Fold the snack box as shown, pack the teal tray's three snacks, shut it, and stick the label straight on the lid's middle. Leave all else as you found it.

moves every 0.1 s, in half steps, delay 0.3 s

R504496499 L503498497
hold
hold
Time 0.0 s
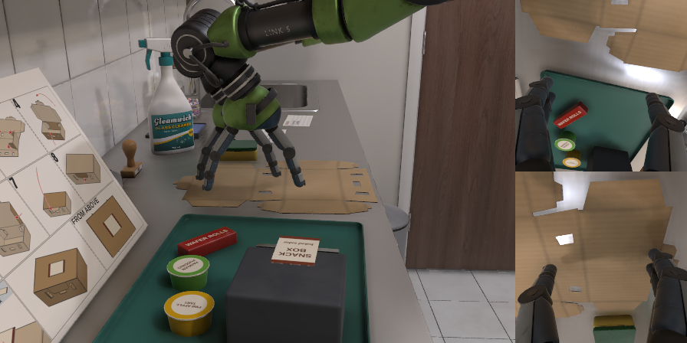C519 R490586495500600500400500502126t500425646i512574647m488574647e554499493 L498575452500600500600500499126t500575645i512426647m488426647e555494415

R503498497
hold
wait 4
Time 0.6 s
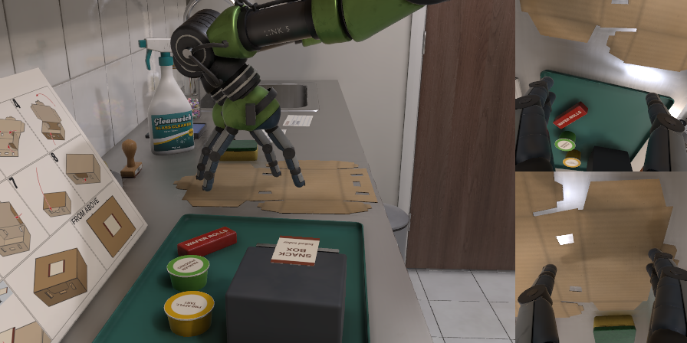C519 R490586495500600500400500502126t500425646i512574647m488574647e554499493 L498575452500600500600500499126t500575645i512426647m488426647e555493415

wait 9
R496492499501502502500t500501500i500499500m500499500 L500498494504496501500t500499500i500501500m500501500
R456466499503514518500t500509500i500491500m500491500 L480506477514480508500t500491500i500509500m500509500
R415440497505528533500t500512500i500488500m500488500 L459514454525460514500t500488500i500512500m500512500
R416436495506546537500t500511500i500489500m500489500 L449514434526442516500t500489500i500511500m500511500
R450450493505560533500t500510499i500490499m500490499 L453504427523432515500t500489500i500511500m500511500
R504476493499570523500t500511500i500489500m500489500 L472496427511428512500t500489500i500511500m500511500
R545490497496576513500t500511500i500489500m500489500 L495490432504426507500t500489500i500511500m500511500
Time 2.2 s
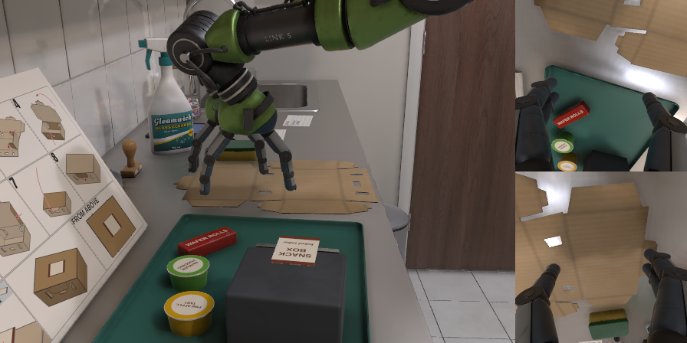C519 R486583495495600501400495506121t500430646i512568647m488568647e554499494 L496576451497600504600502505122t500570646i512431647m488431647e556498410

R577500500489578507500t500512500i500488500m500488500 L517484436499426502500t500489500i500511500m500511500
R594502501485578502500t500511497i500489496m500489496 L531476440499426498500t500489498i500511497m500511497
R606502494479578500500t500511493i500489492m500489492 L541470441499426496500t500489493i500511493m500511493
R608494482474576496500t500512486i500487485m500487485 L545466442502426494500t500488488i500512487m500512487
R600466459470576497500t500508495i500498500m500498500 L550462444507426492500t500490491i500507495m500507495
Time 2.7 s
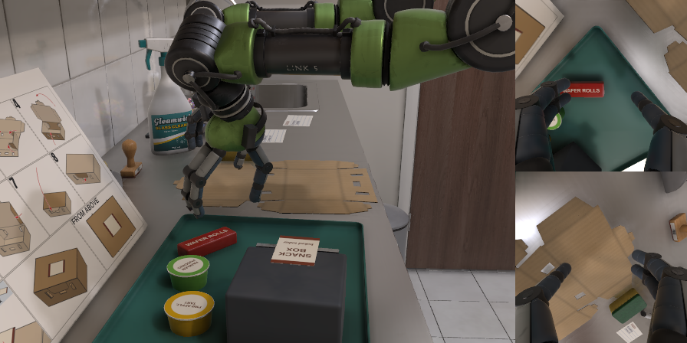C519 R482576494479597511421476557083t500449646i512550647m488550647e567510495 L489576434483598509579508560084t500551646i512450647m488450647e568511396

R582436437468574497500t500511497i500493499m500493499 L555456443511426491500t500490498i500507499m500507499
R552424426470574495500t500503494i500497494m500497494 L558452445515428492500t500497494i500503494m500503494
R524432426473570492500t500506497i500493495m500493495 L555452448515432492500t500495498i500504497m500504497
R505456447481550492500t500512495i500491496m500491496 L540466466512454495500t500503496i500498496m500498496
Rt500498500i500502500m500502500 L520484483505476497500t500499499i500500499m500500499
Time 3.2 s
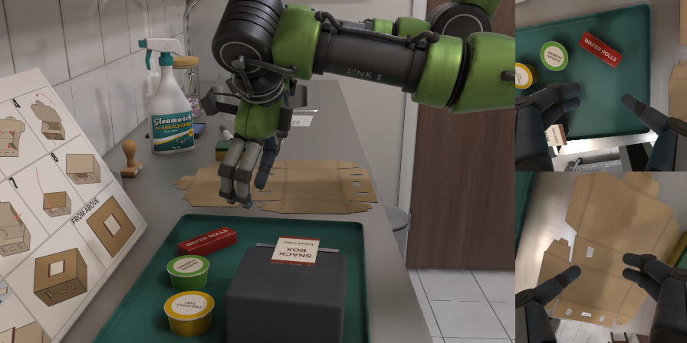C519 R503573490484599504463490592056t500464636i512537639m488537639e593523495 L498569423485599502539504592054t500535635i512465637m488465637e586521388

Rt500503497i500498498m500498498 Lt500492496i500506498m500506498
Rt500492498i500504497m500504497 Lt500499499i500501499m500501499
Ri500503497m500503497 Lt500494497i500505498m500505498
Lt500506499i500497498m500497498
hold
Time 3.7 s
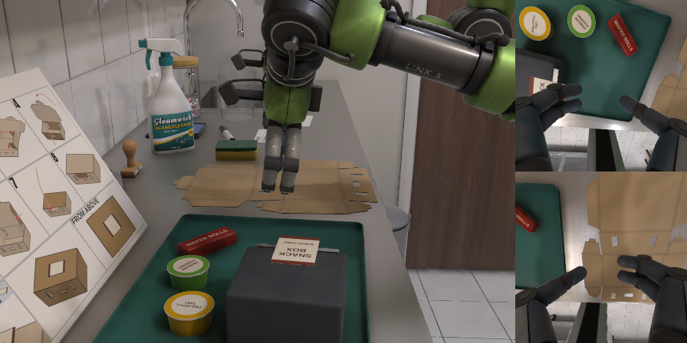C519 R507562478488599495501505600041t500472632i512529634m488529634e598524494 L506562414487599505502495600045t500531631i512469633m488469633e597524384

R504496499 L504498499t500505500
R504496499 L504498499t500502500
R504498499 L504498499
hold
hold
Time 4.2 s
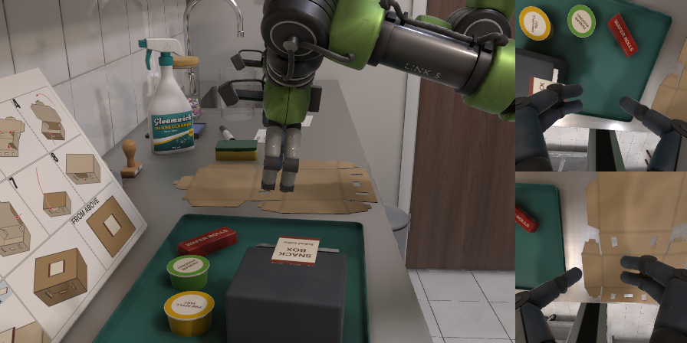C519 R507562478488599495501506600048t500467630i512532631m488532631e599524494 L507562414487599505502495600047t500533629i512469631m488469631e598524384

hold
B499497499
B495488497
B488475494
L504496507500500500500 B482462491
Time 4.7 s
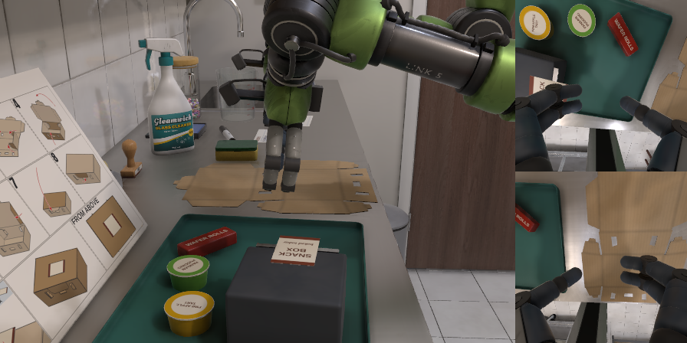C519 R507562478488599495501505600048t500467630i512532631m488532631e599524494 L507562414487599505502495600048t500533629i512468631m488468631e598524384

R510498516499500502500 B478453489
B475448488
B475447487
R499498496 B477451488
B481459490
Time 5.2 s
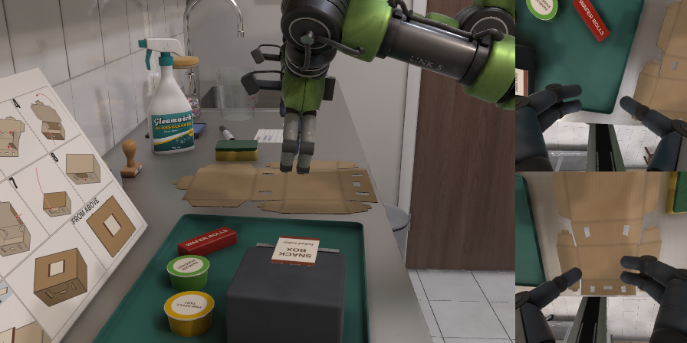C519 R517562499488599495504505600048t500467630i512532631m488532631e608524509 L515562436488599506505495600048t500533629i512468631m488468631e604524400

B487471493
B493485496
hold
hold
hold
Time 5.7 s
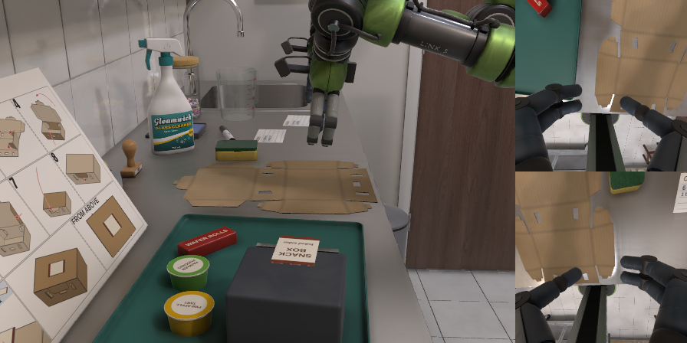C519 R531561526487599495507505600049t500467630i512532631m488532631e622524534 L526561463488599506508495600048t500533629i512468631m488468631e614524425

hold
hold
hold
hold
hold
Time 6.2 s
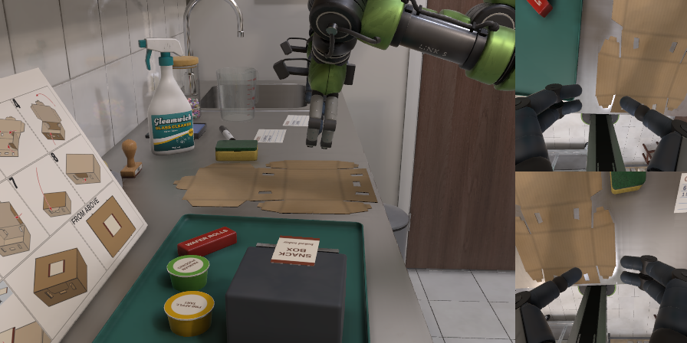C519 R530561525488599496507505600049t500467630i512532631m488532631e623524535 L525562461488599507508494599048t500533629i512468631m488468631e614524426

hold
L501500496
hold
hold
R504504501 L502502501
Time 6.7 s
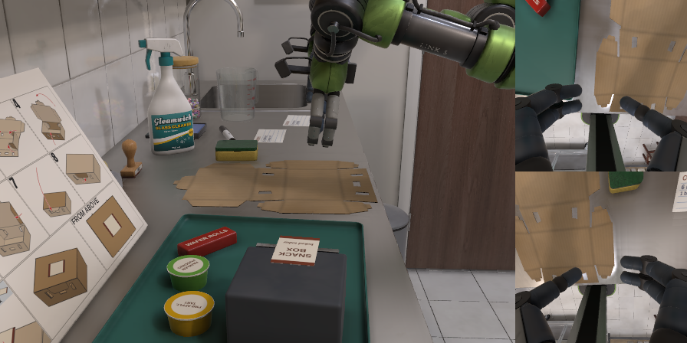C519 R531562525488599496507505600049t500467630i512532631m488532631e623524535 L525562462488599506508495600048t500533629i512468631m488468631e614524426

R502518501e498518501 L502516501e496518501
R502536501e498536501 L502536501e496536501
R502552499e498550499 L502554499e498550499
R501558498e500552500 L501560498e500552500
R502556499e500550500 L501556498e498550499
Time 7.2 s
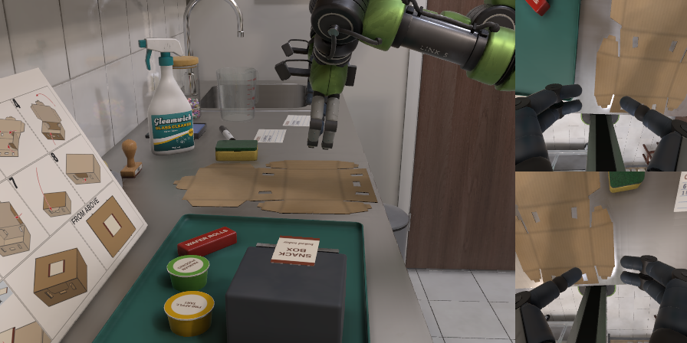C519 R531564525487599496507505600049t500467630i512532631m488532631e623525535 L526563462488599506508495600048t500533629i512468631m488468631e614525426

R502552499e498550499 L502550501e498550499
R502542501e496550501 L504542501e498550501
R502528501e496542501 L504528501e496542501
hold
hold
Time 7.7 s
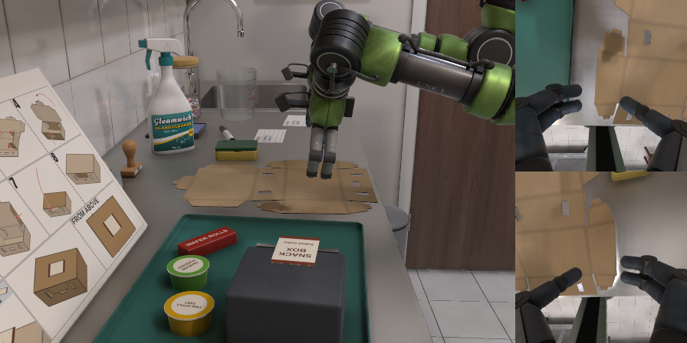C519 R531576525488599496507505600049t500467630i512532631m488532631e623536535 L525576462488599506508495600048t500533629i512468631m488468631e614536426

hold
R502500499 L502500499
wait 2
R498530506498500493500 L498530508502500492500
R496558513494500486500 L494558513502500486500
R495572515493500481500 L493572515504500480500
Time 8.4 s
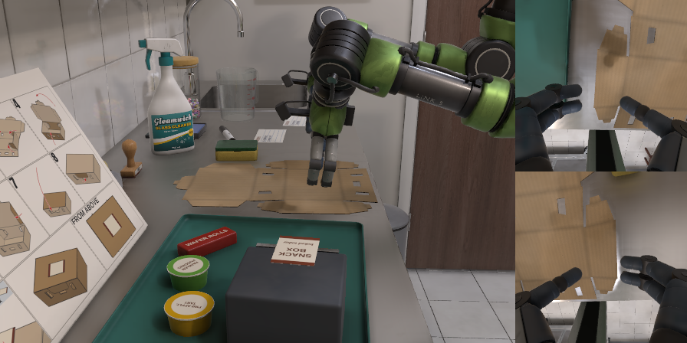C519 R531579525487599496507505600049t500467630i512532631m488532631e623541535 L526579462488599506508495600048t500533629i512468631m488468631e614541426

R495564511493500483500 L494564513503500482500
R498552506 L498550508502500488500
R502538501497500495500 L501538502
R504522493 L505522506
R502508486 L507510512
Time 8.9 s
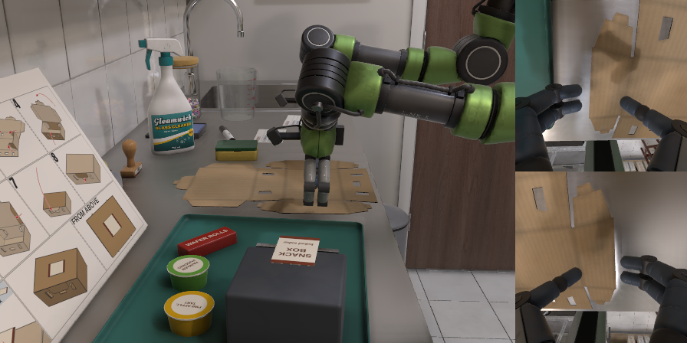C519 R530590527497600492508508599049t500467630i512532631m488532631e618540536 L524590464498600508508492599048t500533629i512468631m488468631e609540427

R502504480 L506504516
R499502481 L503502518
R500498485i500500501m500500501 L502498513
R500492492 L502490507i500500501m500500501
R500486494 L503486505
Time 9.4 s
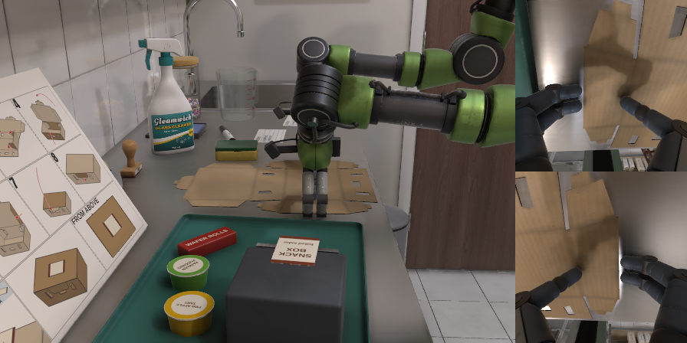C519 R530594526499600491508509599048t500467630i512532630m488532630e617540536 L525594466500600508508492599048t500533629i512468630m488468630e608540428

R506482493i500497500m500497500 L505480504
R529482488500502500500 L524482497502504501500i500504500m500504500
R556486479500504500500i500496499m500496499 L545486489502506501500i500504499m500504499
R575490473499506502500i500495499m500495499 L562490483502508501500i500505499m500505499
R577492473499508502500m500494499 L563492484500508500500
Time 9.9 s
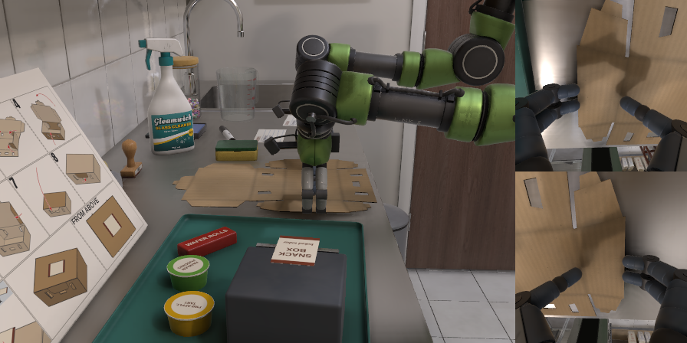C519 R529593524500600492508508599051t500467630i512535631m488535631e617540536 L525593468500600508508492599051t500533629i512465631m488465631e608540428

R556494479i500494499 L545494489i500506498m500506498
hold
Ri500493498m500493498 L506500502
Li500506498m500506498
Rm500493498 Li500507498m500507498
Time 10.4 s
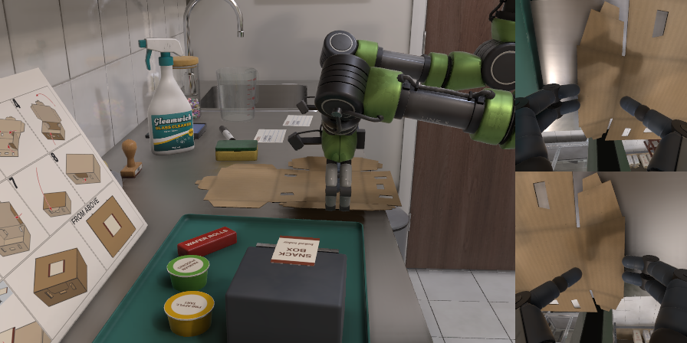C519 R543591521498600492512508599051t500467630i512534632m488534631e631543534 L535590465500600508512492599050t500533629i512466632m488465631e617542426

Ri500493498m500492498
R502490492i500492498 L504490507
R502484488 L505484510i500508498m500508498
R500478485m500492498 L504478514
R501478484i500491498 L506478516
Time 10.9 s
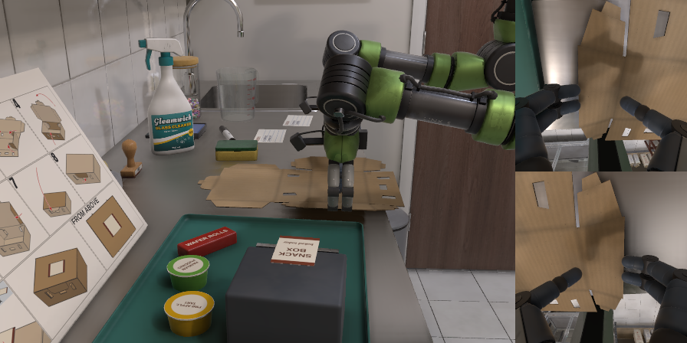C519 R543591520499600492513508599050t500467630i512534631m488534631e632543534 L536591464501600508512492599050t500533629i512466631m488466631e618542426

R500480479498500499500i500491497m500491497 L505480518m500509498
R501480477 L506480521502500499500i500509498
R499482477489500501500m500491498 L506480523509500498500
R499480477482500503500i500493499 L506480523518500497500
R501480477470500503500 L506482523531500495500i500506500m500506500
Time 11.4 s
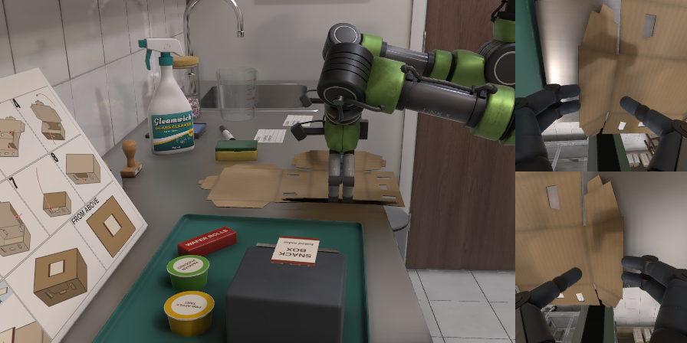C519 R543586519499600492513508599049t500467630i512533631m488533630e631543533 L536586466501600508513492599049t500533629i512467630m488467630e617542426

R501482477463500506500i500496501m500496501 L506482521539500495500i500504501m500504501
R499486481463500504500i500499502m500499502 L505486518539500495500i500502502m500502502
R500490485467500505500i500501503m500501503 L504490514533500495500i500499502m500499502
R501488490472500504500i500503502m500503502 L503490511528500496500i500497502m500498502
R503488490472500504500i500505501m500504501 L503488509528500496500i500495501m500495501
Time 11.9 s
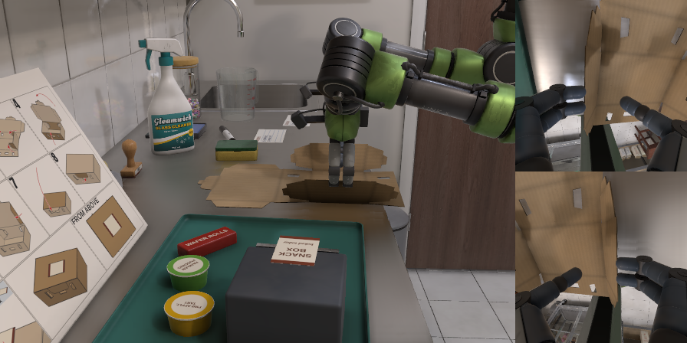C519 R543581515497598481513520597043t500467630i512526628m488526628e631543534 L536581470502598519512481597043t500533629i512473628m488473628e617542426

R502490488467500505500i500505500m500505500 L507490512533500495500
R501492484461500505500 L506490514539500495500i500496500m500495500
R499494483457500506500 L504492516543500494500
R499494483457500506500 L504494516543500494500m500499500
R499496481460500507500 L503498518541500496500
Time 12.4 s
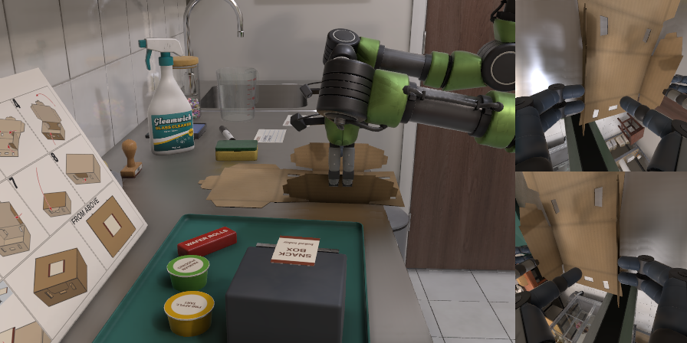C519 R542579511494589455511545588046t500467630i512530631m488530631e632543535 L537579474506589545511455588046t500533629i512470631m488470631e618542424

R498498479465500506500 L504500522537500496500
R499504475469500505500 L505504525530500497500
R498508472474500505500 L506508527526500497500
R499514470479500502500 L506514527522500496500
R497516474482500503500 L507516525518500497500
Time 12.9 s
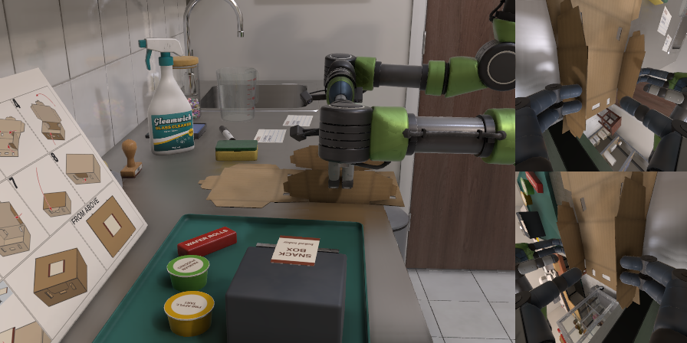C519 R542577506491571430509571570048t500467630i512532630m488532630e631543536 L538577479509570571509429570048t500533629i512468631m488468631e617542423

R499512483 L506512516
hold
R503500497498500499500 L501500502502500501500
L502500501
hold
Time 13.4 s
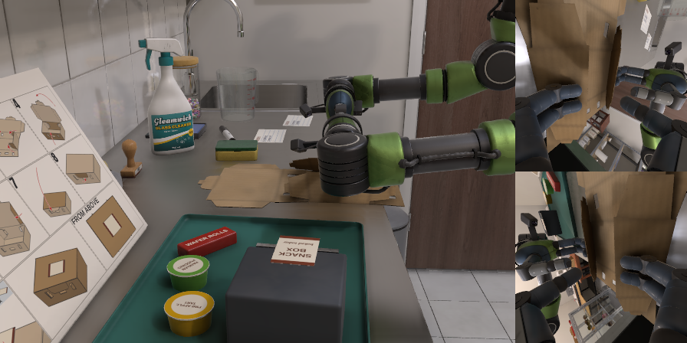C519 R541580500490558419507582557048t500467630i512532630m488532630e630543536 L538580484510558581507419558048t500533629i512468631m488468631e616542424

hold
hold
R500500500 L500500500
L499500502
hold
R501500498
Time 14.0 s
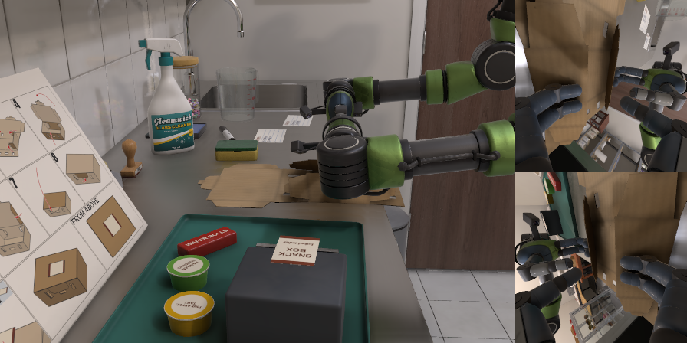C519 R541580500490557419508582557048t500467630i512532630m488532630e630543536 L538580485510557581507418557048t500533629i512468631m488468631e615542424

R502500499
R502500499i500500501
hold
R503492509513500500500 L502490488487500502500
R506478529533500495500 L497478468465500504500
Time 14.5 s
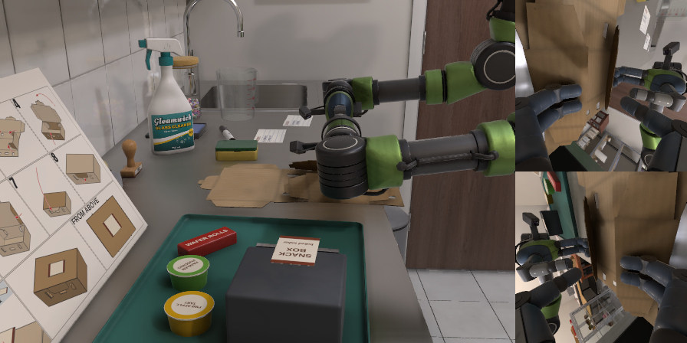C519 R540580500490557419508582557048t500467630i512532630m488532630e629543536 L538580485510557581507418557048t500533629i512468631m488468631e615542424

R508468548552500493500 L493466448445500509500
R509466561561500493500 L489462434436500510500
R500462571561500491500i500500499 L476458428434500510500
R482454580559500493500 L457452428437500508500
R455456572554500493500 L430460448444500506500
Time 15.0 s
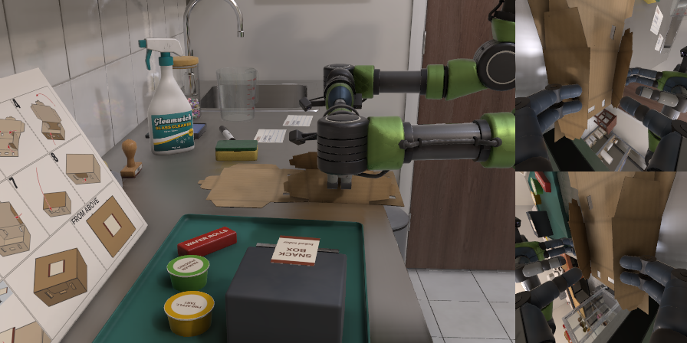C519 R541578504491570429509571569048t500467630i512532631m488532630e631543535 L537577480509571570509429570048t500533629i512468631m488468631e617542423

R429472550548500494500 L406478480452500506500
R403492523542500494500 L388500510459500504500
R382508510537500494500 L377512528463500506500
R382520504532500497500 L380524531469500505500
R398532500526500497500 L394536527480500504500
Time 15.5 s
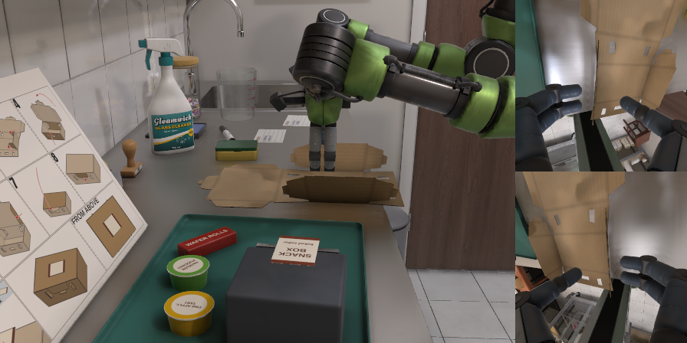C519 R535570520495594466512535593048t500467630i512532630m488532630e622541537 L526570466504595532512468594048t500533629i512468631m488468631e606539425

R421552499519500499500 L412554522488500505500
R440574497513500500500 L425570519491500503500
R461572497508500500500 L446566513
R482548499 L472542508497500503500
L493516502
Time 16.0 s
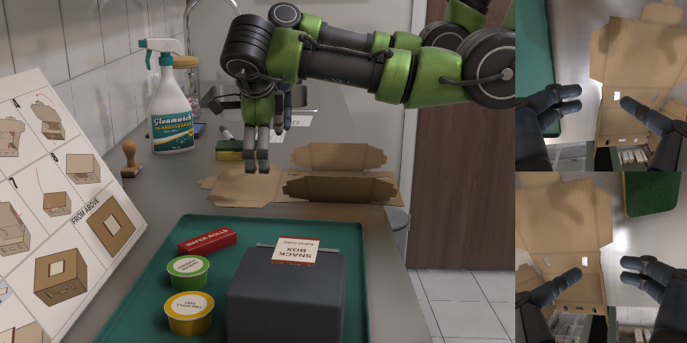C519 R511576522499599488513512599048t500467630i512532630m488532630e599532537 L500577472503599511513489599048t500533629i512468631m488468631e582527432

R502502499501500502500
hold
hold
hold
R500518500 L500518500
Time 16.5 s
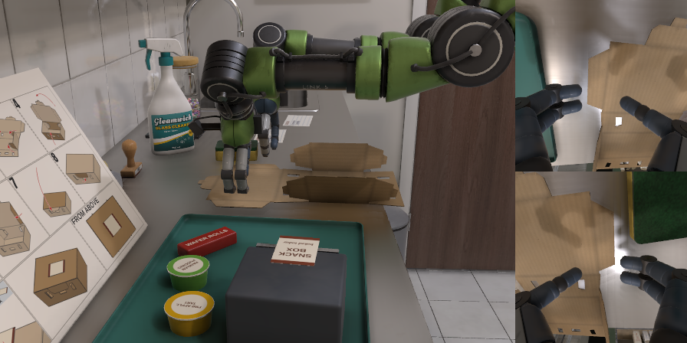C519 R505586522500600492513508599048t500467630i512532630m488532630e594530537 L493586473501600508513492599048t500533629i512468631m488468631e574521434

R500534500 L498536499
R502542501 L500542500
R502536499 L502536499
R502528499 L504528499
R503520497 L504520501
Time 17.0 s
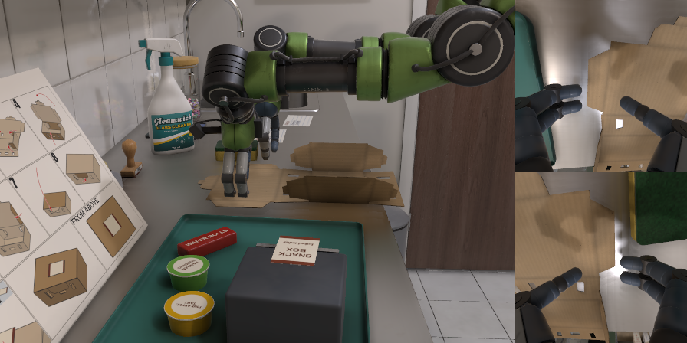C519 R505589522499600492513508599048t500467630i512532630m488532630e594529536 L492588473501600508513492599048t500533629i512468631m488468631e574520435

R502512492 L504510507
R500506485 L505506512
R501504484i500500501 L506504516
R499502483m500500501 L506504516498500499500
R500500487511502499500 L504500514487500500500i500500501
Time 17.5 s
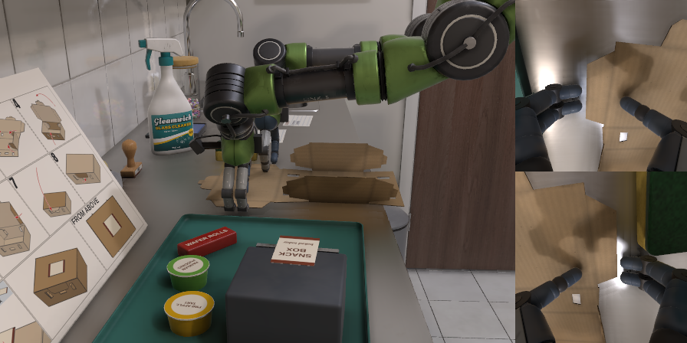C519 R505594522499600492513508599048t500467630i512532630m488532630e593529536 L492594473501600508513492599048t500533629i512468630m488468630e572518435

R500498487524500497500 L505498512476500503500
R502496488533500495500i500498501m500498501 L505496510469500505500m500502501
R501494490535500496500i500497500 L505494510465500504500i500504500m500504500
R501496490535500496500m500496500 L505494510465500504500i500505499
R501496490530500497500i500495499m500495499 L505494510470500503500i500506499m500506499
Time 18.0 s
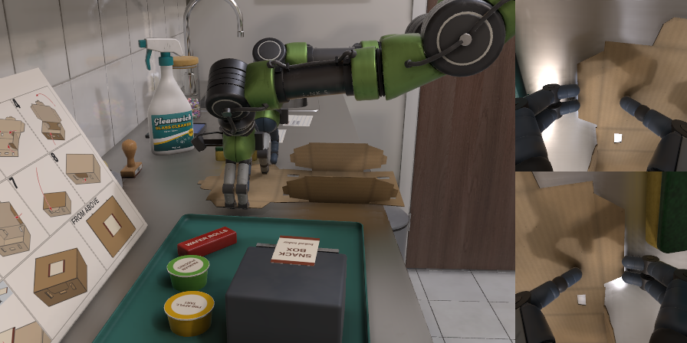C519 R505594519500600499513501599050t500467629i512535631m488535631e593529534 L492594476500600501513499599050t500532629i512465631m488465631e572518438

R502490488509500498500i500494498m500494498 L505490510491500502500t500503502i500507498m500506498
R502486488485500502500t500496502m500493498 L507486512515500498500t500504502m500507498
R502482488465500504500i500493498 L507482512535500496500i500508498
R502480488457500506500t500499500i500492497m500491497 L507480512543500494500t500501500i500509497m500508497
R502482488455500505500t500501500i500491497m500490497 L505484510546500493500t500499499i500510497m500510497
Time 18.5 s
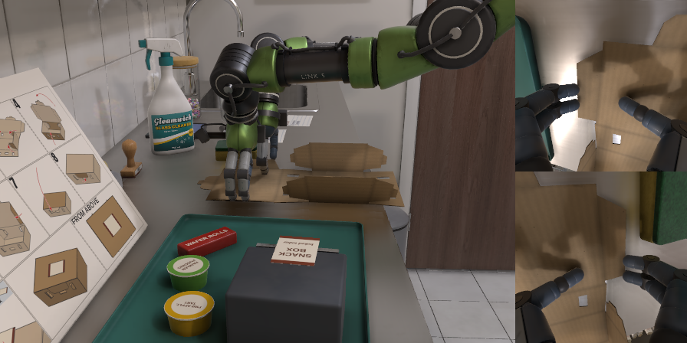C519 R504593518502598521513479597050t500469629i512536632m488536632e592528529 L492592477497598479512521597050t500532629i512465632m488465632e572516444

R502488488455500505500i500490497m500490497 L505488510547500491500i500510497
R501492490455498505500m500491498 L506494508547500491500m500508498
R503496490452498506500 L507496506546500493500i500505501
R502498492452500506500i500498501m500498501 L505496506546500493500i500501502m500501500
R502498492452500506500i500501502m500501502 L505496506548500494500i500498504m500496502
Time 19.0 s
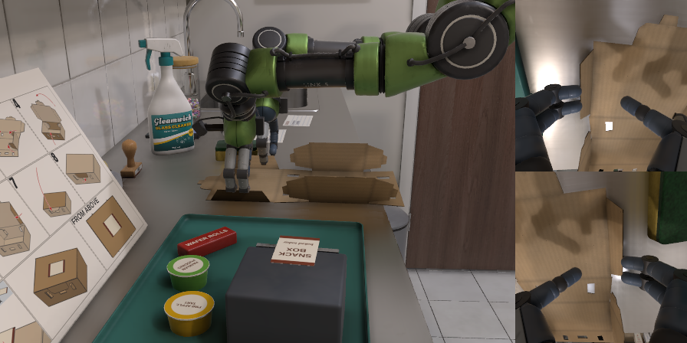C519 R504588516499600492513508599048t500467630i512531629m488532629e593529534 L493588479501600508513492599047t500534629i512470628m488470629e573519437

R502500494454500507500i500504503m500503503 L505496504548500494500i500495505m500494502
R504500495454500507500i500506504m500506504 L505498504545500495500i500493505
R504498493459500513500i500507503m500506503 L507496506544500501500i500492503
R503490489465500521500i500505502m500505501 L508490509539502510500i500494501
R505492483473498527500 L511492512532502518500
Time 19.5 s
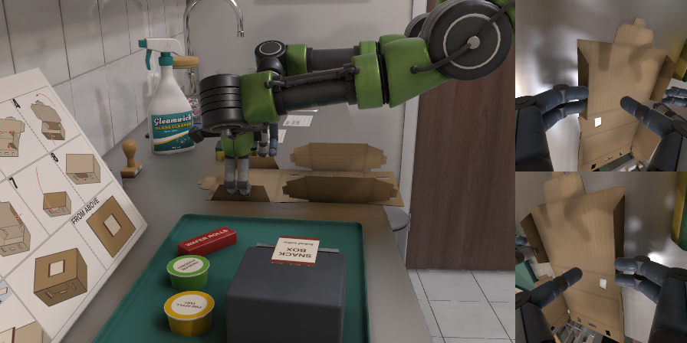C519 R504586514494591458511542590041t500467630i512525628m488525628e593529540 L493586482505591542512458590043t500533629i512475629m488471630e570518431

R508496481481498528500i500501499m500502500 L514494515527502523500i500497501
R506502481490498526500i500500499m500501500 L514500517516502522500i500500499
R503504482496500520500 L510502516509500519500i500501499
R502504488500500513500 L507504511
hold
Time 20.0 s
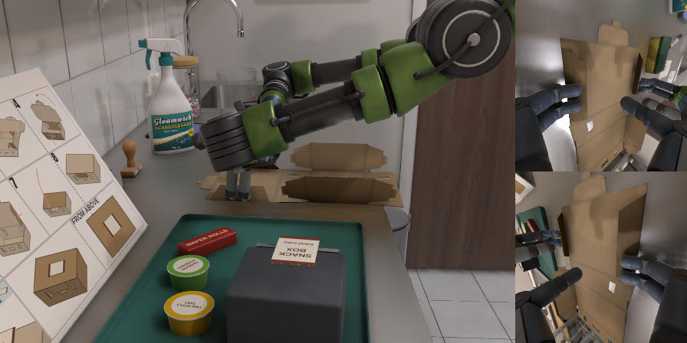C519 R504585511483575437502565576048t500467630i512532631m488532631e596530542 L494585484499576565517436575049t500533629i512467632m488468631e570517428

R502500499 L504500501
hold
Rm500500501
hold
hold
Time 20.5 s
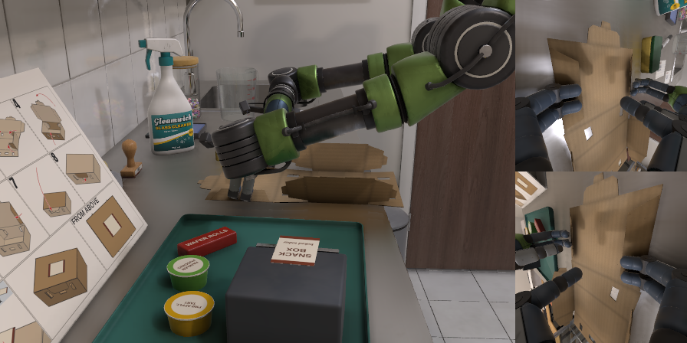C519 R504586508476573436496565576048t500467630i512532631m488533630e598531541 L495586487493573568523435572049t500533629i512467631m488468630e573520428

Rm500499500
hold
hold
R500492513512502489500 L500490485485498493500
R500486527523504478500 L496484472469496484500
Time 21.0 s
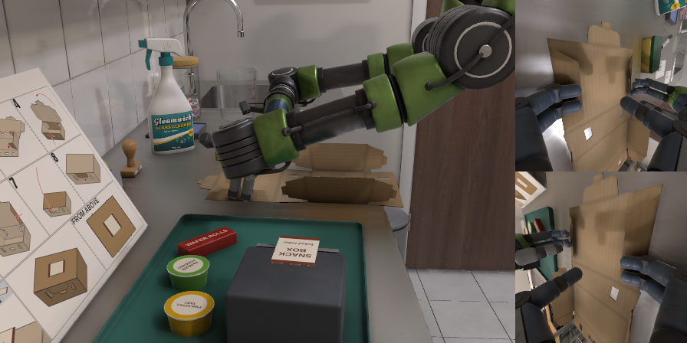C519 R504586508476573436496565576048t500467630i512532631m488532631e598531541 L495586487493573568523435572049t500533629i512467631m488468630e573520428

R502476540533506474500 L498474458461496484500
R506468548534506477500 L508468452462496488500
R511450553530504484500 L527454444468496495500
R517434555522502490500 L543438440478496497500
R536428548 L558432440486498498500
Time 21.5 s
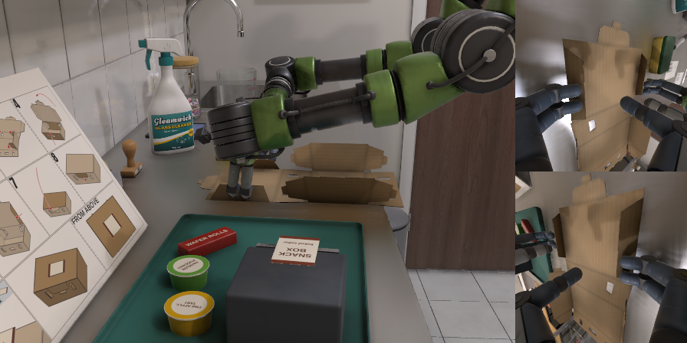C519 R504585512481580443502559581048t500467630i512532631m488532631e598531541 L494585483497580560519442579048t500533629i512467631m488468630e575522428

R557430540505500497500 L567430443
R583434529501500496500 L577430446499502498500
R596436523 L580432451501502496500
R574456512 L558454467
R541478504 L530478484
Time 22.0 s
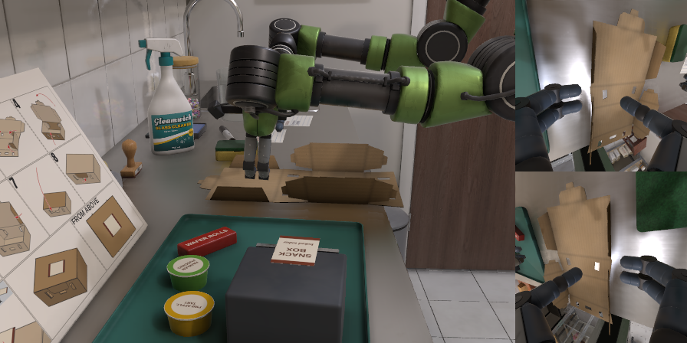C519 R510572524488590458509543590048t500467630i512532631m488532631e602533543 L503572469499591542514458590048t500533629i512467631m488468631e588531425

L507494496
hold
hold
L502498501500500500500
hold
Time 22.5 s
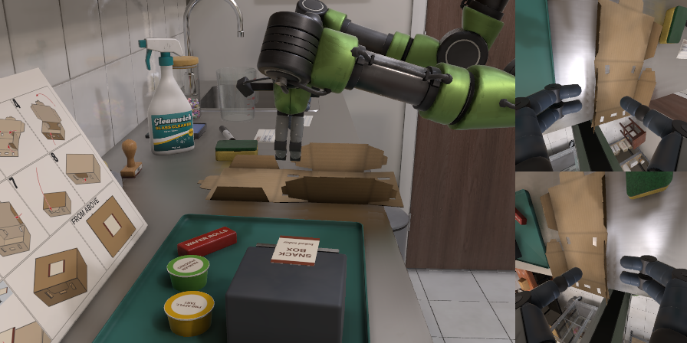C519 R523563527489590459510542590048t500467630i512532631m488532631e612537542 L514563463500590543514458590048t500533629i512467631m488468631e596536423

R504496499
R504496499
hold
hold
hold
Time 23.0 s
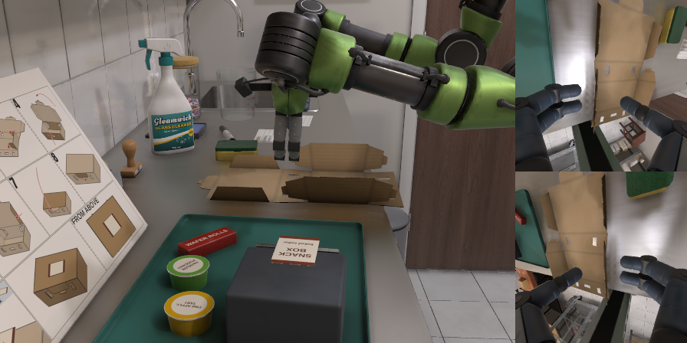C519 R523563527490590459510542590048t500467630i512532631m488532631e611537542 L514563463501590543514458590048t500533629i512467631m488468631e596536423

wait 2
Lt500502503i500499502m500498502
Lt500511511i500490510m500489510
Lt500526516i500475516m500474516
Lt500535513i500469514m500469514
Lt500529506i500474507m500474507
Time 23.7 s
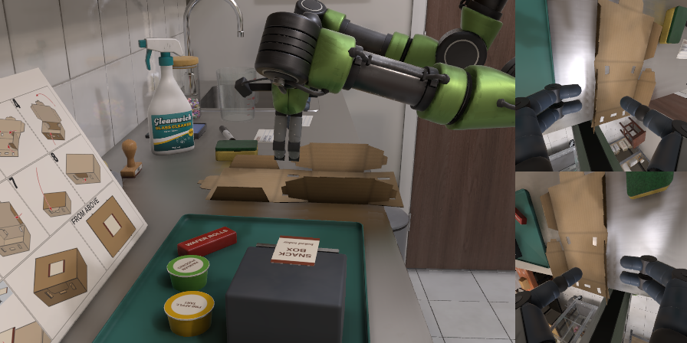C519 R523563527490590458510542590048t500467630i512532631m488532631e611537542 L514563463501590543514458590049t500533629i512467631m488468631e596536423

hold
Lt500507499i500491499m500491499
hold
hold
Rt500498502i500502502m500502502 Lt500501500m500498500
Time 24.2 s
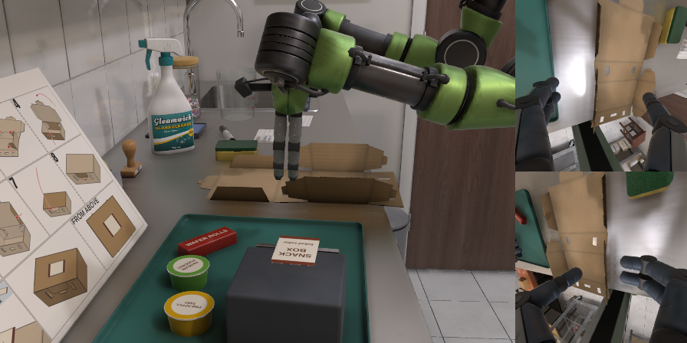C519 R523563527490590458510542590048t500467630i512532631m488532631e611537542 L514563463501590543514458590121t500571646i512433648m488433647e596536423

Rt500488510i500511510m500511510
Rt500474516i500526516m500526516
Rt500465513i500531514m500531514
Rt500471506i500526507m500526507
hold
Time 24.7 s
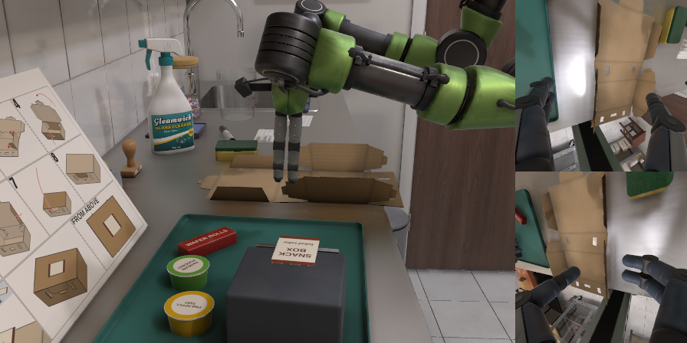C519 R523563527490590458510542590054t500464633i512535634m488535634e611537542 L514563463501590543514458590126t500575645i512427647m488426647e596536423

Rt500493499i500509499m500510499
hold
hold
R522500456502500499500t500509500i500491500m500491500 L501512496502500499500t500491500i500508500m500509500
R539502413505500497500t500512500i500488500m500488500 L500526492505500497500t500488500i500511500m500512500
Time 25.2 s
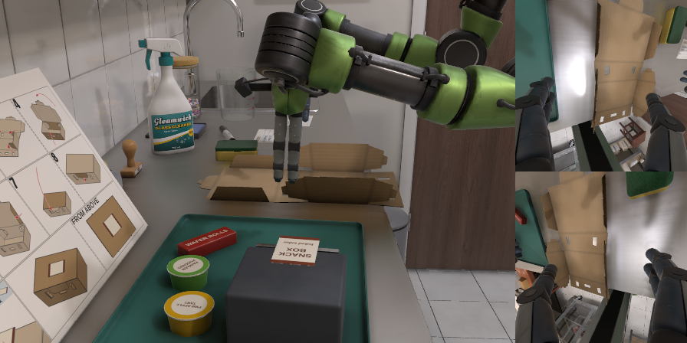C519 R523563527490590458510542590126t500426646i512571647m488572647e611537542 L514563463501590543514458590126t500575645i512427647m488426647e596536423

R552504384507500496500t500512500i500488500m500489500 L500534487506500495500t500488500i500511500m500511500
R552506384509502497500t500511499i500489499m500490499 L498534485506500493500t500489499i500510499m500510499
R549510394507502496500t500508500i500495500m500494500 L499532489506502493500t500488500i500510500m500510500
R541516406507500496500t500507501i500495501m500494501 L498532493507502496500t500488500i500511500m500511500
R535518419506500495500t500503500i500497500m500497500 L499530496506502495500t500488500i500511500m500511500
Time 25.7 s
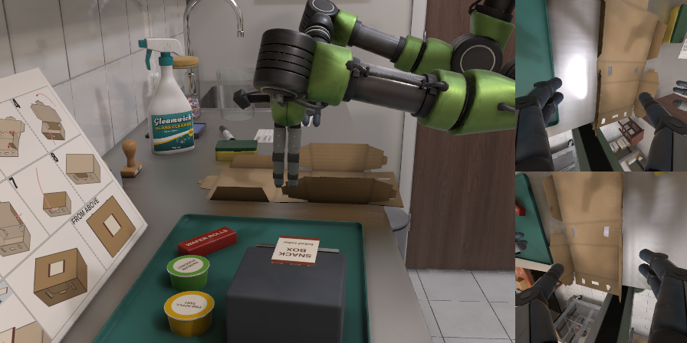C519 R529564513491592462510539591106t500438646i512560647m488562647e617540537 L514567462503589545513455588108t500563646i512438647m488438647e596535422

R530520430507500496500t500503500i500496500m500496500 L501528498506500495500t500488500i500511500m500511500
R522522440507502496500 L502526499t500488500i500511500m500511500
R517528451507500496500t500508500i500494500m500494500 L502524501t500488500i500512500m500512500
R509534463t500519499i500486500m500487500 L502524501t500488500i500512500m500512500
R504544472502500499500t500499500i500501500m500500499 L503524503t500488500i500512500m500512500
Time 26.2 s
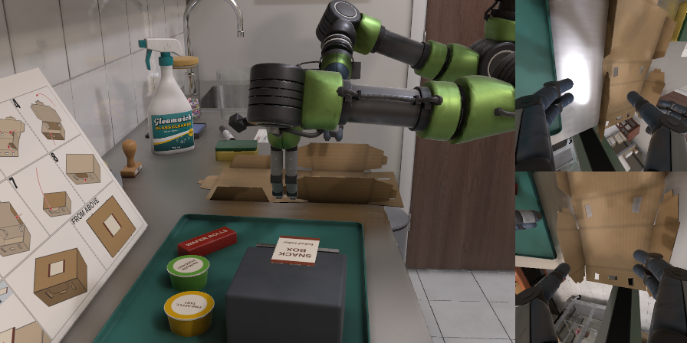C519 R537568494494595468512532594090t500446646i512553647m488554647e626542532 L513574460507587549512450586074t500545645i512454647m488454647e594534421

R499556481i500504500m500503500 L503522503t500488500i500512500m500512500
R500564485 L505520504t500488500i500513500m500513500
R501560490m500503500 L505518504t500488500i500513500m500513500
R502550492 L505518506t500495500i500507500m500508500
R502536494 L504518507t500495500i500506500m500506500
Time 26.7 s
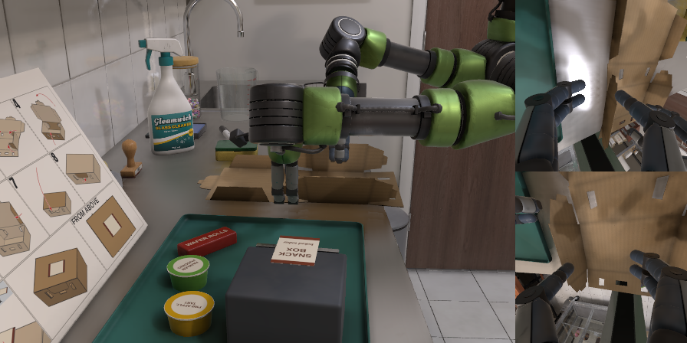C519 R539576487496596471513529595080t500452646i512549647m488549647e628542530 L513580461507586550512450586042t500529646i512470647m488469647e594534421

R502526494 L504516507t500497499i500503499m500503499
R501516496 L505510506t500491497i500507498m500507498
Lt500497499i500503499m500503499
Lt500501500i500501500m500501500
Ri500501500 Lt500504502
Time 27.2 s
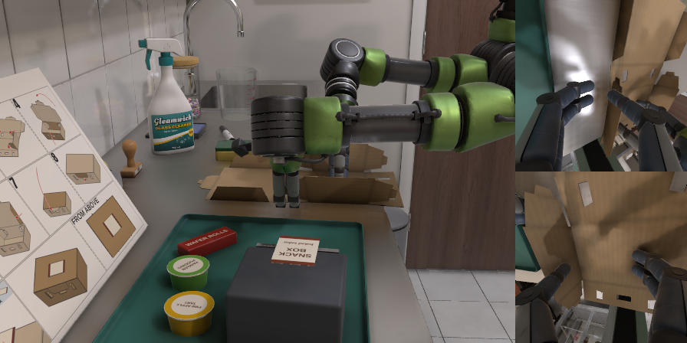C519 R538586485496596471513529595087t500447646i512552647m488552646e628542530 L514584462507587550512450586019t500518646i512482647m488482647e594534421

hold
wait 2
Rm500500501 L500498500
hold
Ri500501501
hold
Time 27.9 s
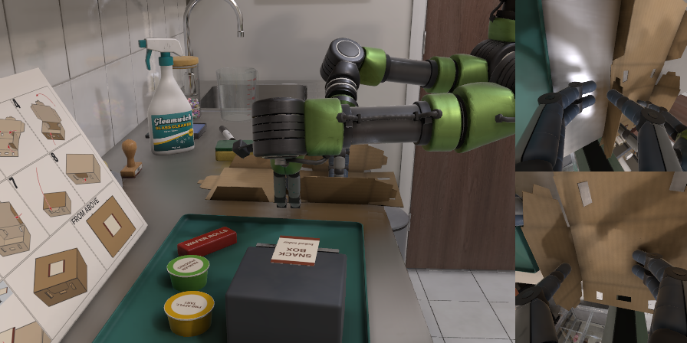C519 R538587485496596473513528595088t500447646i512552646m488552646e628542530 L514585462507587550512450586015t500517646i512485646m488485646e594534421

hold
Rm500500501 L502500520
L505500539
L506502548
Ri500501500 L508500542
Rm500500501 L510500534
Ri500502500 L515500527t500501500
L520500518
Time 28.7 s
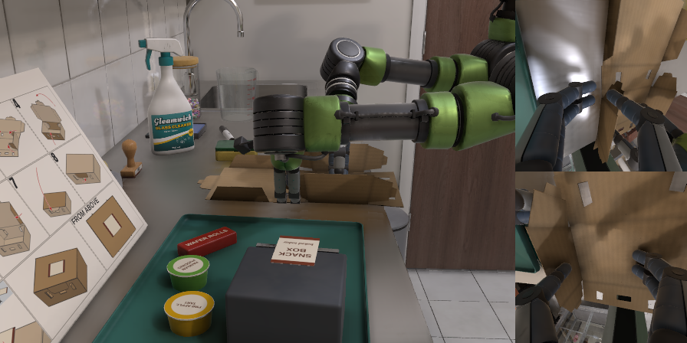C519 R538587485496596473513528595087t500448646i512552647m488552647e628542530 L514585468507587549512450586015t500516646i512485646m488485646e594534423

Rt500498499 L524498509
L529498502t500501500
L532500499
L532500497t500501500
Rt500498500i500503500 L534500498
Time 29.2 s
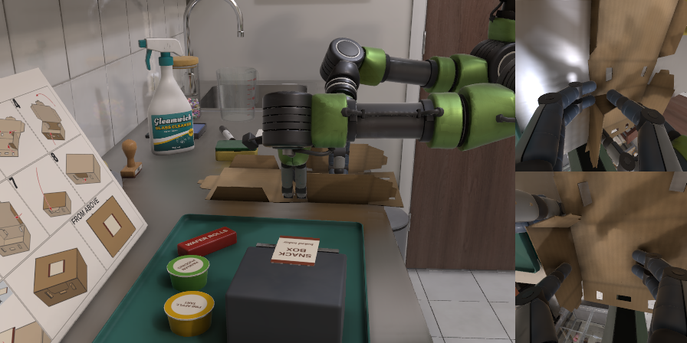C519 R538587485496596473514528595087t500448645i512552647m488552647e628542530 L518585473507587549512450586015t500517645i512485646m488485646e597536425

L535498496
L533498495m500501500
L521484498
L509470498i500501500
L497456497t500499500m500502500
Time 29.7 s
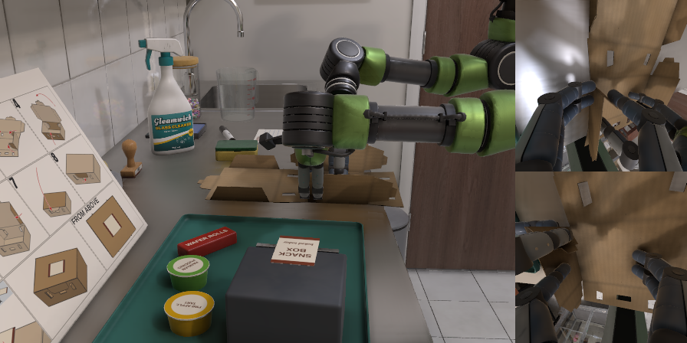C519 R538587485496596473514527595088t500447645i512552647m488552647e628542530 L524585472507587549512450586017t500518646i512484646m488483647e605539424

L495454488
L503462461i500503499m500504499
Rt500498501 L522478435i500503499
Rt500500501 L557494429i500501500m500501500
Rt500501500i500503500 L591504442
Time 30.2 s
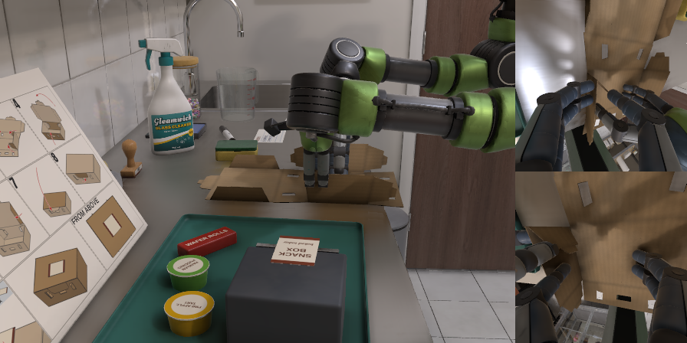C519 R538587485496596473514528595088t500447645i512552647m488552647e628542530 L526577470507587550512450586018t500517646i512483647m488483647e607539424

L615516459m500499500
Ri500503500 L616528474
L598542492
L572546509
L544536522
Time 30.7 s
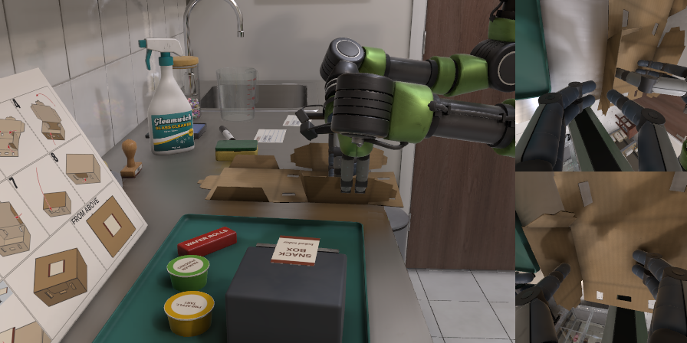C519 R538587484496596473513527595089t500447645i512552647m488552647e628542530 L543577458506587550512450586016t500517646i512484647m488484647e620543421

L520518529
L509506532
L504500535
L502500534
L497500530
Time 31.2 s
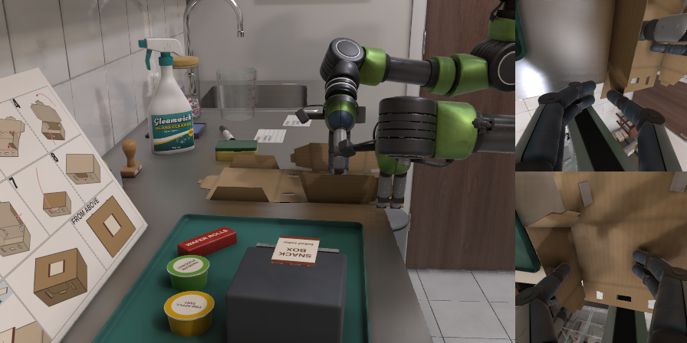C519 R538587485496596473513528595088t500447645i512552647m488552647e628542530 L555585461507587550512450586015t500516645i512484647m488484647e635544422

L489500524t500502500
L480500517
L476498511
Rm500499500 L472500508
Rt500498500 L470498508t500501501
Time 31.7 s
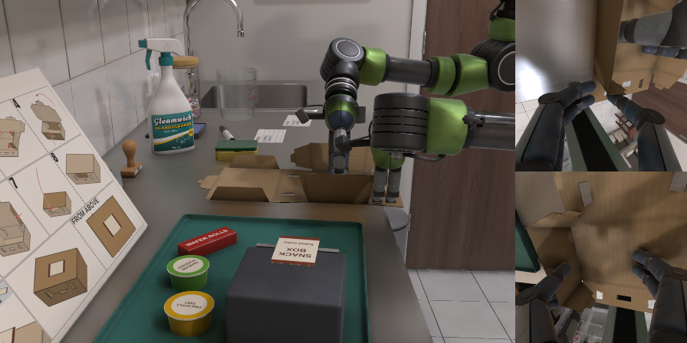C519 R538587485496596472513528595087t500448645i512552647m488552647e628542530 L555585467507587549512450586015t500516645i512484647m488484647e635544422

L469498507t500500501
L469500507
L469496505
L480484504i500502499
L494468500t500499499
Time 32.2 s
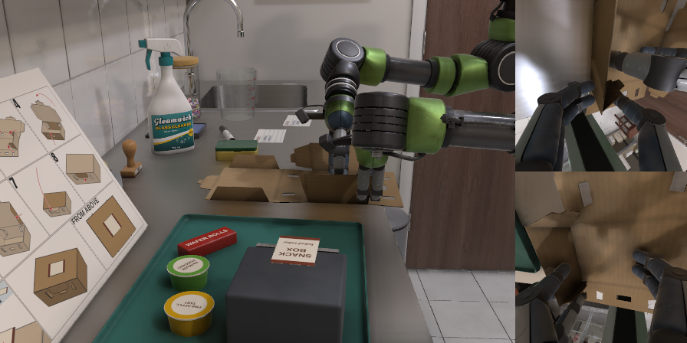C519 R538587485496596473513528595088t500447645i512552646m488552646e628542530 L548585469507587550512450586018t500518646i512483647m488484647e629544422

L504456495m500502499
Rm500499501 L507452492i500504499m500503499
L504464493m500504499
Li500505499m500504499
Ri500504500 Lm500504499
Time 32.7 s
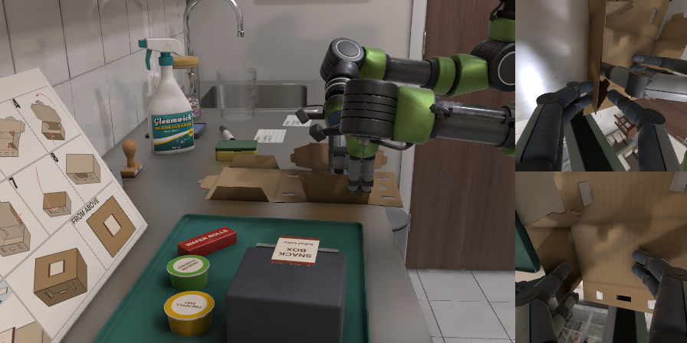C519 R538587485496596472513528595088t500447645i512552646m488552646e628542530 L545579469507587549512450586019t500518646i512482647m488482647e625543423

Rm500500501 Li500504498m500504499
hold
R502506501t500503500i500498500m500495500 L501496498t500504500i500499498m500499499
R504488501t500512500i500489500m500488500 L499486489t500513500i500488499m500488499
R503464505i500488500 L498476479t500521500i500477500m500479499
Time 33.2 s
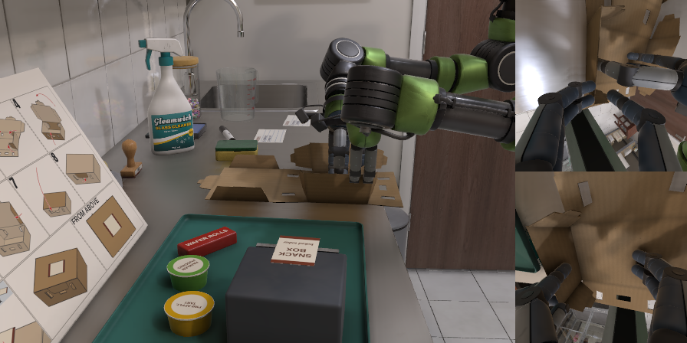C519 R538587485496596472513528595087t500448646i512552647m488552647e628542530 L545576468507587550512450586016t500517645i512484647m488484647e625543423

R504432516t500512500i500488500m500488500 L497470474t500525500i500472501m500472500
R506414529t500512500i500488500m500488500 L498470480t500525500i500473501m500473501
R511412545t500512500i500488500m500488500 L497476489
R511422560t500512500i500488500m500488500 L497482497m500490500
R503450572496500501500t500512500i500488500m500488500 L494490513493500502500
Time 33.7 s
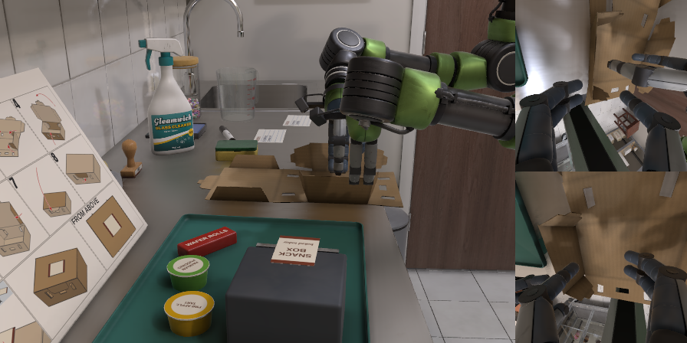C519 R538579486496596471513529595062t500461646i512540647m488539647e628543530 L544572465507587550512450586061t500540646i512462646m488462646e625543422

R493478579489500501500t500512500i500488500m500488500 L492496533489500503500
R479500590487500500500t500502500i500495500m500496500 L489500570484500504500
R467510597485500500500t500511497i500491498m500492498 L488502603482500503500
R457514602487500502500t500504500i500497500m500497500 L487504626480500502500
R450518602487500502500t500506498i500496499m500496499 L488504630480500502500
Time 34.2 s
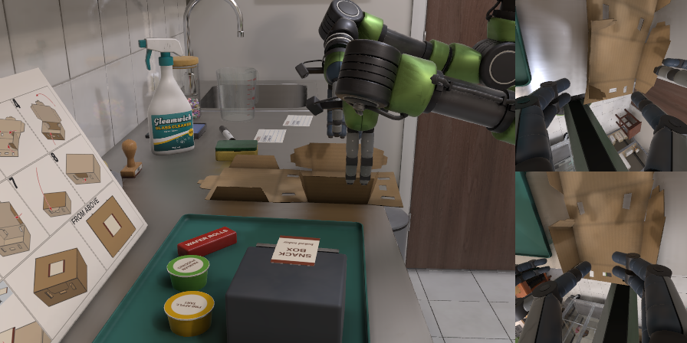C519 R538567501495594467513533593026t500479646i512522647m488522647e627542532 L543569467506589546512454588087t500553646i512448647m488448647e622543422

R451520594487500502500t500513495i500489497m500489497 L492508610482500503500
R454520582487500502500t500501500i500499500m500499500 L498516583484500504500
R464522562487500502500t500507497i500494498m500494498 L501540551491500503500
R477524541489500503500t500492503i500504502m500504502 L504562528
R490532520493500502500 L504570514
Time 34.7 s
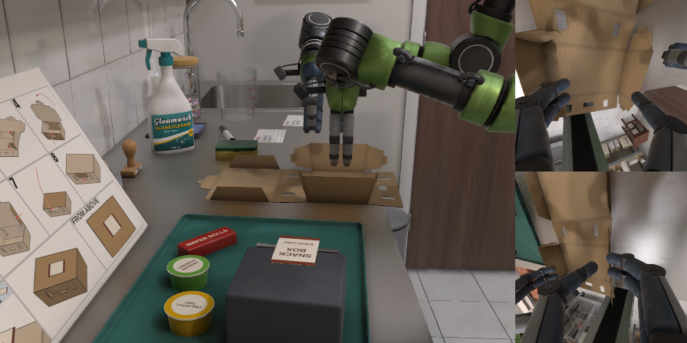C519 R528571522494590457513544589006t500490642i512513645m488513645e617540539 L539571492505595532513468594088t500553646i512448647m488448647e615541429

R497540503t500493503 L505564510
R500550492 L504548507
R503554484 L503536505
R504540487 L501520502
hold
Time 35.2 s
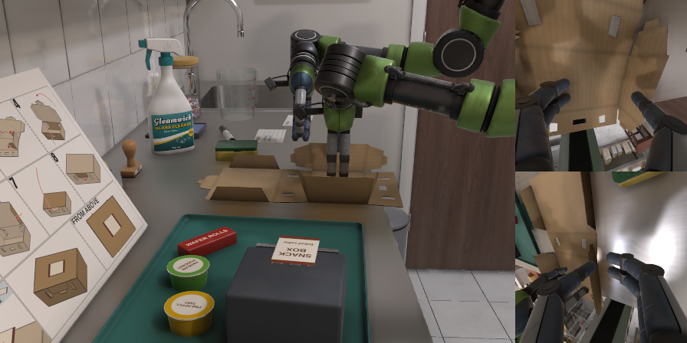C519 R523578529493587450512550586015t500483645i512516646m488516646e611537544 L540584499504596529513471595088t500553646i512448647m488448647e614541431

R501506498
hold
hold
Li500498501
Lm500499501
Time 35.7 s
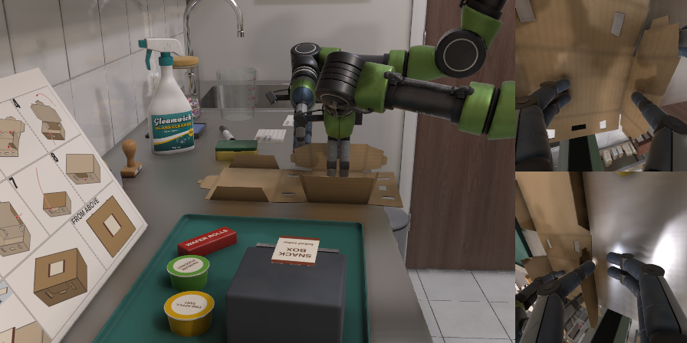C519 R524585527493587451512550586016t500483645i512516646m488516646e611537543 L540587499504596528513472595087t500553646i512449646m488448646e614541432

R500498500
R498500499
hold
Li500498500
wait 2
R498500479 Li500497500
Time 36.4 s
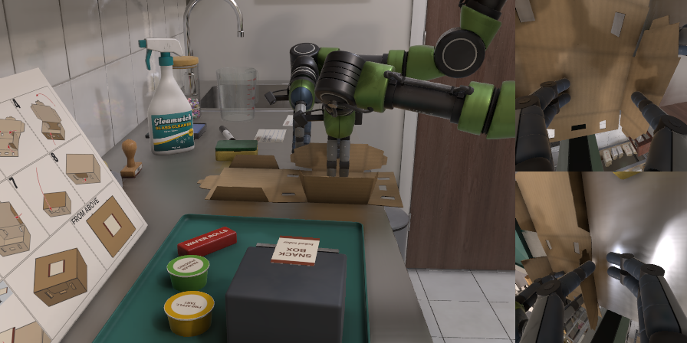C519 R523585527493587451512550586016t500483645i512516646m488516646e611537543 L540587499504596527513472595087t500553646i512449647m488448646e614541432

R495500461 Lm500499501
R494500450
R494498457
R499498462
R505498470
R513500477
R520500483t500499501 Lt500502500
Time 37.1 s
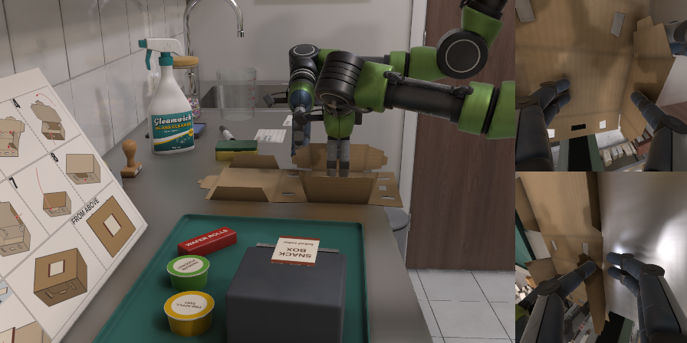C519 R522585521493587451512550586015t500484645i512516646m488516646e611537541 L540587499504596528513472595087t500552646i512449647m488448647e614541432

R527500487 Li500496500
R530500490t500499501 Lm500498501
R531500493
R533500493m500499500
R533498493
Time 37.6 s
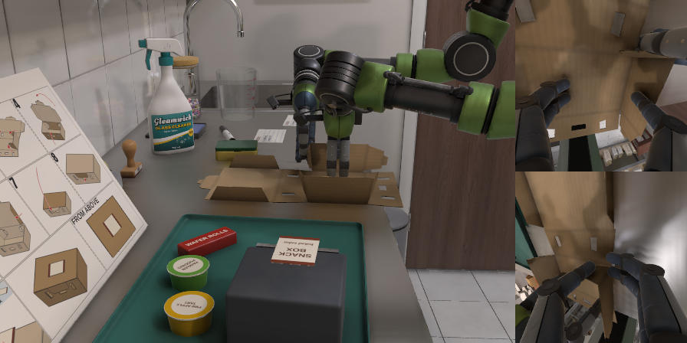C519 R524585516493587451512550586016t500483646i512516646m488516646e615539539 L540587499504596528513472595087t500553646i512449647m488448647e614541432

R531496493t500500499m500498500 Li500496500
R520484496i500499500
R509470498 Lm500498500
R499456504m500497499
R500454513t500501500i500497499m500496499 Lt500502499
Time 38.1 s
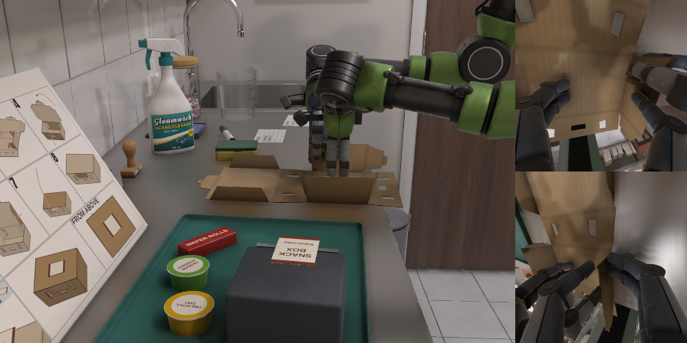C519 R532585514493587451512550586018t500482646i512517647m488517647e622541537 L540586499504596527513472595088t500553646i512448647m488448647e614541432

R517464534i500496499
R540478554m500496499
R575494550i500499500m500499499 Lt500500501
R603504531i500501500m500501500 Lt500499501
R619518507 Li500496500
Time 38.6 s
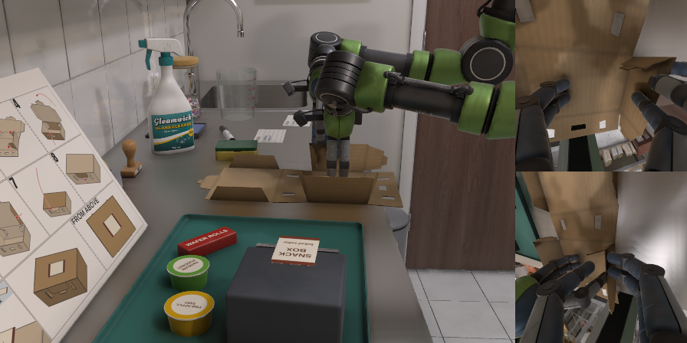C519 R533577517493587451512550586016t500483645i512516647m488516647e623541538 L540586499504596528513472595089t500554645i512448647m488448647e614541432

R620528490 Lt500499500i500496500
R597540477 Lm500499501
R567546470
R533536466
R511520464
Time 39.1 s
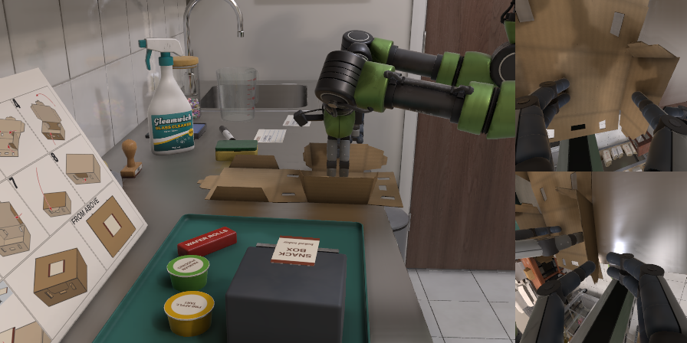C519 R552578524492587451512550586015t500483645i512516647m488515646e641544534 L540586499503596528513472595089t500554646i512448647m488447646e614541432

R498506464
R494500463
R491498468
R488498471
R482500482t500498500
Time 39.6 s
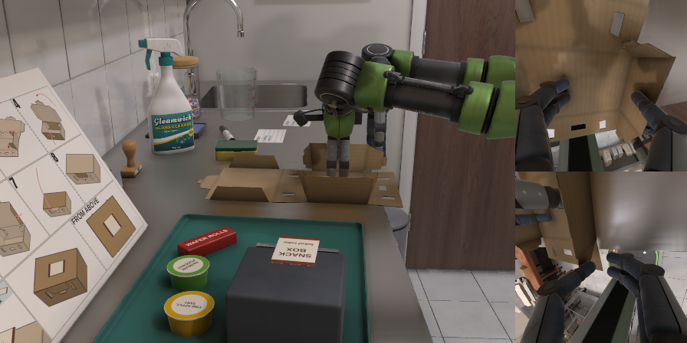C519 R563585516493587451512550586015t500484645i512516647m488515647e650544530 L540586499504596528513472595087t500552646i512448647m488448647e614541432

R478500489
R472500496t500498501 Lt500502500
R471498500
R468500501 Lm500499500
R468498503i500499500
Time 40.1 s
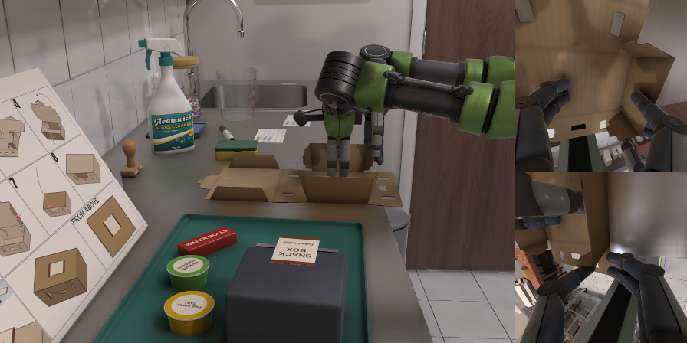C519 R560585511493587451512550586016t500483645i512516647m488515647e649544531 L540586499504596528513472595087t500552646i512448647m488448647e614541432

R468500503
R470496503t500501500 Lt500501499
R480484502i500497500
R494468500t500502499i500497499
R503454503i500497499 Lt500502500
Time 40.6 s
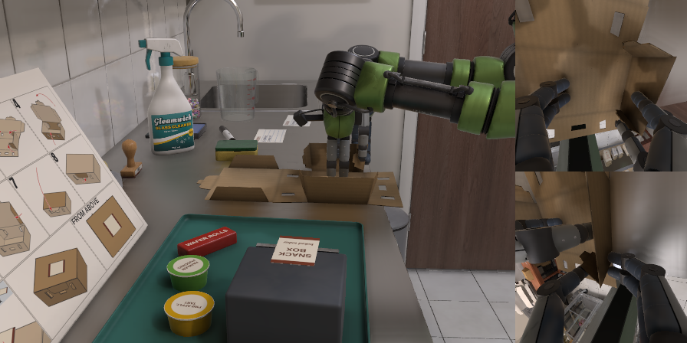C519 R553585511493587451512550586018t500481646i512518647m488516647e643544533 L539586499503596528513472595088t500553646i512448647m488448646e614541432

R508452507m500497499
R507464506i500496499
Ri500496499
Rm500497499
hold
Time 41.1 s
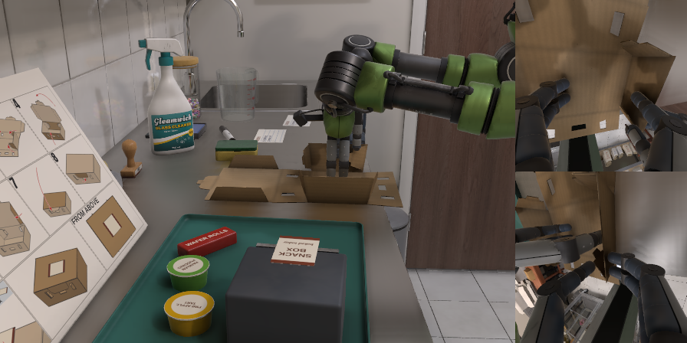C519 R551578512493587451512550586017t500483645i512518647m488518647e640544533 L539586499503596528513472595087t500552645i512448647m488448646e614541432

Ri500497499m500497499 Lt500503500i500495500
R502496499t500496500i500500499m500501499 L504508499m500499501
R510476503t500488500i500510499m500511499 L504494499
R519456506499502502500t500480500i500520499m500522499 L504480499
R529458502507506511500t500475500i500530499m500529500 L505476497503506497500
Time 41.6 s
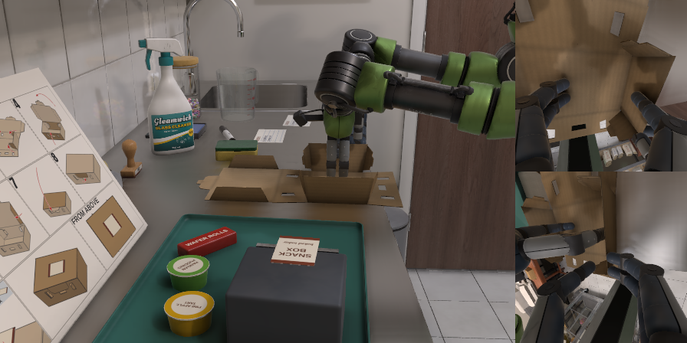C519 R552576513493587451512550586016t500483645i512516647m488516647e641544533 L539586499503596528513472595087t500552645i512448647m488448646e614541432

R539478495519510520500t500480500i500523500m500522500 L504478493501512496500t500499500i500502500
R547496489525512526500i500513500m500512500 L507486492500516494500t500498500i500504500m500501499
R552504486529514530500 L507490492500518494500
R554510487528516531500 L505492491498518491500
R555512485528516531500 L502494492498518493500
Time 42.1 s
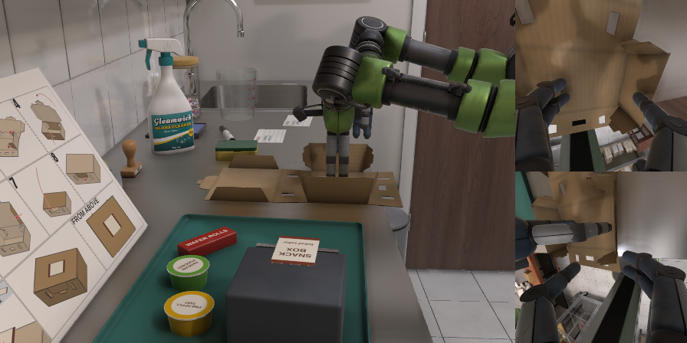C519 R554570514489588453512548587060t500461646i512538646m488539646e647544531 L540584499505596529515471595093t500555645i512444647m488447647e613541432

R555516485528514531500 L502496492498516493500
R552516486528514531500 L504496493500516494500
R550520486528514531500 L507496492500516492500
R546524487529516530500 L507498492500518492500
R540534485531514522500 L504498493498518493500
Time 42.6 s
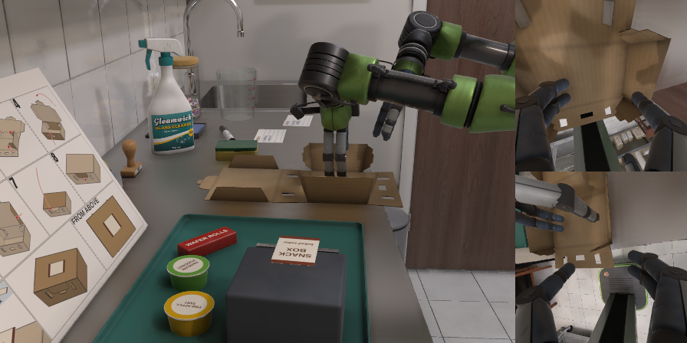C519 R566572511462590478514529595075t500453645i512546646m488546646e675539528 L541582497515595526527471592089t500553645i512447647m488448646e608539433

R532544483535514515500 L504500493498518493500
R522544482531514514500 L504500495498514493500
R518538482526516518500 L503500497499512496500
R515534484523516521500 L503500497499510496500
R518532482521514521500 L504500495501508498500
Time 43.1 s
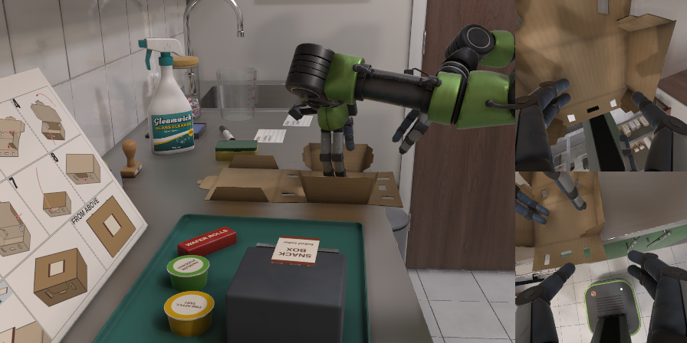C519 R575579509445583504521509597075t500453645i512546646m488546646e693529544 L542582495523594523537469588089t500553645i512447647m488448646e602537435

R514540488515510525500 L504500493499510496500
R510552495510504528500 L504500493499512496500
R498562501501496523500 L504500493500516494500
R484564506496492513500 L504502493500518494500
R470546510494492507500 L505502491498518491500
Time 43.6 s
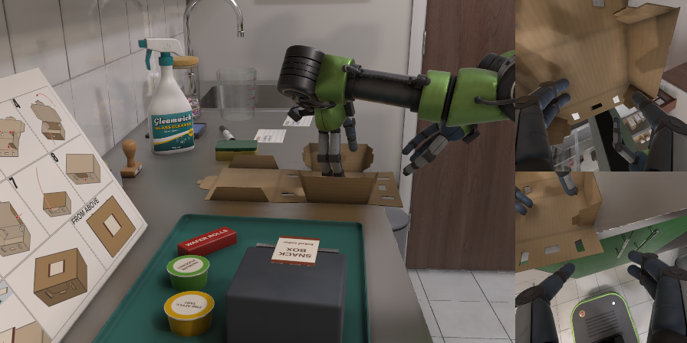C519 R579587507436573523530496595075t500453645i512546646m488546646e680529568 L542582495528594521543468585089t500553645i512447647m488448646e599536436

R460522509497496503500 L507504490498518493500
R465502506 L504502493499512496500
R479496502
L502500499501502498500
L502498499
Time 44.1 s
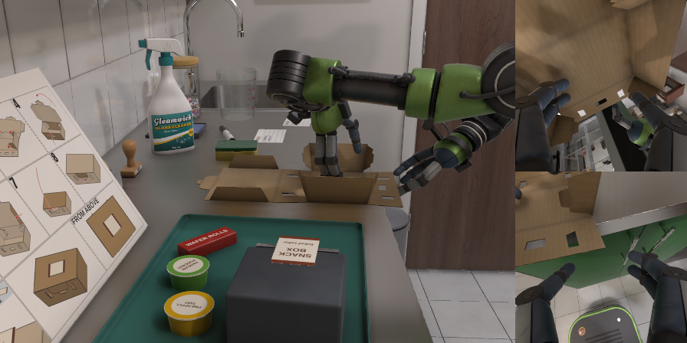C519 R574599508427564521528500596075t500453645i512546646m488546646e682530563 L543582493536592516552466578089t500553645i512447647m488448646e594533438

hold
hold
hold
hold
R503500497 L501500498
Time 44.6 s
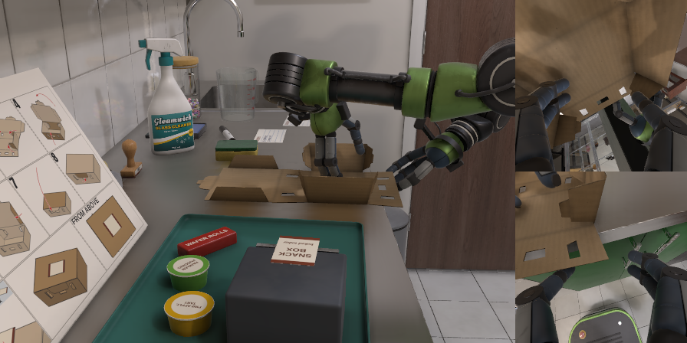C519 R571599508426564521528500596075t500453645i512546646m488546646e682531560 L544583493538591515554465577089t500553645i512447647m488448646e593533439

hold
hold
L502500499
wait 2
L501508498
R498498499 L499516498
L499520498
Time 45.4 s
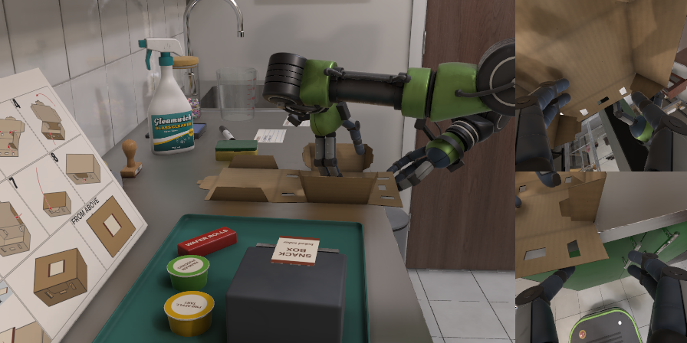C519 R571599508426564521528500596075t500453645i512546646m488546646e682531560 L544583493538591515554465577089t500553645i512447647m488448646e593532439

L501516498
R504492499 L502512499
R506484500500498500500 L504510501500500500500
R504474501501496498500 L504510501
R499470504499494498500 Li500497501
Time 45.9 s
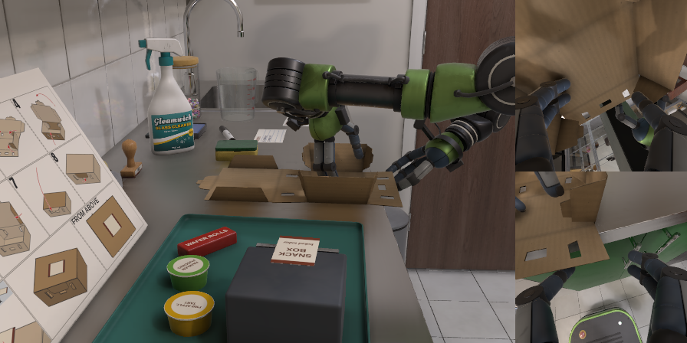C519 R571599508426564521528500596075t500453645i512546646m488546646e682531560 L543585492537592515554466577088t500553645i512449646m488448646e593532439

R494470505499488496500 Li500496501
R491470503499484496500
R484470504499478496500 Li500495501
R476468503499472496500
R470466503497466497500 Li500494501
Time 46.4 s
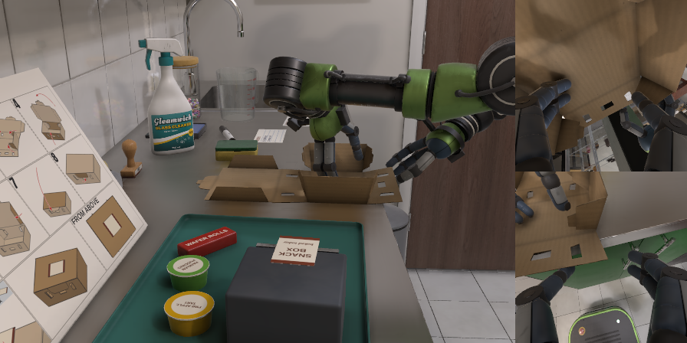C519 R571594509427566518524499597076t500453645i512546646m488546646e686530558 L543586492536592514554467578087t500553645i512450646m488448646e593532439

R466466502497462497500
R463470504499462498500 Li500493501
R463476504499462496500t500499500
R463480504499462496500
R463480504499464496500 Li500492501
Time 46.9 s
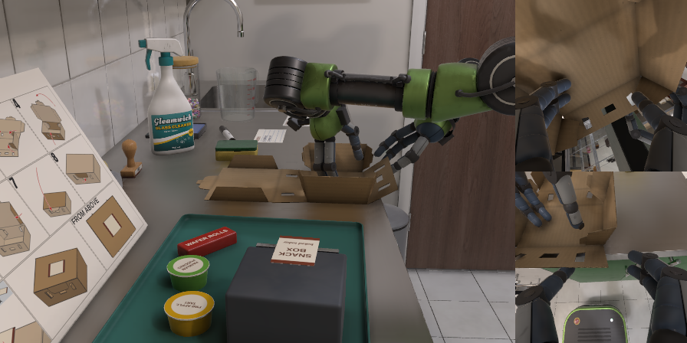C519 R566587509427568502503500600075t500453646i512546646m488546646e690531541 L543585492536592514554467578087t500553645i512450646m488448646e593532439

R468484501501472496500
R473490492501484498500 Li500491501
R479496485
R482498484 Li500490500
R485500487
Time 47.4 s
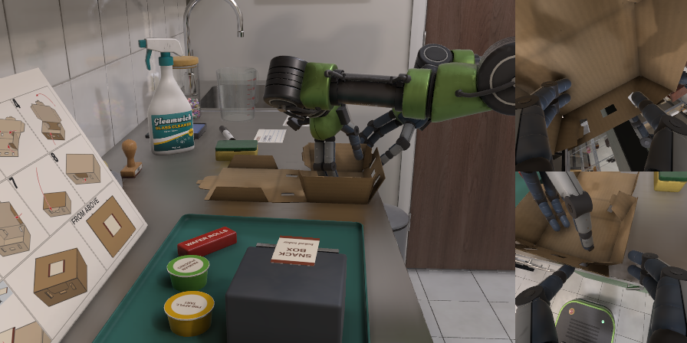C519 R559583509431570482475500597076t500453646i512546646m488546646e678537529 L543585492536592514554468578087t500553645i512450647m488448646e593532439

R490500491 Li500490500
R494500492
Li500489499
R497500497 L504512499504502499500
L509514498505504506500
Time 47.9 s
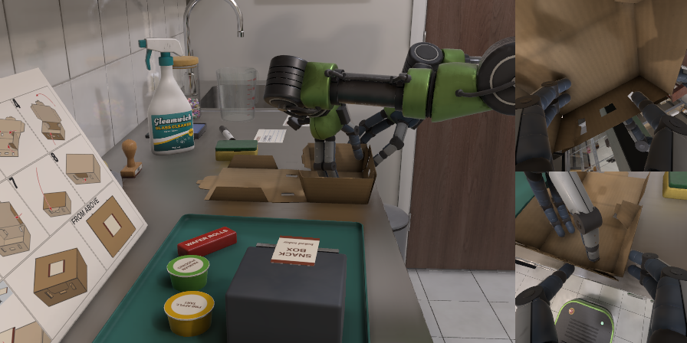C519 R555582507432570480472500596076t500452645i512546646m488546646e674539531 L543585492536592514554468578087t500553645i512450647m488448646e593532439

L511514497505504512500i500488499
R498500499t500501500 L511514497506504514500
L509514497506506514500
R498500499 L509514497505506512500
L509514497503504511500i500488499
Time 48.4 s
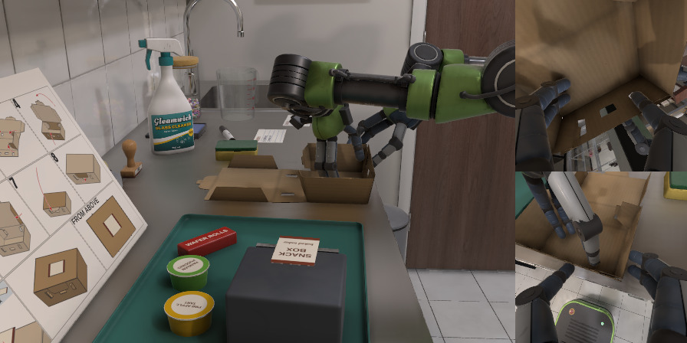C519 R554582506432570480472500596076t500452645i512546646m488546646e674539531 L544586492532594514557470577088t500553645i512449647m488448646e595534438

R496500499 L509514497503504509500
L507514496502504507500
Lt500502500
Lt500503500
hold
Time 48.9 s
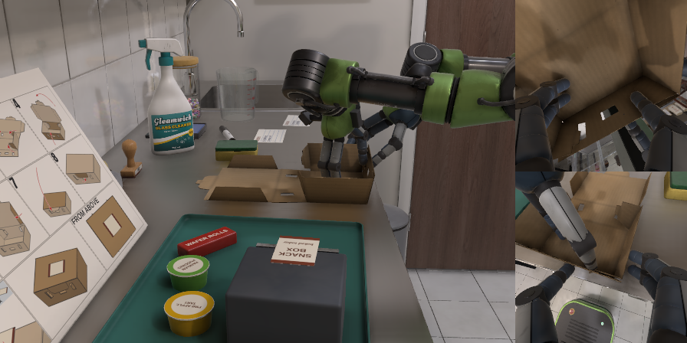C519 R554582506432570480472500596076t500452645i512546646m488546646e673539531 L545587492521597515562475574086t500551645i512448647m488448646e601536437

Lt500504500
hold
R499500502t500495500i500506500m500506500 L505510497500500494500t500497500i500501500m500506500
R505498504t500494500 L501506498500498485500t500496500i500504500
R511496505t500493500 L498502501498496479500i500505500
R515496507t500495500 L495500503498496472500t500496500m500503500
R516494509t500499500 L497492503497496476500t500486499i500513501m500511500
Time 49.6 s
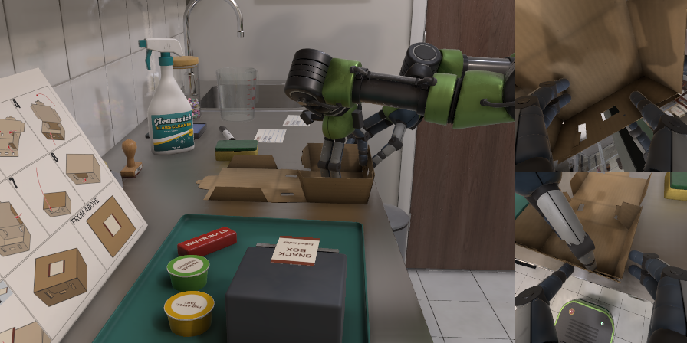C519 R554582506432570480472500596081t500451645i512548646m488548646e673539531 L544587492520597516562475574085t500551645i512448646m488451646e602537436

R517486513t500501500 L501480502499498483500t500499500i500505501m500500501
R514472515 L501458498502496494500t500503500m500498500
R511454518 L499426489504490501500
R508442515 L500418479505486512500i500498500
R506440514 L503434468508488521500t500501500
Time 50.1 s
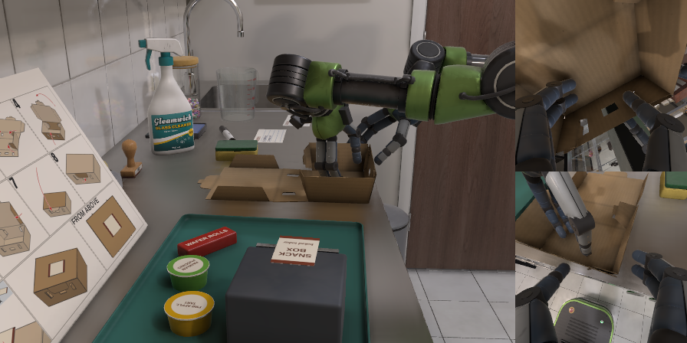C519 R557580508432570480472500596088t500446645i512551646m488551646e676538530 L543584492534593514556468577068t500542645i512457647m488458647e595533438

R503452509502498494500 L510460459510494530500
R499468504500496485500 L517476451509498534500
R491484495499494475500 L521482446508498536500
R484494485500492465500 L525486445508498536500
R476498474499492460500 L526490447510496536500
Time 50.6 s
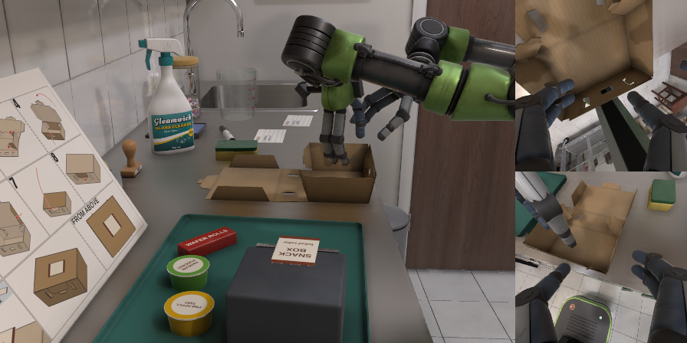C519 R558569512433572480472501596088t500446645i512551646m488552646e676538528 L543571487519596522554471579076t500547645i512454647m488454646e602537434

R469498465501492456500 L527494452510494536500
R465498462501490456500 L526498456512492537500
R464496460501490456500 L527502460511490539500
R465498458498490458500 L526506462511490539500
R468498459498490458500 L528512462511492539500
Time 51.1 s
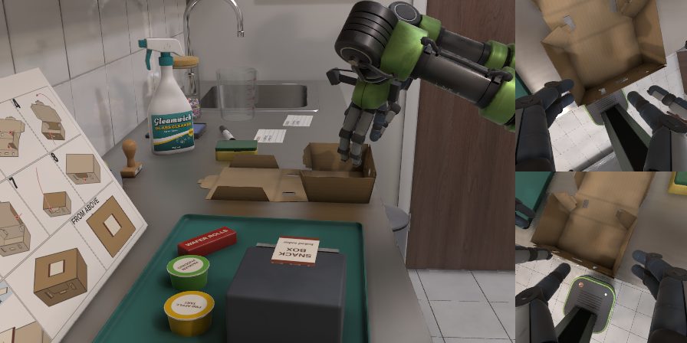C519 R554568508454586477468508594088t500446645i512551646m488552646e658543531 L547568476494596528559481579076t500547645i512454647m488454646e621543426

R472500460498490458500 L527516466511492539500
R476502461501490456500 L526520470511492539500
R478506462500492458500 L522522475511490539500
R480512463498494458500 L518524480511490539500
R481520465498498460500 L512528487509492532500
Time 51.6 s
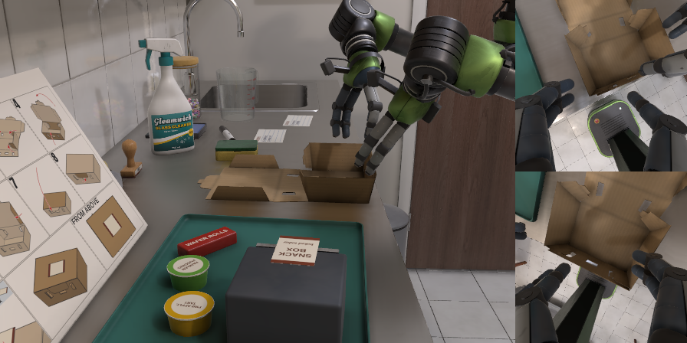C519 R547569499486596474465520592088t500446645i512551646m488552646e632543532 L552570468464587534557491582076t500547645i512454647m488454646e645543421

R486528471497500461500 L502532494506494521500
R489544480500498466500 L489536503
R495564490499492475500 L479540508
R499568498500488485500 L478536510
R502544501 L488524507
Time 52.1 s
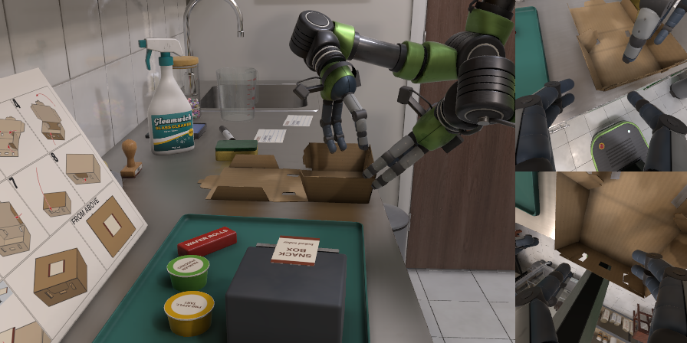C519 R544572491519595474470531590088t500446645i512551646m488552646e612538529 L555576464441572537553499585076t500547645i512454647m488454646e664539419

L497508503
R504502501
R504500501500500500500
hold
hold
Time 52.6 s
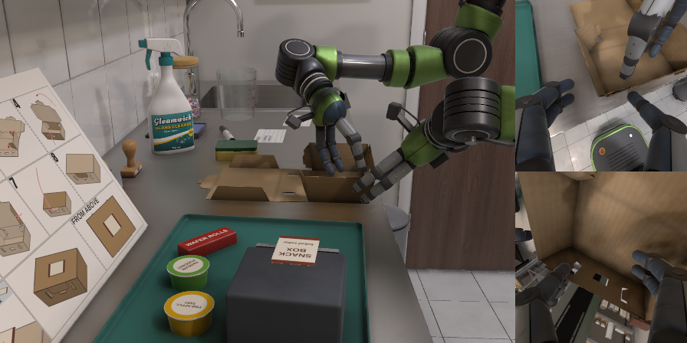C519 R543583489532592475469535589088t500446645i512551646m488552646e606536528 L551582465440571537553500585076t500547645i512454647m488454646e661540419

hold
hold
hold
R501498502 L503498503
hold
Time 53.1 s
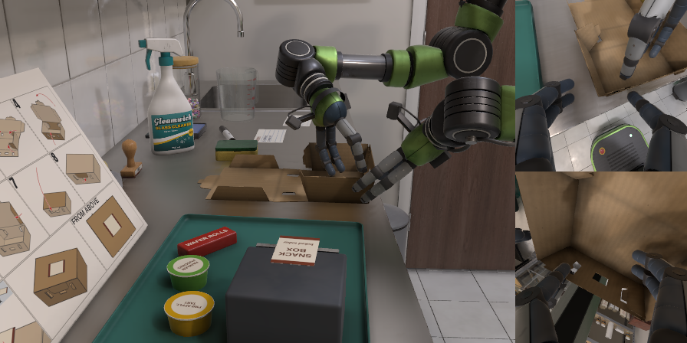C519 R543583490532591475469535589088t500446645i512551646m488552646e605535528 L551582465440571537552500585076t500547645i512454647m488454646e661540419

hold
hold
R505506504 L504500516
R508514507 L506500527
R508520507 L506498527
R505518504
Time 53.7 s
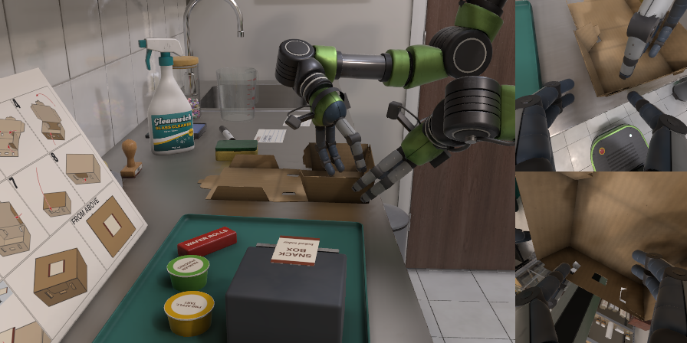C519 R543583490532591475469535589088t500446645i512551646m488552646e605535528 L551582466440571537552500585076t500547645i512454647m488454646e661540419

hold
Ri500502501 L502500501
L499500504
R502508499498498499500i500504501 L496500507
Ri500504501 L495500509
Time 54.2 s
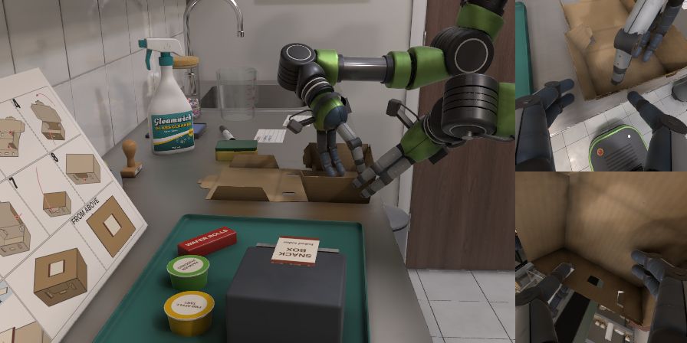C519 R543586491531592476469534589087t500446645i512550646m488552646e606536529 L552582470440571537552500585076t500547645i512454647m488454646e660540417

Ri500505501 L497500510
Ri500506501 L498500514
Ri500507501 L499498518
L499498518
Ri500508501 L499498516
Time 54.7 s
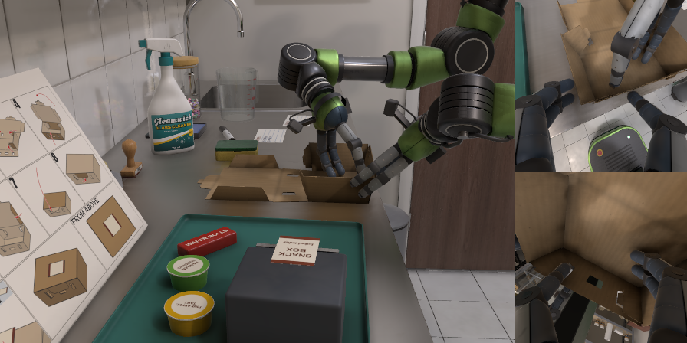C519 R543586491531592477469533589087t500446645i512549646m488552646e606536528 L551582472440571537552500585076t500547645i512454647m488454646e659540417

R507510498498498506500
R511512499498496512500i500509501
R513512498499494516500 L498500501
R511512499500494515500i500510500
R511512499500494513500
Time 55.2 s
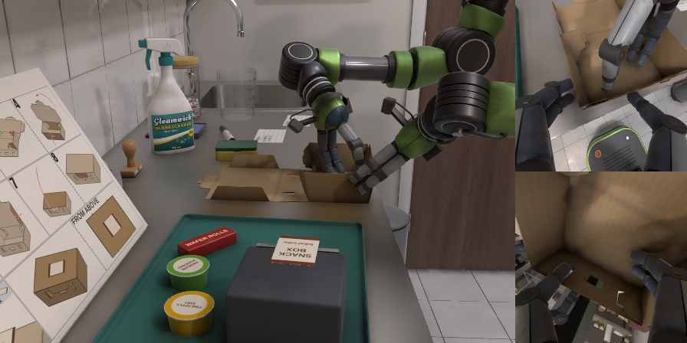C519 R544586491529593477468532589087t500446645i512550647m488552646e607536528 L551582475440571537553500585076t500547645i512454647m488454646e658541416

R510514501498494512500 L498498501
R510514501499494510500
R508512500499496510500i500510499 L498498501
hold
Rt500497500
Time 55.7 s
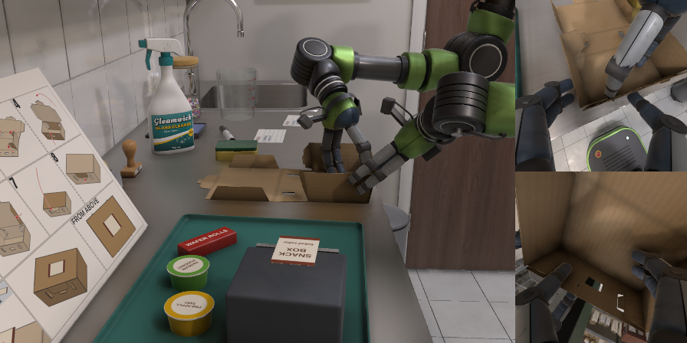C519 R545587491518596479461526588086t500448645i512551647m488552646e613538528 L550582475440571538553500585076t500547645i512454647m488454646e657541416

Rt500496500i500510499 L498500501499498502500
hold
Rt500495500
Rt500494500 Lt500495500i500504500m500504500
R502506501499500489500 L502498494t500488500i500512500m500512500
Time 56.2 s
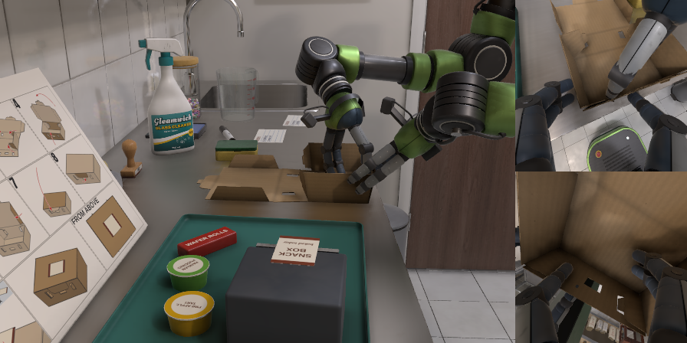C519 R545587491514597479459525588085t500450646i512552647m488552646e615539529 L550582475440571537553500585076t500548645i512454647m488454646e657541416

R498504501498502480500t500493499 L508496486t500488500m500512500
R494500500495504474500t500493499 L513494479t500488500i500499500m500512500
R494496500495506474500 L514492475501498498500t500488500m500512500
R496488501495506482500i500511499 L508478465500496492500t500488500m500506500
R500478500496508493500t500499500 L501460456502494486500t500495500m500505500
R499476502499516504500t500503500 L492436450504490478500t500495500m500504500
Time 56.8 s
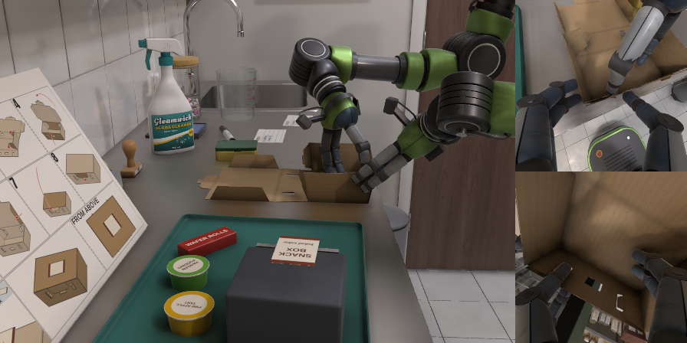C519 R544586491521595479462528588089t500446645i512551647m488552646e611538528 L551581473440570537553500585058t500538645i512461647m488465646e659540416

R497480503500524513500t500504501i500496500 L488424450506488475500t500495499i500506500m500505499
R495488503501532517500i500492500 L476438463504486472500t500484495i500515499m500512497
R493492502502536520500t500502500i500491500 L460460480505486470500t500475490i500524497m500519494
R493494502502538520500 L432480496505486470500t500503501i500504500m500498501
R491496503502540521500i500497501 L407488503505486470500i500504501
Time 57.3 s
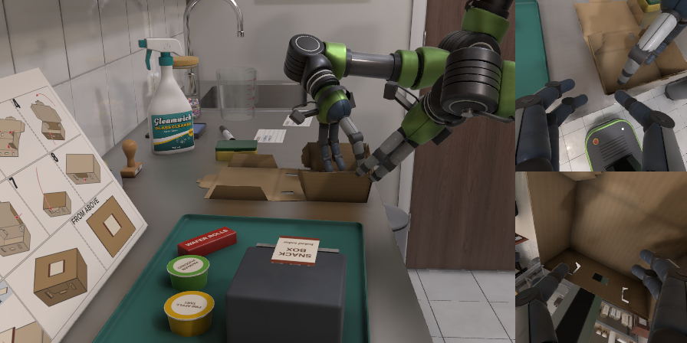C519 R543582491523594475472531591094t500445645i512561646m488552646e611538529 L551572463446576536548492588045t500527645i512456647m488474646e658541420

R491498503502540521500 L388492510505486470500t500512505i500500501m500491503
R493498504502540521500 L383492513504486472500t500507502i500506500m500495501
R493498502502538521500 L389496515504488474500
R496498501502538521500 L397500515504488478500i500503500
R494500500504538522500 L402512521504490480500
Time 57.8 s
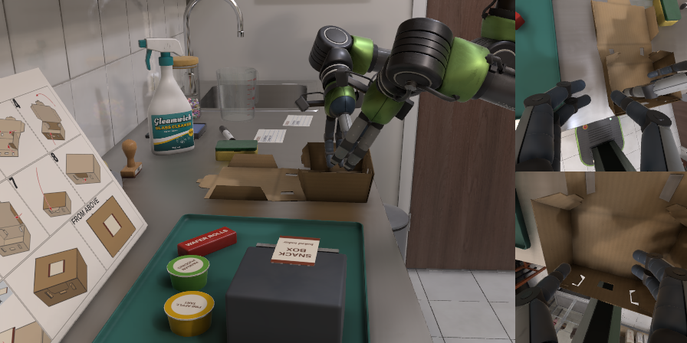C519 R540581491501596473495527596088t500447645i512552647m488552646e625542531 L535567461461585535534479591032t500523645i512470647m488477646e634544422

R494500500504538522500 L403522525503490482500
R494502500501538523500 L405532530503490482500
R494502500501540523500 L411538532503490484500
R493504502502540521500 L424540529503492484500
R491504502504540522500 L439542528503492489500
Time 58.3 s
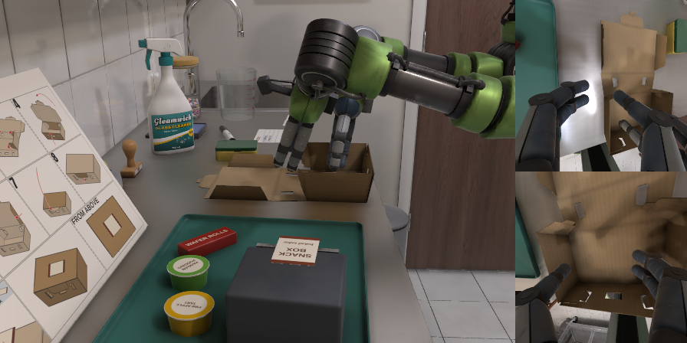C519 R538581492478595479520526595088t500447645i512552647m488552646e638544532 L511569465475590535522470593034t500526645i512475646m488476646e606539424

R494506500504538522500 L458546523502494492500
R494504498502536521500 L471546519
R498502499501524517500 L486532511
R498500499
hold
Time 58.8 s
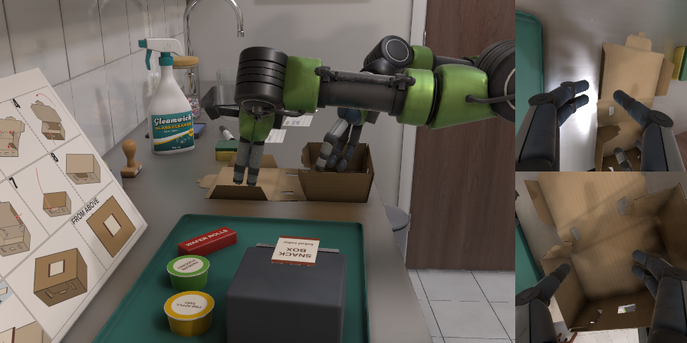C519 R535582492458590491543529585088t500447645i512552647m488552646e650544534 L495578472484592536512466593034t500526645i512475646m488476646e588531427

hold
hold
R501508504500502500500 L500512508502502501500t500495500i500504500m500504500
R500516506 L498526514504504501500
R500520506 L499530516t500495500i500504500m500504500
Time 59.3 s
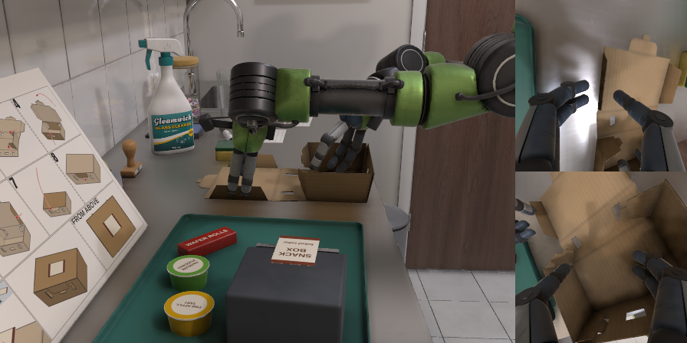C519 R534583492450587496550532581088t500447645i512552647m488552646e653543535 L493582473484592536512466593034t500526645i512475646m488476646e586530427

R501518502500502500500 L501526511t500495500i500504500m500504500
R502510501 L503516505500500500500t500495500i500504500m500504500
Rm500501501 Lt500495500i500504500m500504500
Rm500502501 Lt500495500i500504500m500504500
R502508499498500499500 Lt500495500i500504500m500504500
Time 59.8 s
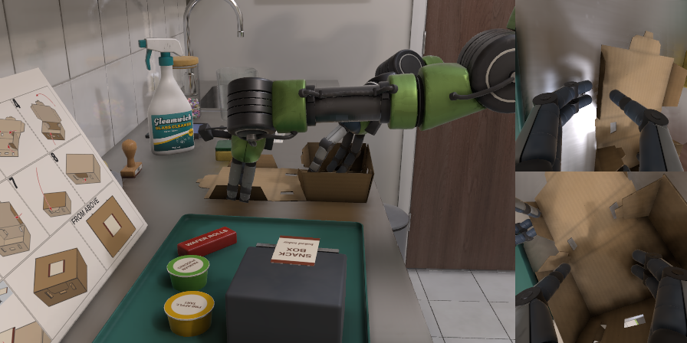C519 R534585493450587497551532580087t500447645i512552647m488551646e653543535 L492587475484591537514464592023t500520645i512480646m488480646e584528428

Rm500503502 Lt500495500i500504500m500504500
Lt500495500i500504500m500504500
Rm500504502 Lt500495500i500504500m500504500
L502496501t500495500i500504500m500504500
Rm500505501 L504490499502500509500t500495500i500505500m500504500
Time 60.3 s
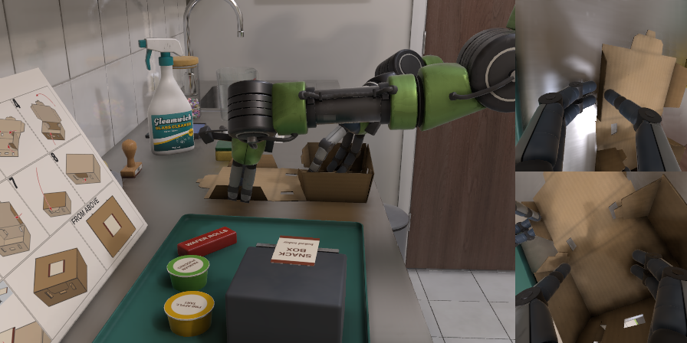C519 R534585493451587497551531580087t500447645i512552647m488550646e652543535 L492588476484591537513465593009t500512645i512485646m488486646e583528428

L508480500502500520500i500505500m500504500
Rm500506500 L515470498505500531500t500499500i500505500m500505500
L520462498507500540500t500495498i500503499m500503499
Rm500506500 L524458497508500544500t500485492i500510495m500511495
Rm500506500 L528458496507500546500t500476485i500517491m500517491
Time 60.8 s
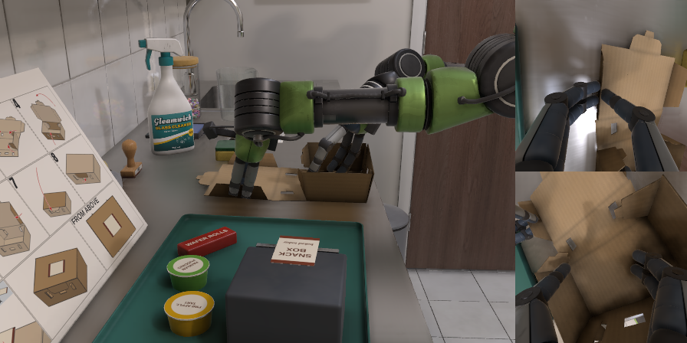C519 R534585493452587498552531580087t500447645i512552647m488550647e652543535 L493586475478590538516465592000t500507646i512491647m488490647e586530428

L530460497507500546500t500474483i500519489m500520489
Rm500507500 L533464495507500546500t500475484i500519490m500520489
L537466496509502547500t500476485
L539468495509502547500
L541470496507500546500
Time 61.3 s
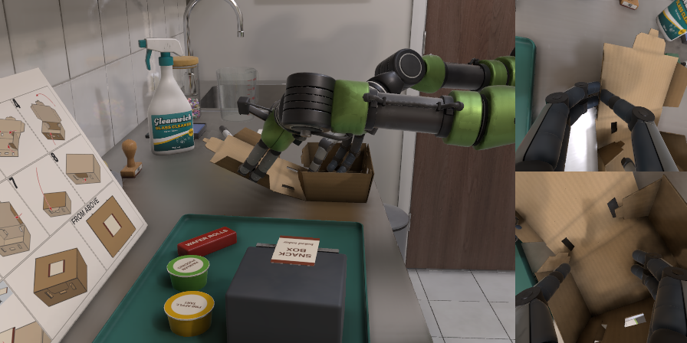C519 R534585493451587498552531580087t500447645i512552647m488551647e652543535 L498577475449575542527468591000t500504644i512492646m488492646e605539426

Rm500507500 L543474496507500546500
L545478497507500546500
L547482495507500546500
Rm500508500 L548486494507500546500
L548488494507502546500
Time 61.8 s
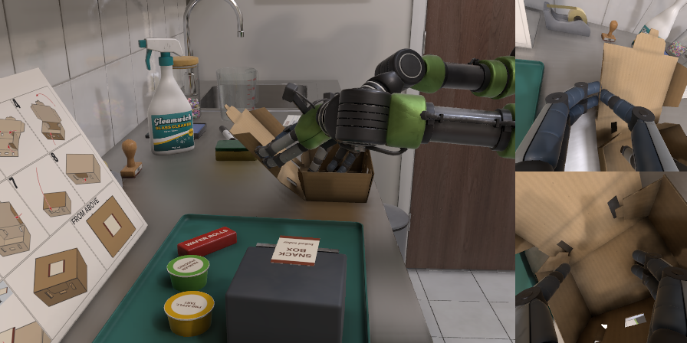C519 R534585493451587498552531580088t500447645i512552647m488551647e652543535 L506569474426550546538475589000t500504644i512492646m488492646e624543423

L550492494507502546500
L550496494507502546500
L548500494508500544500
L545504495506500542500
Rm500508499 L539506495506500535500
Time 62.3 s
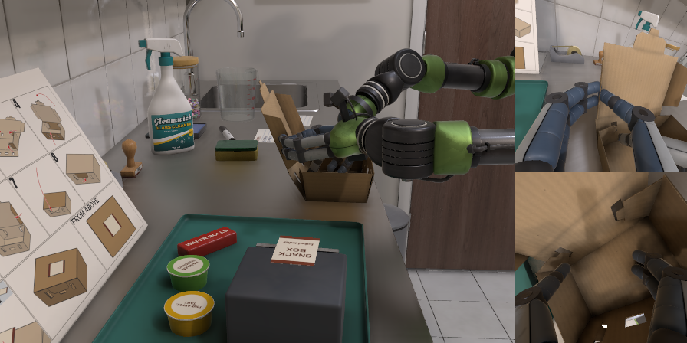C519 R534585493451587498552531580088t500447645i512552647m488551647e652543535 L516565472414518548546486588000t500504644i512492646m488492646e639544422

R502510501 L533506495506500529500
R499512502495502494500 L521506498503502518500
R495512503496504486500 Lt500477486m500521489
R495514503495504482500m500508500 L504502501499500502500
R495512503495504482500m500509500 L500502500500500500500
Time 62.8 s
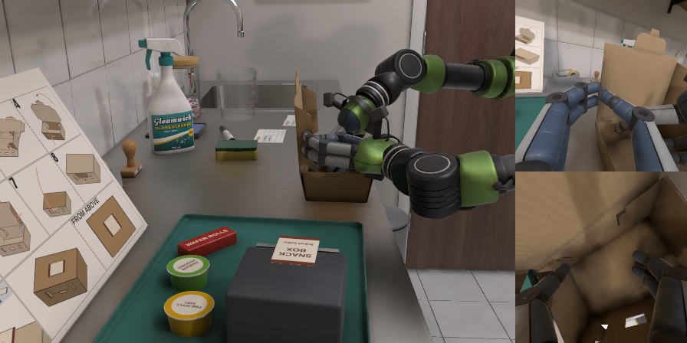C519 R533585493451587497552531580088t500447645i512552647m488552646e652543535 L524565471412490547548495588000t500504644i512492646m488492646e646543421

R497512503496504484500
R497512503496504486500
R497514503498504487500m500508500
R498512501497504489500
R499512502498504491500t500497500
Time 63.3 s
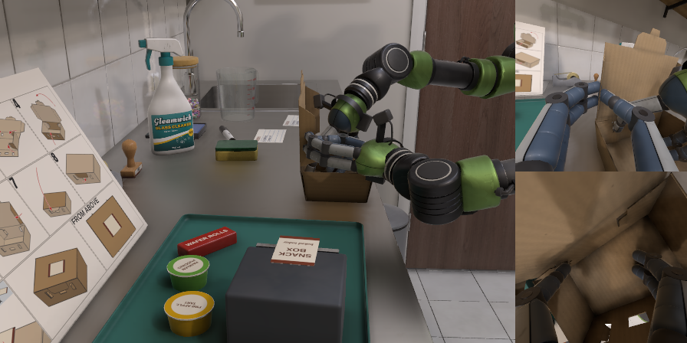C519 R532586494462592497557526578087t500447645i512552647m488552646e646544533 L525565471413488548548497587000t500504644i512492646m488492646e646543421

hold
R499512502499502498500t500495501
hold
Rt500494500
R502510501500500500500m500507500
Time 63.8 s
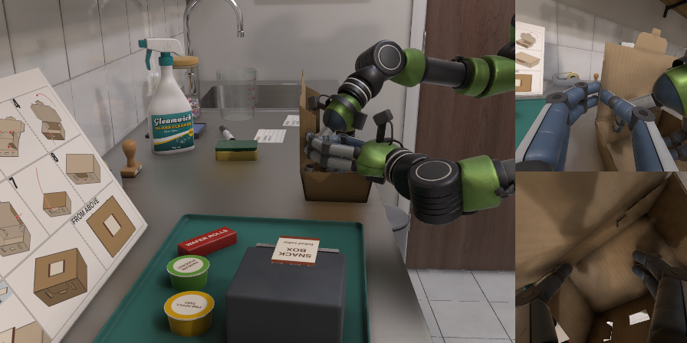C519 R532586494469595496560523576086t500450645i512552647m488553647e643544532 L525565471413488548548497587000t500504644i512492646m488492646e646543421

R504508499502498509500t500493500
R507506498503496518500t500493499m500507500
R511502497503496524500t500493499
R513500498503494526500t500496499m500504500
R511494499502496520500t500505500i500497500m500497500 Lt500478487m500522488
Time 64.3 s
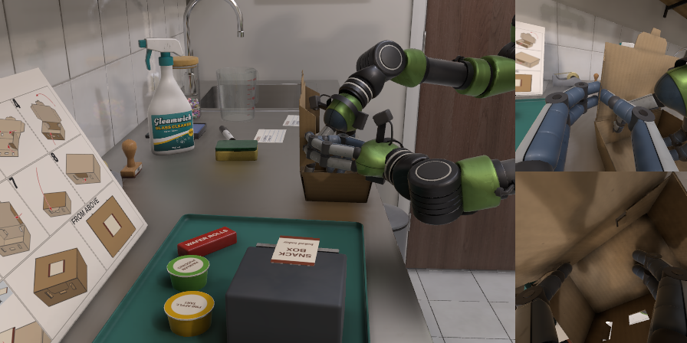C519 R532586494466594496559525577087t500448646i512552647m488553647e643544532 L525565471413488548548497587000t500504644i512492646m488492646e646543421

R508488502503496511500t500513500i500492500m500492500
R508486509509488505500t500518500i500488500m500487500
R514488515520476502500t500498500i500503500m500501500
R518494518527470502500
R518496516530468503500 L504502501
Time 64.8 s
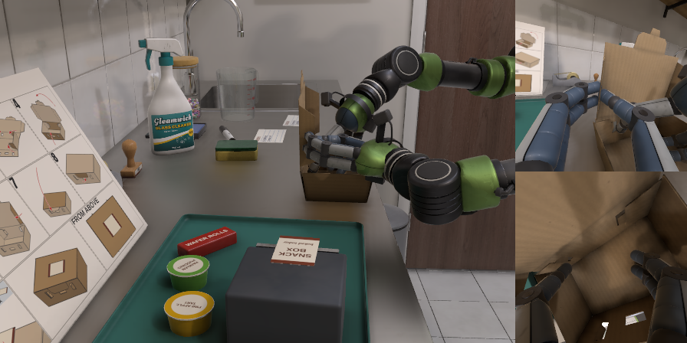C519 R533584494454589497553529580079t500452646i512547647m488549647e651544534 L525565471413488548548497587000t500504644i512492646m488492646e646543421

R513498512531468501500
R510498507531466501500
R505498504531466501500
R503500503531468501500
R504500501531468501500
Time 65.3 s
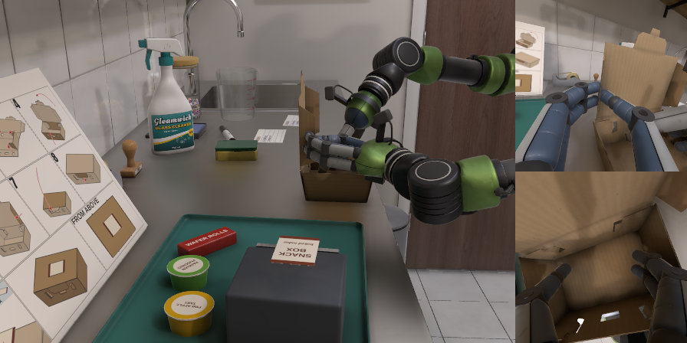C519 R536583497453588505535514593087t500448646i512551647m488551647e651544534 L525565471413488548548497587000t500504644i512492646m488492646e646543421

R504500501532468499500
R502500499532468499500
R499502498531468501500
R493504496531468501500
R493506496529470500500
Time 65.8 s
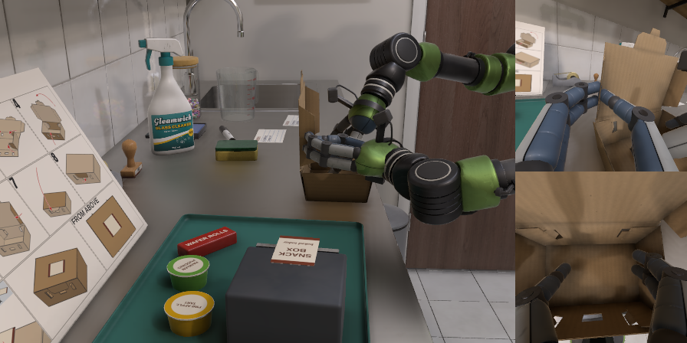C519 R537583498449585514507488599087t500447646i512552647m488551647e649544534 L525565471413488548548497587000t500504644i512492646m488492646e646543421

R495504496519478499500
hold
hold
R502500501
Lm500523487
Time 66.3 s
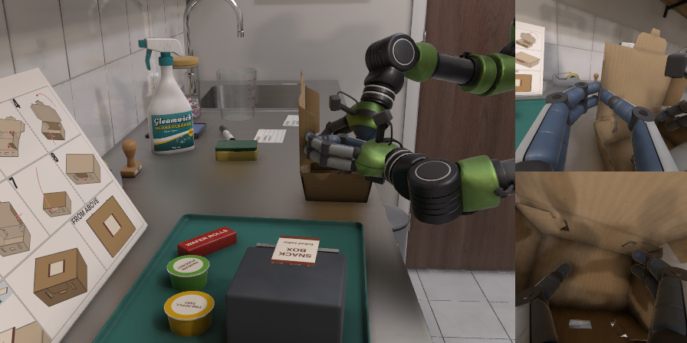C519 R535584497445581519487469594087t500447646i512552647m488551647e644544532 L525565471413488548548497587000t500504644i512492646m488492646e646543421

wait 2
R502508499
R502514499502500501500
R502518499
R501516498500500500500
R498516501500498492500
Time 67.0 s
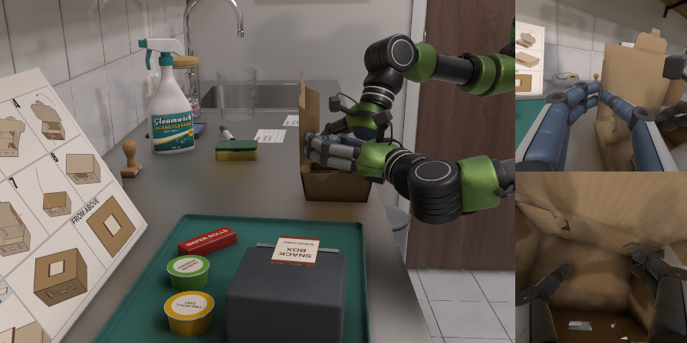C519 R535585497445581519485468594087t500447646i512552647m488551647e644544532 L525565471413488548548497587000t500504644i512492646m488492646e646543421

R495514503500498485500t500497500
R493514504499496481500
R493514504501496482500t500495500
R494514505501496484500
R495512503502498486500t500494500
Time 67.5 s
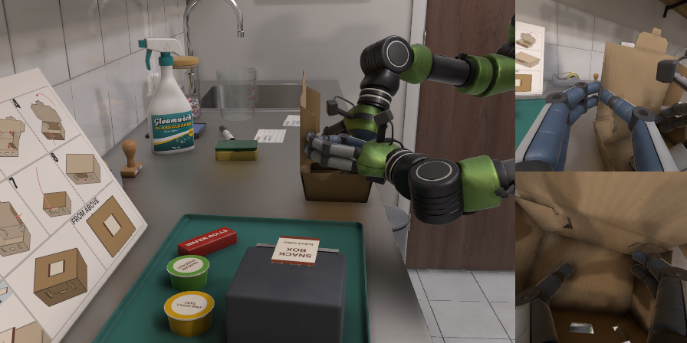C519 R535586496447583517483470594085t500450645i512552647m488551647e642544531 L525565471413488548548497587000t500504644i512492646m488492646e646543421

R497512503502498486500
R497512503504498487500t500493500
R497512503503498490500t500493500
Rt500492500
R501512502
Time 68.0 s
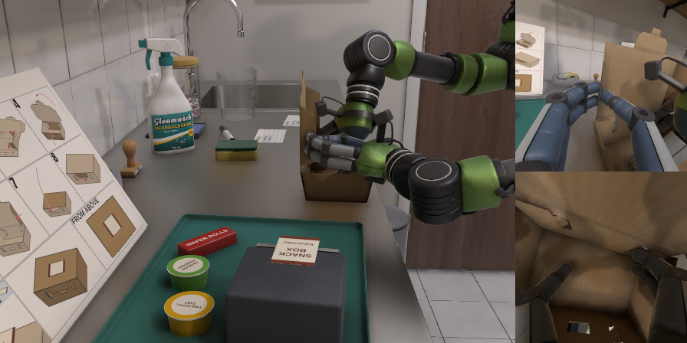C519 R534587496458590514477475594085t500449645i512551647m488551647e635543530 L525565471413488548548497587000t500504644i512492646m488492646e646543421

Rt500492500i500503499 Lt500479488m500523486
Rt500491500
L500500500500500500500
Ri500504500
Rt500490499
Ri500505500
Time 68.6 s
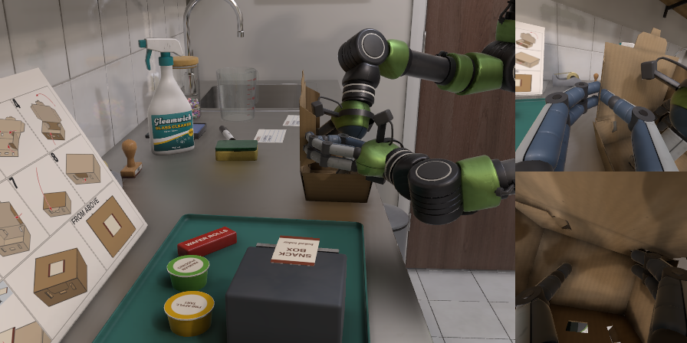C519 R533587497461591513475476594085t500449646i512550646m488551647e633543529 L525565471413488548548497587000t500504644i512492646m488492646e646543421

Lt500482490i500516492m500520489
R504512501507502506500t500489499i500506500 Lt500492496i500507497m500509496
R508512500508504515500 Lt500501500i500499500m500499500
R513512500508506523500t500489498i500506499 Lt500502500i500498500m500498500
R513512500507506525500t500489498i500505499 L502500499t500503500i500497500m500497500
R511512499507506519500i500502500 L520502489498500493500t500503500i500496500m500497500
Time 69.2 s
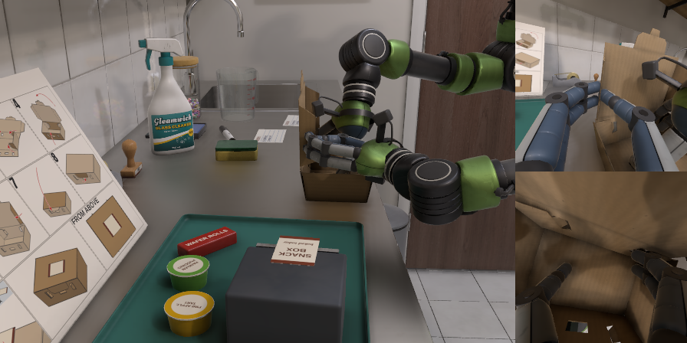C519 R533587497459590514476475594086t500448646i512551647m488551647e633543529 L525565471413488548548497588000t500505644i512492646m488491646e646543421

Rt500489498i500498500 L545504476494498484500t500513500i500490500m500490500
R505500497i500496501 L552506466492494477500t500520500i500482500m500482500
R502482499t500489499 L546502459490492472500t500526501i500475501m500476500
R507450498i500498500 L525494458486492462500t500521500m500481500
R511416499t500500501 L514488454481490451500t500513500i500488500
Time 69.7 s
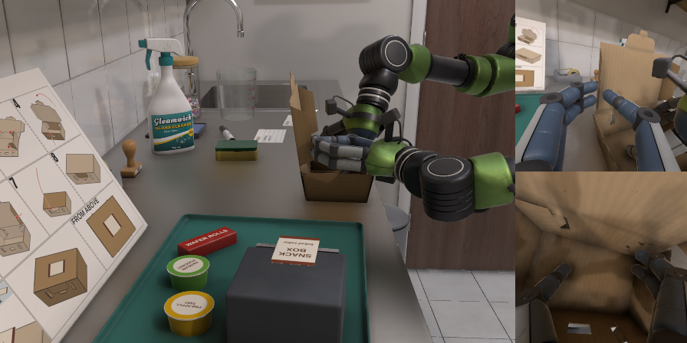C519 R535586497448584517483471594089t500447645i512555646m488551647e642544532 L530566469412494547548496588013t500514645i512484646m488484646e650543421

R519406508492502498500t500507501 L502482451478486441500t500506500
R523414521481506492500t500509501 L500482446477484437500
R527430550471508487500 L492484443481478438500
R529442578465510483500t500504500 L486490442488470442500
R528452600462510482500 L475496444495460446500
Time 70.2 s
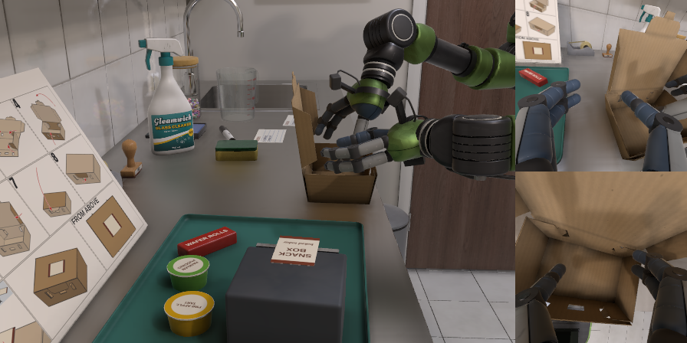C519 R536575497448584517483470594095t500440645i512552646m488551647e641544531 L534566459412526541540492591058t500538645i512463647m488463647e661540423

R525462610460510482500 L460498444500452450500
R522470609460510482500 L443502447502450451500
R514478607462512482500 L426504446504448453500
R504486604462512482500 L409506448504448453500
R498490604462512480500 L397508448504448453500
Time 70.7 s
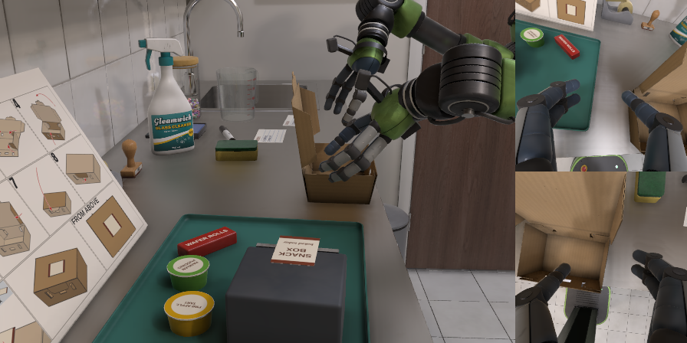C519 R542562513459591497488498599088t500447645i512552646m488551647e643544532 L530565446426565518512487598059t500539646i512462646m488463646e654542423

R493492607460510480500 L382512448502448452500
R490494608462510482500 L370514446502448452500
R494496582472508488500 L360516445502448452500
R497498543 L354518445503450455500
L391512459502464467500
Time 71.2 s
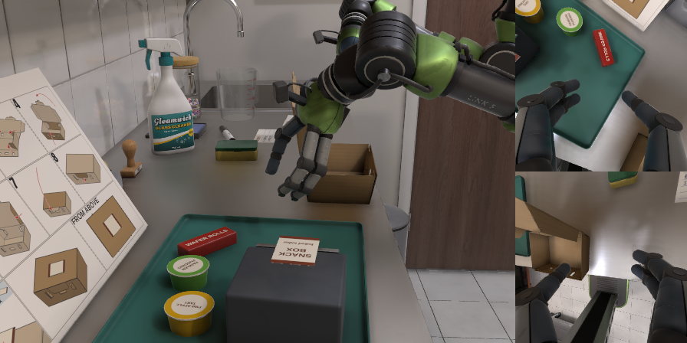C519 R543558538473591468500533594088t500447645i512552646m488551647e633543537 L507568432456590494464489593059t500539646i512462646m488463646e625543422

R502498499 L444504477501480484500
L488500492
R506496500500500500500
hold
R502500501
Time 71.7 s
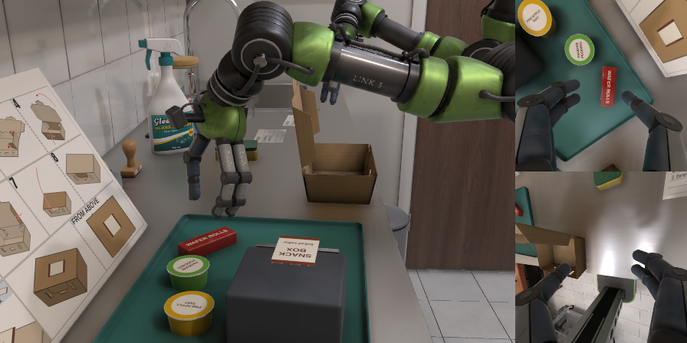C519 R542558546475589461504541591088t500447645i512552646m488551647e628542542 L483571423484598487438500579059t500539646i512462646m488463646e589532420

hold
hold
R501500498 L501500498
R501500496
hold
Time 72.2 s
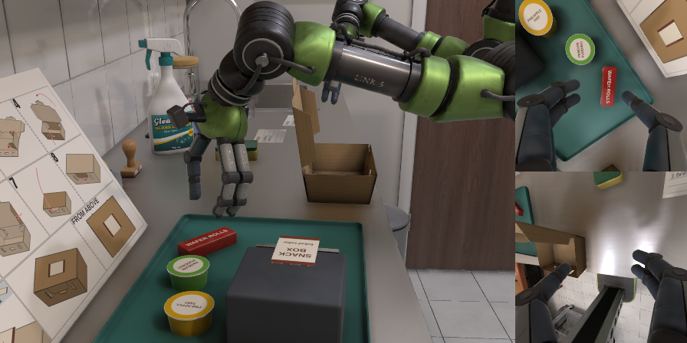C519 R542558546476589461504542591088t500447645i512552646m488551647e628542542 L483571423483598487438500579059t500539646i512462646m488463646e589532420

hold
hold
L493534515500498500500t500499500m500501500
L488566528502494499500t500492499i500506500m500506500
L490580526501494498500t500497500i500503500m500503500
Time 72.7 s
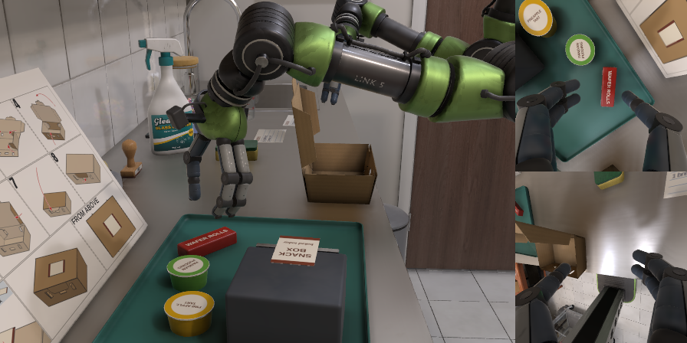C519 R542558546476589461504541591088t500447645i512552646m488551647e628542542 L483571423483598487438500579059t500539646i512462646m488463646e589532420

L493568515500494500500t500492498i500507499m500507499
L498550506t500501500i500501500m500501500
L502536501m500499500
L504520499t500503501
hold
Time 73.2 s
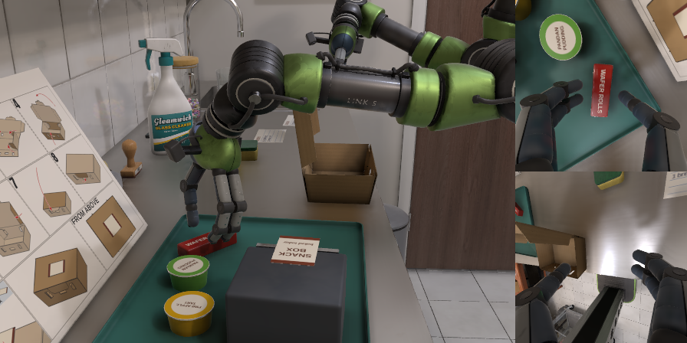C519 R542558546476589461504541591088t500447645i512552646m488551647e627542542 L481584427485598486435501576048t500533645i512467646m488468646e588531422

hold
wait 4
L502496499
hold
hold
hold
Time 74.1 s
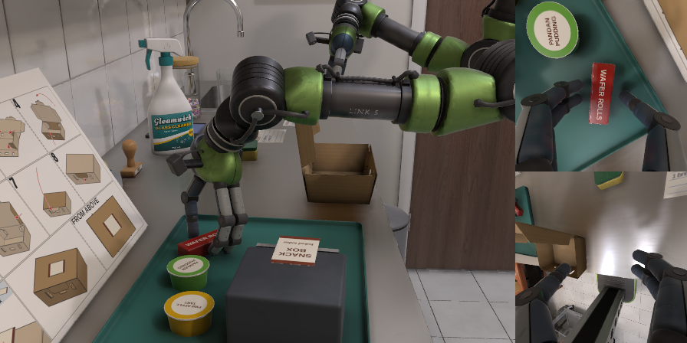C519 R542558546476589461504541591088t500447645i512552646m488551647e628542542 L481588427484598486435500576052t500535645i512466646m488466646e588531422

R502498499499502502500t500505500i500495500m500496500 L502500501t500496500i500504500m500504500
R502500499499504502500t500513500i500488500m500488500 L502502501t500488500i500512500m500512500
Rt500513500i500487500 Lt500488500
Rt500513500i500488500m500488500 Lt500488500i500512500m500512500
Rt500512500i500488500m500488500 Lt500497500i500502500m500502500
Rt500511500i500488500m500488500 Lt500495498i500504499m500504499
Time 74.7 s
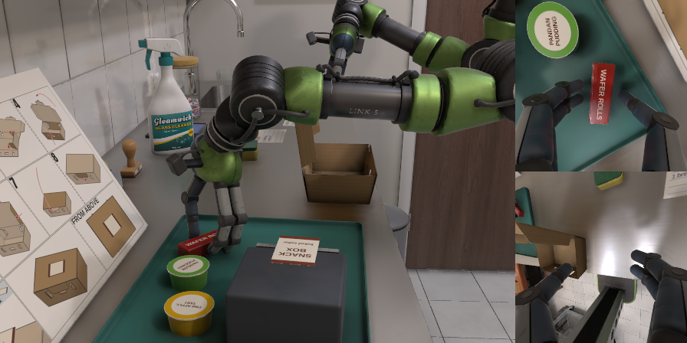C519 R542558546475588461505542591079t500451645i512548646m488548647e628542542 L481588427484598486435500576045t500531645i512470647m488469646e588531422

Rt500503500i500498500m500498500 Lt500491497i500507498m500506498
Rt500506499i500495499m500495499 L502496499t500490497i500508498m500507498
Rt500501500i500499500m500499500 L504476499500502500500i500509497m500508498
Rt500505499i500496499m500495499 L512454502500504500500t500491497
Rt500501500i500498500m500498500 L536434511500510500500m500508498
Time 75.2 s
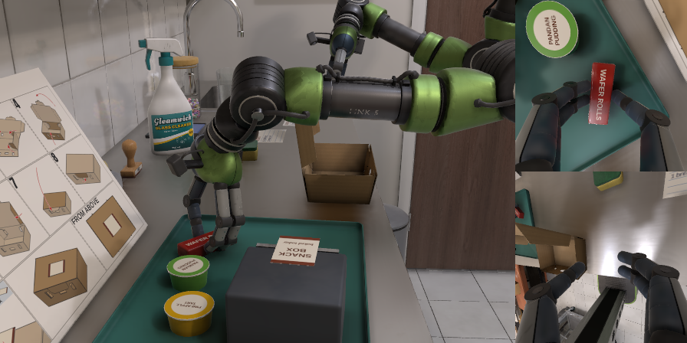C519 R542558546474588461505542591046t500468645i512531647m488532647e628542542 L481588427484598486435500576027t500522645i512478647m488478646e588531422

R505502497t500503500i500498500m500498500 L566428522500516500500
R522520484494498498500t500499501i500499501 L601434531500522500500
R541542468487496494500t500503500i500498500m500498500 L628444534500522500500
R550558459481494492500t500499500i500500501m500500501 L649456539500524500500
R547562456480492492500t500499500 L663462543501524498500
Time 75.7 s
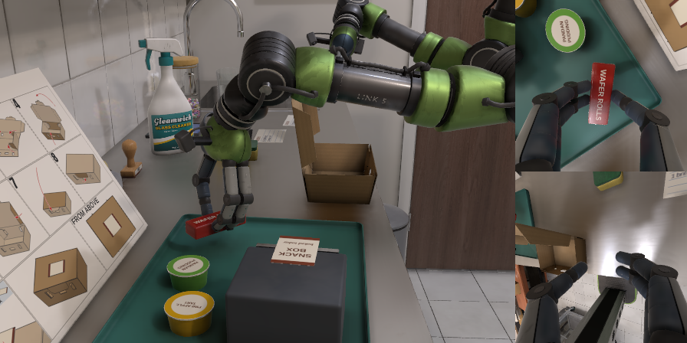C519 R542558546474588461505542591039t500472645i512528646m488528646e629542541 L486579429483598487439500579025t500521645i512479646m488479646e593534422

R535562458480494492500m500501500 L661470547501524498500
R523560459480494492500 L651476552501522498500
R512560462485498493500 L621484562501524498500
R501562461490498497500 L591490571501528498500
R497560461 L561494583501538498500
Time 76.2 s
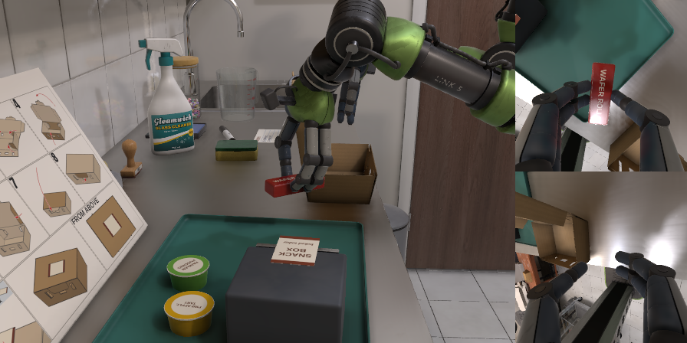C519 R551570537481584449504553585039t500472645i512528647m488528647e636543537 L518568438481598490454500589025t500521645i512479646m488479646e618542423

R497554461 L541498594501546498500
R498536466 L530500601501550498500
R499520468 L525500606501550498500
R498506472 L520500608502540499500
R499502477 L514502613502526499500
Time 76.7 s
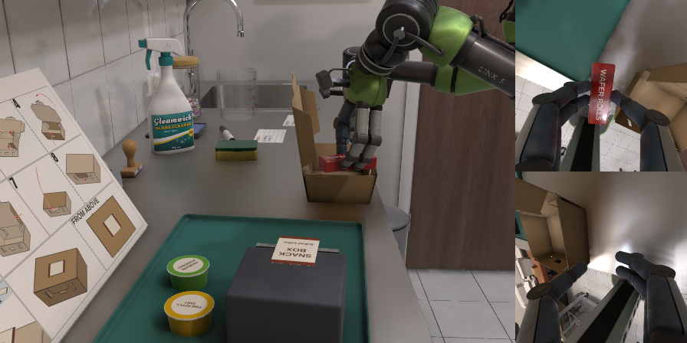C519 R552584528484580442504559581040t500471645i512528647m488528647e638544535 L537566455479598495478500597025t500521645i512479646m488479646e631544423

R500498485 L509506616502516501500
R500498492 L507512617500512500500
L504516606502512501500
L503522589502510501500
L501532559502510501500
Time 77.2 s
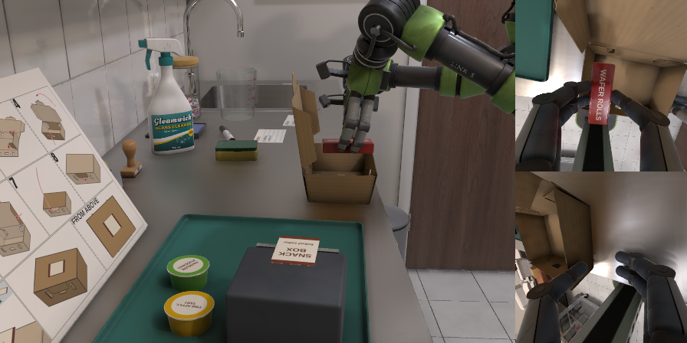C519 R551586523484580443504559581040t500471645i512528647m488528647e639544534 L541567480479598501505500600025t500521645i512479646m488479646e624543427

L499544531
R502498499 L501564511
L502576501502502501500
L503574497
L503558497
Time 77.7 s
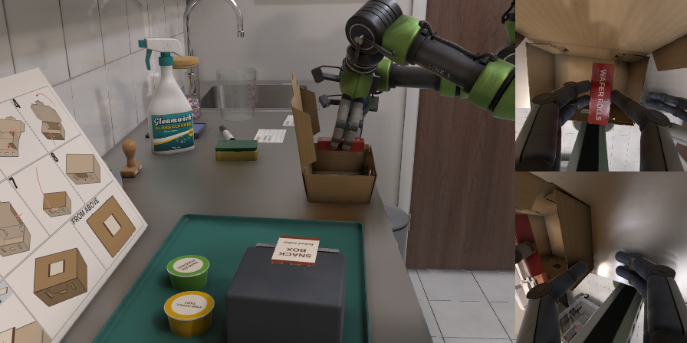C519 R551586523484580443504559581040t500471645i512528647m488528647e639544534 L540573498479598502513501599025t500521645i512479646m488479646e619542433

L502540499
L501526498
L501514498
hold
L502502499
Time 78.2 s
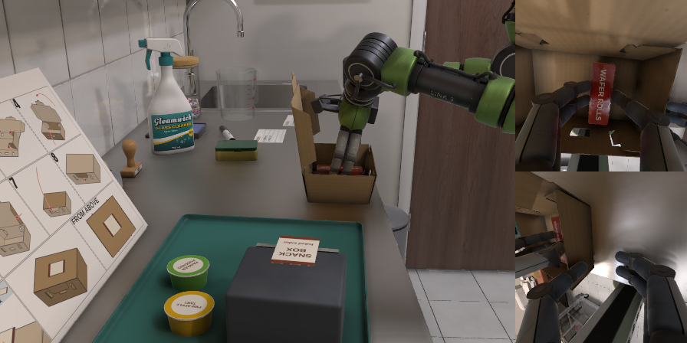C519 R551586522484580443504559581040t500471645i512528647m488528647e639544534 L541587498479598503514500599025t500521645i512479646m488479646e621542431

hold
hold
hold
hold
R502498499
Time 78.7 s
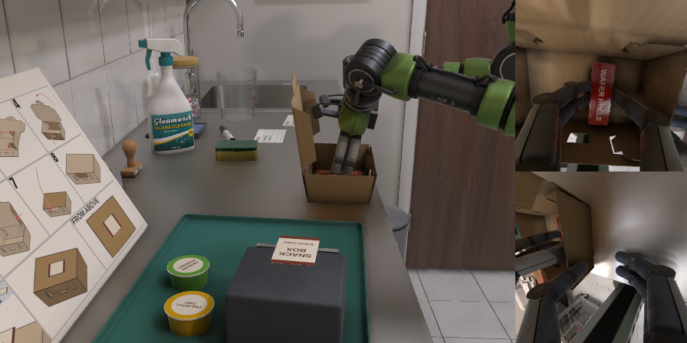C519 R551586522484580443504559581040t500471645i512528647m488528647e639544534 L540589498479598503513500599025t500521645i512479646m488479646e621542431

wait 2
L502498499t500496499i500504499m500504499
R502498501 Lt500499500i500501500m500501500
Lt500501500i500498500m500498500
L502498499502500499500t500502500i500497500m500497500
R502498499 L502496501509502498500t500504500i500496500m500496500
L503494503518504497500t500504500i500496500m500496500
L503494503524506497500t500504500
L505494504528506496500i500498500m500498500
L505494506533506495500t500502500
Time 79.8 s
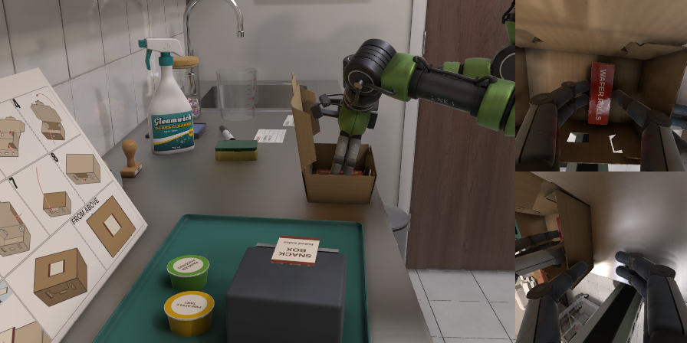C519 R551586523484580443504559581040t500471645i512528647m488528647e640544534 L540589498480598506514497599032t500525645i512475646m488475646e622542431

L503494509537508494500i500499500m500499500
L505492510539508495500
L505492510541508496500
L505492510539508495500
L503492511537508494500
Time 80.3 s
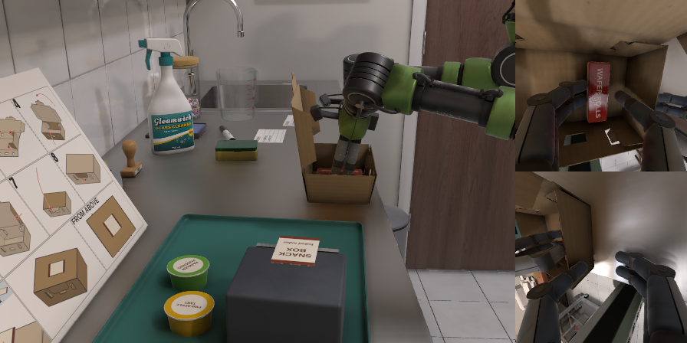C519 R551586523484580443504559581040t500471645i512528647m488528647e640544534 L541588501484594530519473594039t500528645i512473646m488473646e624543428

L505492512537508494500
L505492512535508494500
L505492512535508496500
L503492509530506497500
L502486494509502498500
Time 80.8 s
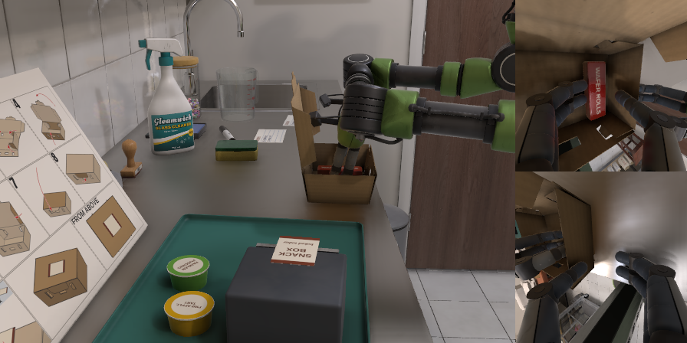C519 R551586523484580443504559581040t500471645i512528647m488528647e640544534 L542586504490581557523446581039t500529645i512472646m488472646e624543427

R502498501 L498474472482496503500
R504498514 L495448448460492507500
R507494531 L492426429452488508500
R509480540 L491420405461490505500
R509464540 L495432384476494503500
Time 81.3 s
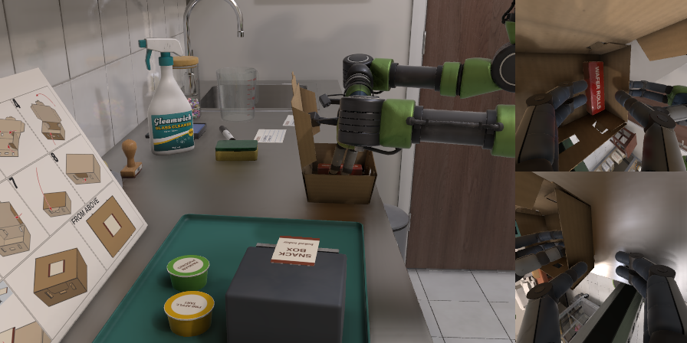C519 R551586523484580443504559581040t500471645i512528647m488528647e640544534 L542582503492577563524440576039t500529645i512472646m488472646e623543426

R507448538 L497450363487498500500
R507442533502500499500 L494464352491498502500
R503440530506500502500 L487478348489498503500
R500444529511502503500 L479490347482496503500
R491446531515504507500 L468496348478496504500
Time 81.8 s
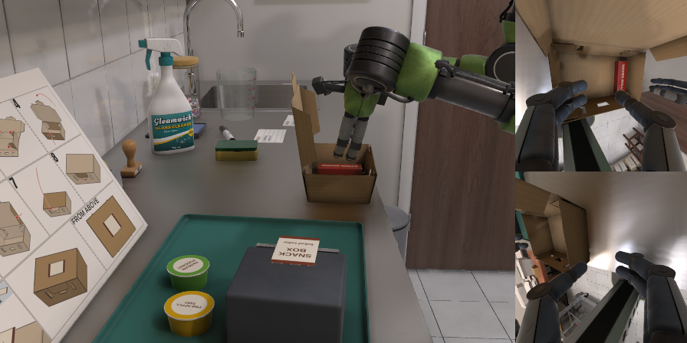C519 R552579532484580443504559581040t500471645i512528647m488528647e638544536 L540568479486589544521459589039t500529645i512472646m488472646e627544424

R483448530517504507500 L458496354478496504500
R474448530517504507500 L442494359480496502500
R470450529517504505500 L427492367480496502500
R464450529517502505500 L409486372480496502500
R463452526515500505500 L397482377482496503500
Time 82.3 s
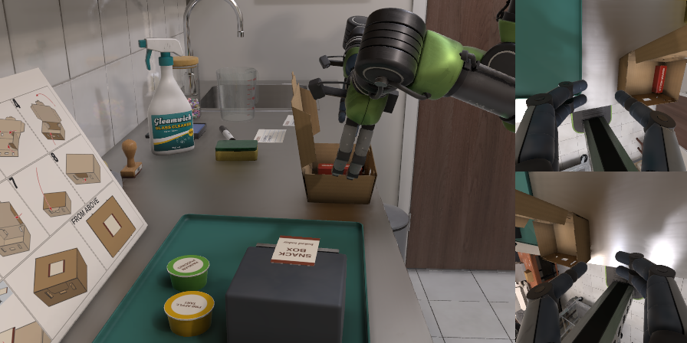C519 R550567539479585451504551586040t500471645i512528647m488528647e636543537 L534566445482593532519471594039t500529645i512472646m488472646e624543421

R473466519 L388480381482496505500
L386482386482496505500
R499496502 L390486387482496505500
L397492390484496506500
L403506391486496504500
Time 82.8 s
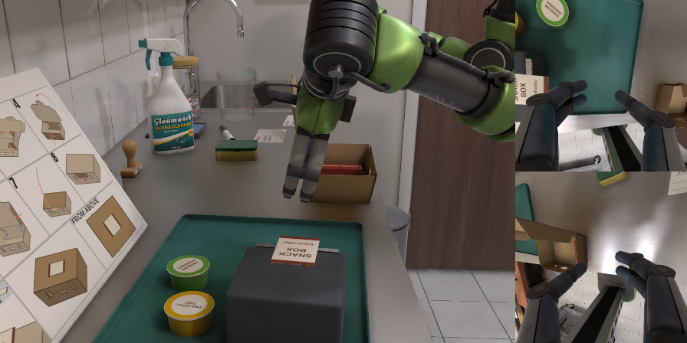C519 R543558544476589460503542591040t500471645i512528647m488528647e628542541 L512563417480596519516484597039t500529645i512472646m488472646e603538413

L409524393486496504500
L413544394489498503500
L421554403489498503500
L447540434
L476520468
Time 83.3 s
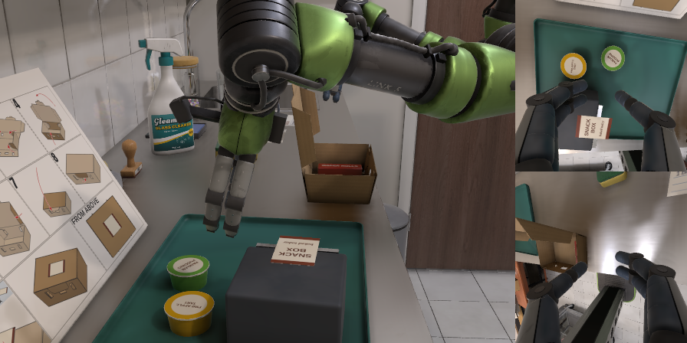C519 R543558544476589460503542591040t500471645i512528647m488528647e628542542 L490564392477597508514495599039t500529645i512472646m488472646e582525402

L498504493497500503500
hold
hold
hold
hold
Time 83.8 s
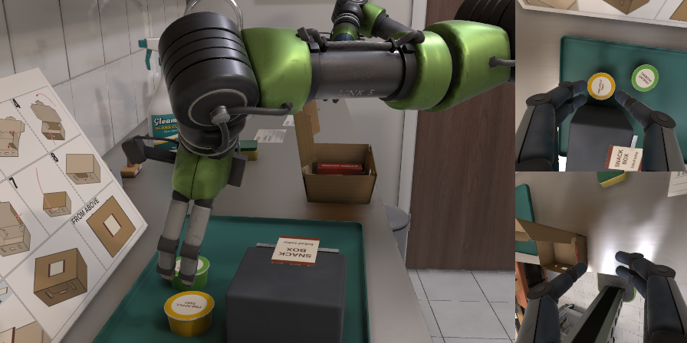C519 R542558544476589460503542591040t500471645i512528647m488528647e628542542 L481571380476597504513499599039t500529645i512472646m488472646e571513395

L499500502
L499500502
hold
L501498502
hold
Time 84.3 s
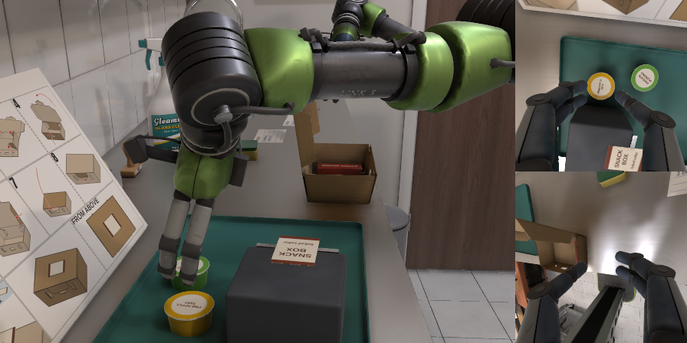C519 R542558544476589460503542591040t500471645i512528647m488528647e628542542 L481571381476597503514500599039t500529645i512472646m488472646e572514395

R501500502
hold
L502508501501492498500t500509500i500491500m500491500
L501524502500480492500t500518500i500483500m500483500
L501540504500468487500t500516500i500484500
L498546506498464485500t500510500
L499546504500468487500
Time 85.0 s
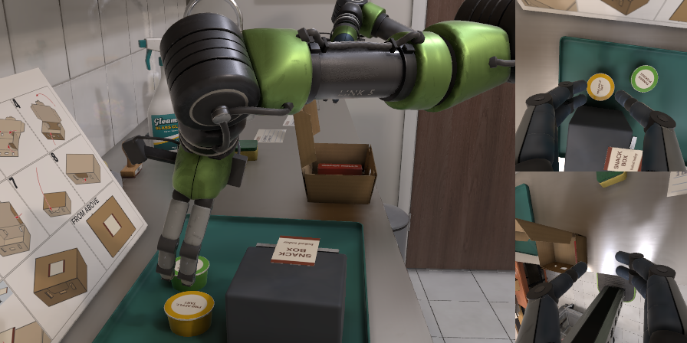C519 R542558545476589460503542591040t500471645i512528647m488528647e628542542 L480572381476597503512500599042t500530645i512471646m488471646e571514395

L501542502500478492500
L502538501499488496500
L504536501
L504528499
L504516499
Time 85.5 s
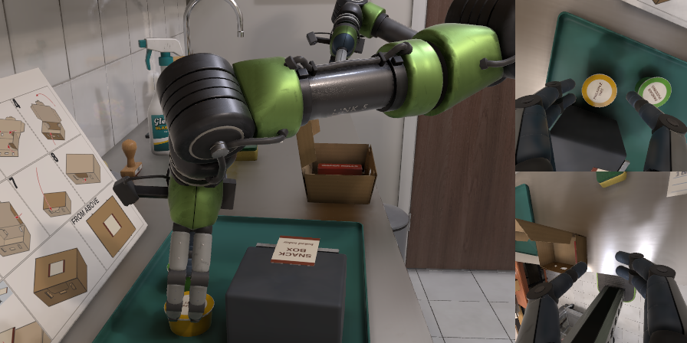C519 R542558545476589460503542591040t500471645i512528647m488528647e628542542 L480582382486599499489499599073t500546645i512456646m488456646e569512396

L502504501
hold
hold
hold
hold
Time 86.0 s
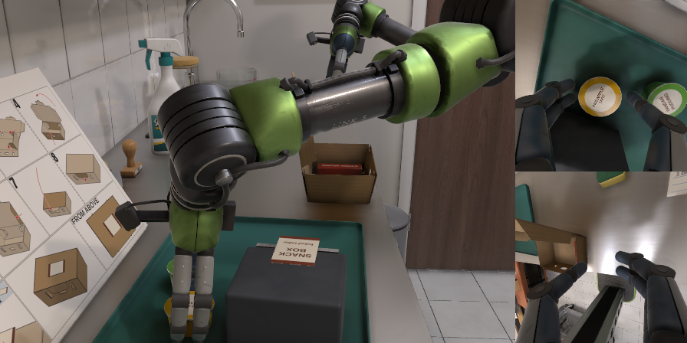C519 R542558545476589460503542591040t500471645i512528647m488528647e628542542 L480588381487599498487500599073t500546645i512456646m488456646e568510396

hold
L506496500
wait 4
Lt500491500i500509500m500509500
L502500501t500488500i500512500m500512500
Lt500488500i500512500m500512500
Lt500488500i500512500m500512500
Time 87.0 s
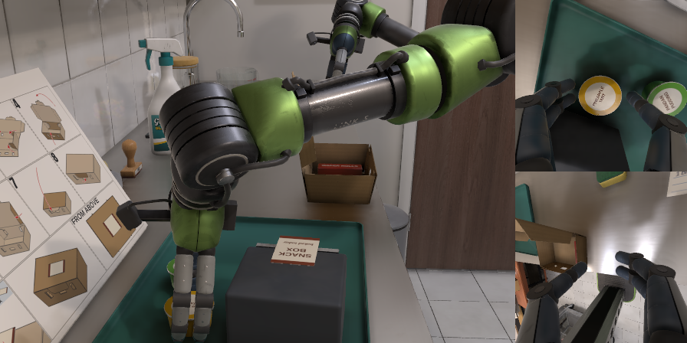C519 R542558545476589460503542591040t500471645i512528647m488528647e628542542 L480587381487599498487500599073t500546645i512456646m488456646e568511396

Lt500497500i500502500m500502500
Lt500494499i500504500m500504500
Lt500491498i500506499m500507499
L504494501t500490497i500508498m500508498
L504478501t500489497i500509498m500510498
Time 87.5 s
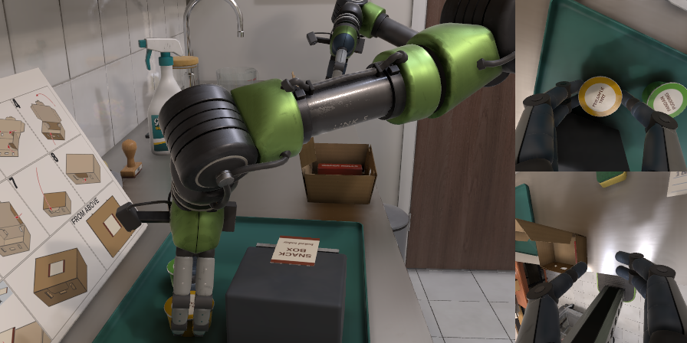C519 R542558545476589460503542591040t500471645i512528647m488528647e628542542 L480588381487599498487500599047t500532646i512469647m488468647e568510396

L504454501i500509498m500510498
L504418501t500490498
L504392501500502500500
L502388501
L505406504500504500500
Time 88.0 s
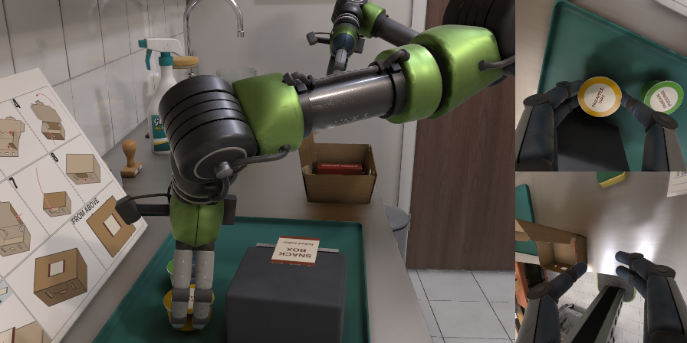C519 R542558545476589460503542591040t500471645i512528647m488528647e628542542 L480586381486599498488500599044t500530645i512469646m488469646e569512396

L512442510500504500500
L523474521500506500500
L542496542500506500500
L559500560500508500500
L580502581501508498500
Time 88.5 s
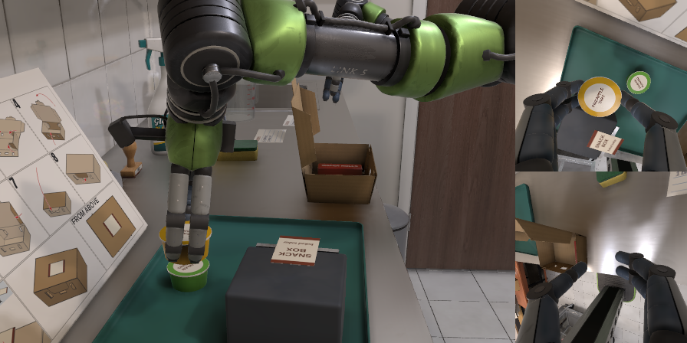C519 R542558545476589460503542591040t500471645i512528647m488528647e628542542 L481564382486599498489500599044t500530645i512469646m488469646e571514397

R504498501 L593502595501508498500
L603506608500506500500
L610506619500506500500
L616506629502506501500
L617504633502508499500
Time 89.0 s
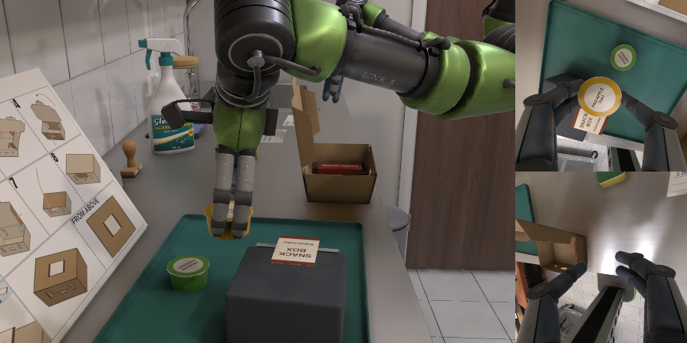C519 R542558545476589460503542591040t500471645i512528647m488528647e628542542 L494564396486599499495500600044t500530645i512469646m488469646e583527405

L613504637502508499500
L608504635501508498500
L598504632501506498500
L587504628502506499500
L576502623502508499500
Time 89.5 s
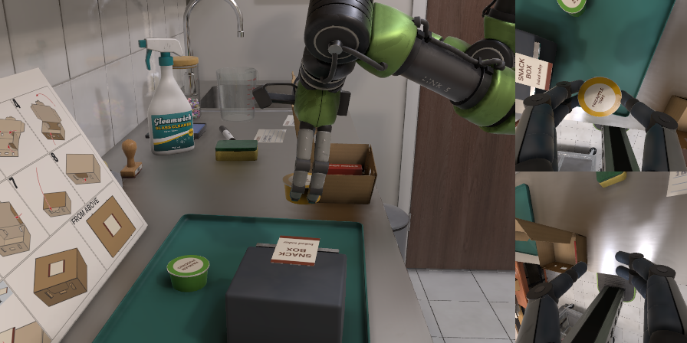C519 R543558545476589460503542591040t500471645i512528647m488528647e628542542 L519565424485599500500500600044t500530645i512469646m488469646e607540418

L564500620502510501500
L553500616502510501500
L544500616502510501500
L533504612502510499500
L524510607
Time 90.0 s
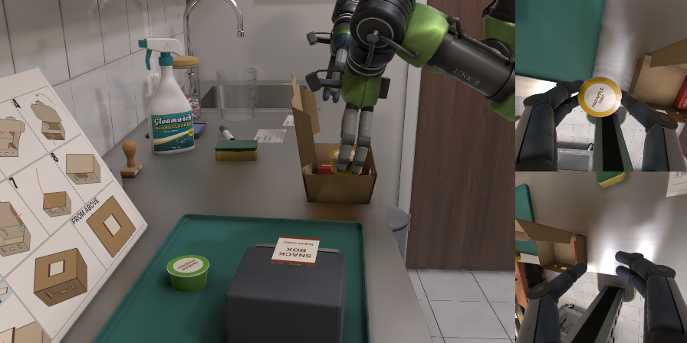C519 R543558545476589460503542591040t500471645i512528647m488528647e628542542 L537566453486599500506501600044t500530645i512469646m488469646e623543424

L517518595502506499500
L513528581502504501500
L510544555
L507558533
L506568514
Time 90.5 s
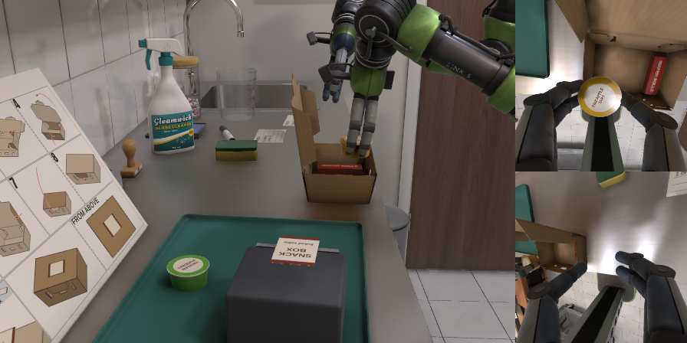C519 R542558545476589460503542591040t500471645i512528647m488528647e628542542 L544567478486599501512500599044t500530645i512469646m488469646e624543427

L504570507
L504562501
L500550500
L501534498
L501524498
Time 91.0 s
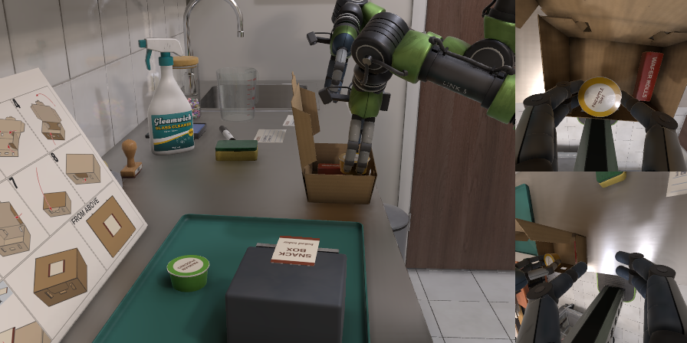C519 R543558545476589460503542591040t500471645i512528647m488528647e628542542 L545580486486599502513500599044t500530645i512469646m488469646e625543428

L502512499
hold
L502500499
hold
hold
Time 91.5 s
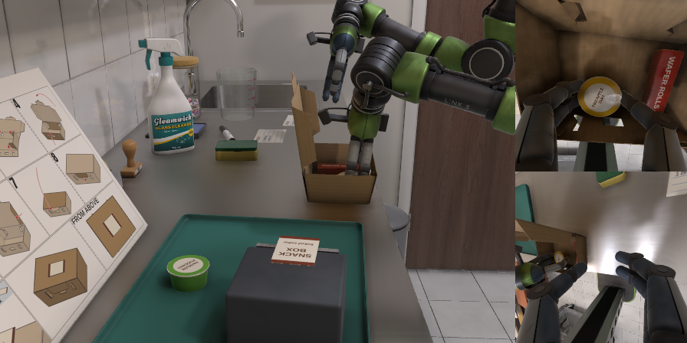C519 R543558545476589460503542591040t500471645i512528647m488528647e628542542 L545588486486599502513500599044t500530645i512469646m488469646e626543427

hold
hold
L501502496
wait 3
L501498498t500493499i500507499m500508499
L501496498t500498500i500502500m500503500
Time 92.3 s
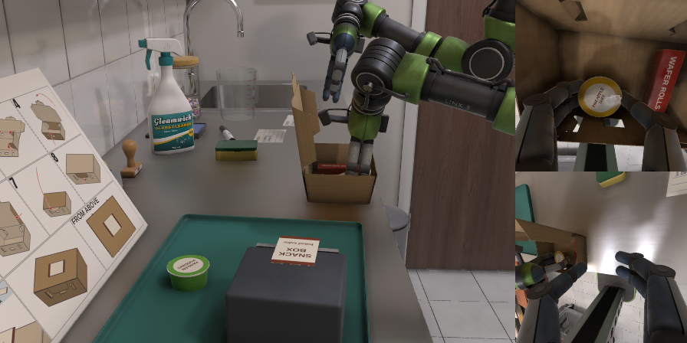C519 R543558545476589460503542591040t500471645i512528647m488528647e628542542 L545589486486599502513500599044t500530645i512470646m488469646e626543427

L502492499t500501500i500499500m500499500
L502486499t500502500i500498500m500498500
L502470499t500503500i500497500m500496500
L502446499t500504500i500496500m500496500
L501414496t500506500i500494500m500494500
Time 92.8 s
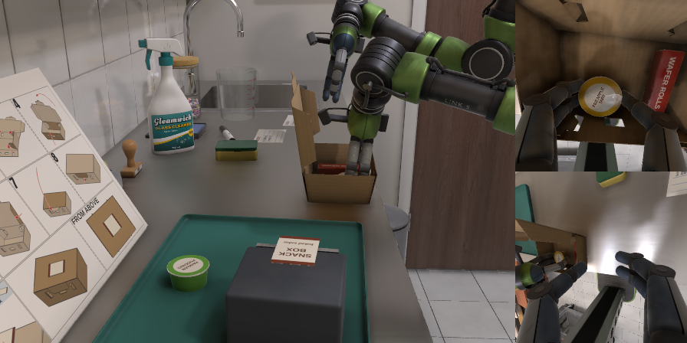C519 R542558545476589460503542591040t500471645i512528647m488528647e628542542 L545588486486599502513500599047t500532645i512469646m488468647e626543427

L500390485t500505500
L493404446499500502500t500504500i500496500
L486434402499500504500
L477470361500500506500
L468488344501500511500
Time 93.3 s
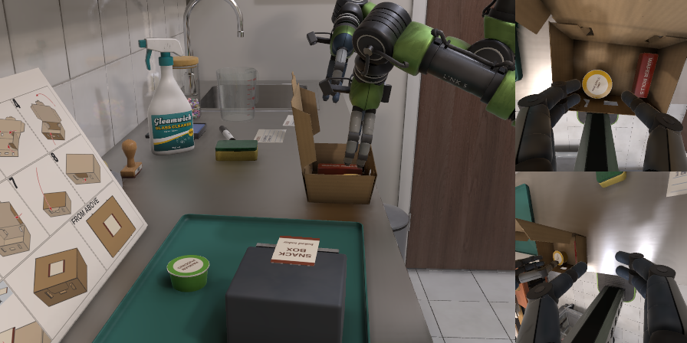C519 R543558545476589460503542591040t500471645i512528647m488528647e628542542 L545572485486599502513499599059t500539645i512463646m488462647e624543428

R503498497502500501500 L454498342500500513500
L439500350500500513500
L424502362500500513500
L417504373499500510500
L409506381500500508500
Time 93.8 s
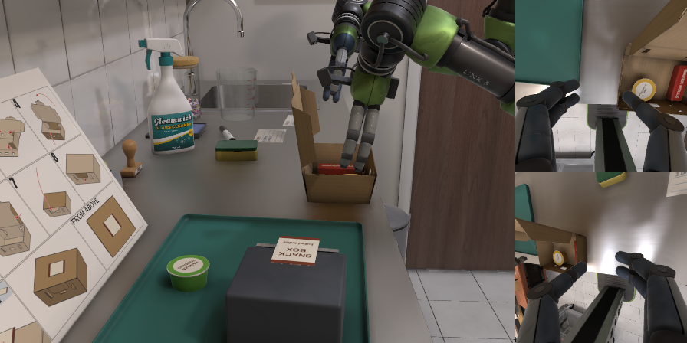C519 R543558545476589461503541591040t500471645i512528647m488528647e628542542 L538566454479598504513499599062t500540645i512461646m488461647e627543424

L401506386500500508500
L391508392500500508500
L382510400500500508500
L371510409500500508500
L362512417499498510500
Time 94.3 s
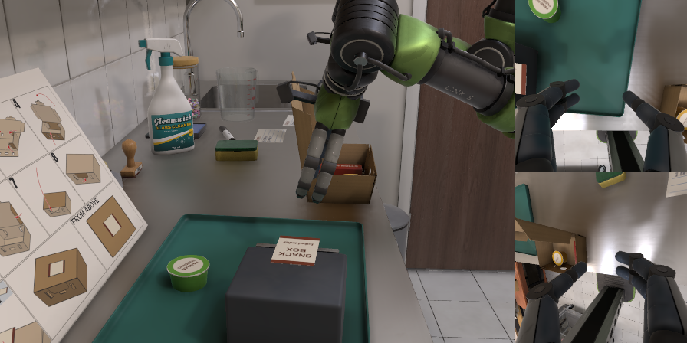C519 R543558545476589461503541591040t500471645i512528647m488528647e628542542 L518567427472596505514499599062t500540645i512461646m488461647e614541419

L353514426499498510500
L355514440499500510500
L399508461
L451502483
hold
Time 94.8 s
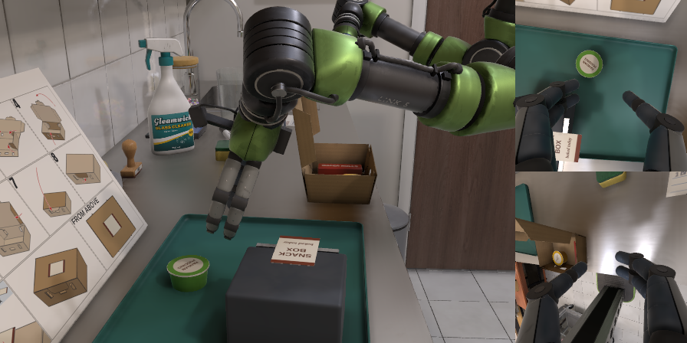C519 R543558545476589461503541591040t500471645i512528647m488528647e628542542 L487570407467594505513499599062t500540645i512461646m488461647e589531410

hold
hold
hold
hold
L499500502
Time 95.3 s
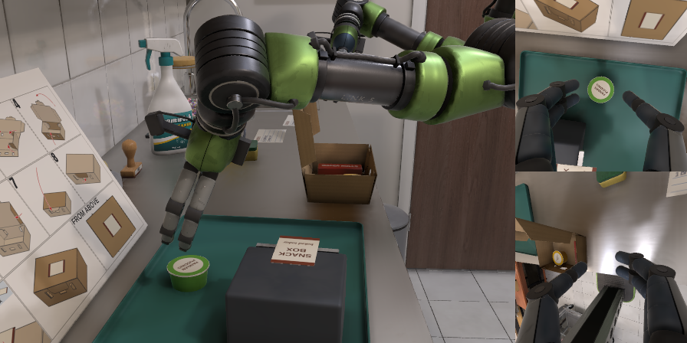C519 R543558545476589461503541591040t500471645i512528647m488528647e628542542 L478571403465593505514500599062t500540645i512461646m488461647e578523406

hold
L501498502
hold
hold
hold
L502534501t500504500i500496500m500496500
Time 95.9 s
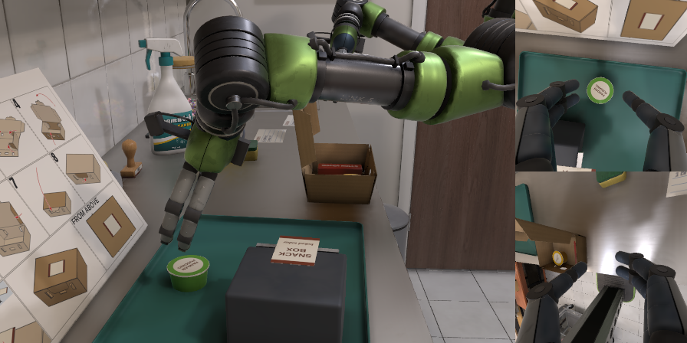C519 R543558545476589461503541591040t500471645i512528647m488528647e628542542 L477571404464593505514500599062t500540645i512461646m488461647e578523407

L502566499t500506500i500494500m500494500
L504580499
L504564499
L504546499
L504532501
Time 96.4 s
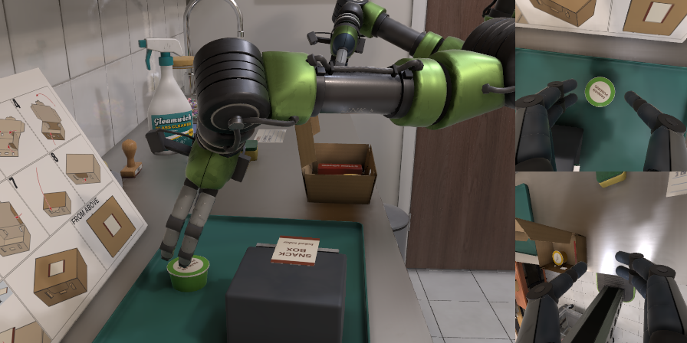C519 R543558545476589461503541591040t500471645i512528647m488528647e628542542 L477579404465593505514500599069t500544645i512458646m488457647e578523407

L502516501
L502506501
hold
hold
hold
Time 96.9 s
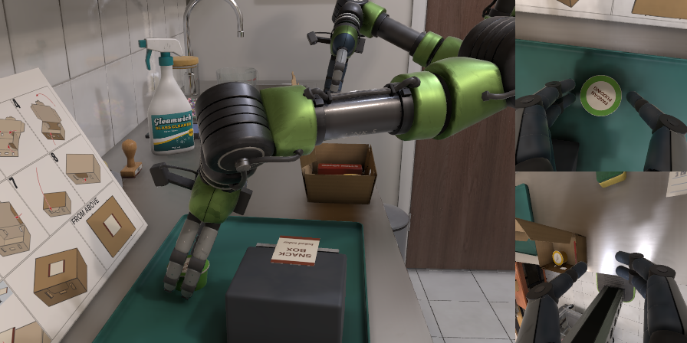C519 R543558545476589461503541591040t500471645i512528647m488528647e628542542 L477587404464593505514500599073t500546645i512456646m488456647e578523406

hold
hold
L504494499
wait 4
L502500501t500491500i500509500m500508500
L502502501t500488500i500512500m500512500
Lt500488500i500512500m500512500
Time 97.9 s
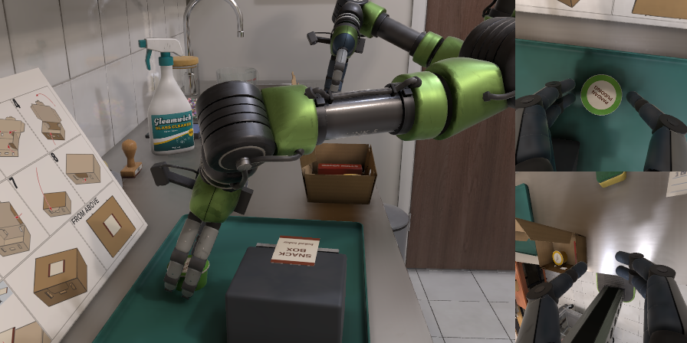C519 R543558545476589461503541591040t500471645i512528647m488528647e628542542 L478587404464593505514500599073t500546645i512456646m488456647e578523406

Lt500488500i500512500m500512500
Lt500498500i500502500m500502500
Lt500495499i500504499m500504499
Lt500491498i500507499m500505499
L502494501t500490497i500508498m500507498
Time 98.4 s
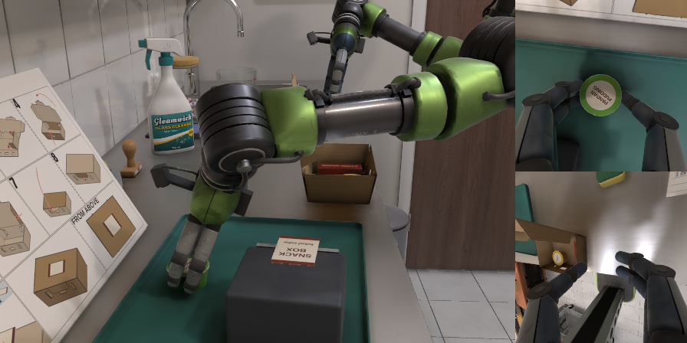C519 R543558545476589461503541591040t500471645i512528647m488528647e628542542 L478588404464593505514500599048t500533645i512468647m488468647e578523406

L505474504t500489498i500510499m500508499
L514450508i500510498m500509498
L539432529
L569428550
L599438567m500508499
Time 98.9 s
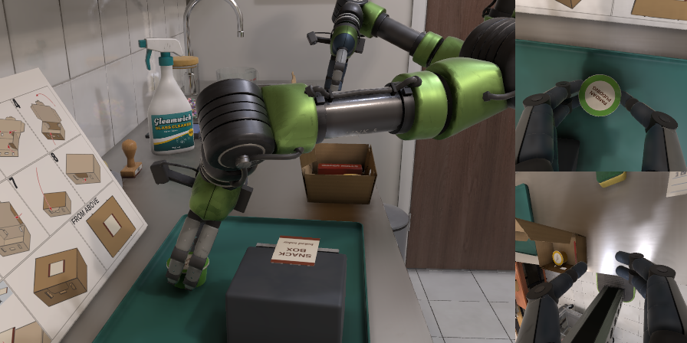C519 R543558545476589461503541591040t500471645i512528647m488528647e628542542 L478587404464593505514500599043t500530645i512469646m488470646e578523406

L620450574
L637462579
L646468584
L650472591502500499500
L646476596
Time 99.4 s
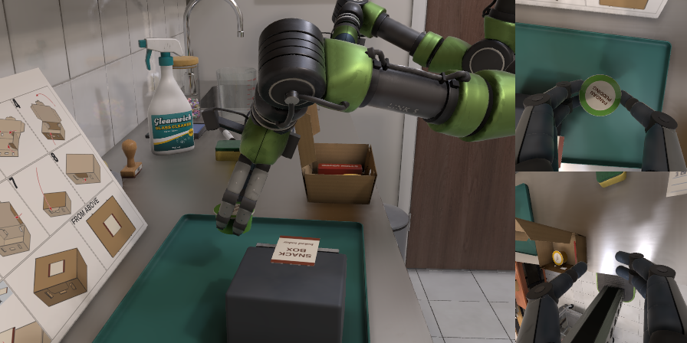C519 R543558545476589461503541591040t500471645i512528647m488528647e628542542 L493573415464593504514501599043t500530645i512469646m488470646e594534413

L634482603
L616486608
L588492618
L564496626
L547500635
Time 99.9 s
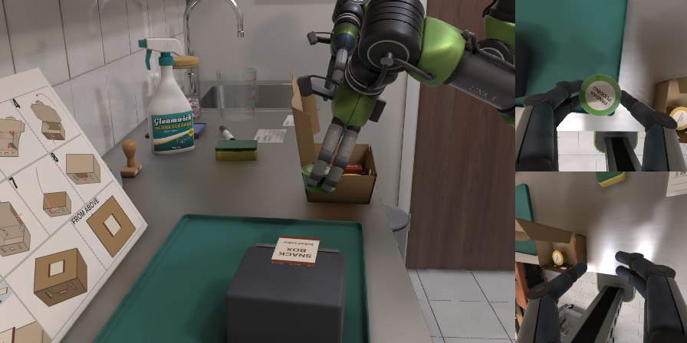C519 R543558545476589461503541591040t500471645i512528647m488528647e628542542 L527566438464593505513500599043t500530645i512469646m488470646e623543421

L534500638
L520502635
L503504628
L486512621
L475518611
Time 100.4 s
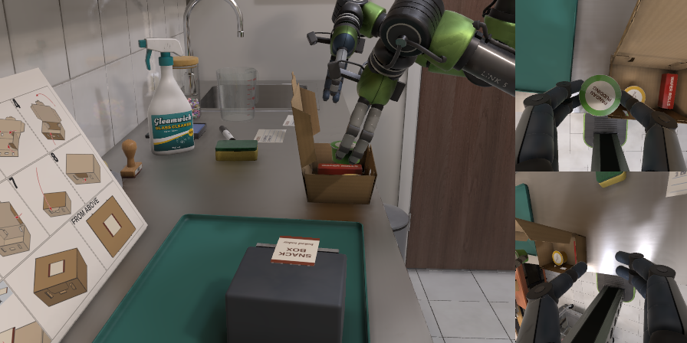C519 R543558545476589461503541591040t500471645i512528647m488528647e628542542 L539566464464593504513500599043t500530645i512469646m488470646e634544422

L472526588
L477536564
L485560537
L492580520
L498580508
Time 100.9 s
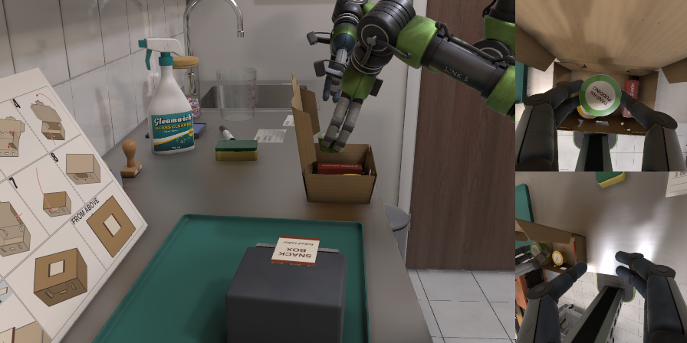C519 R543558545476589461503541591040t500471645i512528647m488528647e628542542 L536569490465593505513500599043t500530645i512469646m488470646e624543428

L499566502
L501546498
L501532498
L502518499
hold
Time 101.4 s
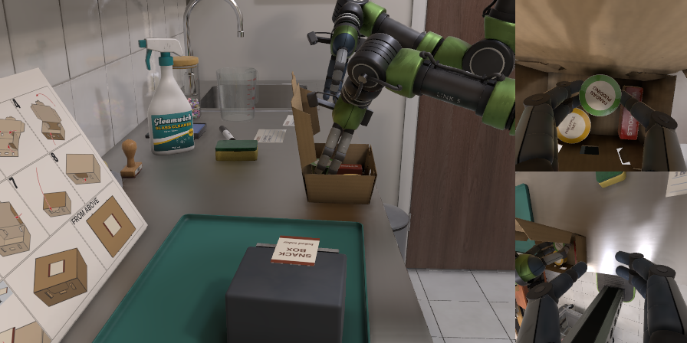C519 R543558545476589461503541591040t500471645i512528647m488528647e628542542 L533584495465593505514500599043t500530645i512469646m488470646e623543430

hold
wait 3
L501500496
hold
hold
hold
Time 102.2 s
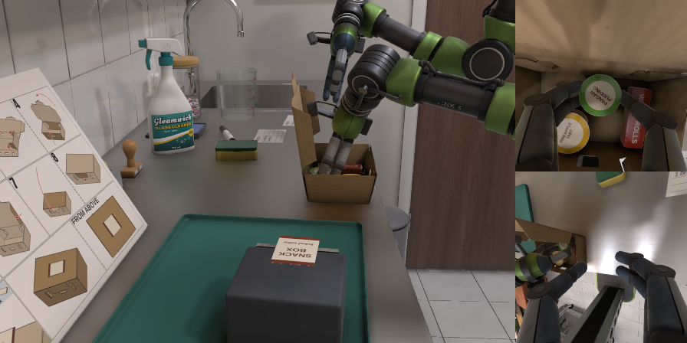C519 R543558545476589461503541591040t500471645i512528647m488528647e628542542 L533589495465593505514500599043t500530645i512469646m488470646e624543429

R501498498499502502500t500503500i500496499m500497500 Lt500492499i500508499m500506499
Rt500504500i500495499m500495500 L502496499t500497500i500503500m500502500
Rt500504500 L502492499t500501500i500499500m500499500
R503498497500502500500m500498500 L502488499t500502500i500498500m500498500
Rm500498500 L501474498t500503500i500497500m500497500
Rt500503499i500498499m500497499 L501456498t500504500i500496500m500496500
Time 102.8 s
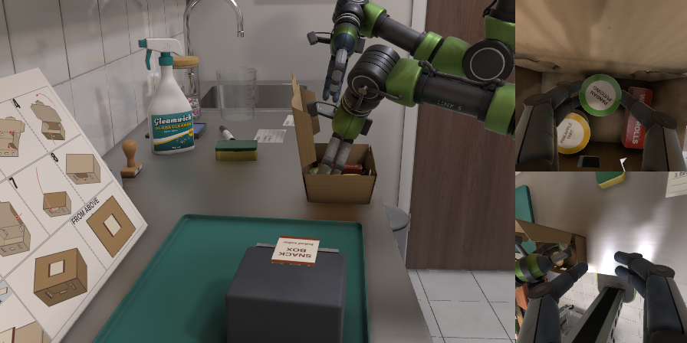C519 R542558545475589461504541591035t500473645i512526646m488526646e628542542 L533589495465593505514500599044t500531645i512469647m488470647e624543429

Rt500499500i500501500m500500501 L503428497t500507500i500493500m500493500
R499498498t500503500i500498500m500498500 L507410492500498500500
R490492491499508498500t500506499i500495500m500495499 L513408479505494497500i500497500
R480486484499518496500t500500501i500500501m500500499 L520420460510488495500i500499500
R473480477497526495500m500502500 L531442419517482491500
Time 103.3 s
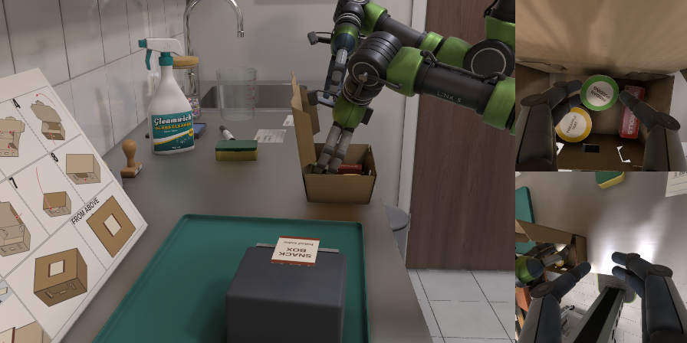C519 R543558545475589461505541591029t500477645i512523646m488522646e629542541 L533581495464593505514499599054t500536645i512464647m488466647e623543429

R470478474497530495500t500496501m500503501 L536458379524476489500m500499500
R471478472497532495500i500501500 L531466357529472488500
R471478472497532495500 L517464355529470488500
R470478474497532495500 L480452366527470487500
R467478478497530495500 L442440382527470485500
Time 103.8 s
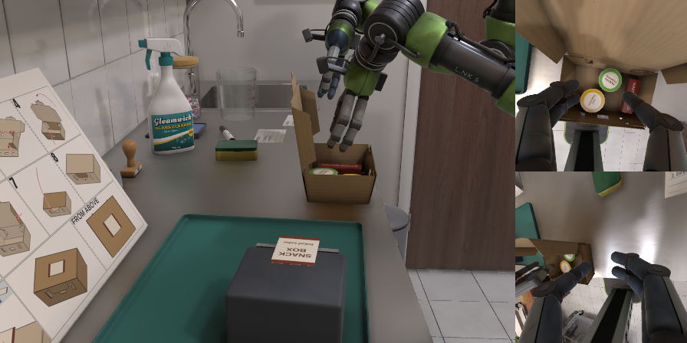C519 R538555542473589463518542589029t500477646i512523647m488523646e628542540 L538565483468594511503489599061t500540645i512461647m488462647e629544425

R467480478497530495500 L409436406527470485500
R467480478497532495500 L394440430527472487500
R470480476497532495500 L393452474524474489500
R474478475497530497500 L405466511519480491500
R482484482498520499500 L438480525512486495500
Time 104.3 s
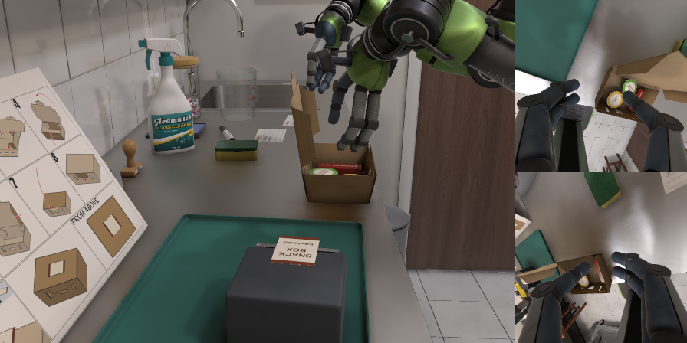C519 R531551536469590469541542581030t500476646i512523647m488523647e628542539 L532554455473593526479468592061t500540645i512461647m488461647e629544422

hold
hold
R504498501
hold
hold
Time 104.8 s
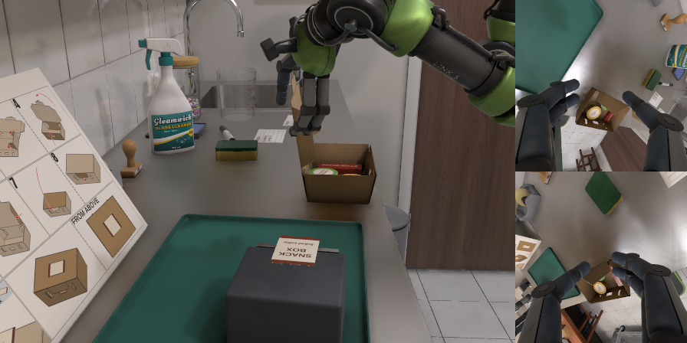C519 R525547532466590473556542571030t500476646i512523647m488523647e628542537 L514547454475590535464458583061t500540645i512461647m488461647e612541422

hold
R500506479500498500500 L505506525500504500500t500492500i500508500m500508500
R499512460500496500500 L510510549500506500500t500488500i500512500m500512500
R500516446501492498500 L516514565500508500500t500488500i500512500m500512500
R502514446 L516512563500508500500t500499500i500501500m500501500
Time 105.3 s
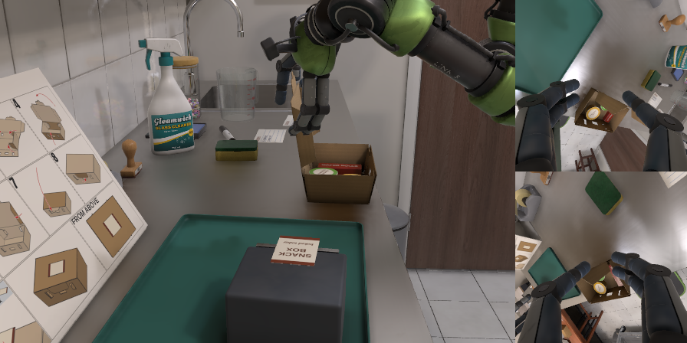C519 R525547532466590473556542571030t500476646i512523647m488523647e628542537 L514547454475590535464458583061t500540645i512461647m488461647e613541422

R501510448500494500500 L518512560500508500500t500495499i500504499m500504499
R502508452 L517510553t500497500i500504500m500504500
R504504459 L516506543t500497500i500503500m500503500
R508502467500498500500 L518502530502502501500t500495499i500505499m500505499
R522504475500486500500 L528504517502514501500t500497499i500503499m500505499
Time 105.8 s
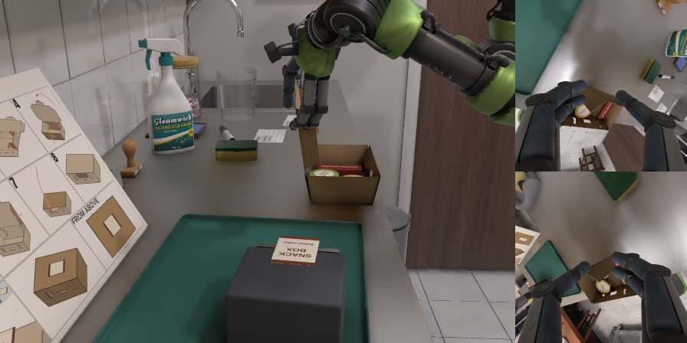C519 R524551521468590472553542574030t500476646i512523647m488523647e629543535 L517550468477590536469458585040t500528645i512472647m488472646e614541424

R537510480500474500500t500496501 L539508508502526501500
R549520481498466499500 L548516502502534501500t500497499i500506499m500507499
R552528480501464498500t500493502 L551524499502534501500t500496499i500506499m500508499
R551536482501468498500 L551532499500530500500t500495499i500507499
R539534487502474499500t500493502 L540530498500524500500t500495499i500506499m500508498
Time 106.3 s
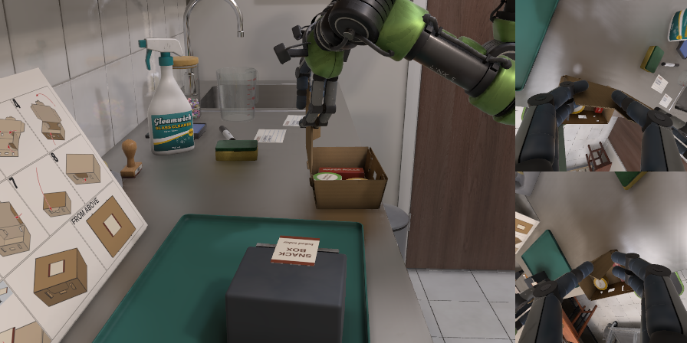C519 R527551516469590470548542577026t500480644i512523647m488523647e631543534 L521551473480590538476458588034t500524644i512474646m488472647e616542425

R523520492 L524518497t500495499i500505499m500507498
Lt500499501i500502500m500503500
Rt500499500 Lt500501501i500500501m500501501
Rt500502499 Lt500503501i500498501m500499501
R502500499 Lt500503501i500497501m500498501
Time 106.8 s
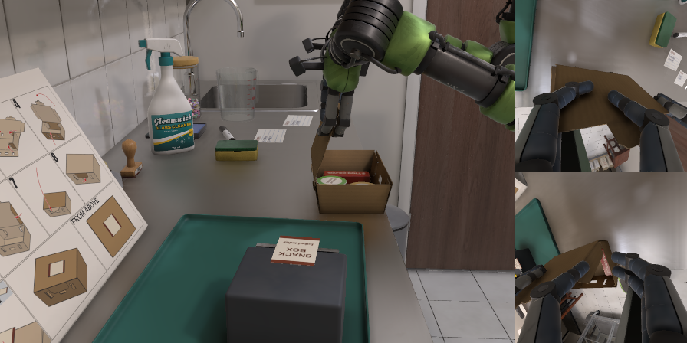C519 R537557513476590464531542585033t500473646i512523647m488523647e635543534 L531557473487590541495458591019t500517643i512482645m488481645e620543424

R506502500500498500500 L506504500500502500500t500503501i500497501
R511508499498496499500t500501500 L513510500500504500500t500503501i500496501m500498501
R520522498498490499500t500501500 L523524499500510500500m500498500
R526534495500488500500 L528536498501512498500
R525538495500490500500 L528544498501512498500t500499501i500498501m500501500
R520534496500494500500 L525550499
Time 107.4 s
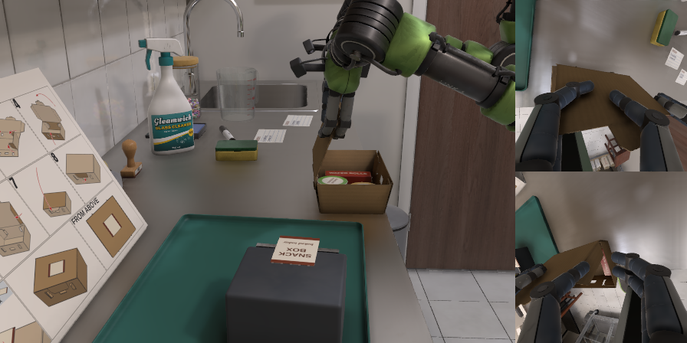C519 R538558513477590464530542586031t500475645i512523647m488523647e636543534 L531558472488590541496458591023t500521645i512482646m488480646e620543424

R513530498 L516540501t500498500
R509526498 L514538502
R504516499t500496501
R502508499
Rt500493502
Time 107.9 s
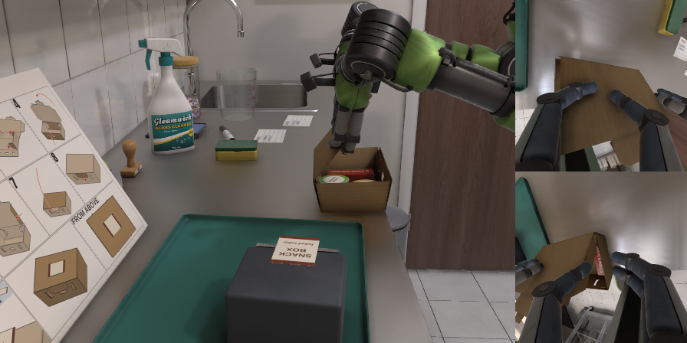C519 R542565512480590462524542587028t500478645i512523647m488523647e640544533 L535563471489590542501458591023t500522646i512486644m488477647e625543423

hold
Rt500492502
Rt500491502
R502498507t500490502 L505500506499502498500
R506498516 L499490502498502499500
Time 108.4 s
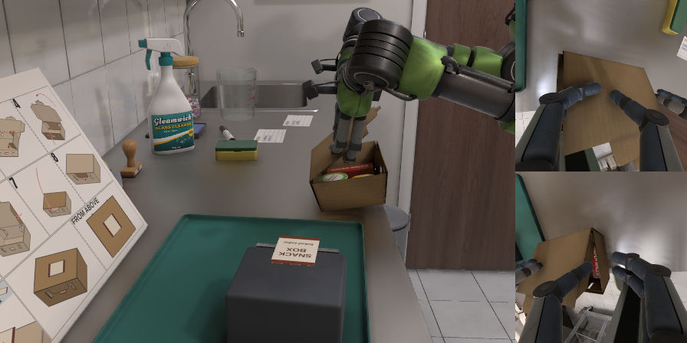C519 R543568512480590462524542587026t500480644i512523647m488523647e641544533 L536566471488590542501458591021t500521645i512491642m488474647e626543423

R510498522t500490502 L496482501498500499500
R515498521 L491480502
R521498515505498504500t500501500 L489480501t500501500i500490503m500504499
R525496506512494508500t500505499 L487480500t500503500i500488502m500502499
R530498497516492511500t500506499 L485482500i500489501
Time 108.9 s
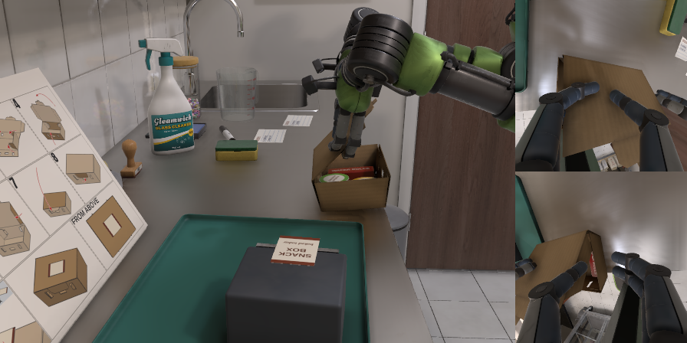C519 R544568514480590462524543587034t500471646i512523647m488523647e642544533 L536565471488590541501458591022t500521645i512489644m488475647e626543423

R525498495 Li500491501
Li500494501
R504498499
Li500499500
hold
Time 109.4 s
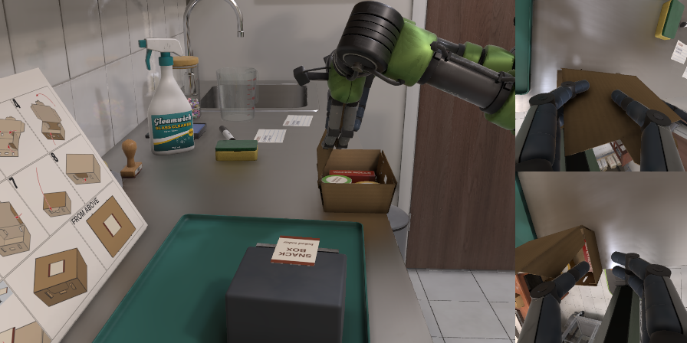C519 R549568516476592468519537591031t500475646i512523647m488523647e647544532 L533561471488590541501459591031t500524645i512474647m488477646e621543424

R498500501498502499500 L504500499t500501500i500501499
R496500501 Li500502499
R509498498503498503500 L498496501i500502500
R525498493512494508500 L487492502i500502500
R530498490517492513500 L479490502i500502500
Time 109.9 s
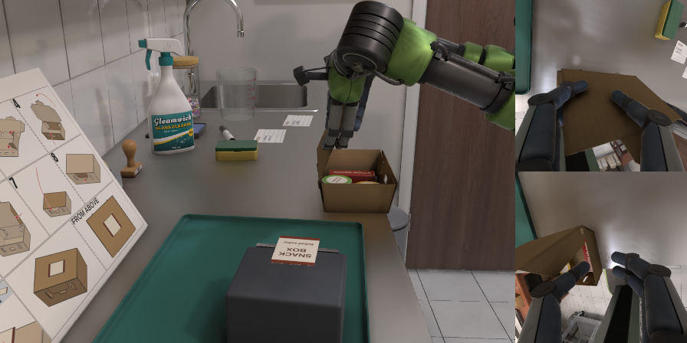C519 R548567516476591467519537591031t500475646i512523647m488523647e647544532 L533561471488590541501459591032t500524645i512474647m488477646e621543424

R524498489519490514500 L479490502i500502500
R514500481519490514500 L485492500i500502500
R504502472517490512500 L494496500i500502500
R498506460515492513500 Li500502500
R497508455513492512500 Lm500500501
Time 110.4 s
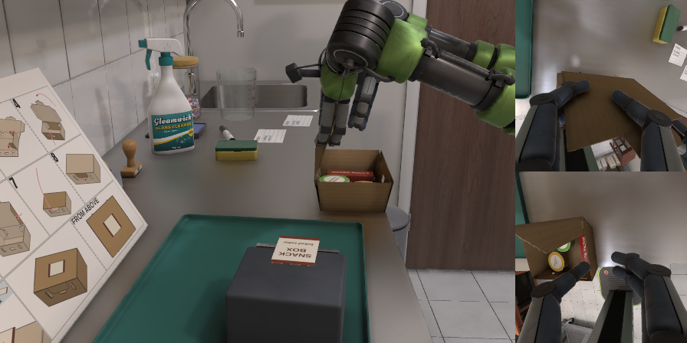C519 R552567514471592475512529595031t500475646i512523647m488523647e652543531 L529560472488590541501459591031t500525645i512476647m488477646e618542424

R498506464510496509500
R501502482505498504500 Li500501500
hold
hold
Lm500501499
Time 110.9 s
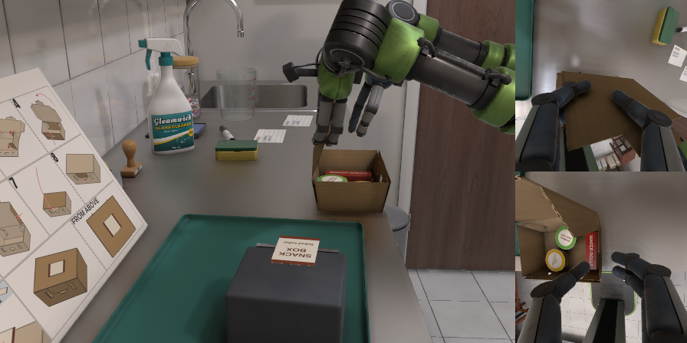C519 R552569506464592483505520598031t500475646i512523647m488523647e656543532 L529559472488590541501459591030t500525645i512478647m488477647e617542424

hold
R501508496
R501530490
R500546485 Li500499500
R500552485500498500500
R501546490
R502540492
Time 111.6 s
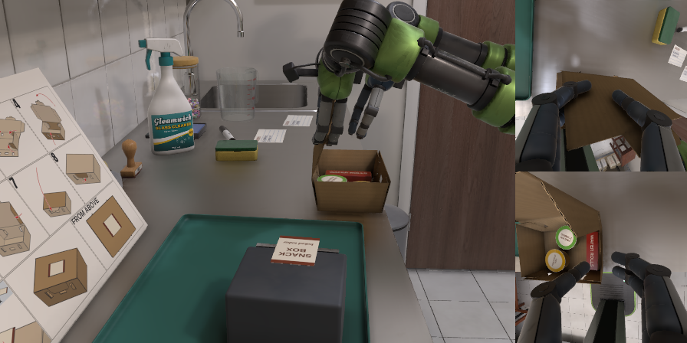C519 R551571506464592483505520598031t500475646i512523647m488523647e656543532 L529559472488590541501459591030t500525645i512478647m488477647e617542424

R502530494
hold
Li500499500
hold
Lm500502499
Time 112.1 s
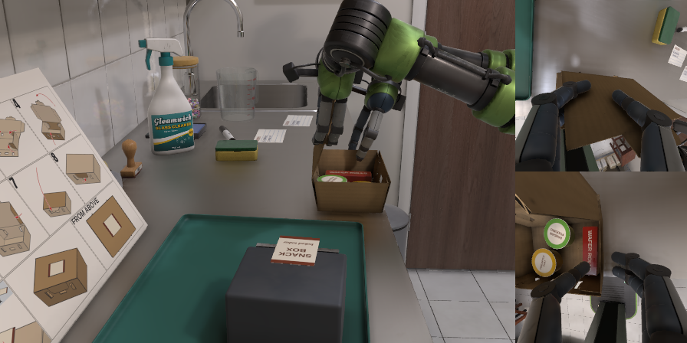C519 R551581503465592483504520598031t500475646i512523647m488523647e657543533 L529559472488590541501459591030t500525645i512477647m488477647e617542424

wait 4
Lm500501500
hold
hold
Rt500506500i500495500m500495500
hold
Ri500495500m500495500
Rt500506500i500495500m500495500
Rt500506500i500495500m500495500
Ri500495500m500495500
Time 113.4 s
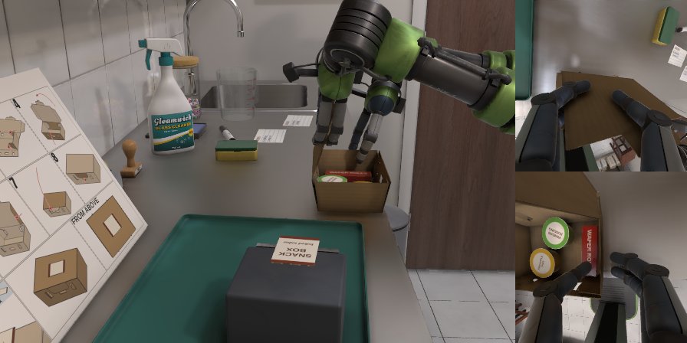C519 R551582503465592483504520598024t500479646i512520647m488520647e657543533 L529559472488590541501459591030t500525645i512477647m488477646e617542424

Rt500506500i500495500m500494500
Rt500506500i500495500m500495500
Rt500506500i500495500m500494500
Rt500506500i500495500m500494500
Ri500495500m500494500
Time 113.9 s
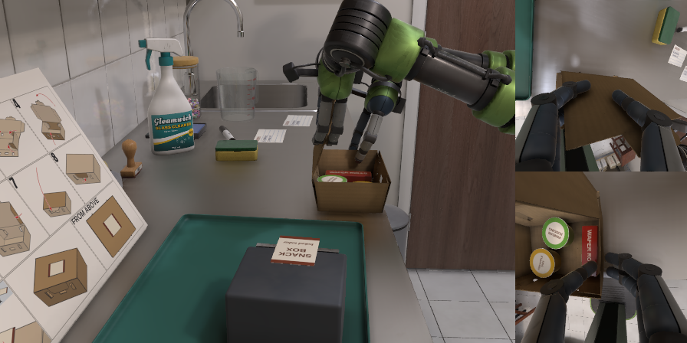C519 R551582503465592483504520598009t500487646i512513647m488513647e657543533 L529559472488590541501459591030t500525645i512477647m488477646e617542424

Rt500502499i500498499m500498499
R501498502t500507496i500495497m500495497
R501498504t500511494i500492496m500492496 L500498500t500499500
R499498510t500513493i500490495m500491495 L496498501
R498498514i500490496m500490496 L494498500m500501500
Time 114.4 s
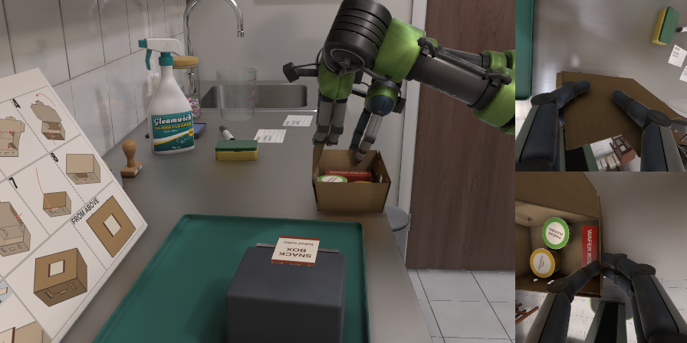C519 R551581503465592483504520598000t500492646i512509647m488507648e657543533 L529559472488590541501459591030t500525645i512477647m488477646e617542424

R495498517 L494498500
R495500517m500491496 L494498500
R496500520 L492498500
R496500522 L492498500499502502500
R495498524500502500500 L492498500499500502500
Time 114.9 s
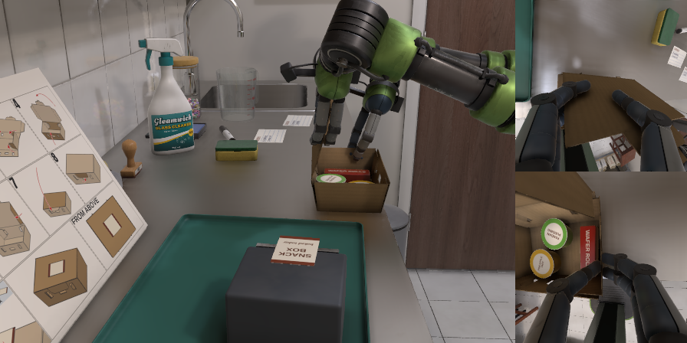C519 R551581505465592483504520598000t500494645i512508646m488507646e657543532 L527559472488590541501459591030t500525645i512477647m488477647e616542424

R494498521 L494498500500494500500t500498500m500499500
R496498520 L496500501501484498500
R497498518 L500500500501472498500
R497498516 L504500499502466499500m500499500
R498498514 L505500497502466499500
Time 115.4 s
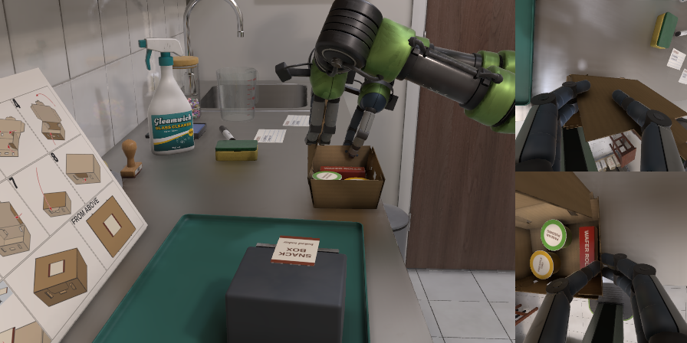C519 R549581510465592483504520598000t500493645i512507646m488506646e655543532 L525559472488590541500459591030t500524646i512477647m488478647e614542424

R497498510 L504500499501472498500
R498498506 Lt500501500
hold
hold
hold
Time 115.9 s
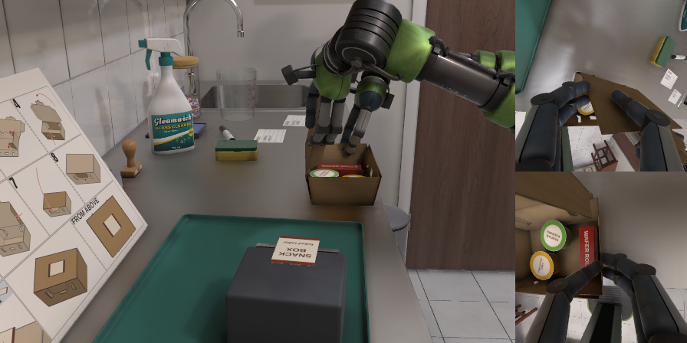C519 R548581513465592483505520598000t500493645i512507646m488507646e654543531 L525560472481590539481458589030t500523646i512477647m488477647e621543424

L502498499
Rt500509496i500493497m500493497
Rt500503499i500498499m500498499
Rt500499500i500501500m500501500
Rt500498500i500502500m500502500
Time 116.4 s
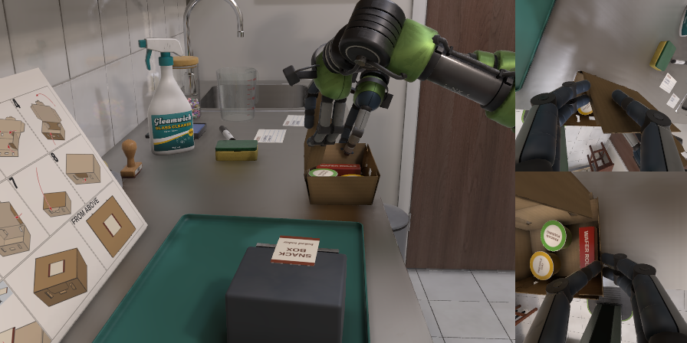C519 R547581514465592483505520598000t500493645i512508646m488507646e653543531 L525560472480590538476458588031t500524646i512477647m488477647e622543424

Rt500497500i500503500m500503500
Rt500496500i500504500m500504500
Rt500488500i500512500m500512500
R502500501t500486500i500512500m500513500
hold
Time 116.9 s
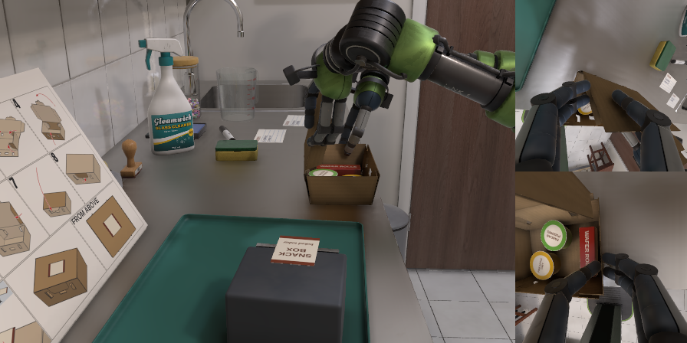C519 R547581514465592483505520598001t500491645i512510647m488509647e653543531 L525560472480590538476458588031t500524646i512477647m488477647e622543424

hold
hold
hold
hold
R502496499
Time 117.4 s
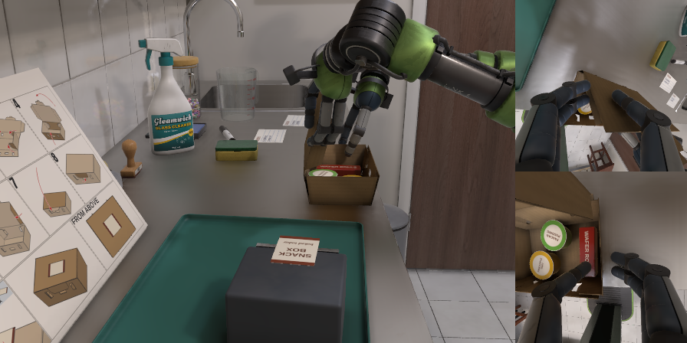C519 R547581514465592483505520598028t500477645i512522647m488522647e653543531 L525560472480590538476458588031t500524646i512477647m488477647e622543424

R502490501
R503468503
R502444509500502500500
R502434521494506498500 L505498497502498501500
R500440535489514495500 L506498495500496500500
R492452554483522488500 L506496493500494500500
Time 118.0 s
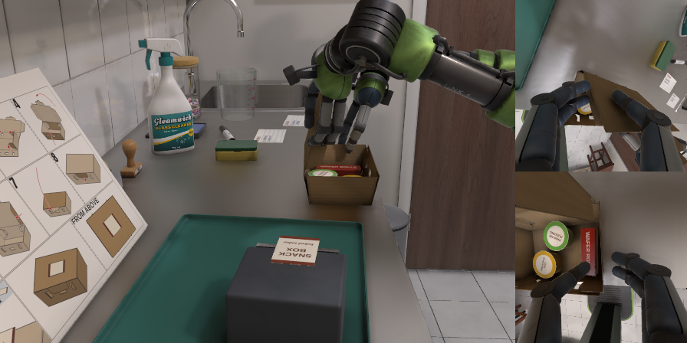C519 R547580514465592483505520598030t500476645i512523647m488523647e653543531 L525560472480590538476458588031t500524646i512477647m488477647e622543424

R483458564479526485500 L506496495
R462458556475528484500 L506496495500496500500
R445456538475530486500 L506498495500496500500
R425456519475530486500 L506498495
R418458502475530486500
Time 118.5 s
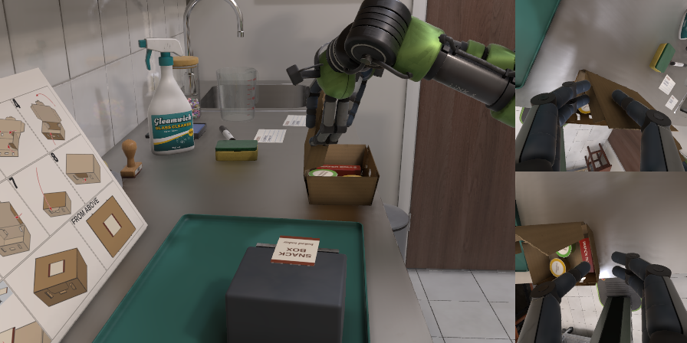C519 R545566524468592477519530593030t500476645i512523647m488523647e648544531 L526559471479590537474458587031t500524646i512477647m488477647e623543424

R435472472482520490500
R463488441491512495500
R490498428
R502500432
R507500448
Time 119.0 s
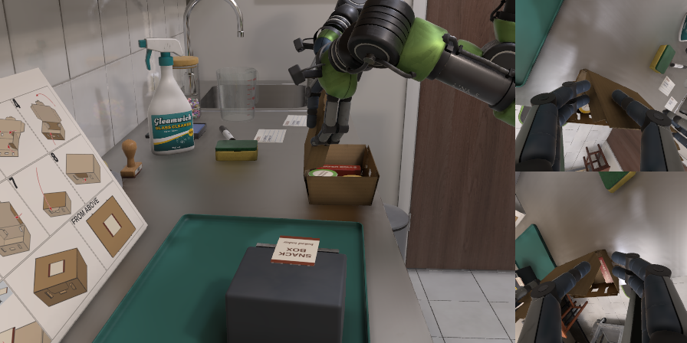C519 R530558525472590467541542581030t500476645i512523647m488523647e632543536 L526559470478590537472458586031t500524646i512477647m488477647e625543424

R509502463
R506502481
hold
hold
hold
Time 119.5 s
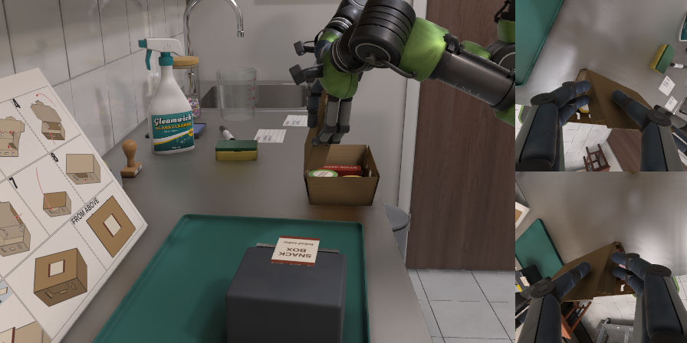C519 R530559512472590468542542580030t500476645i512523647m488523647e634543534 L526559470478590537472458586031t500524646i512477647m488477647e625543424

R514504496500494500500 L511502499500506500500
R525510495500490500500 L521506498500512500500
R531516493500486500500m500499500 L530514497500516500500
R533518495500486500500 L532518497500516500500
R531520495500488500500 L532520497500512500500
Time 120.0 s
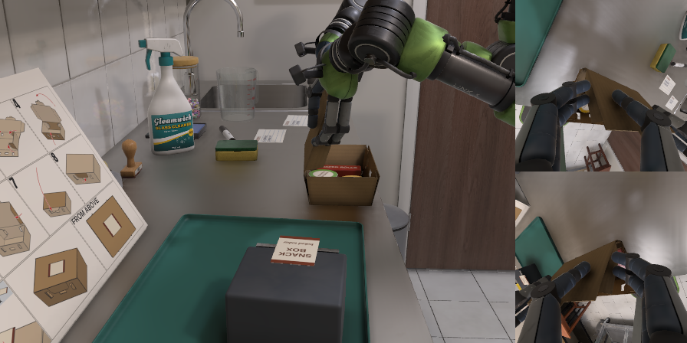C519 R531559511473590467541542581030t500476645i512523647m488523647e635543533 L527560470479590537474458587031t500524646i512477647m488477647e625543424

R530522497 L530522497
R528524496 L528524498
R526522497500502500500 L526524497
R521520498500504500500 L521520498500496500500
R517516499500506500500 L518516497500494500500
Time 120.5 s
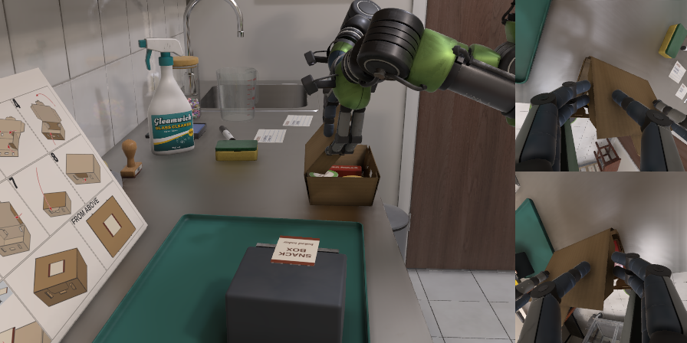C519 R537564510475590465534542584030t500476645i512523647m488523647e639544533 L533563470482590539482458589031t500524646i512477647m488477647e629544423

R511510499
hold
L502502499
hold
hold
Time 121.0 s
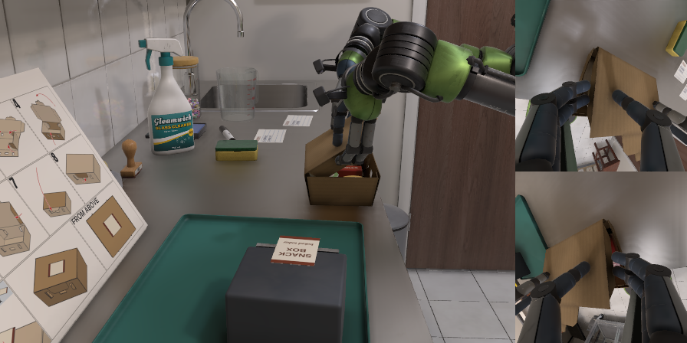C519 R541568510474590465536542583030t500476645i512523647m488523647e645544532 L537568469481590538480458589031t500524646i512477647m488477647e635544422

R513500506498492501500t500498500i500502500m500502500 L511500491502508501500t500501500i500499500m500499500
R524504511495482503500t500497500i500503500m500503500 L518504480504518501500t500503500i500497500m500497500
R526512516495476503500 L520512475506526502500
R521520515495474503500 L516520475508528502500t500503500m500498500
R515528513496476501500 L512528481506526500500t500501499
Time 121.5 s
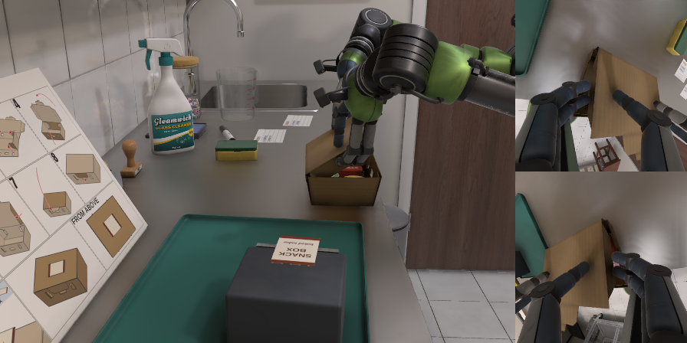C519 R542568511475590464534543584032t500475645i512524647m488524647e645544532 L538568469482590539482458589032t500525646i512476647m488476647e635544422

R512532510496480501500 L509532484504520499500
R511534505498486499500 L509534490502512501500t500499500
R512534502 L512532495
R511530499500498500500 L511530499500502500500
R509522498 L509524498t500499500
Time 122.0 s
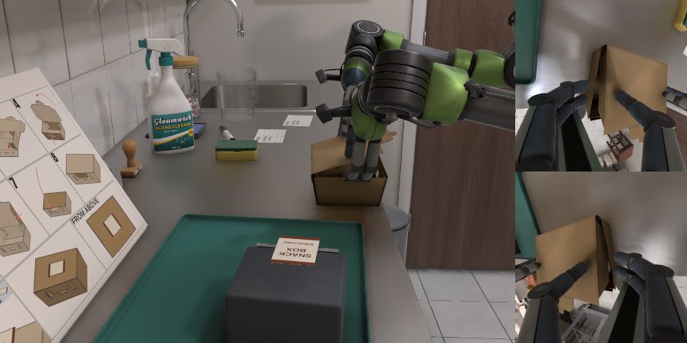C519 R546574513481588457518547587036t500472645i512526647m488526647e643544532 L541574464490588546499453588038t500529645i512474647m488474647e633544422

R504500499 L504514499
R501476496504500499500 Lt500499500
R498462479523502494500
R498462458541504489500
R496470443555506485500 Lt500498500
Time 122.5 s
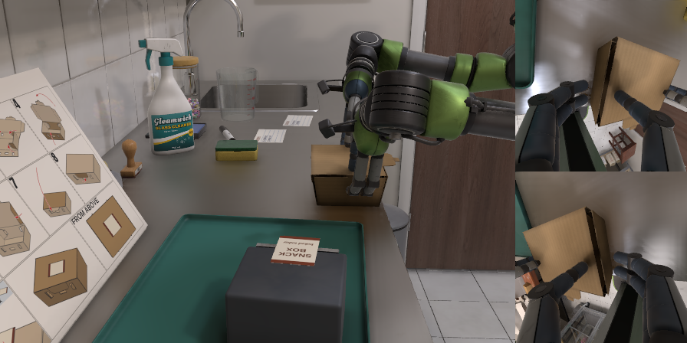C519 R548578513481588456517547587036t500473645i512526647m488526647e644544532 L542579464490588547500453588037t500528646i512474647m488474647e634544422

R496478436560506487500
R494490436560506487500
R495500440556506488500
R498512460538504491500 L502490501
R499520481520502496500 L506474500497498503500
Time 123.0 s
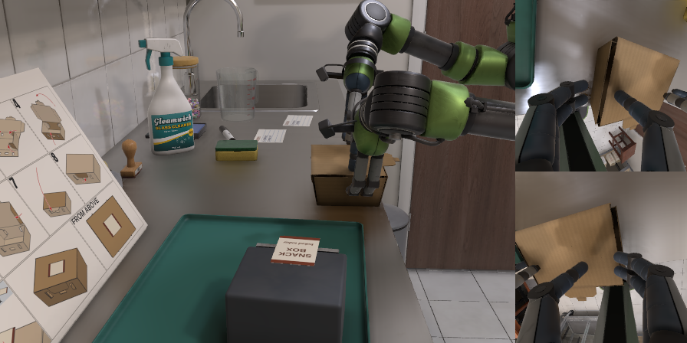C519 R547572504489599490522512597036t500473645i512526647m488526647e640544532 L542579464490588547500453588037t500528646i512474647m488474647e634544422

R501518496 L534458504484490520500
L564452511471482539500
Rt500499501 L578458526461476553500t500501500
L571468536460474557500
L555480546463476554500
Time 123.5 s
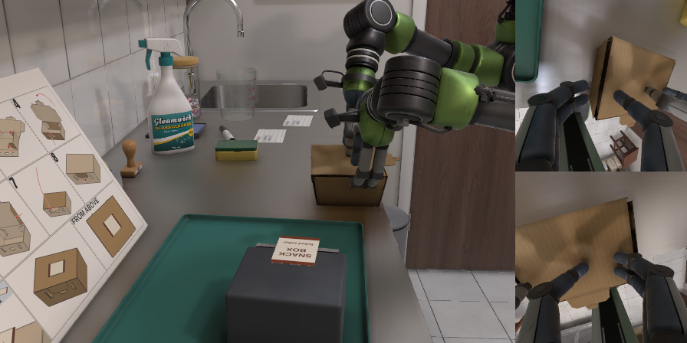C519 R546574498494599513524489596035t500474645i512526647m488526647e633543529 L545575464483589541500458591035t500526646i512474647m488474647e637544422

Rt500499501 L542490548469478547500
L535496550472480544500
R501506502 L531504549473482540500
L531512549473484540500
L529516549476486539500
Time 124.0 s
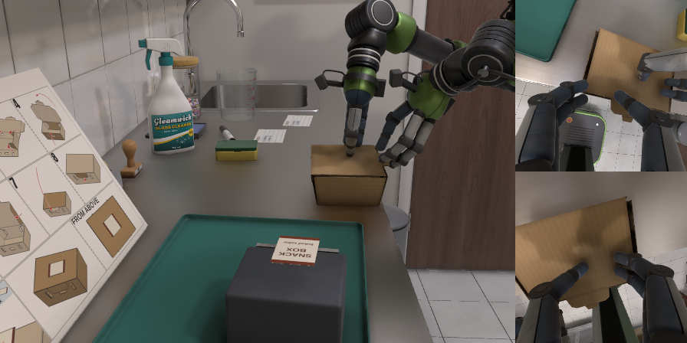C519 R546574498493599512525490596035t500474645i512526647m488526647e633543529 L557569472444583508493485599036t500527646i512474647m488474647e663539408

L521510535483490528500
Rt500497501
L503500503
hold
hold
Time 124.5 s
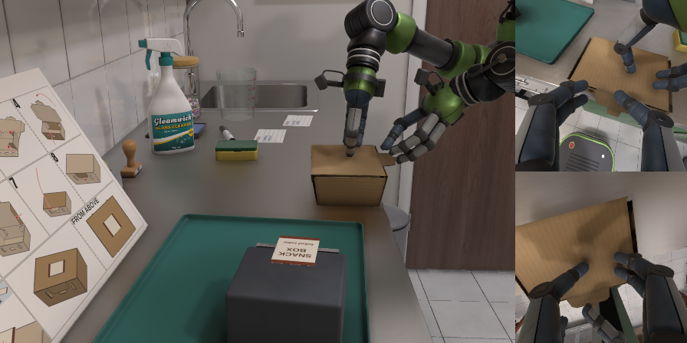C519 R546574498494599512524490596035t500474645i512526647m488526647e633543529 L563571481425566489485500599036t500527646i512474647m488474647e651539396

L510510482t500503500i500497500m500497500
L518522468t500512500i500489500m500488500
Rt500497501 L517536470t500516500i500484500m500484500
L509540484m500486500
L499538498
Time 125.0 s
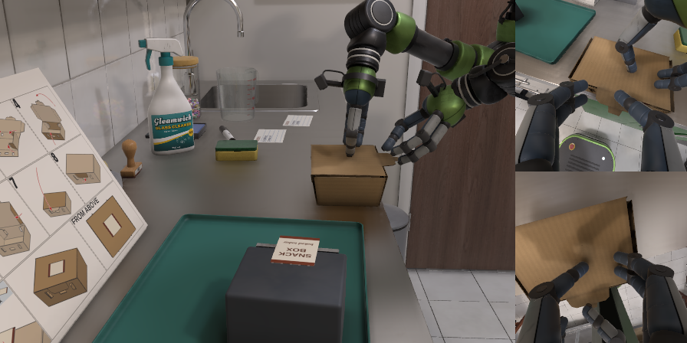C519 R546574498494599512524490596035t500473645i512526647m488526647e633543529 L563572480425564487484500599037t500528646i512473647m488473647e650539395

L492536500t500505500
L482532503t500504500
Rt500496501 L476530503t500504500
L480524504t500504500
L489518501
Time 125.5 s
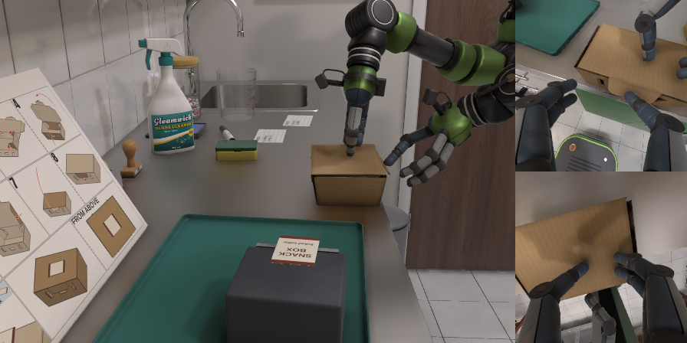C519 R546574498493599512525490596035t500474645i512526647m488526647e633543529 L565579477424564488484500599067t500542645i512458647m488457647e652537392

L496516501
L496516501t500503500
L493512502500498500500
L491504502
L491500502
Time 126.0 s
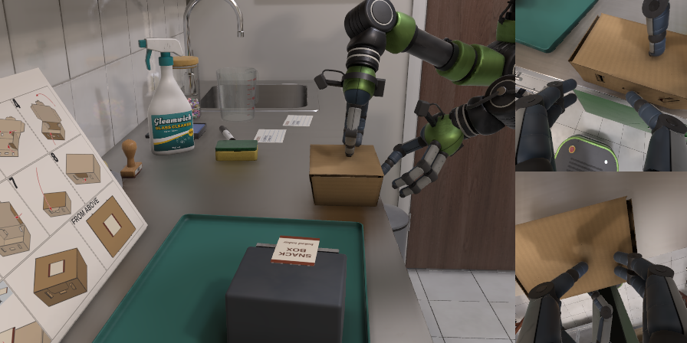C519 R546574498493599512525490596036t500473646i512526647m488526647e633543529 L562585477424564488484500599071t500545645i512458647m488457647e653538394

Lt500500501
hold
L496498501
hold
hold
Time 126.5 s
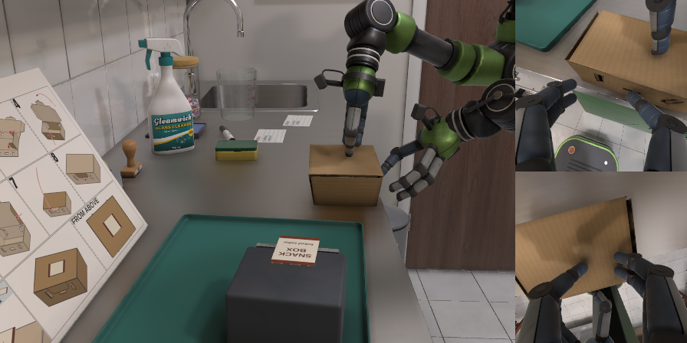C519 R546574498493599512525490596036t500472646i512526647m488526647e633543529 L561586477425564487484500599071t500545646i512458647m488457647e653538395

L517490499t500497500i500504500m500504500
R504504501t500498501 L540474493t500489500i500512500m500512500
R504490501 L557444476502496501500i500512500
R505470506 L553420455504492499500t500488500i500512500m500512500
R499436537t500499500 L513422437511470493500t500487500i500512500m500512500
R493410571496500499500t500502499 L464442424519448487500t500491500i500507500m500507500
R482410593479502500500 L426462413519434485500t500492498i500506499m500507499
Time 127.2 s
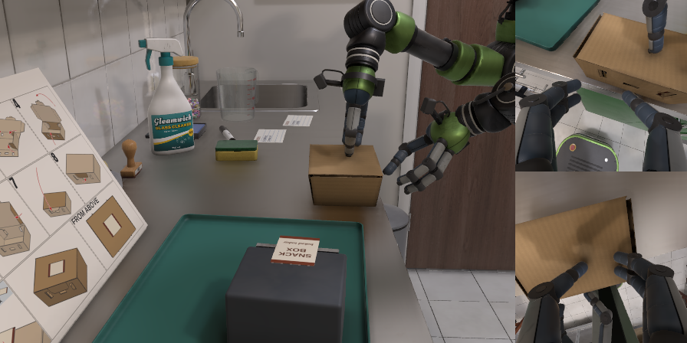C519 R546574498494599512525490596037t500471646i512526647m488526647e633543529 L566582476425564487483500599054t500537646i512466647m488465647e652537390

R472424594458504502500 L408472403510432486500t500496500i500503500m500504500
R461438588443506504500 L401476397489444495500t500491497i500506498m500506498
R452446582436508506500 L401480397465460498500t500484494i500513496m500512496
R443456573434508505500 L413484409442482499500t500497499i500503499m500503499
R432464565434508505500 L426484426428498495500t500505503i500497502m500497502
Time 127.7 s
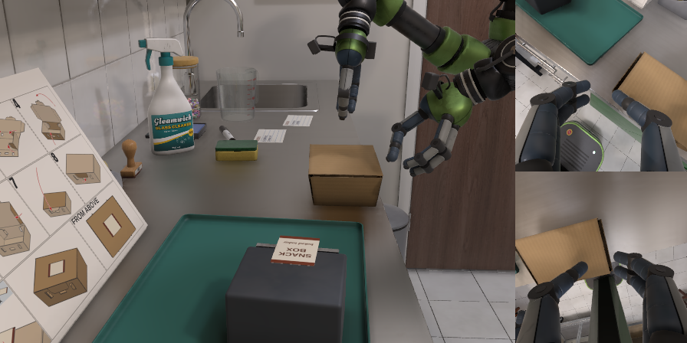C519 R543558511494600501525501597037t500472646i512526647m488526647e627542531 L559570458438573470450492586030t500524645i512477646m488477646e659536394

R421474555434508505500 L439482440421510491500t500509504
R420482545438508504500 L445482448421514485500
R441490528457506504500 L448480451423516479500m500499500
L449478449424514475500
L446478442428514468500
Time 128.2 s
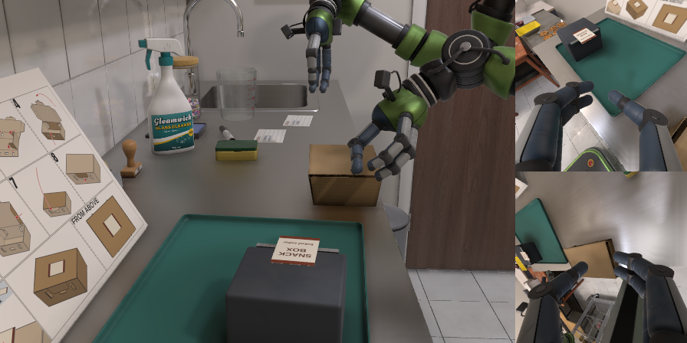C519 R531549525490590457530544585036t500472645i512526647m488526647e616539542 L542566439446558438437521575020t500519645i512481646m488481646e651542410

R503498497499500502500 L441482432432512461500
L438490423440510451500
L435506418446510442500
L441532419457514435500
L451554427468514434500
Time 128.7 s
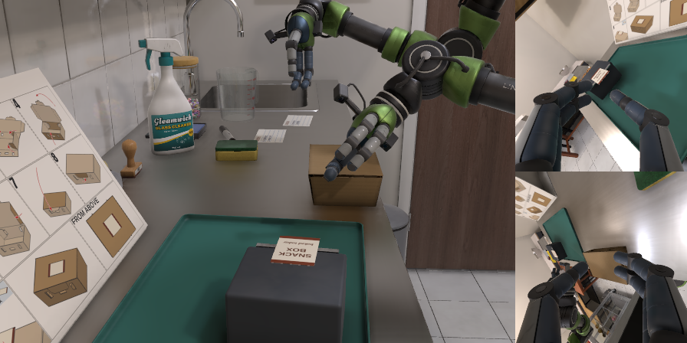C519 R521547529487576437531564570036t500472645i512526647m488526647e611537546 L530561427446526420455571553025t500522646i512479647m488479646e641544419

L473546452483510453500
L489524476493506475500
hold
hold
hold
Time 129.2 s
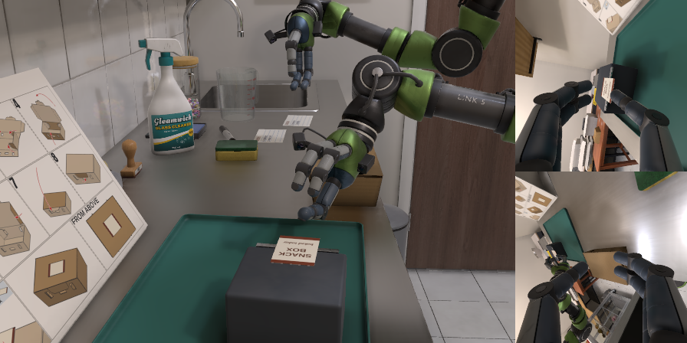C519 R521547529487576436531564570036t500472645i512526647m488526647e611537546 L516567408448521417501597524026t500522646i512479647m488479646e628544425

L502498501
hold
L502498501
L502498501
R503498497
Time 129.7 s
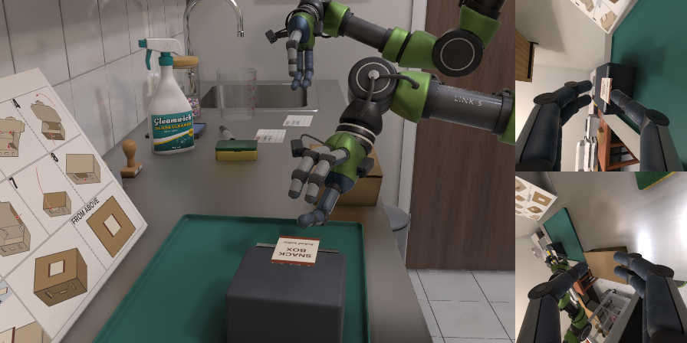C519 R521547529487576436531564570036t500472645i512526647m488526647e611537546 L516568408448523418505597523026t500522646i512479647m488479646e627543425

hold
hold
hold
L498520485484500504500
L496540472470500508500
L494544463466500509500
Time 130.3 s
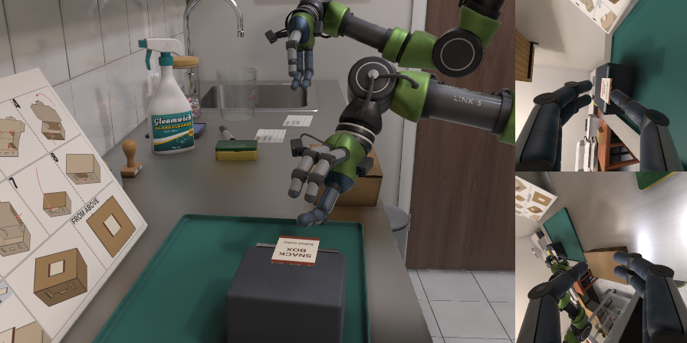C519 R521547529487576437531564570036t500472645i512526647m488526647e612537545 L516568408448523418505597524026t500522646i512479647m488479646e627543425

L494530463470500508500
L496516465480500504500
L497508470487500502500
L500502479
L501500490
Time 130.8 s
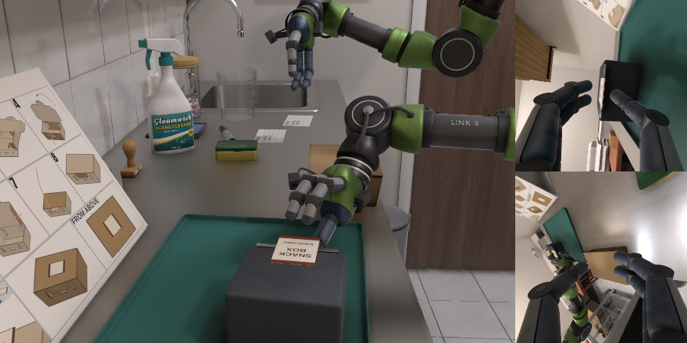C519 R521547529487576437531564570036t500472645i512526647m488526647e612537545 L514574402447504415501600504026t500522646i512479647m488479646e626543425

hold
hold
Lt500496500i500505500m500504500
Lt500495500i500506500m500505500
Lt500495500
Lt500495500i500506500m500505500
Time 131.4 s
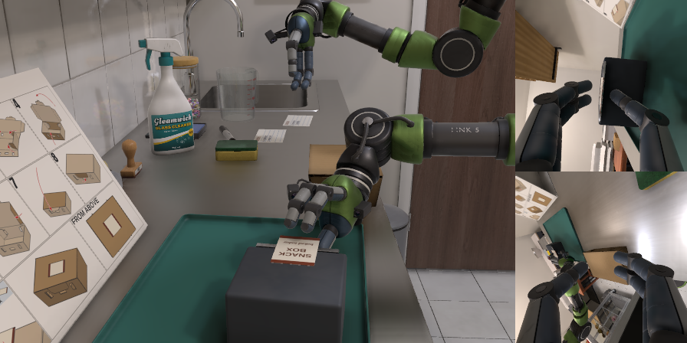C519 R521547529487576437531564570036t500472645i512526647m488526647e612537545 L514575398447500415500600500026t500522646i512479647m488479646e626543424

Lt500495500i500506500m500505500
Lt500495500i500506500m500505500
Lt500495500i500506500m500505500
L501500498t500495500i500506500m500505500
Lt500495500i500506500m500505500
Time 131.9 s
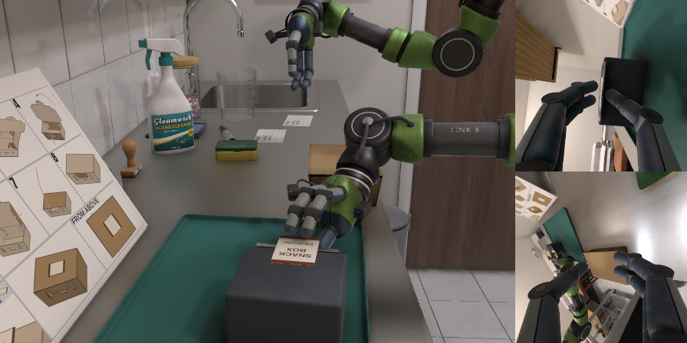C519 R521547529487576437531564570036t500472645i512526647m488526647e612537545 L514575398447500415500600500010t500514646i512488647m488486647e626543424

Lt500495500m500505500
Lt500499500i500502499m500501500
Lt500496498i500504498m500502499
Lt500493496i500507496m500505497
hold
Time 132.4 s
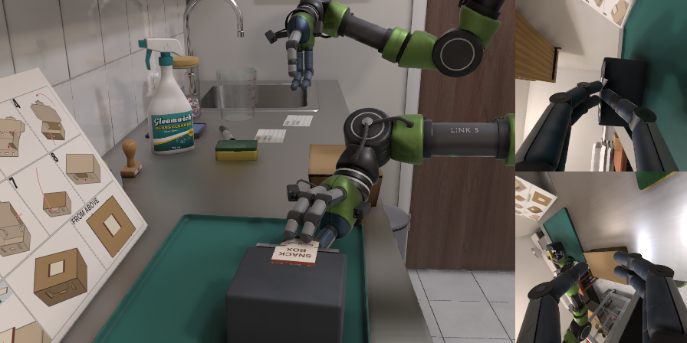C519 R521547529487576436531564570036t500472645i512526647m488526647e612537545 L514575398447500415500600500000t500508646i512494648m488492647e626543425

L502498499t500492497i500508497m500506498
L502498499t500492497
R502500501
hold
Lt500492496
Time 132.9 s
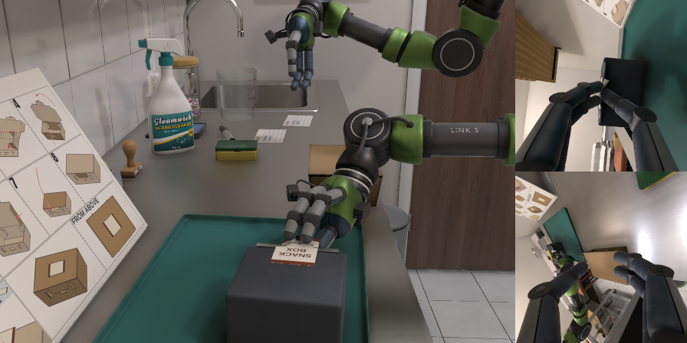C519 R521547529487576437531564570036t500472645i512526647m488526647e612537545 L514575398447500415500600500000t500507645i512494647m488493646e626543424

R502498499 Lm500506497
hold
L504496501
L505494506
L507488512504500499500
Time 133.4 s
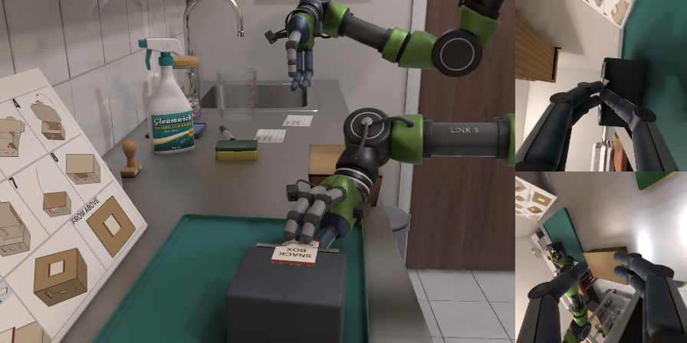C519 R521547529487576437531564570036t500472645i512526647m488526647e611537545 L514575398447500415500600500000t500507645i512495647m488494646e626543424

L508484521509500498500t500491496i500509496
L509478534513500498500m500506497
L510474545518500497500
L510454564526496497500t500491496
L512438585534490500500
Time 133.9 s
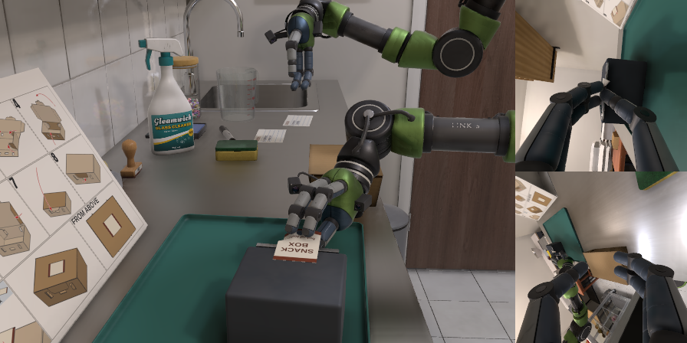C519 R521547529487576437531564570036t500472645i512526647m488526647e612537545 L515573401448503415501600503000t500507645i512495647m488494646e627543424

L515440615537484503500
L523452639534478506500
L529462653529476507500
L534466657525476506500
L543468655522480504500
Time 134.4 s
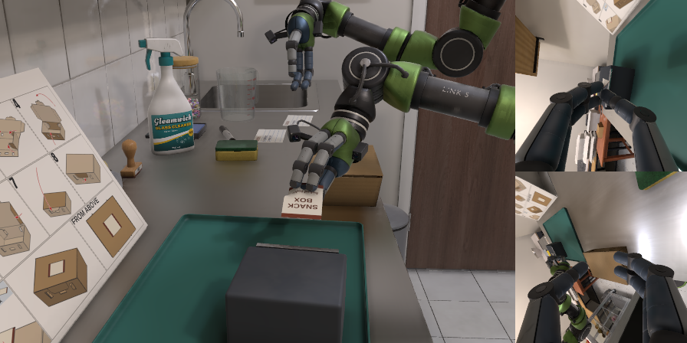C519 R521547529487576437531564570036t500472645i512526647m488526647e612537545 L517563419453522415500597525000t500507645i512495647m488494646e624543427

L549474655518484501500
L556486653513492500500
L559498649509500497500
L562512646510508495500
L564524642511514491500
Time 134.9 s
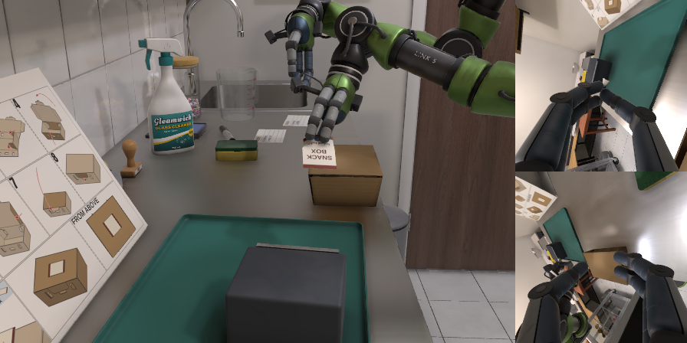C519 R521547529487576437531564570036t500472645i512526647m488526647e612537545 L524557450464535414492591540000t500507645i512495647m488494646e613540439

L563534632512518489500
L558536613510518488500
L539526572507512492500
L519512533
hold
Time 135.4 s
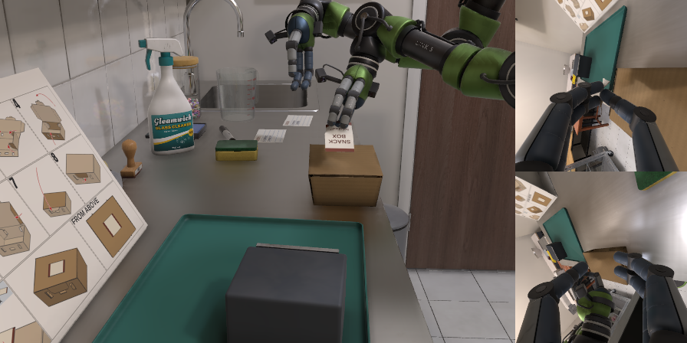C519 R521547529487576436531564570036t500472645i512526647m488526647e612537545 L538561486460544420501588548000t500507645i512495647m488494646e611536453

hold
hold
hold
hold
hold
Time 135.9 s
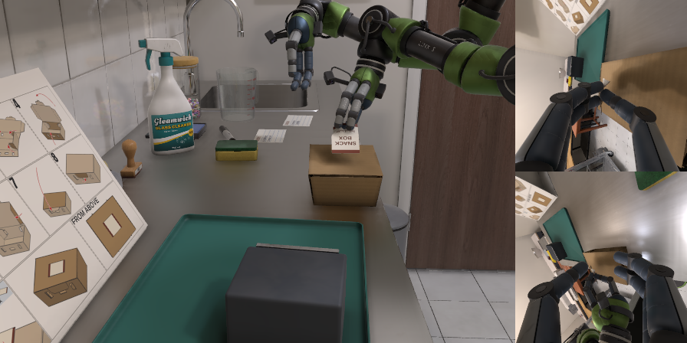C519 R521547529487576436531564570036t500472645i512526647m488526647e612537545 L542564493458547422505587549000t500507645i512495647m488494646e612534457

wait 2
L501520498501500502500
L500538500505500506500
L501536498515500505500
L501518496529500500500
L500502492547500495500
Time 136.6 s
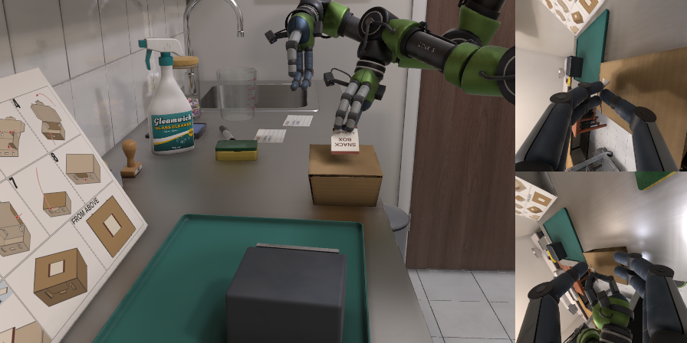C519 R521547529487576436531564570036t500472645i512526647m488526647e612537545 L542564493458547422504587550000t500507645i512495647m488494646e612534456

L502494488559500493500
L500492487562500494500
L502492488558500495500
L500494492539500497500
Li500510495
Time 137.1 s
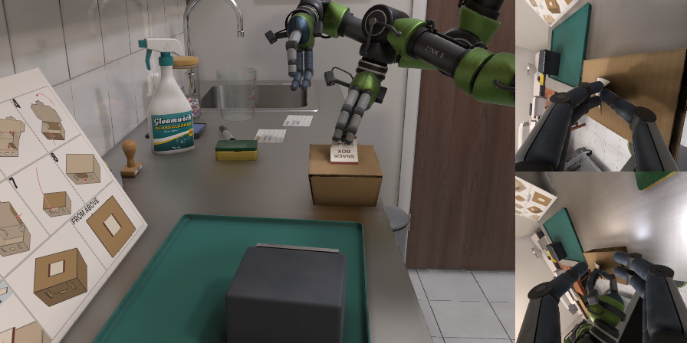C519 R521547529487576436531564570036t500472645i512526647m488526647e612537545 L541569493459568440505568573000t500507645i512495647m488494646e615538448

hold
hold
L502500499500500500500
R502504499t500498500i500502500m500502500
R507540506505492506500 L503502497501502498500
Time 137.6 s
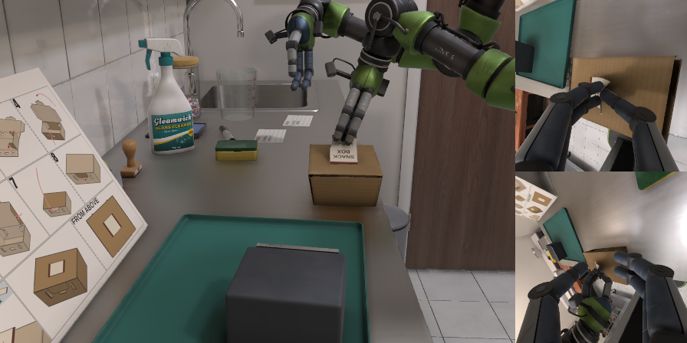C519 R521547529487576436531564570036t500472645i512526647m488526647e612537545 L541569492460580456506550586000t500507645i512495647m488494646e618541441

R510578516509484513500 L503506497499502496500
R516602517511480518500 L502510499
R519602514511478518500 L501512502
R523594507511478518500 L501512502
R527584500511478518500 L503512503
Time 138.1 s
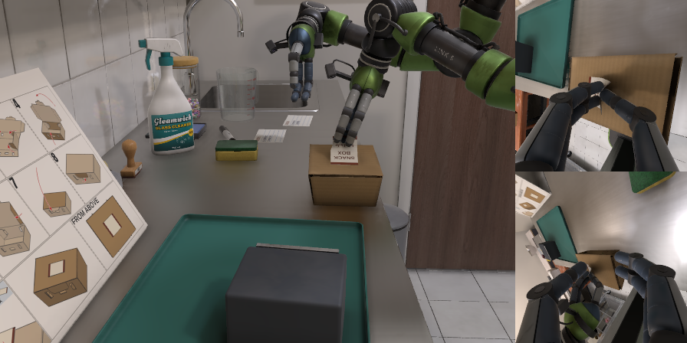C519 R522556531487577438524563574040t500471645i512528647m488528647e612537546 L542570492461581456508550586000t500507645i512495647m488494646e618541440

R534576491511484514500 L504510501
R538568484508490509500 L504508499
R547562470 L502506499
R548554460501498502500 L502504499
R541540454
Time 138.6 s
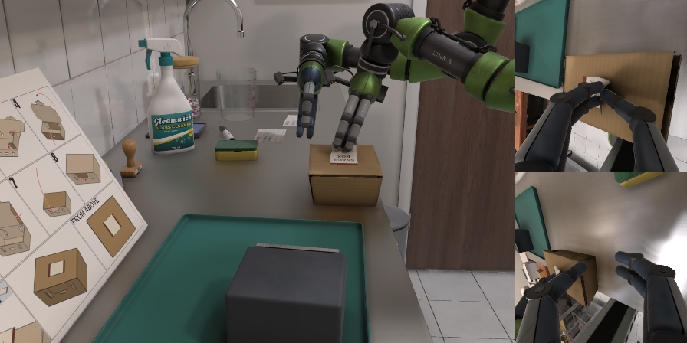C519 R527576532486580442504559580040t500471645i512528647m488528647e615538545 L542573493461581456508551586000t500507645i512495647m488494646e618540441

R528524456
R513510462 L501500498
R503504468
R500500479
hold
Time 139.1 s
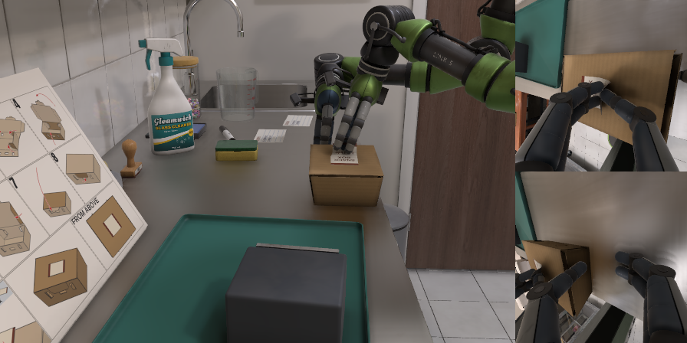C519 R536586524485580442502558581040t500471645i512528647m488528647e624541540 L542573493461581456508551586000t500507645i512495647m488494646e618541441

R502498494
hold
hold
Rt500497501 L501492490t500496498i500505498m500504499
L502488480504500499500t500500499i500501500m500501500
Rt500497501 L501492477522500496500t500501500i500498500m500498500
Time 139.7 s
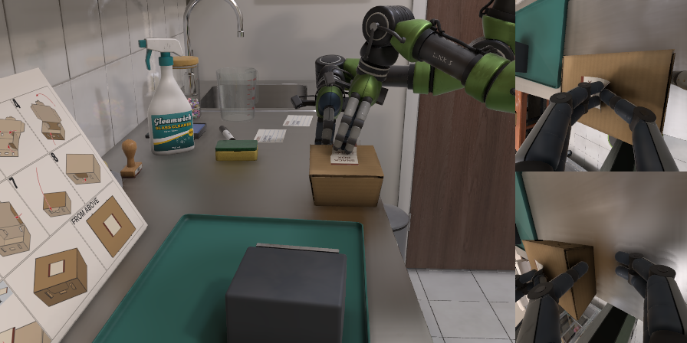C519 R536586521485580442502559581038t500473645i512528647m488528647e625542539 L542573493461581456508551586000t500506645i512495647m488493646e618540441

L502500480543500494500t500502500i500497500m500497500
Rt500501500 L501504484558500495500t500504500i500496500m500495500
L502504486560500495500t500509500i500490499m500492500
L501504490552500495500t500510501i500491500
L500502492541500496500t500509501
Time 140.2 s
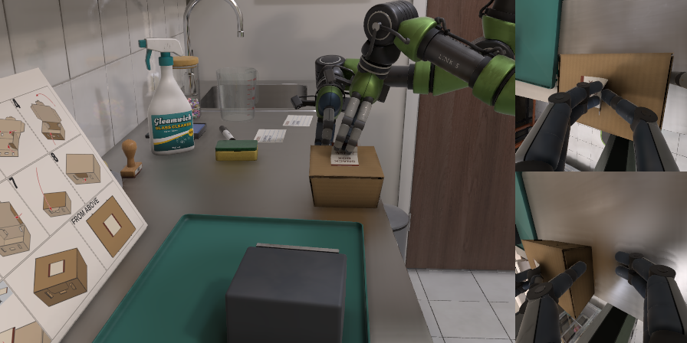C519 R536586521485580442502559581041t500470646i512528647m488528647e625542539 L541573490463588470509536593000t500508645i512493647m488492646e621542436

L501504496526500497500t500507501m500498501
L501506498513500500500
Lm500498502
L502506501502500501500t500498499i500502499m500499501
Lt500493498i500505498m500501500
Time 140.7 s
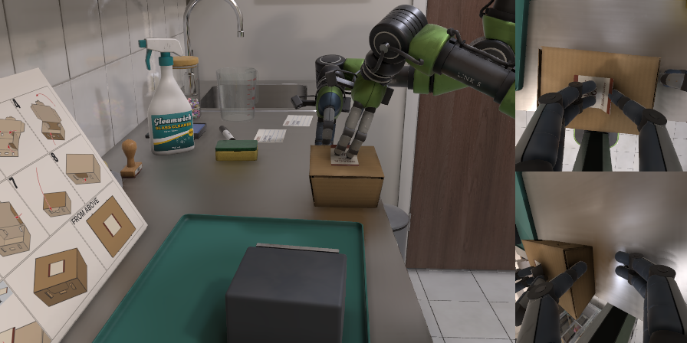C519 R536586521485580442502558581040t500471646i512528647m488528647e625542539 L541574489466594499509504599017t500519645i512484647m488486645e628543427

Lt500489496i500508497m500504499
Rt500499499 Lt500490497i500507498m500505499
Lt500495498i500504499m500504499
L502504499t500499500i500501500m500502500
Rt500498500 Lt500501501i500499501m500500501
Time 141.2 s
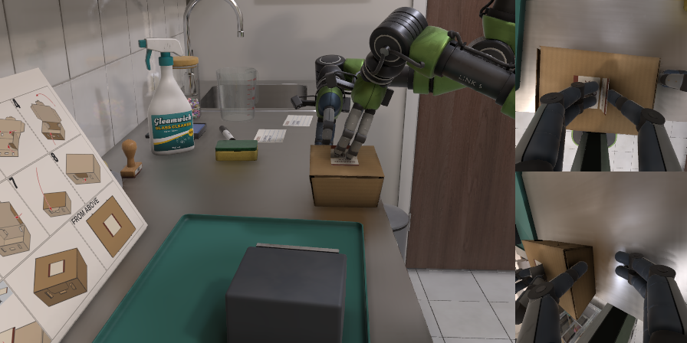C519 R535586521485580442502559581039t500472646i512528647m488528647e625542539 L541574489466594502509502600007t500513643i512489645m488488645e629544426

Lt500503502i500498502m500498502
L502504499i500497502
Rt500498501 Li500498501
hold
Lt500502501
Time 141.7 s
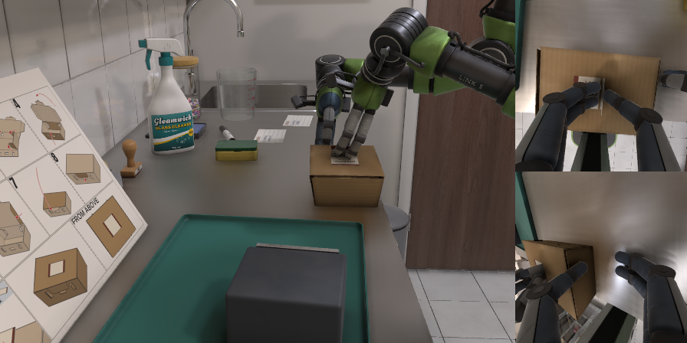C519 R536586521485580442502559581039t500471645i512528647m488528647e625542539 L541574489466594502509501600004t500511643i512490645m488490645e629544426

L502506499t500502501m500498501
L502506501501500496500t500507502i500495501m500493502
L501506502503502490500t500514501i500486501m500485502
L500506500508502480500t500518501i500481501m500480502
Rt500498501 L499504498512502472500t500516500i500483500m500479502
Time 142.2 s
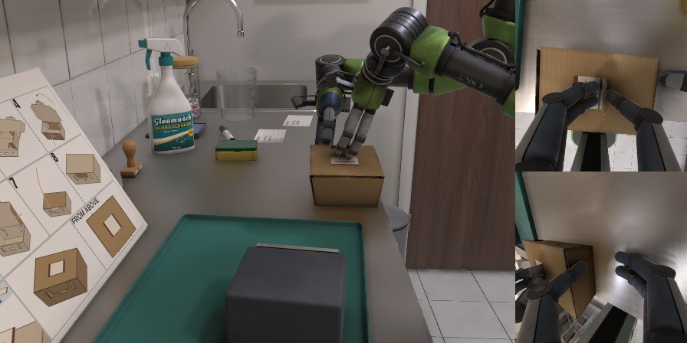C519 R536586521485580442502559581040t500471645i512528647m488528647e625542539 L541574490466594502509501600007t500513644i512489646m488489645e629544426

L499500498513502479500t500515500m500476504
Lt500514499m500475504
Rt500500499 Lt500504500m500478503
Rt500501499 Lt500498500m500480503
Lm500482503
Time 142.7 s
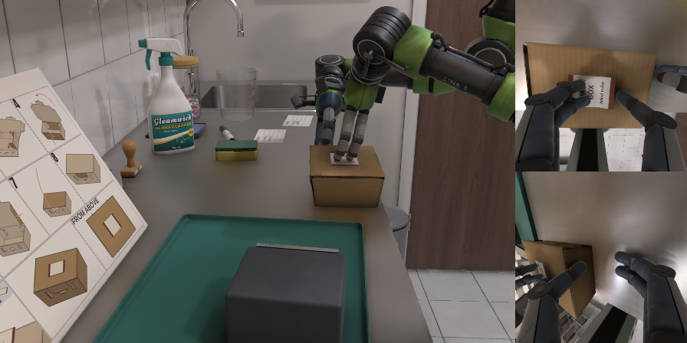C519 R535586521485580442502559581041t500470646i512528647m488528647e625542539 L541574490480597509511493599044t500533645i512469647m488476644e625543428

hold
L502506494
L502500494
L500494492502500494500m500487502
R502498494 L497492482510502482500
R500498492 L495494475515502471500m500495501
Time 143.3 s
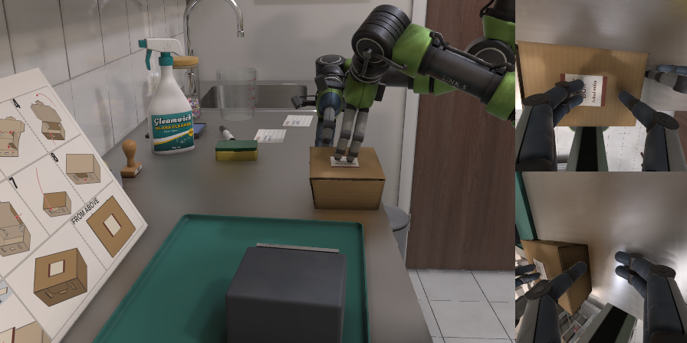C519 R536586521485580442502559581040t500471645i512528647m488528647e625542539 L541574490480598509511493599049t500533645i512468647m488467646e624543428

R501498490500498500500 L495494475518502468500m500501501
R501498490 L496498480515502471500m500504500
R501498490 L500504487m500506500
R501500490 L502510494m500506499
R501500490 L504514499501500498500m500506499
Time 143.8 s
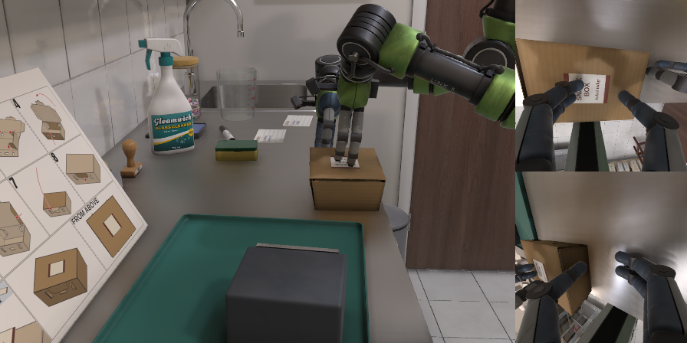C519 R535586520485580442502558581040t500471645i512528647m488528647e625542539 L541572488492598515510486598054t500533645i512468647m488456648e620542429

R502500492 L504514501m500507500
R502498494 L503512509m500507500
L505510518m500507501
L505510526
L505510531m500505500
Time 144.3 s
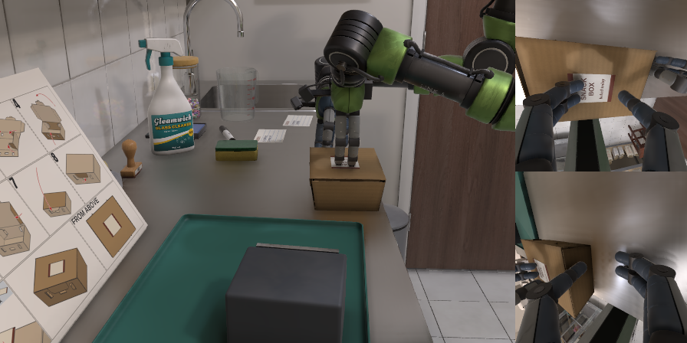C519 R535586518486580442502558581040t500471645i512528647m488528647e625542538 L541573485502598520509480598051t500533645i512468647m488463646e617542429

L507508533i500501500m500503500
L508508536
L508508536
L507508533i500501501m500500501
L505508531m500499501
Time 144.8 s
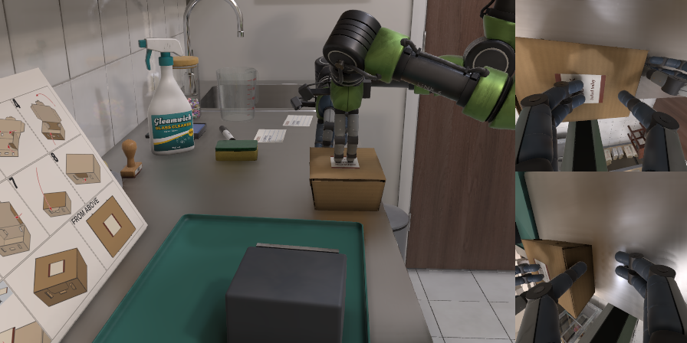C519 R535586517486580442502558581040t500471645i512528647m488528647e625542538 L541573490502598520509480598048t500533645i512467646m488470646e616542430

L506508527i500501502m500498501
L505508525m500498501
L506508521m500498501
Lm500498500
hold
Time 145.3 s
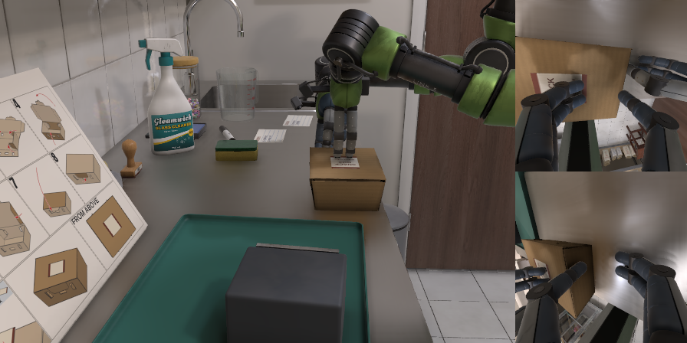C519 R535586517486580442501558581040t500471645i512528647m488528647e625542538 L541573497502598520509480598047t500533645i512468646m488470646e615541432

hold
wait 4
R501500502
hold
hold
hold
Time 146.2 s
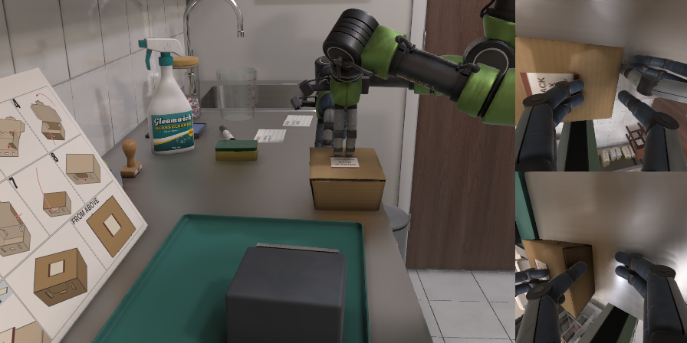C519 R535586517486580442501559581040t500471645i512528647m488528647e625542538 L542573499501598520509480598048t500533645i512468647m488468647e614541433

R503494511t500499500i500502500m500502500 L502494499
R504488522t500496500i500504500m500504500 L502480492
R504480528502500501500 L502466486504500501500
R506474529504500501500 L502460480505500506500i500500499
R511464526508500502500 L503460470504500507500
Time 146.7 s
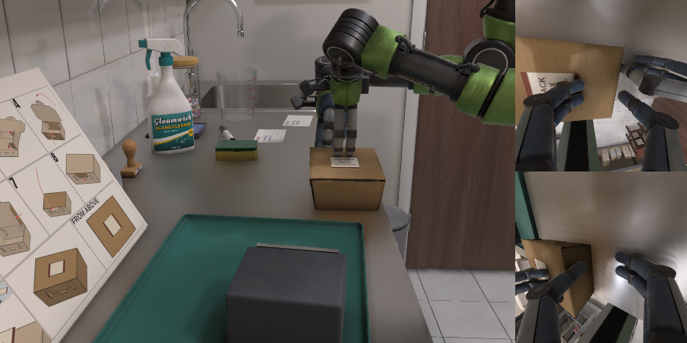C519 R535586519486580442501559581041t500470645i512529647m488529647e625542538 L542573499502598520509480598048t500533645i512468647m488468647e614541433

R516456524513502504500 L503462461505502510500
R521446521515502507500 L504464451505502510500i500499500
R528436519517502507500 L507466442507500512500
R534424519517502507500 L506466433507500512500
R539414516517502505500 L508468425505500512500
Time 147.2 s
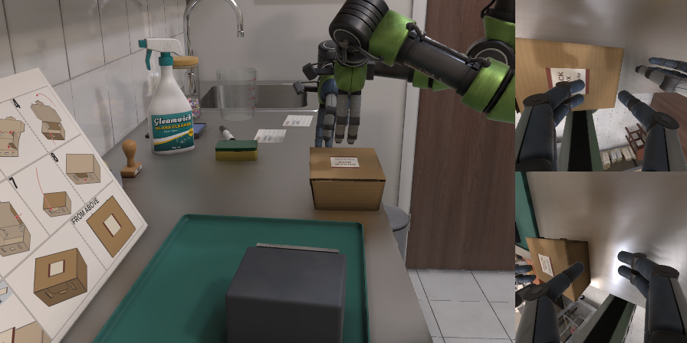C519 R537579525484583447501554584048t500467645i512532647m488532647e626542539 L542565493497597523510477597048t500533645i512469647m488468647e616542431

R543404515515502505500 L508466417505502510500
R544404513515502505500 L509468409505500510500
R533432508 L510470398507500511500
R518466503 L510472392505500512500
L512472385505502512500
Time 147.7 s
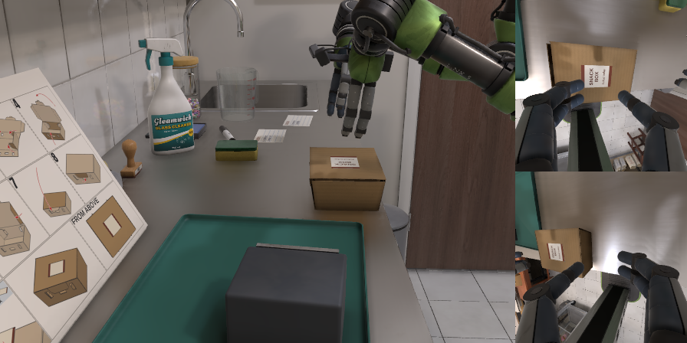C519 R545560530479588458500543590048t500467645i512532647m488532647e633543537 L543557478489595528513473596048t500533645i512468647m488468647e623543426

R500498500500500500500 L512474385505502510500
L508484417
L504492457501500502500
R502498499
hold
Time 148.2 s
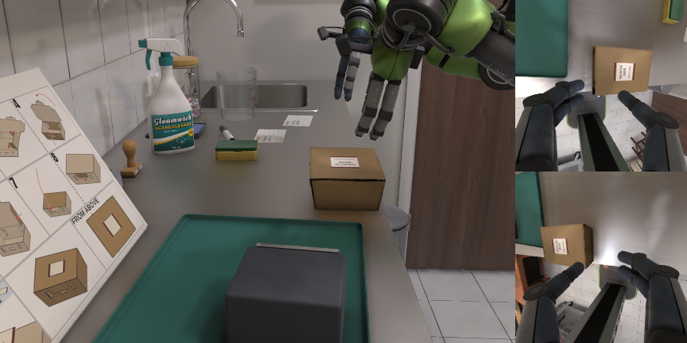C519 R548554531478589461500540592048t500467645i512532647m488532647e634543537 L545551456481593533516470594048t500533645i512468647m488468647e630544422

hold
hold
hold
hold
hold
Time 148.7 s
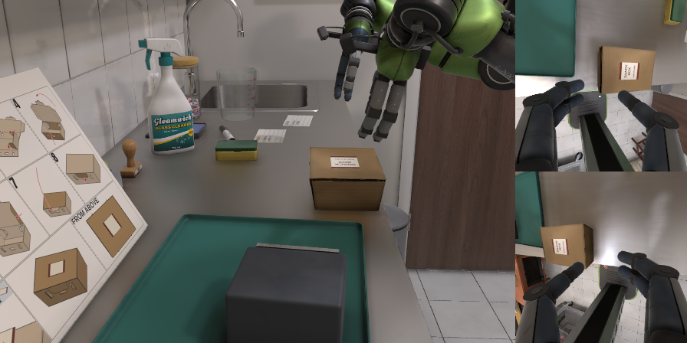C519 R548554531478589461500540592048t500467645i512532647m488532647e634543537 L545550450480592533516470594048t500533645i512468647m488468647e630544422

hold
hold
hold
hold
hold
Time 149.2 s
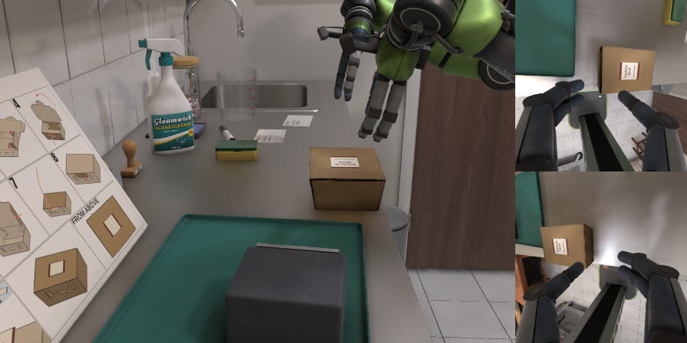C519 R548554531478589461500540592048t500467645i512532647m488532647e634543537 L545550450480592533516470594048t500533645i512468647m488468647e630544422

hold
hold
hold
hold
hold
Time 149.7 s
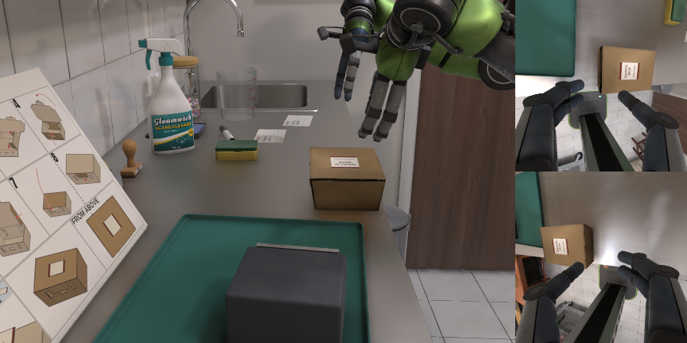C519 R548554531478589461500540592048t500467645i512532647m488532647e634543537 L545550450480592533516470594048t500533645i512468647m488468647e630544422

done
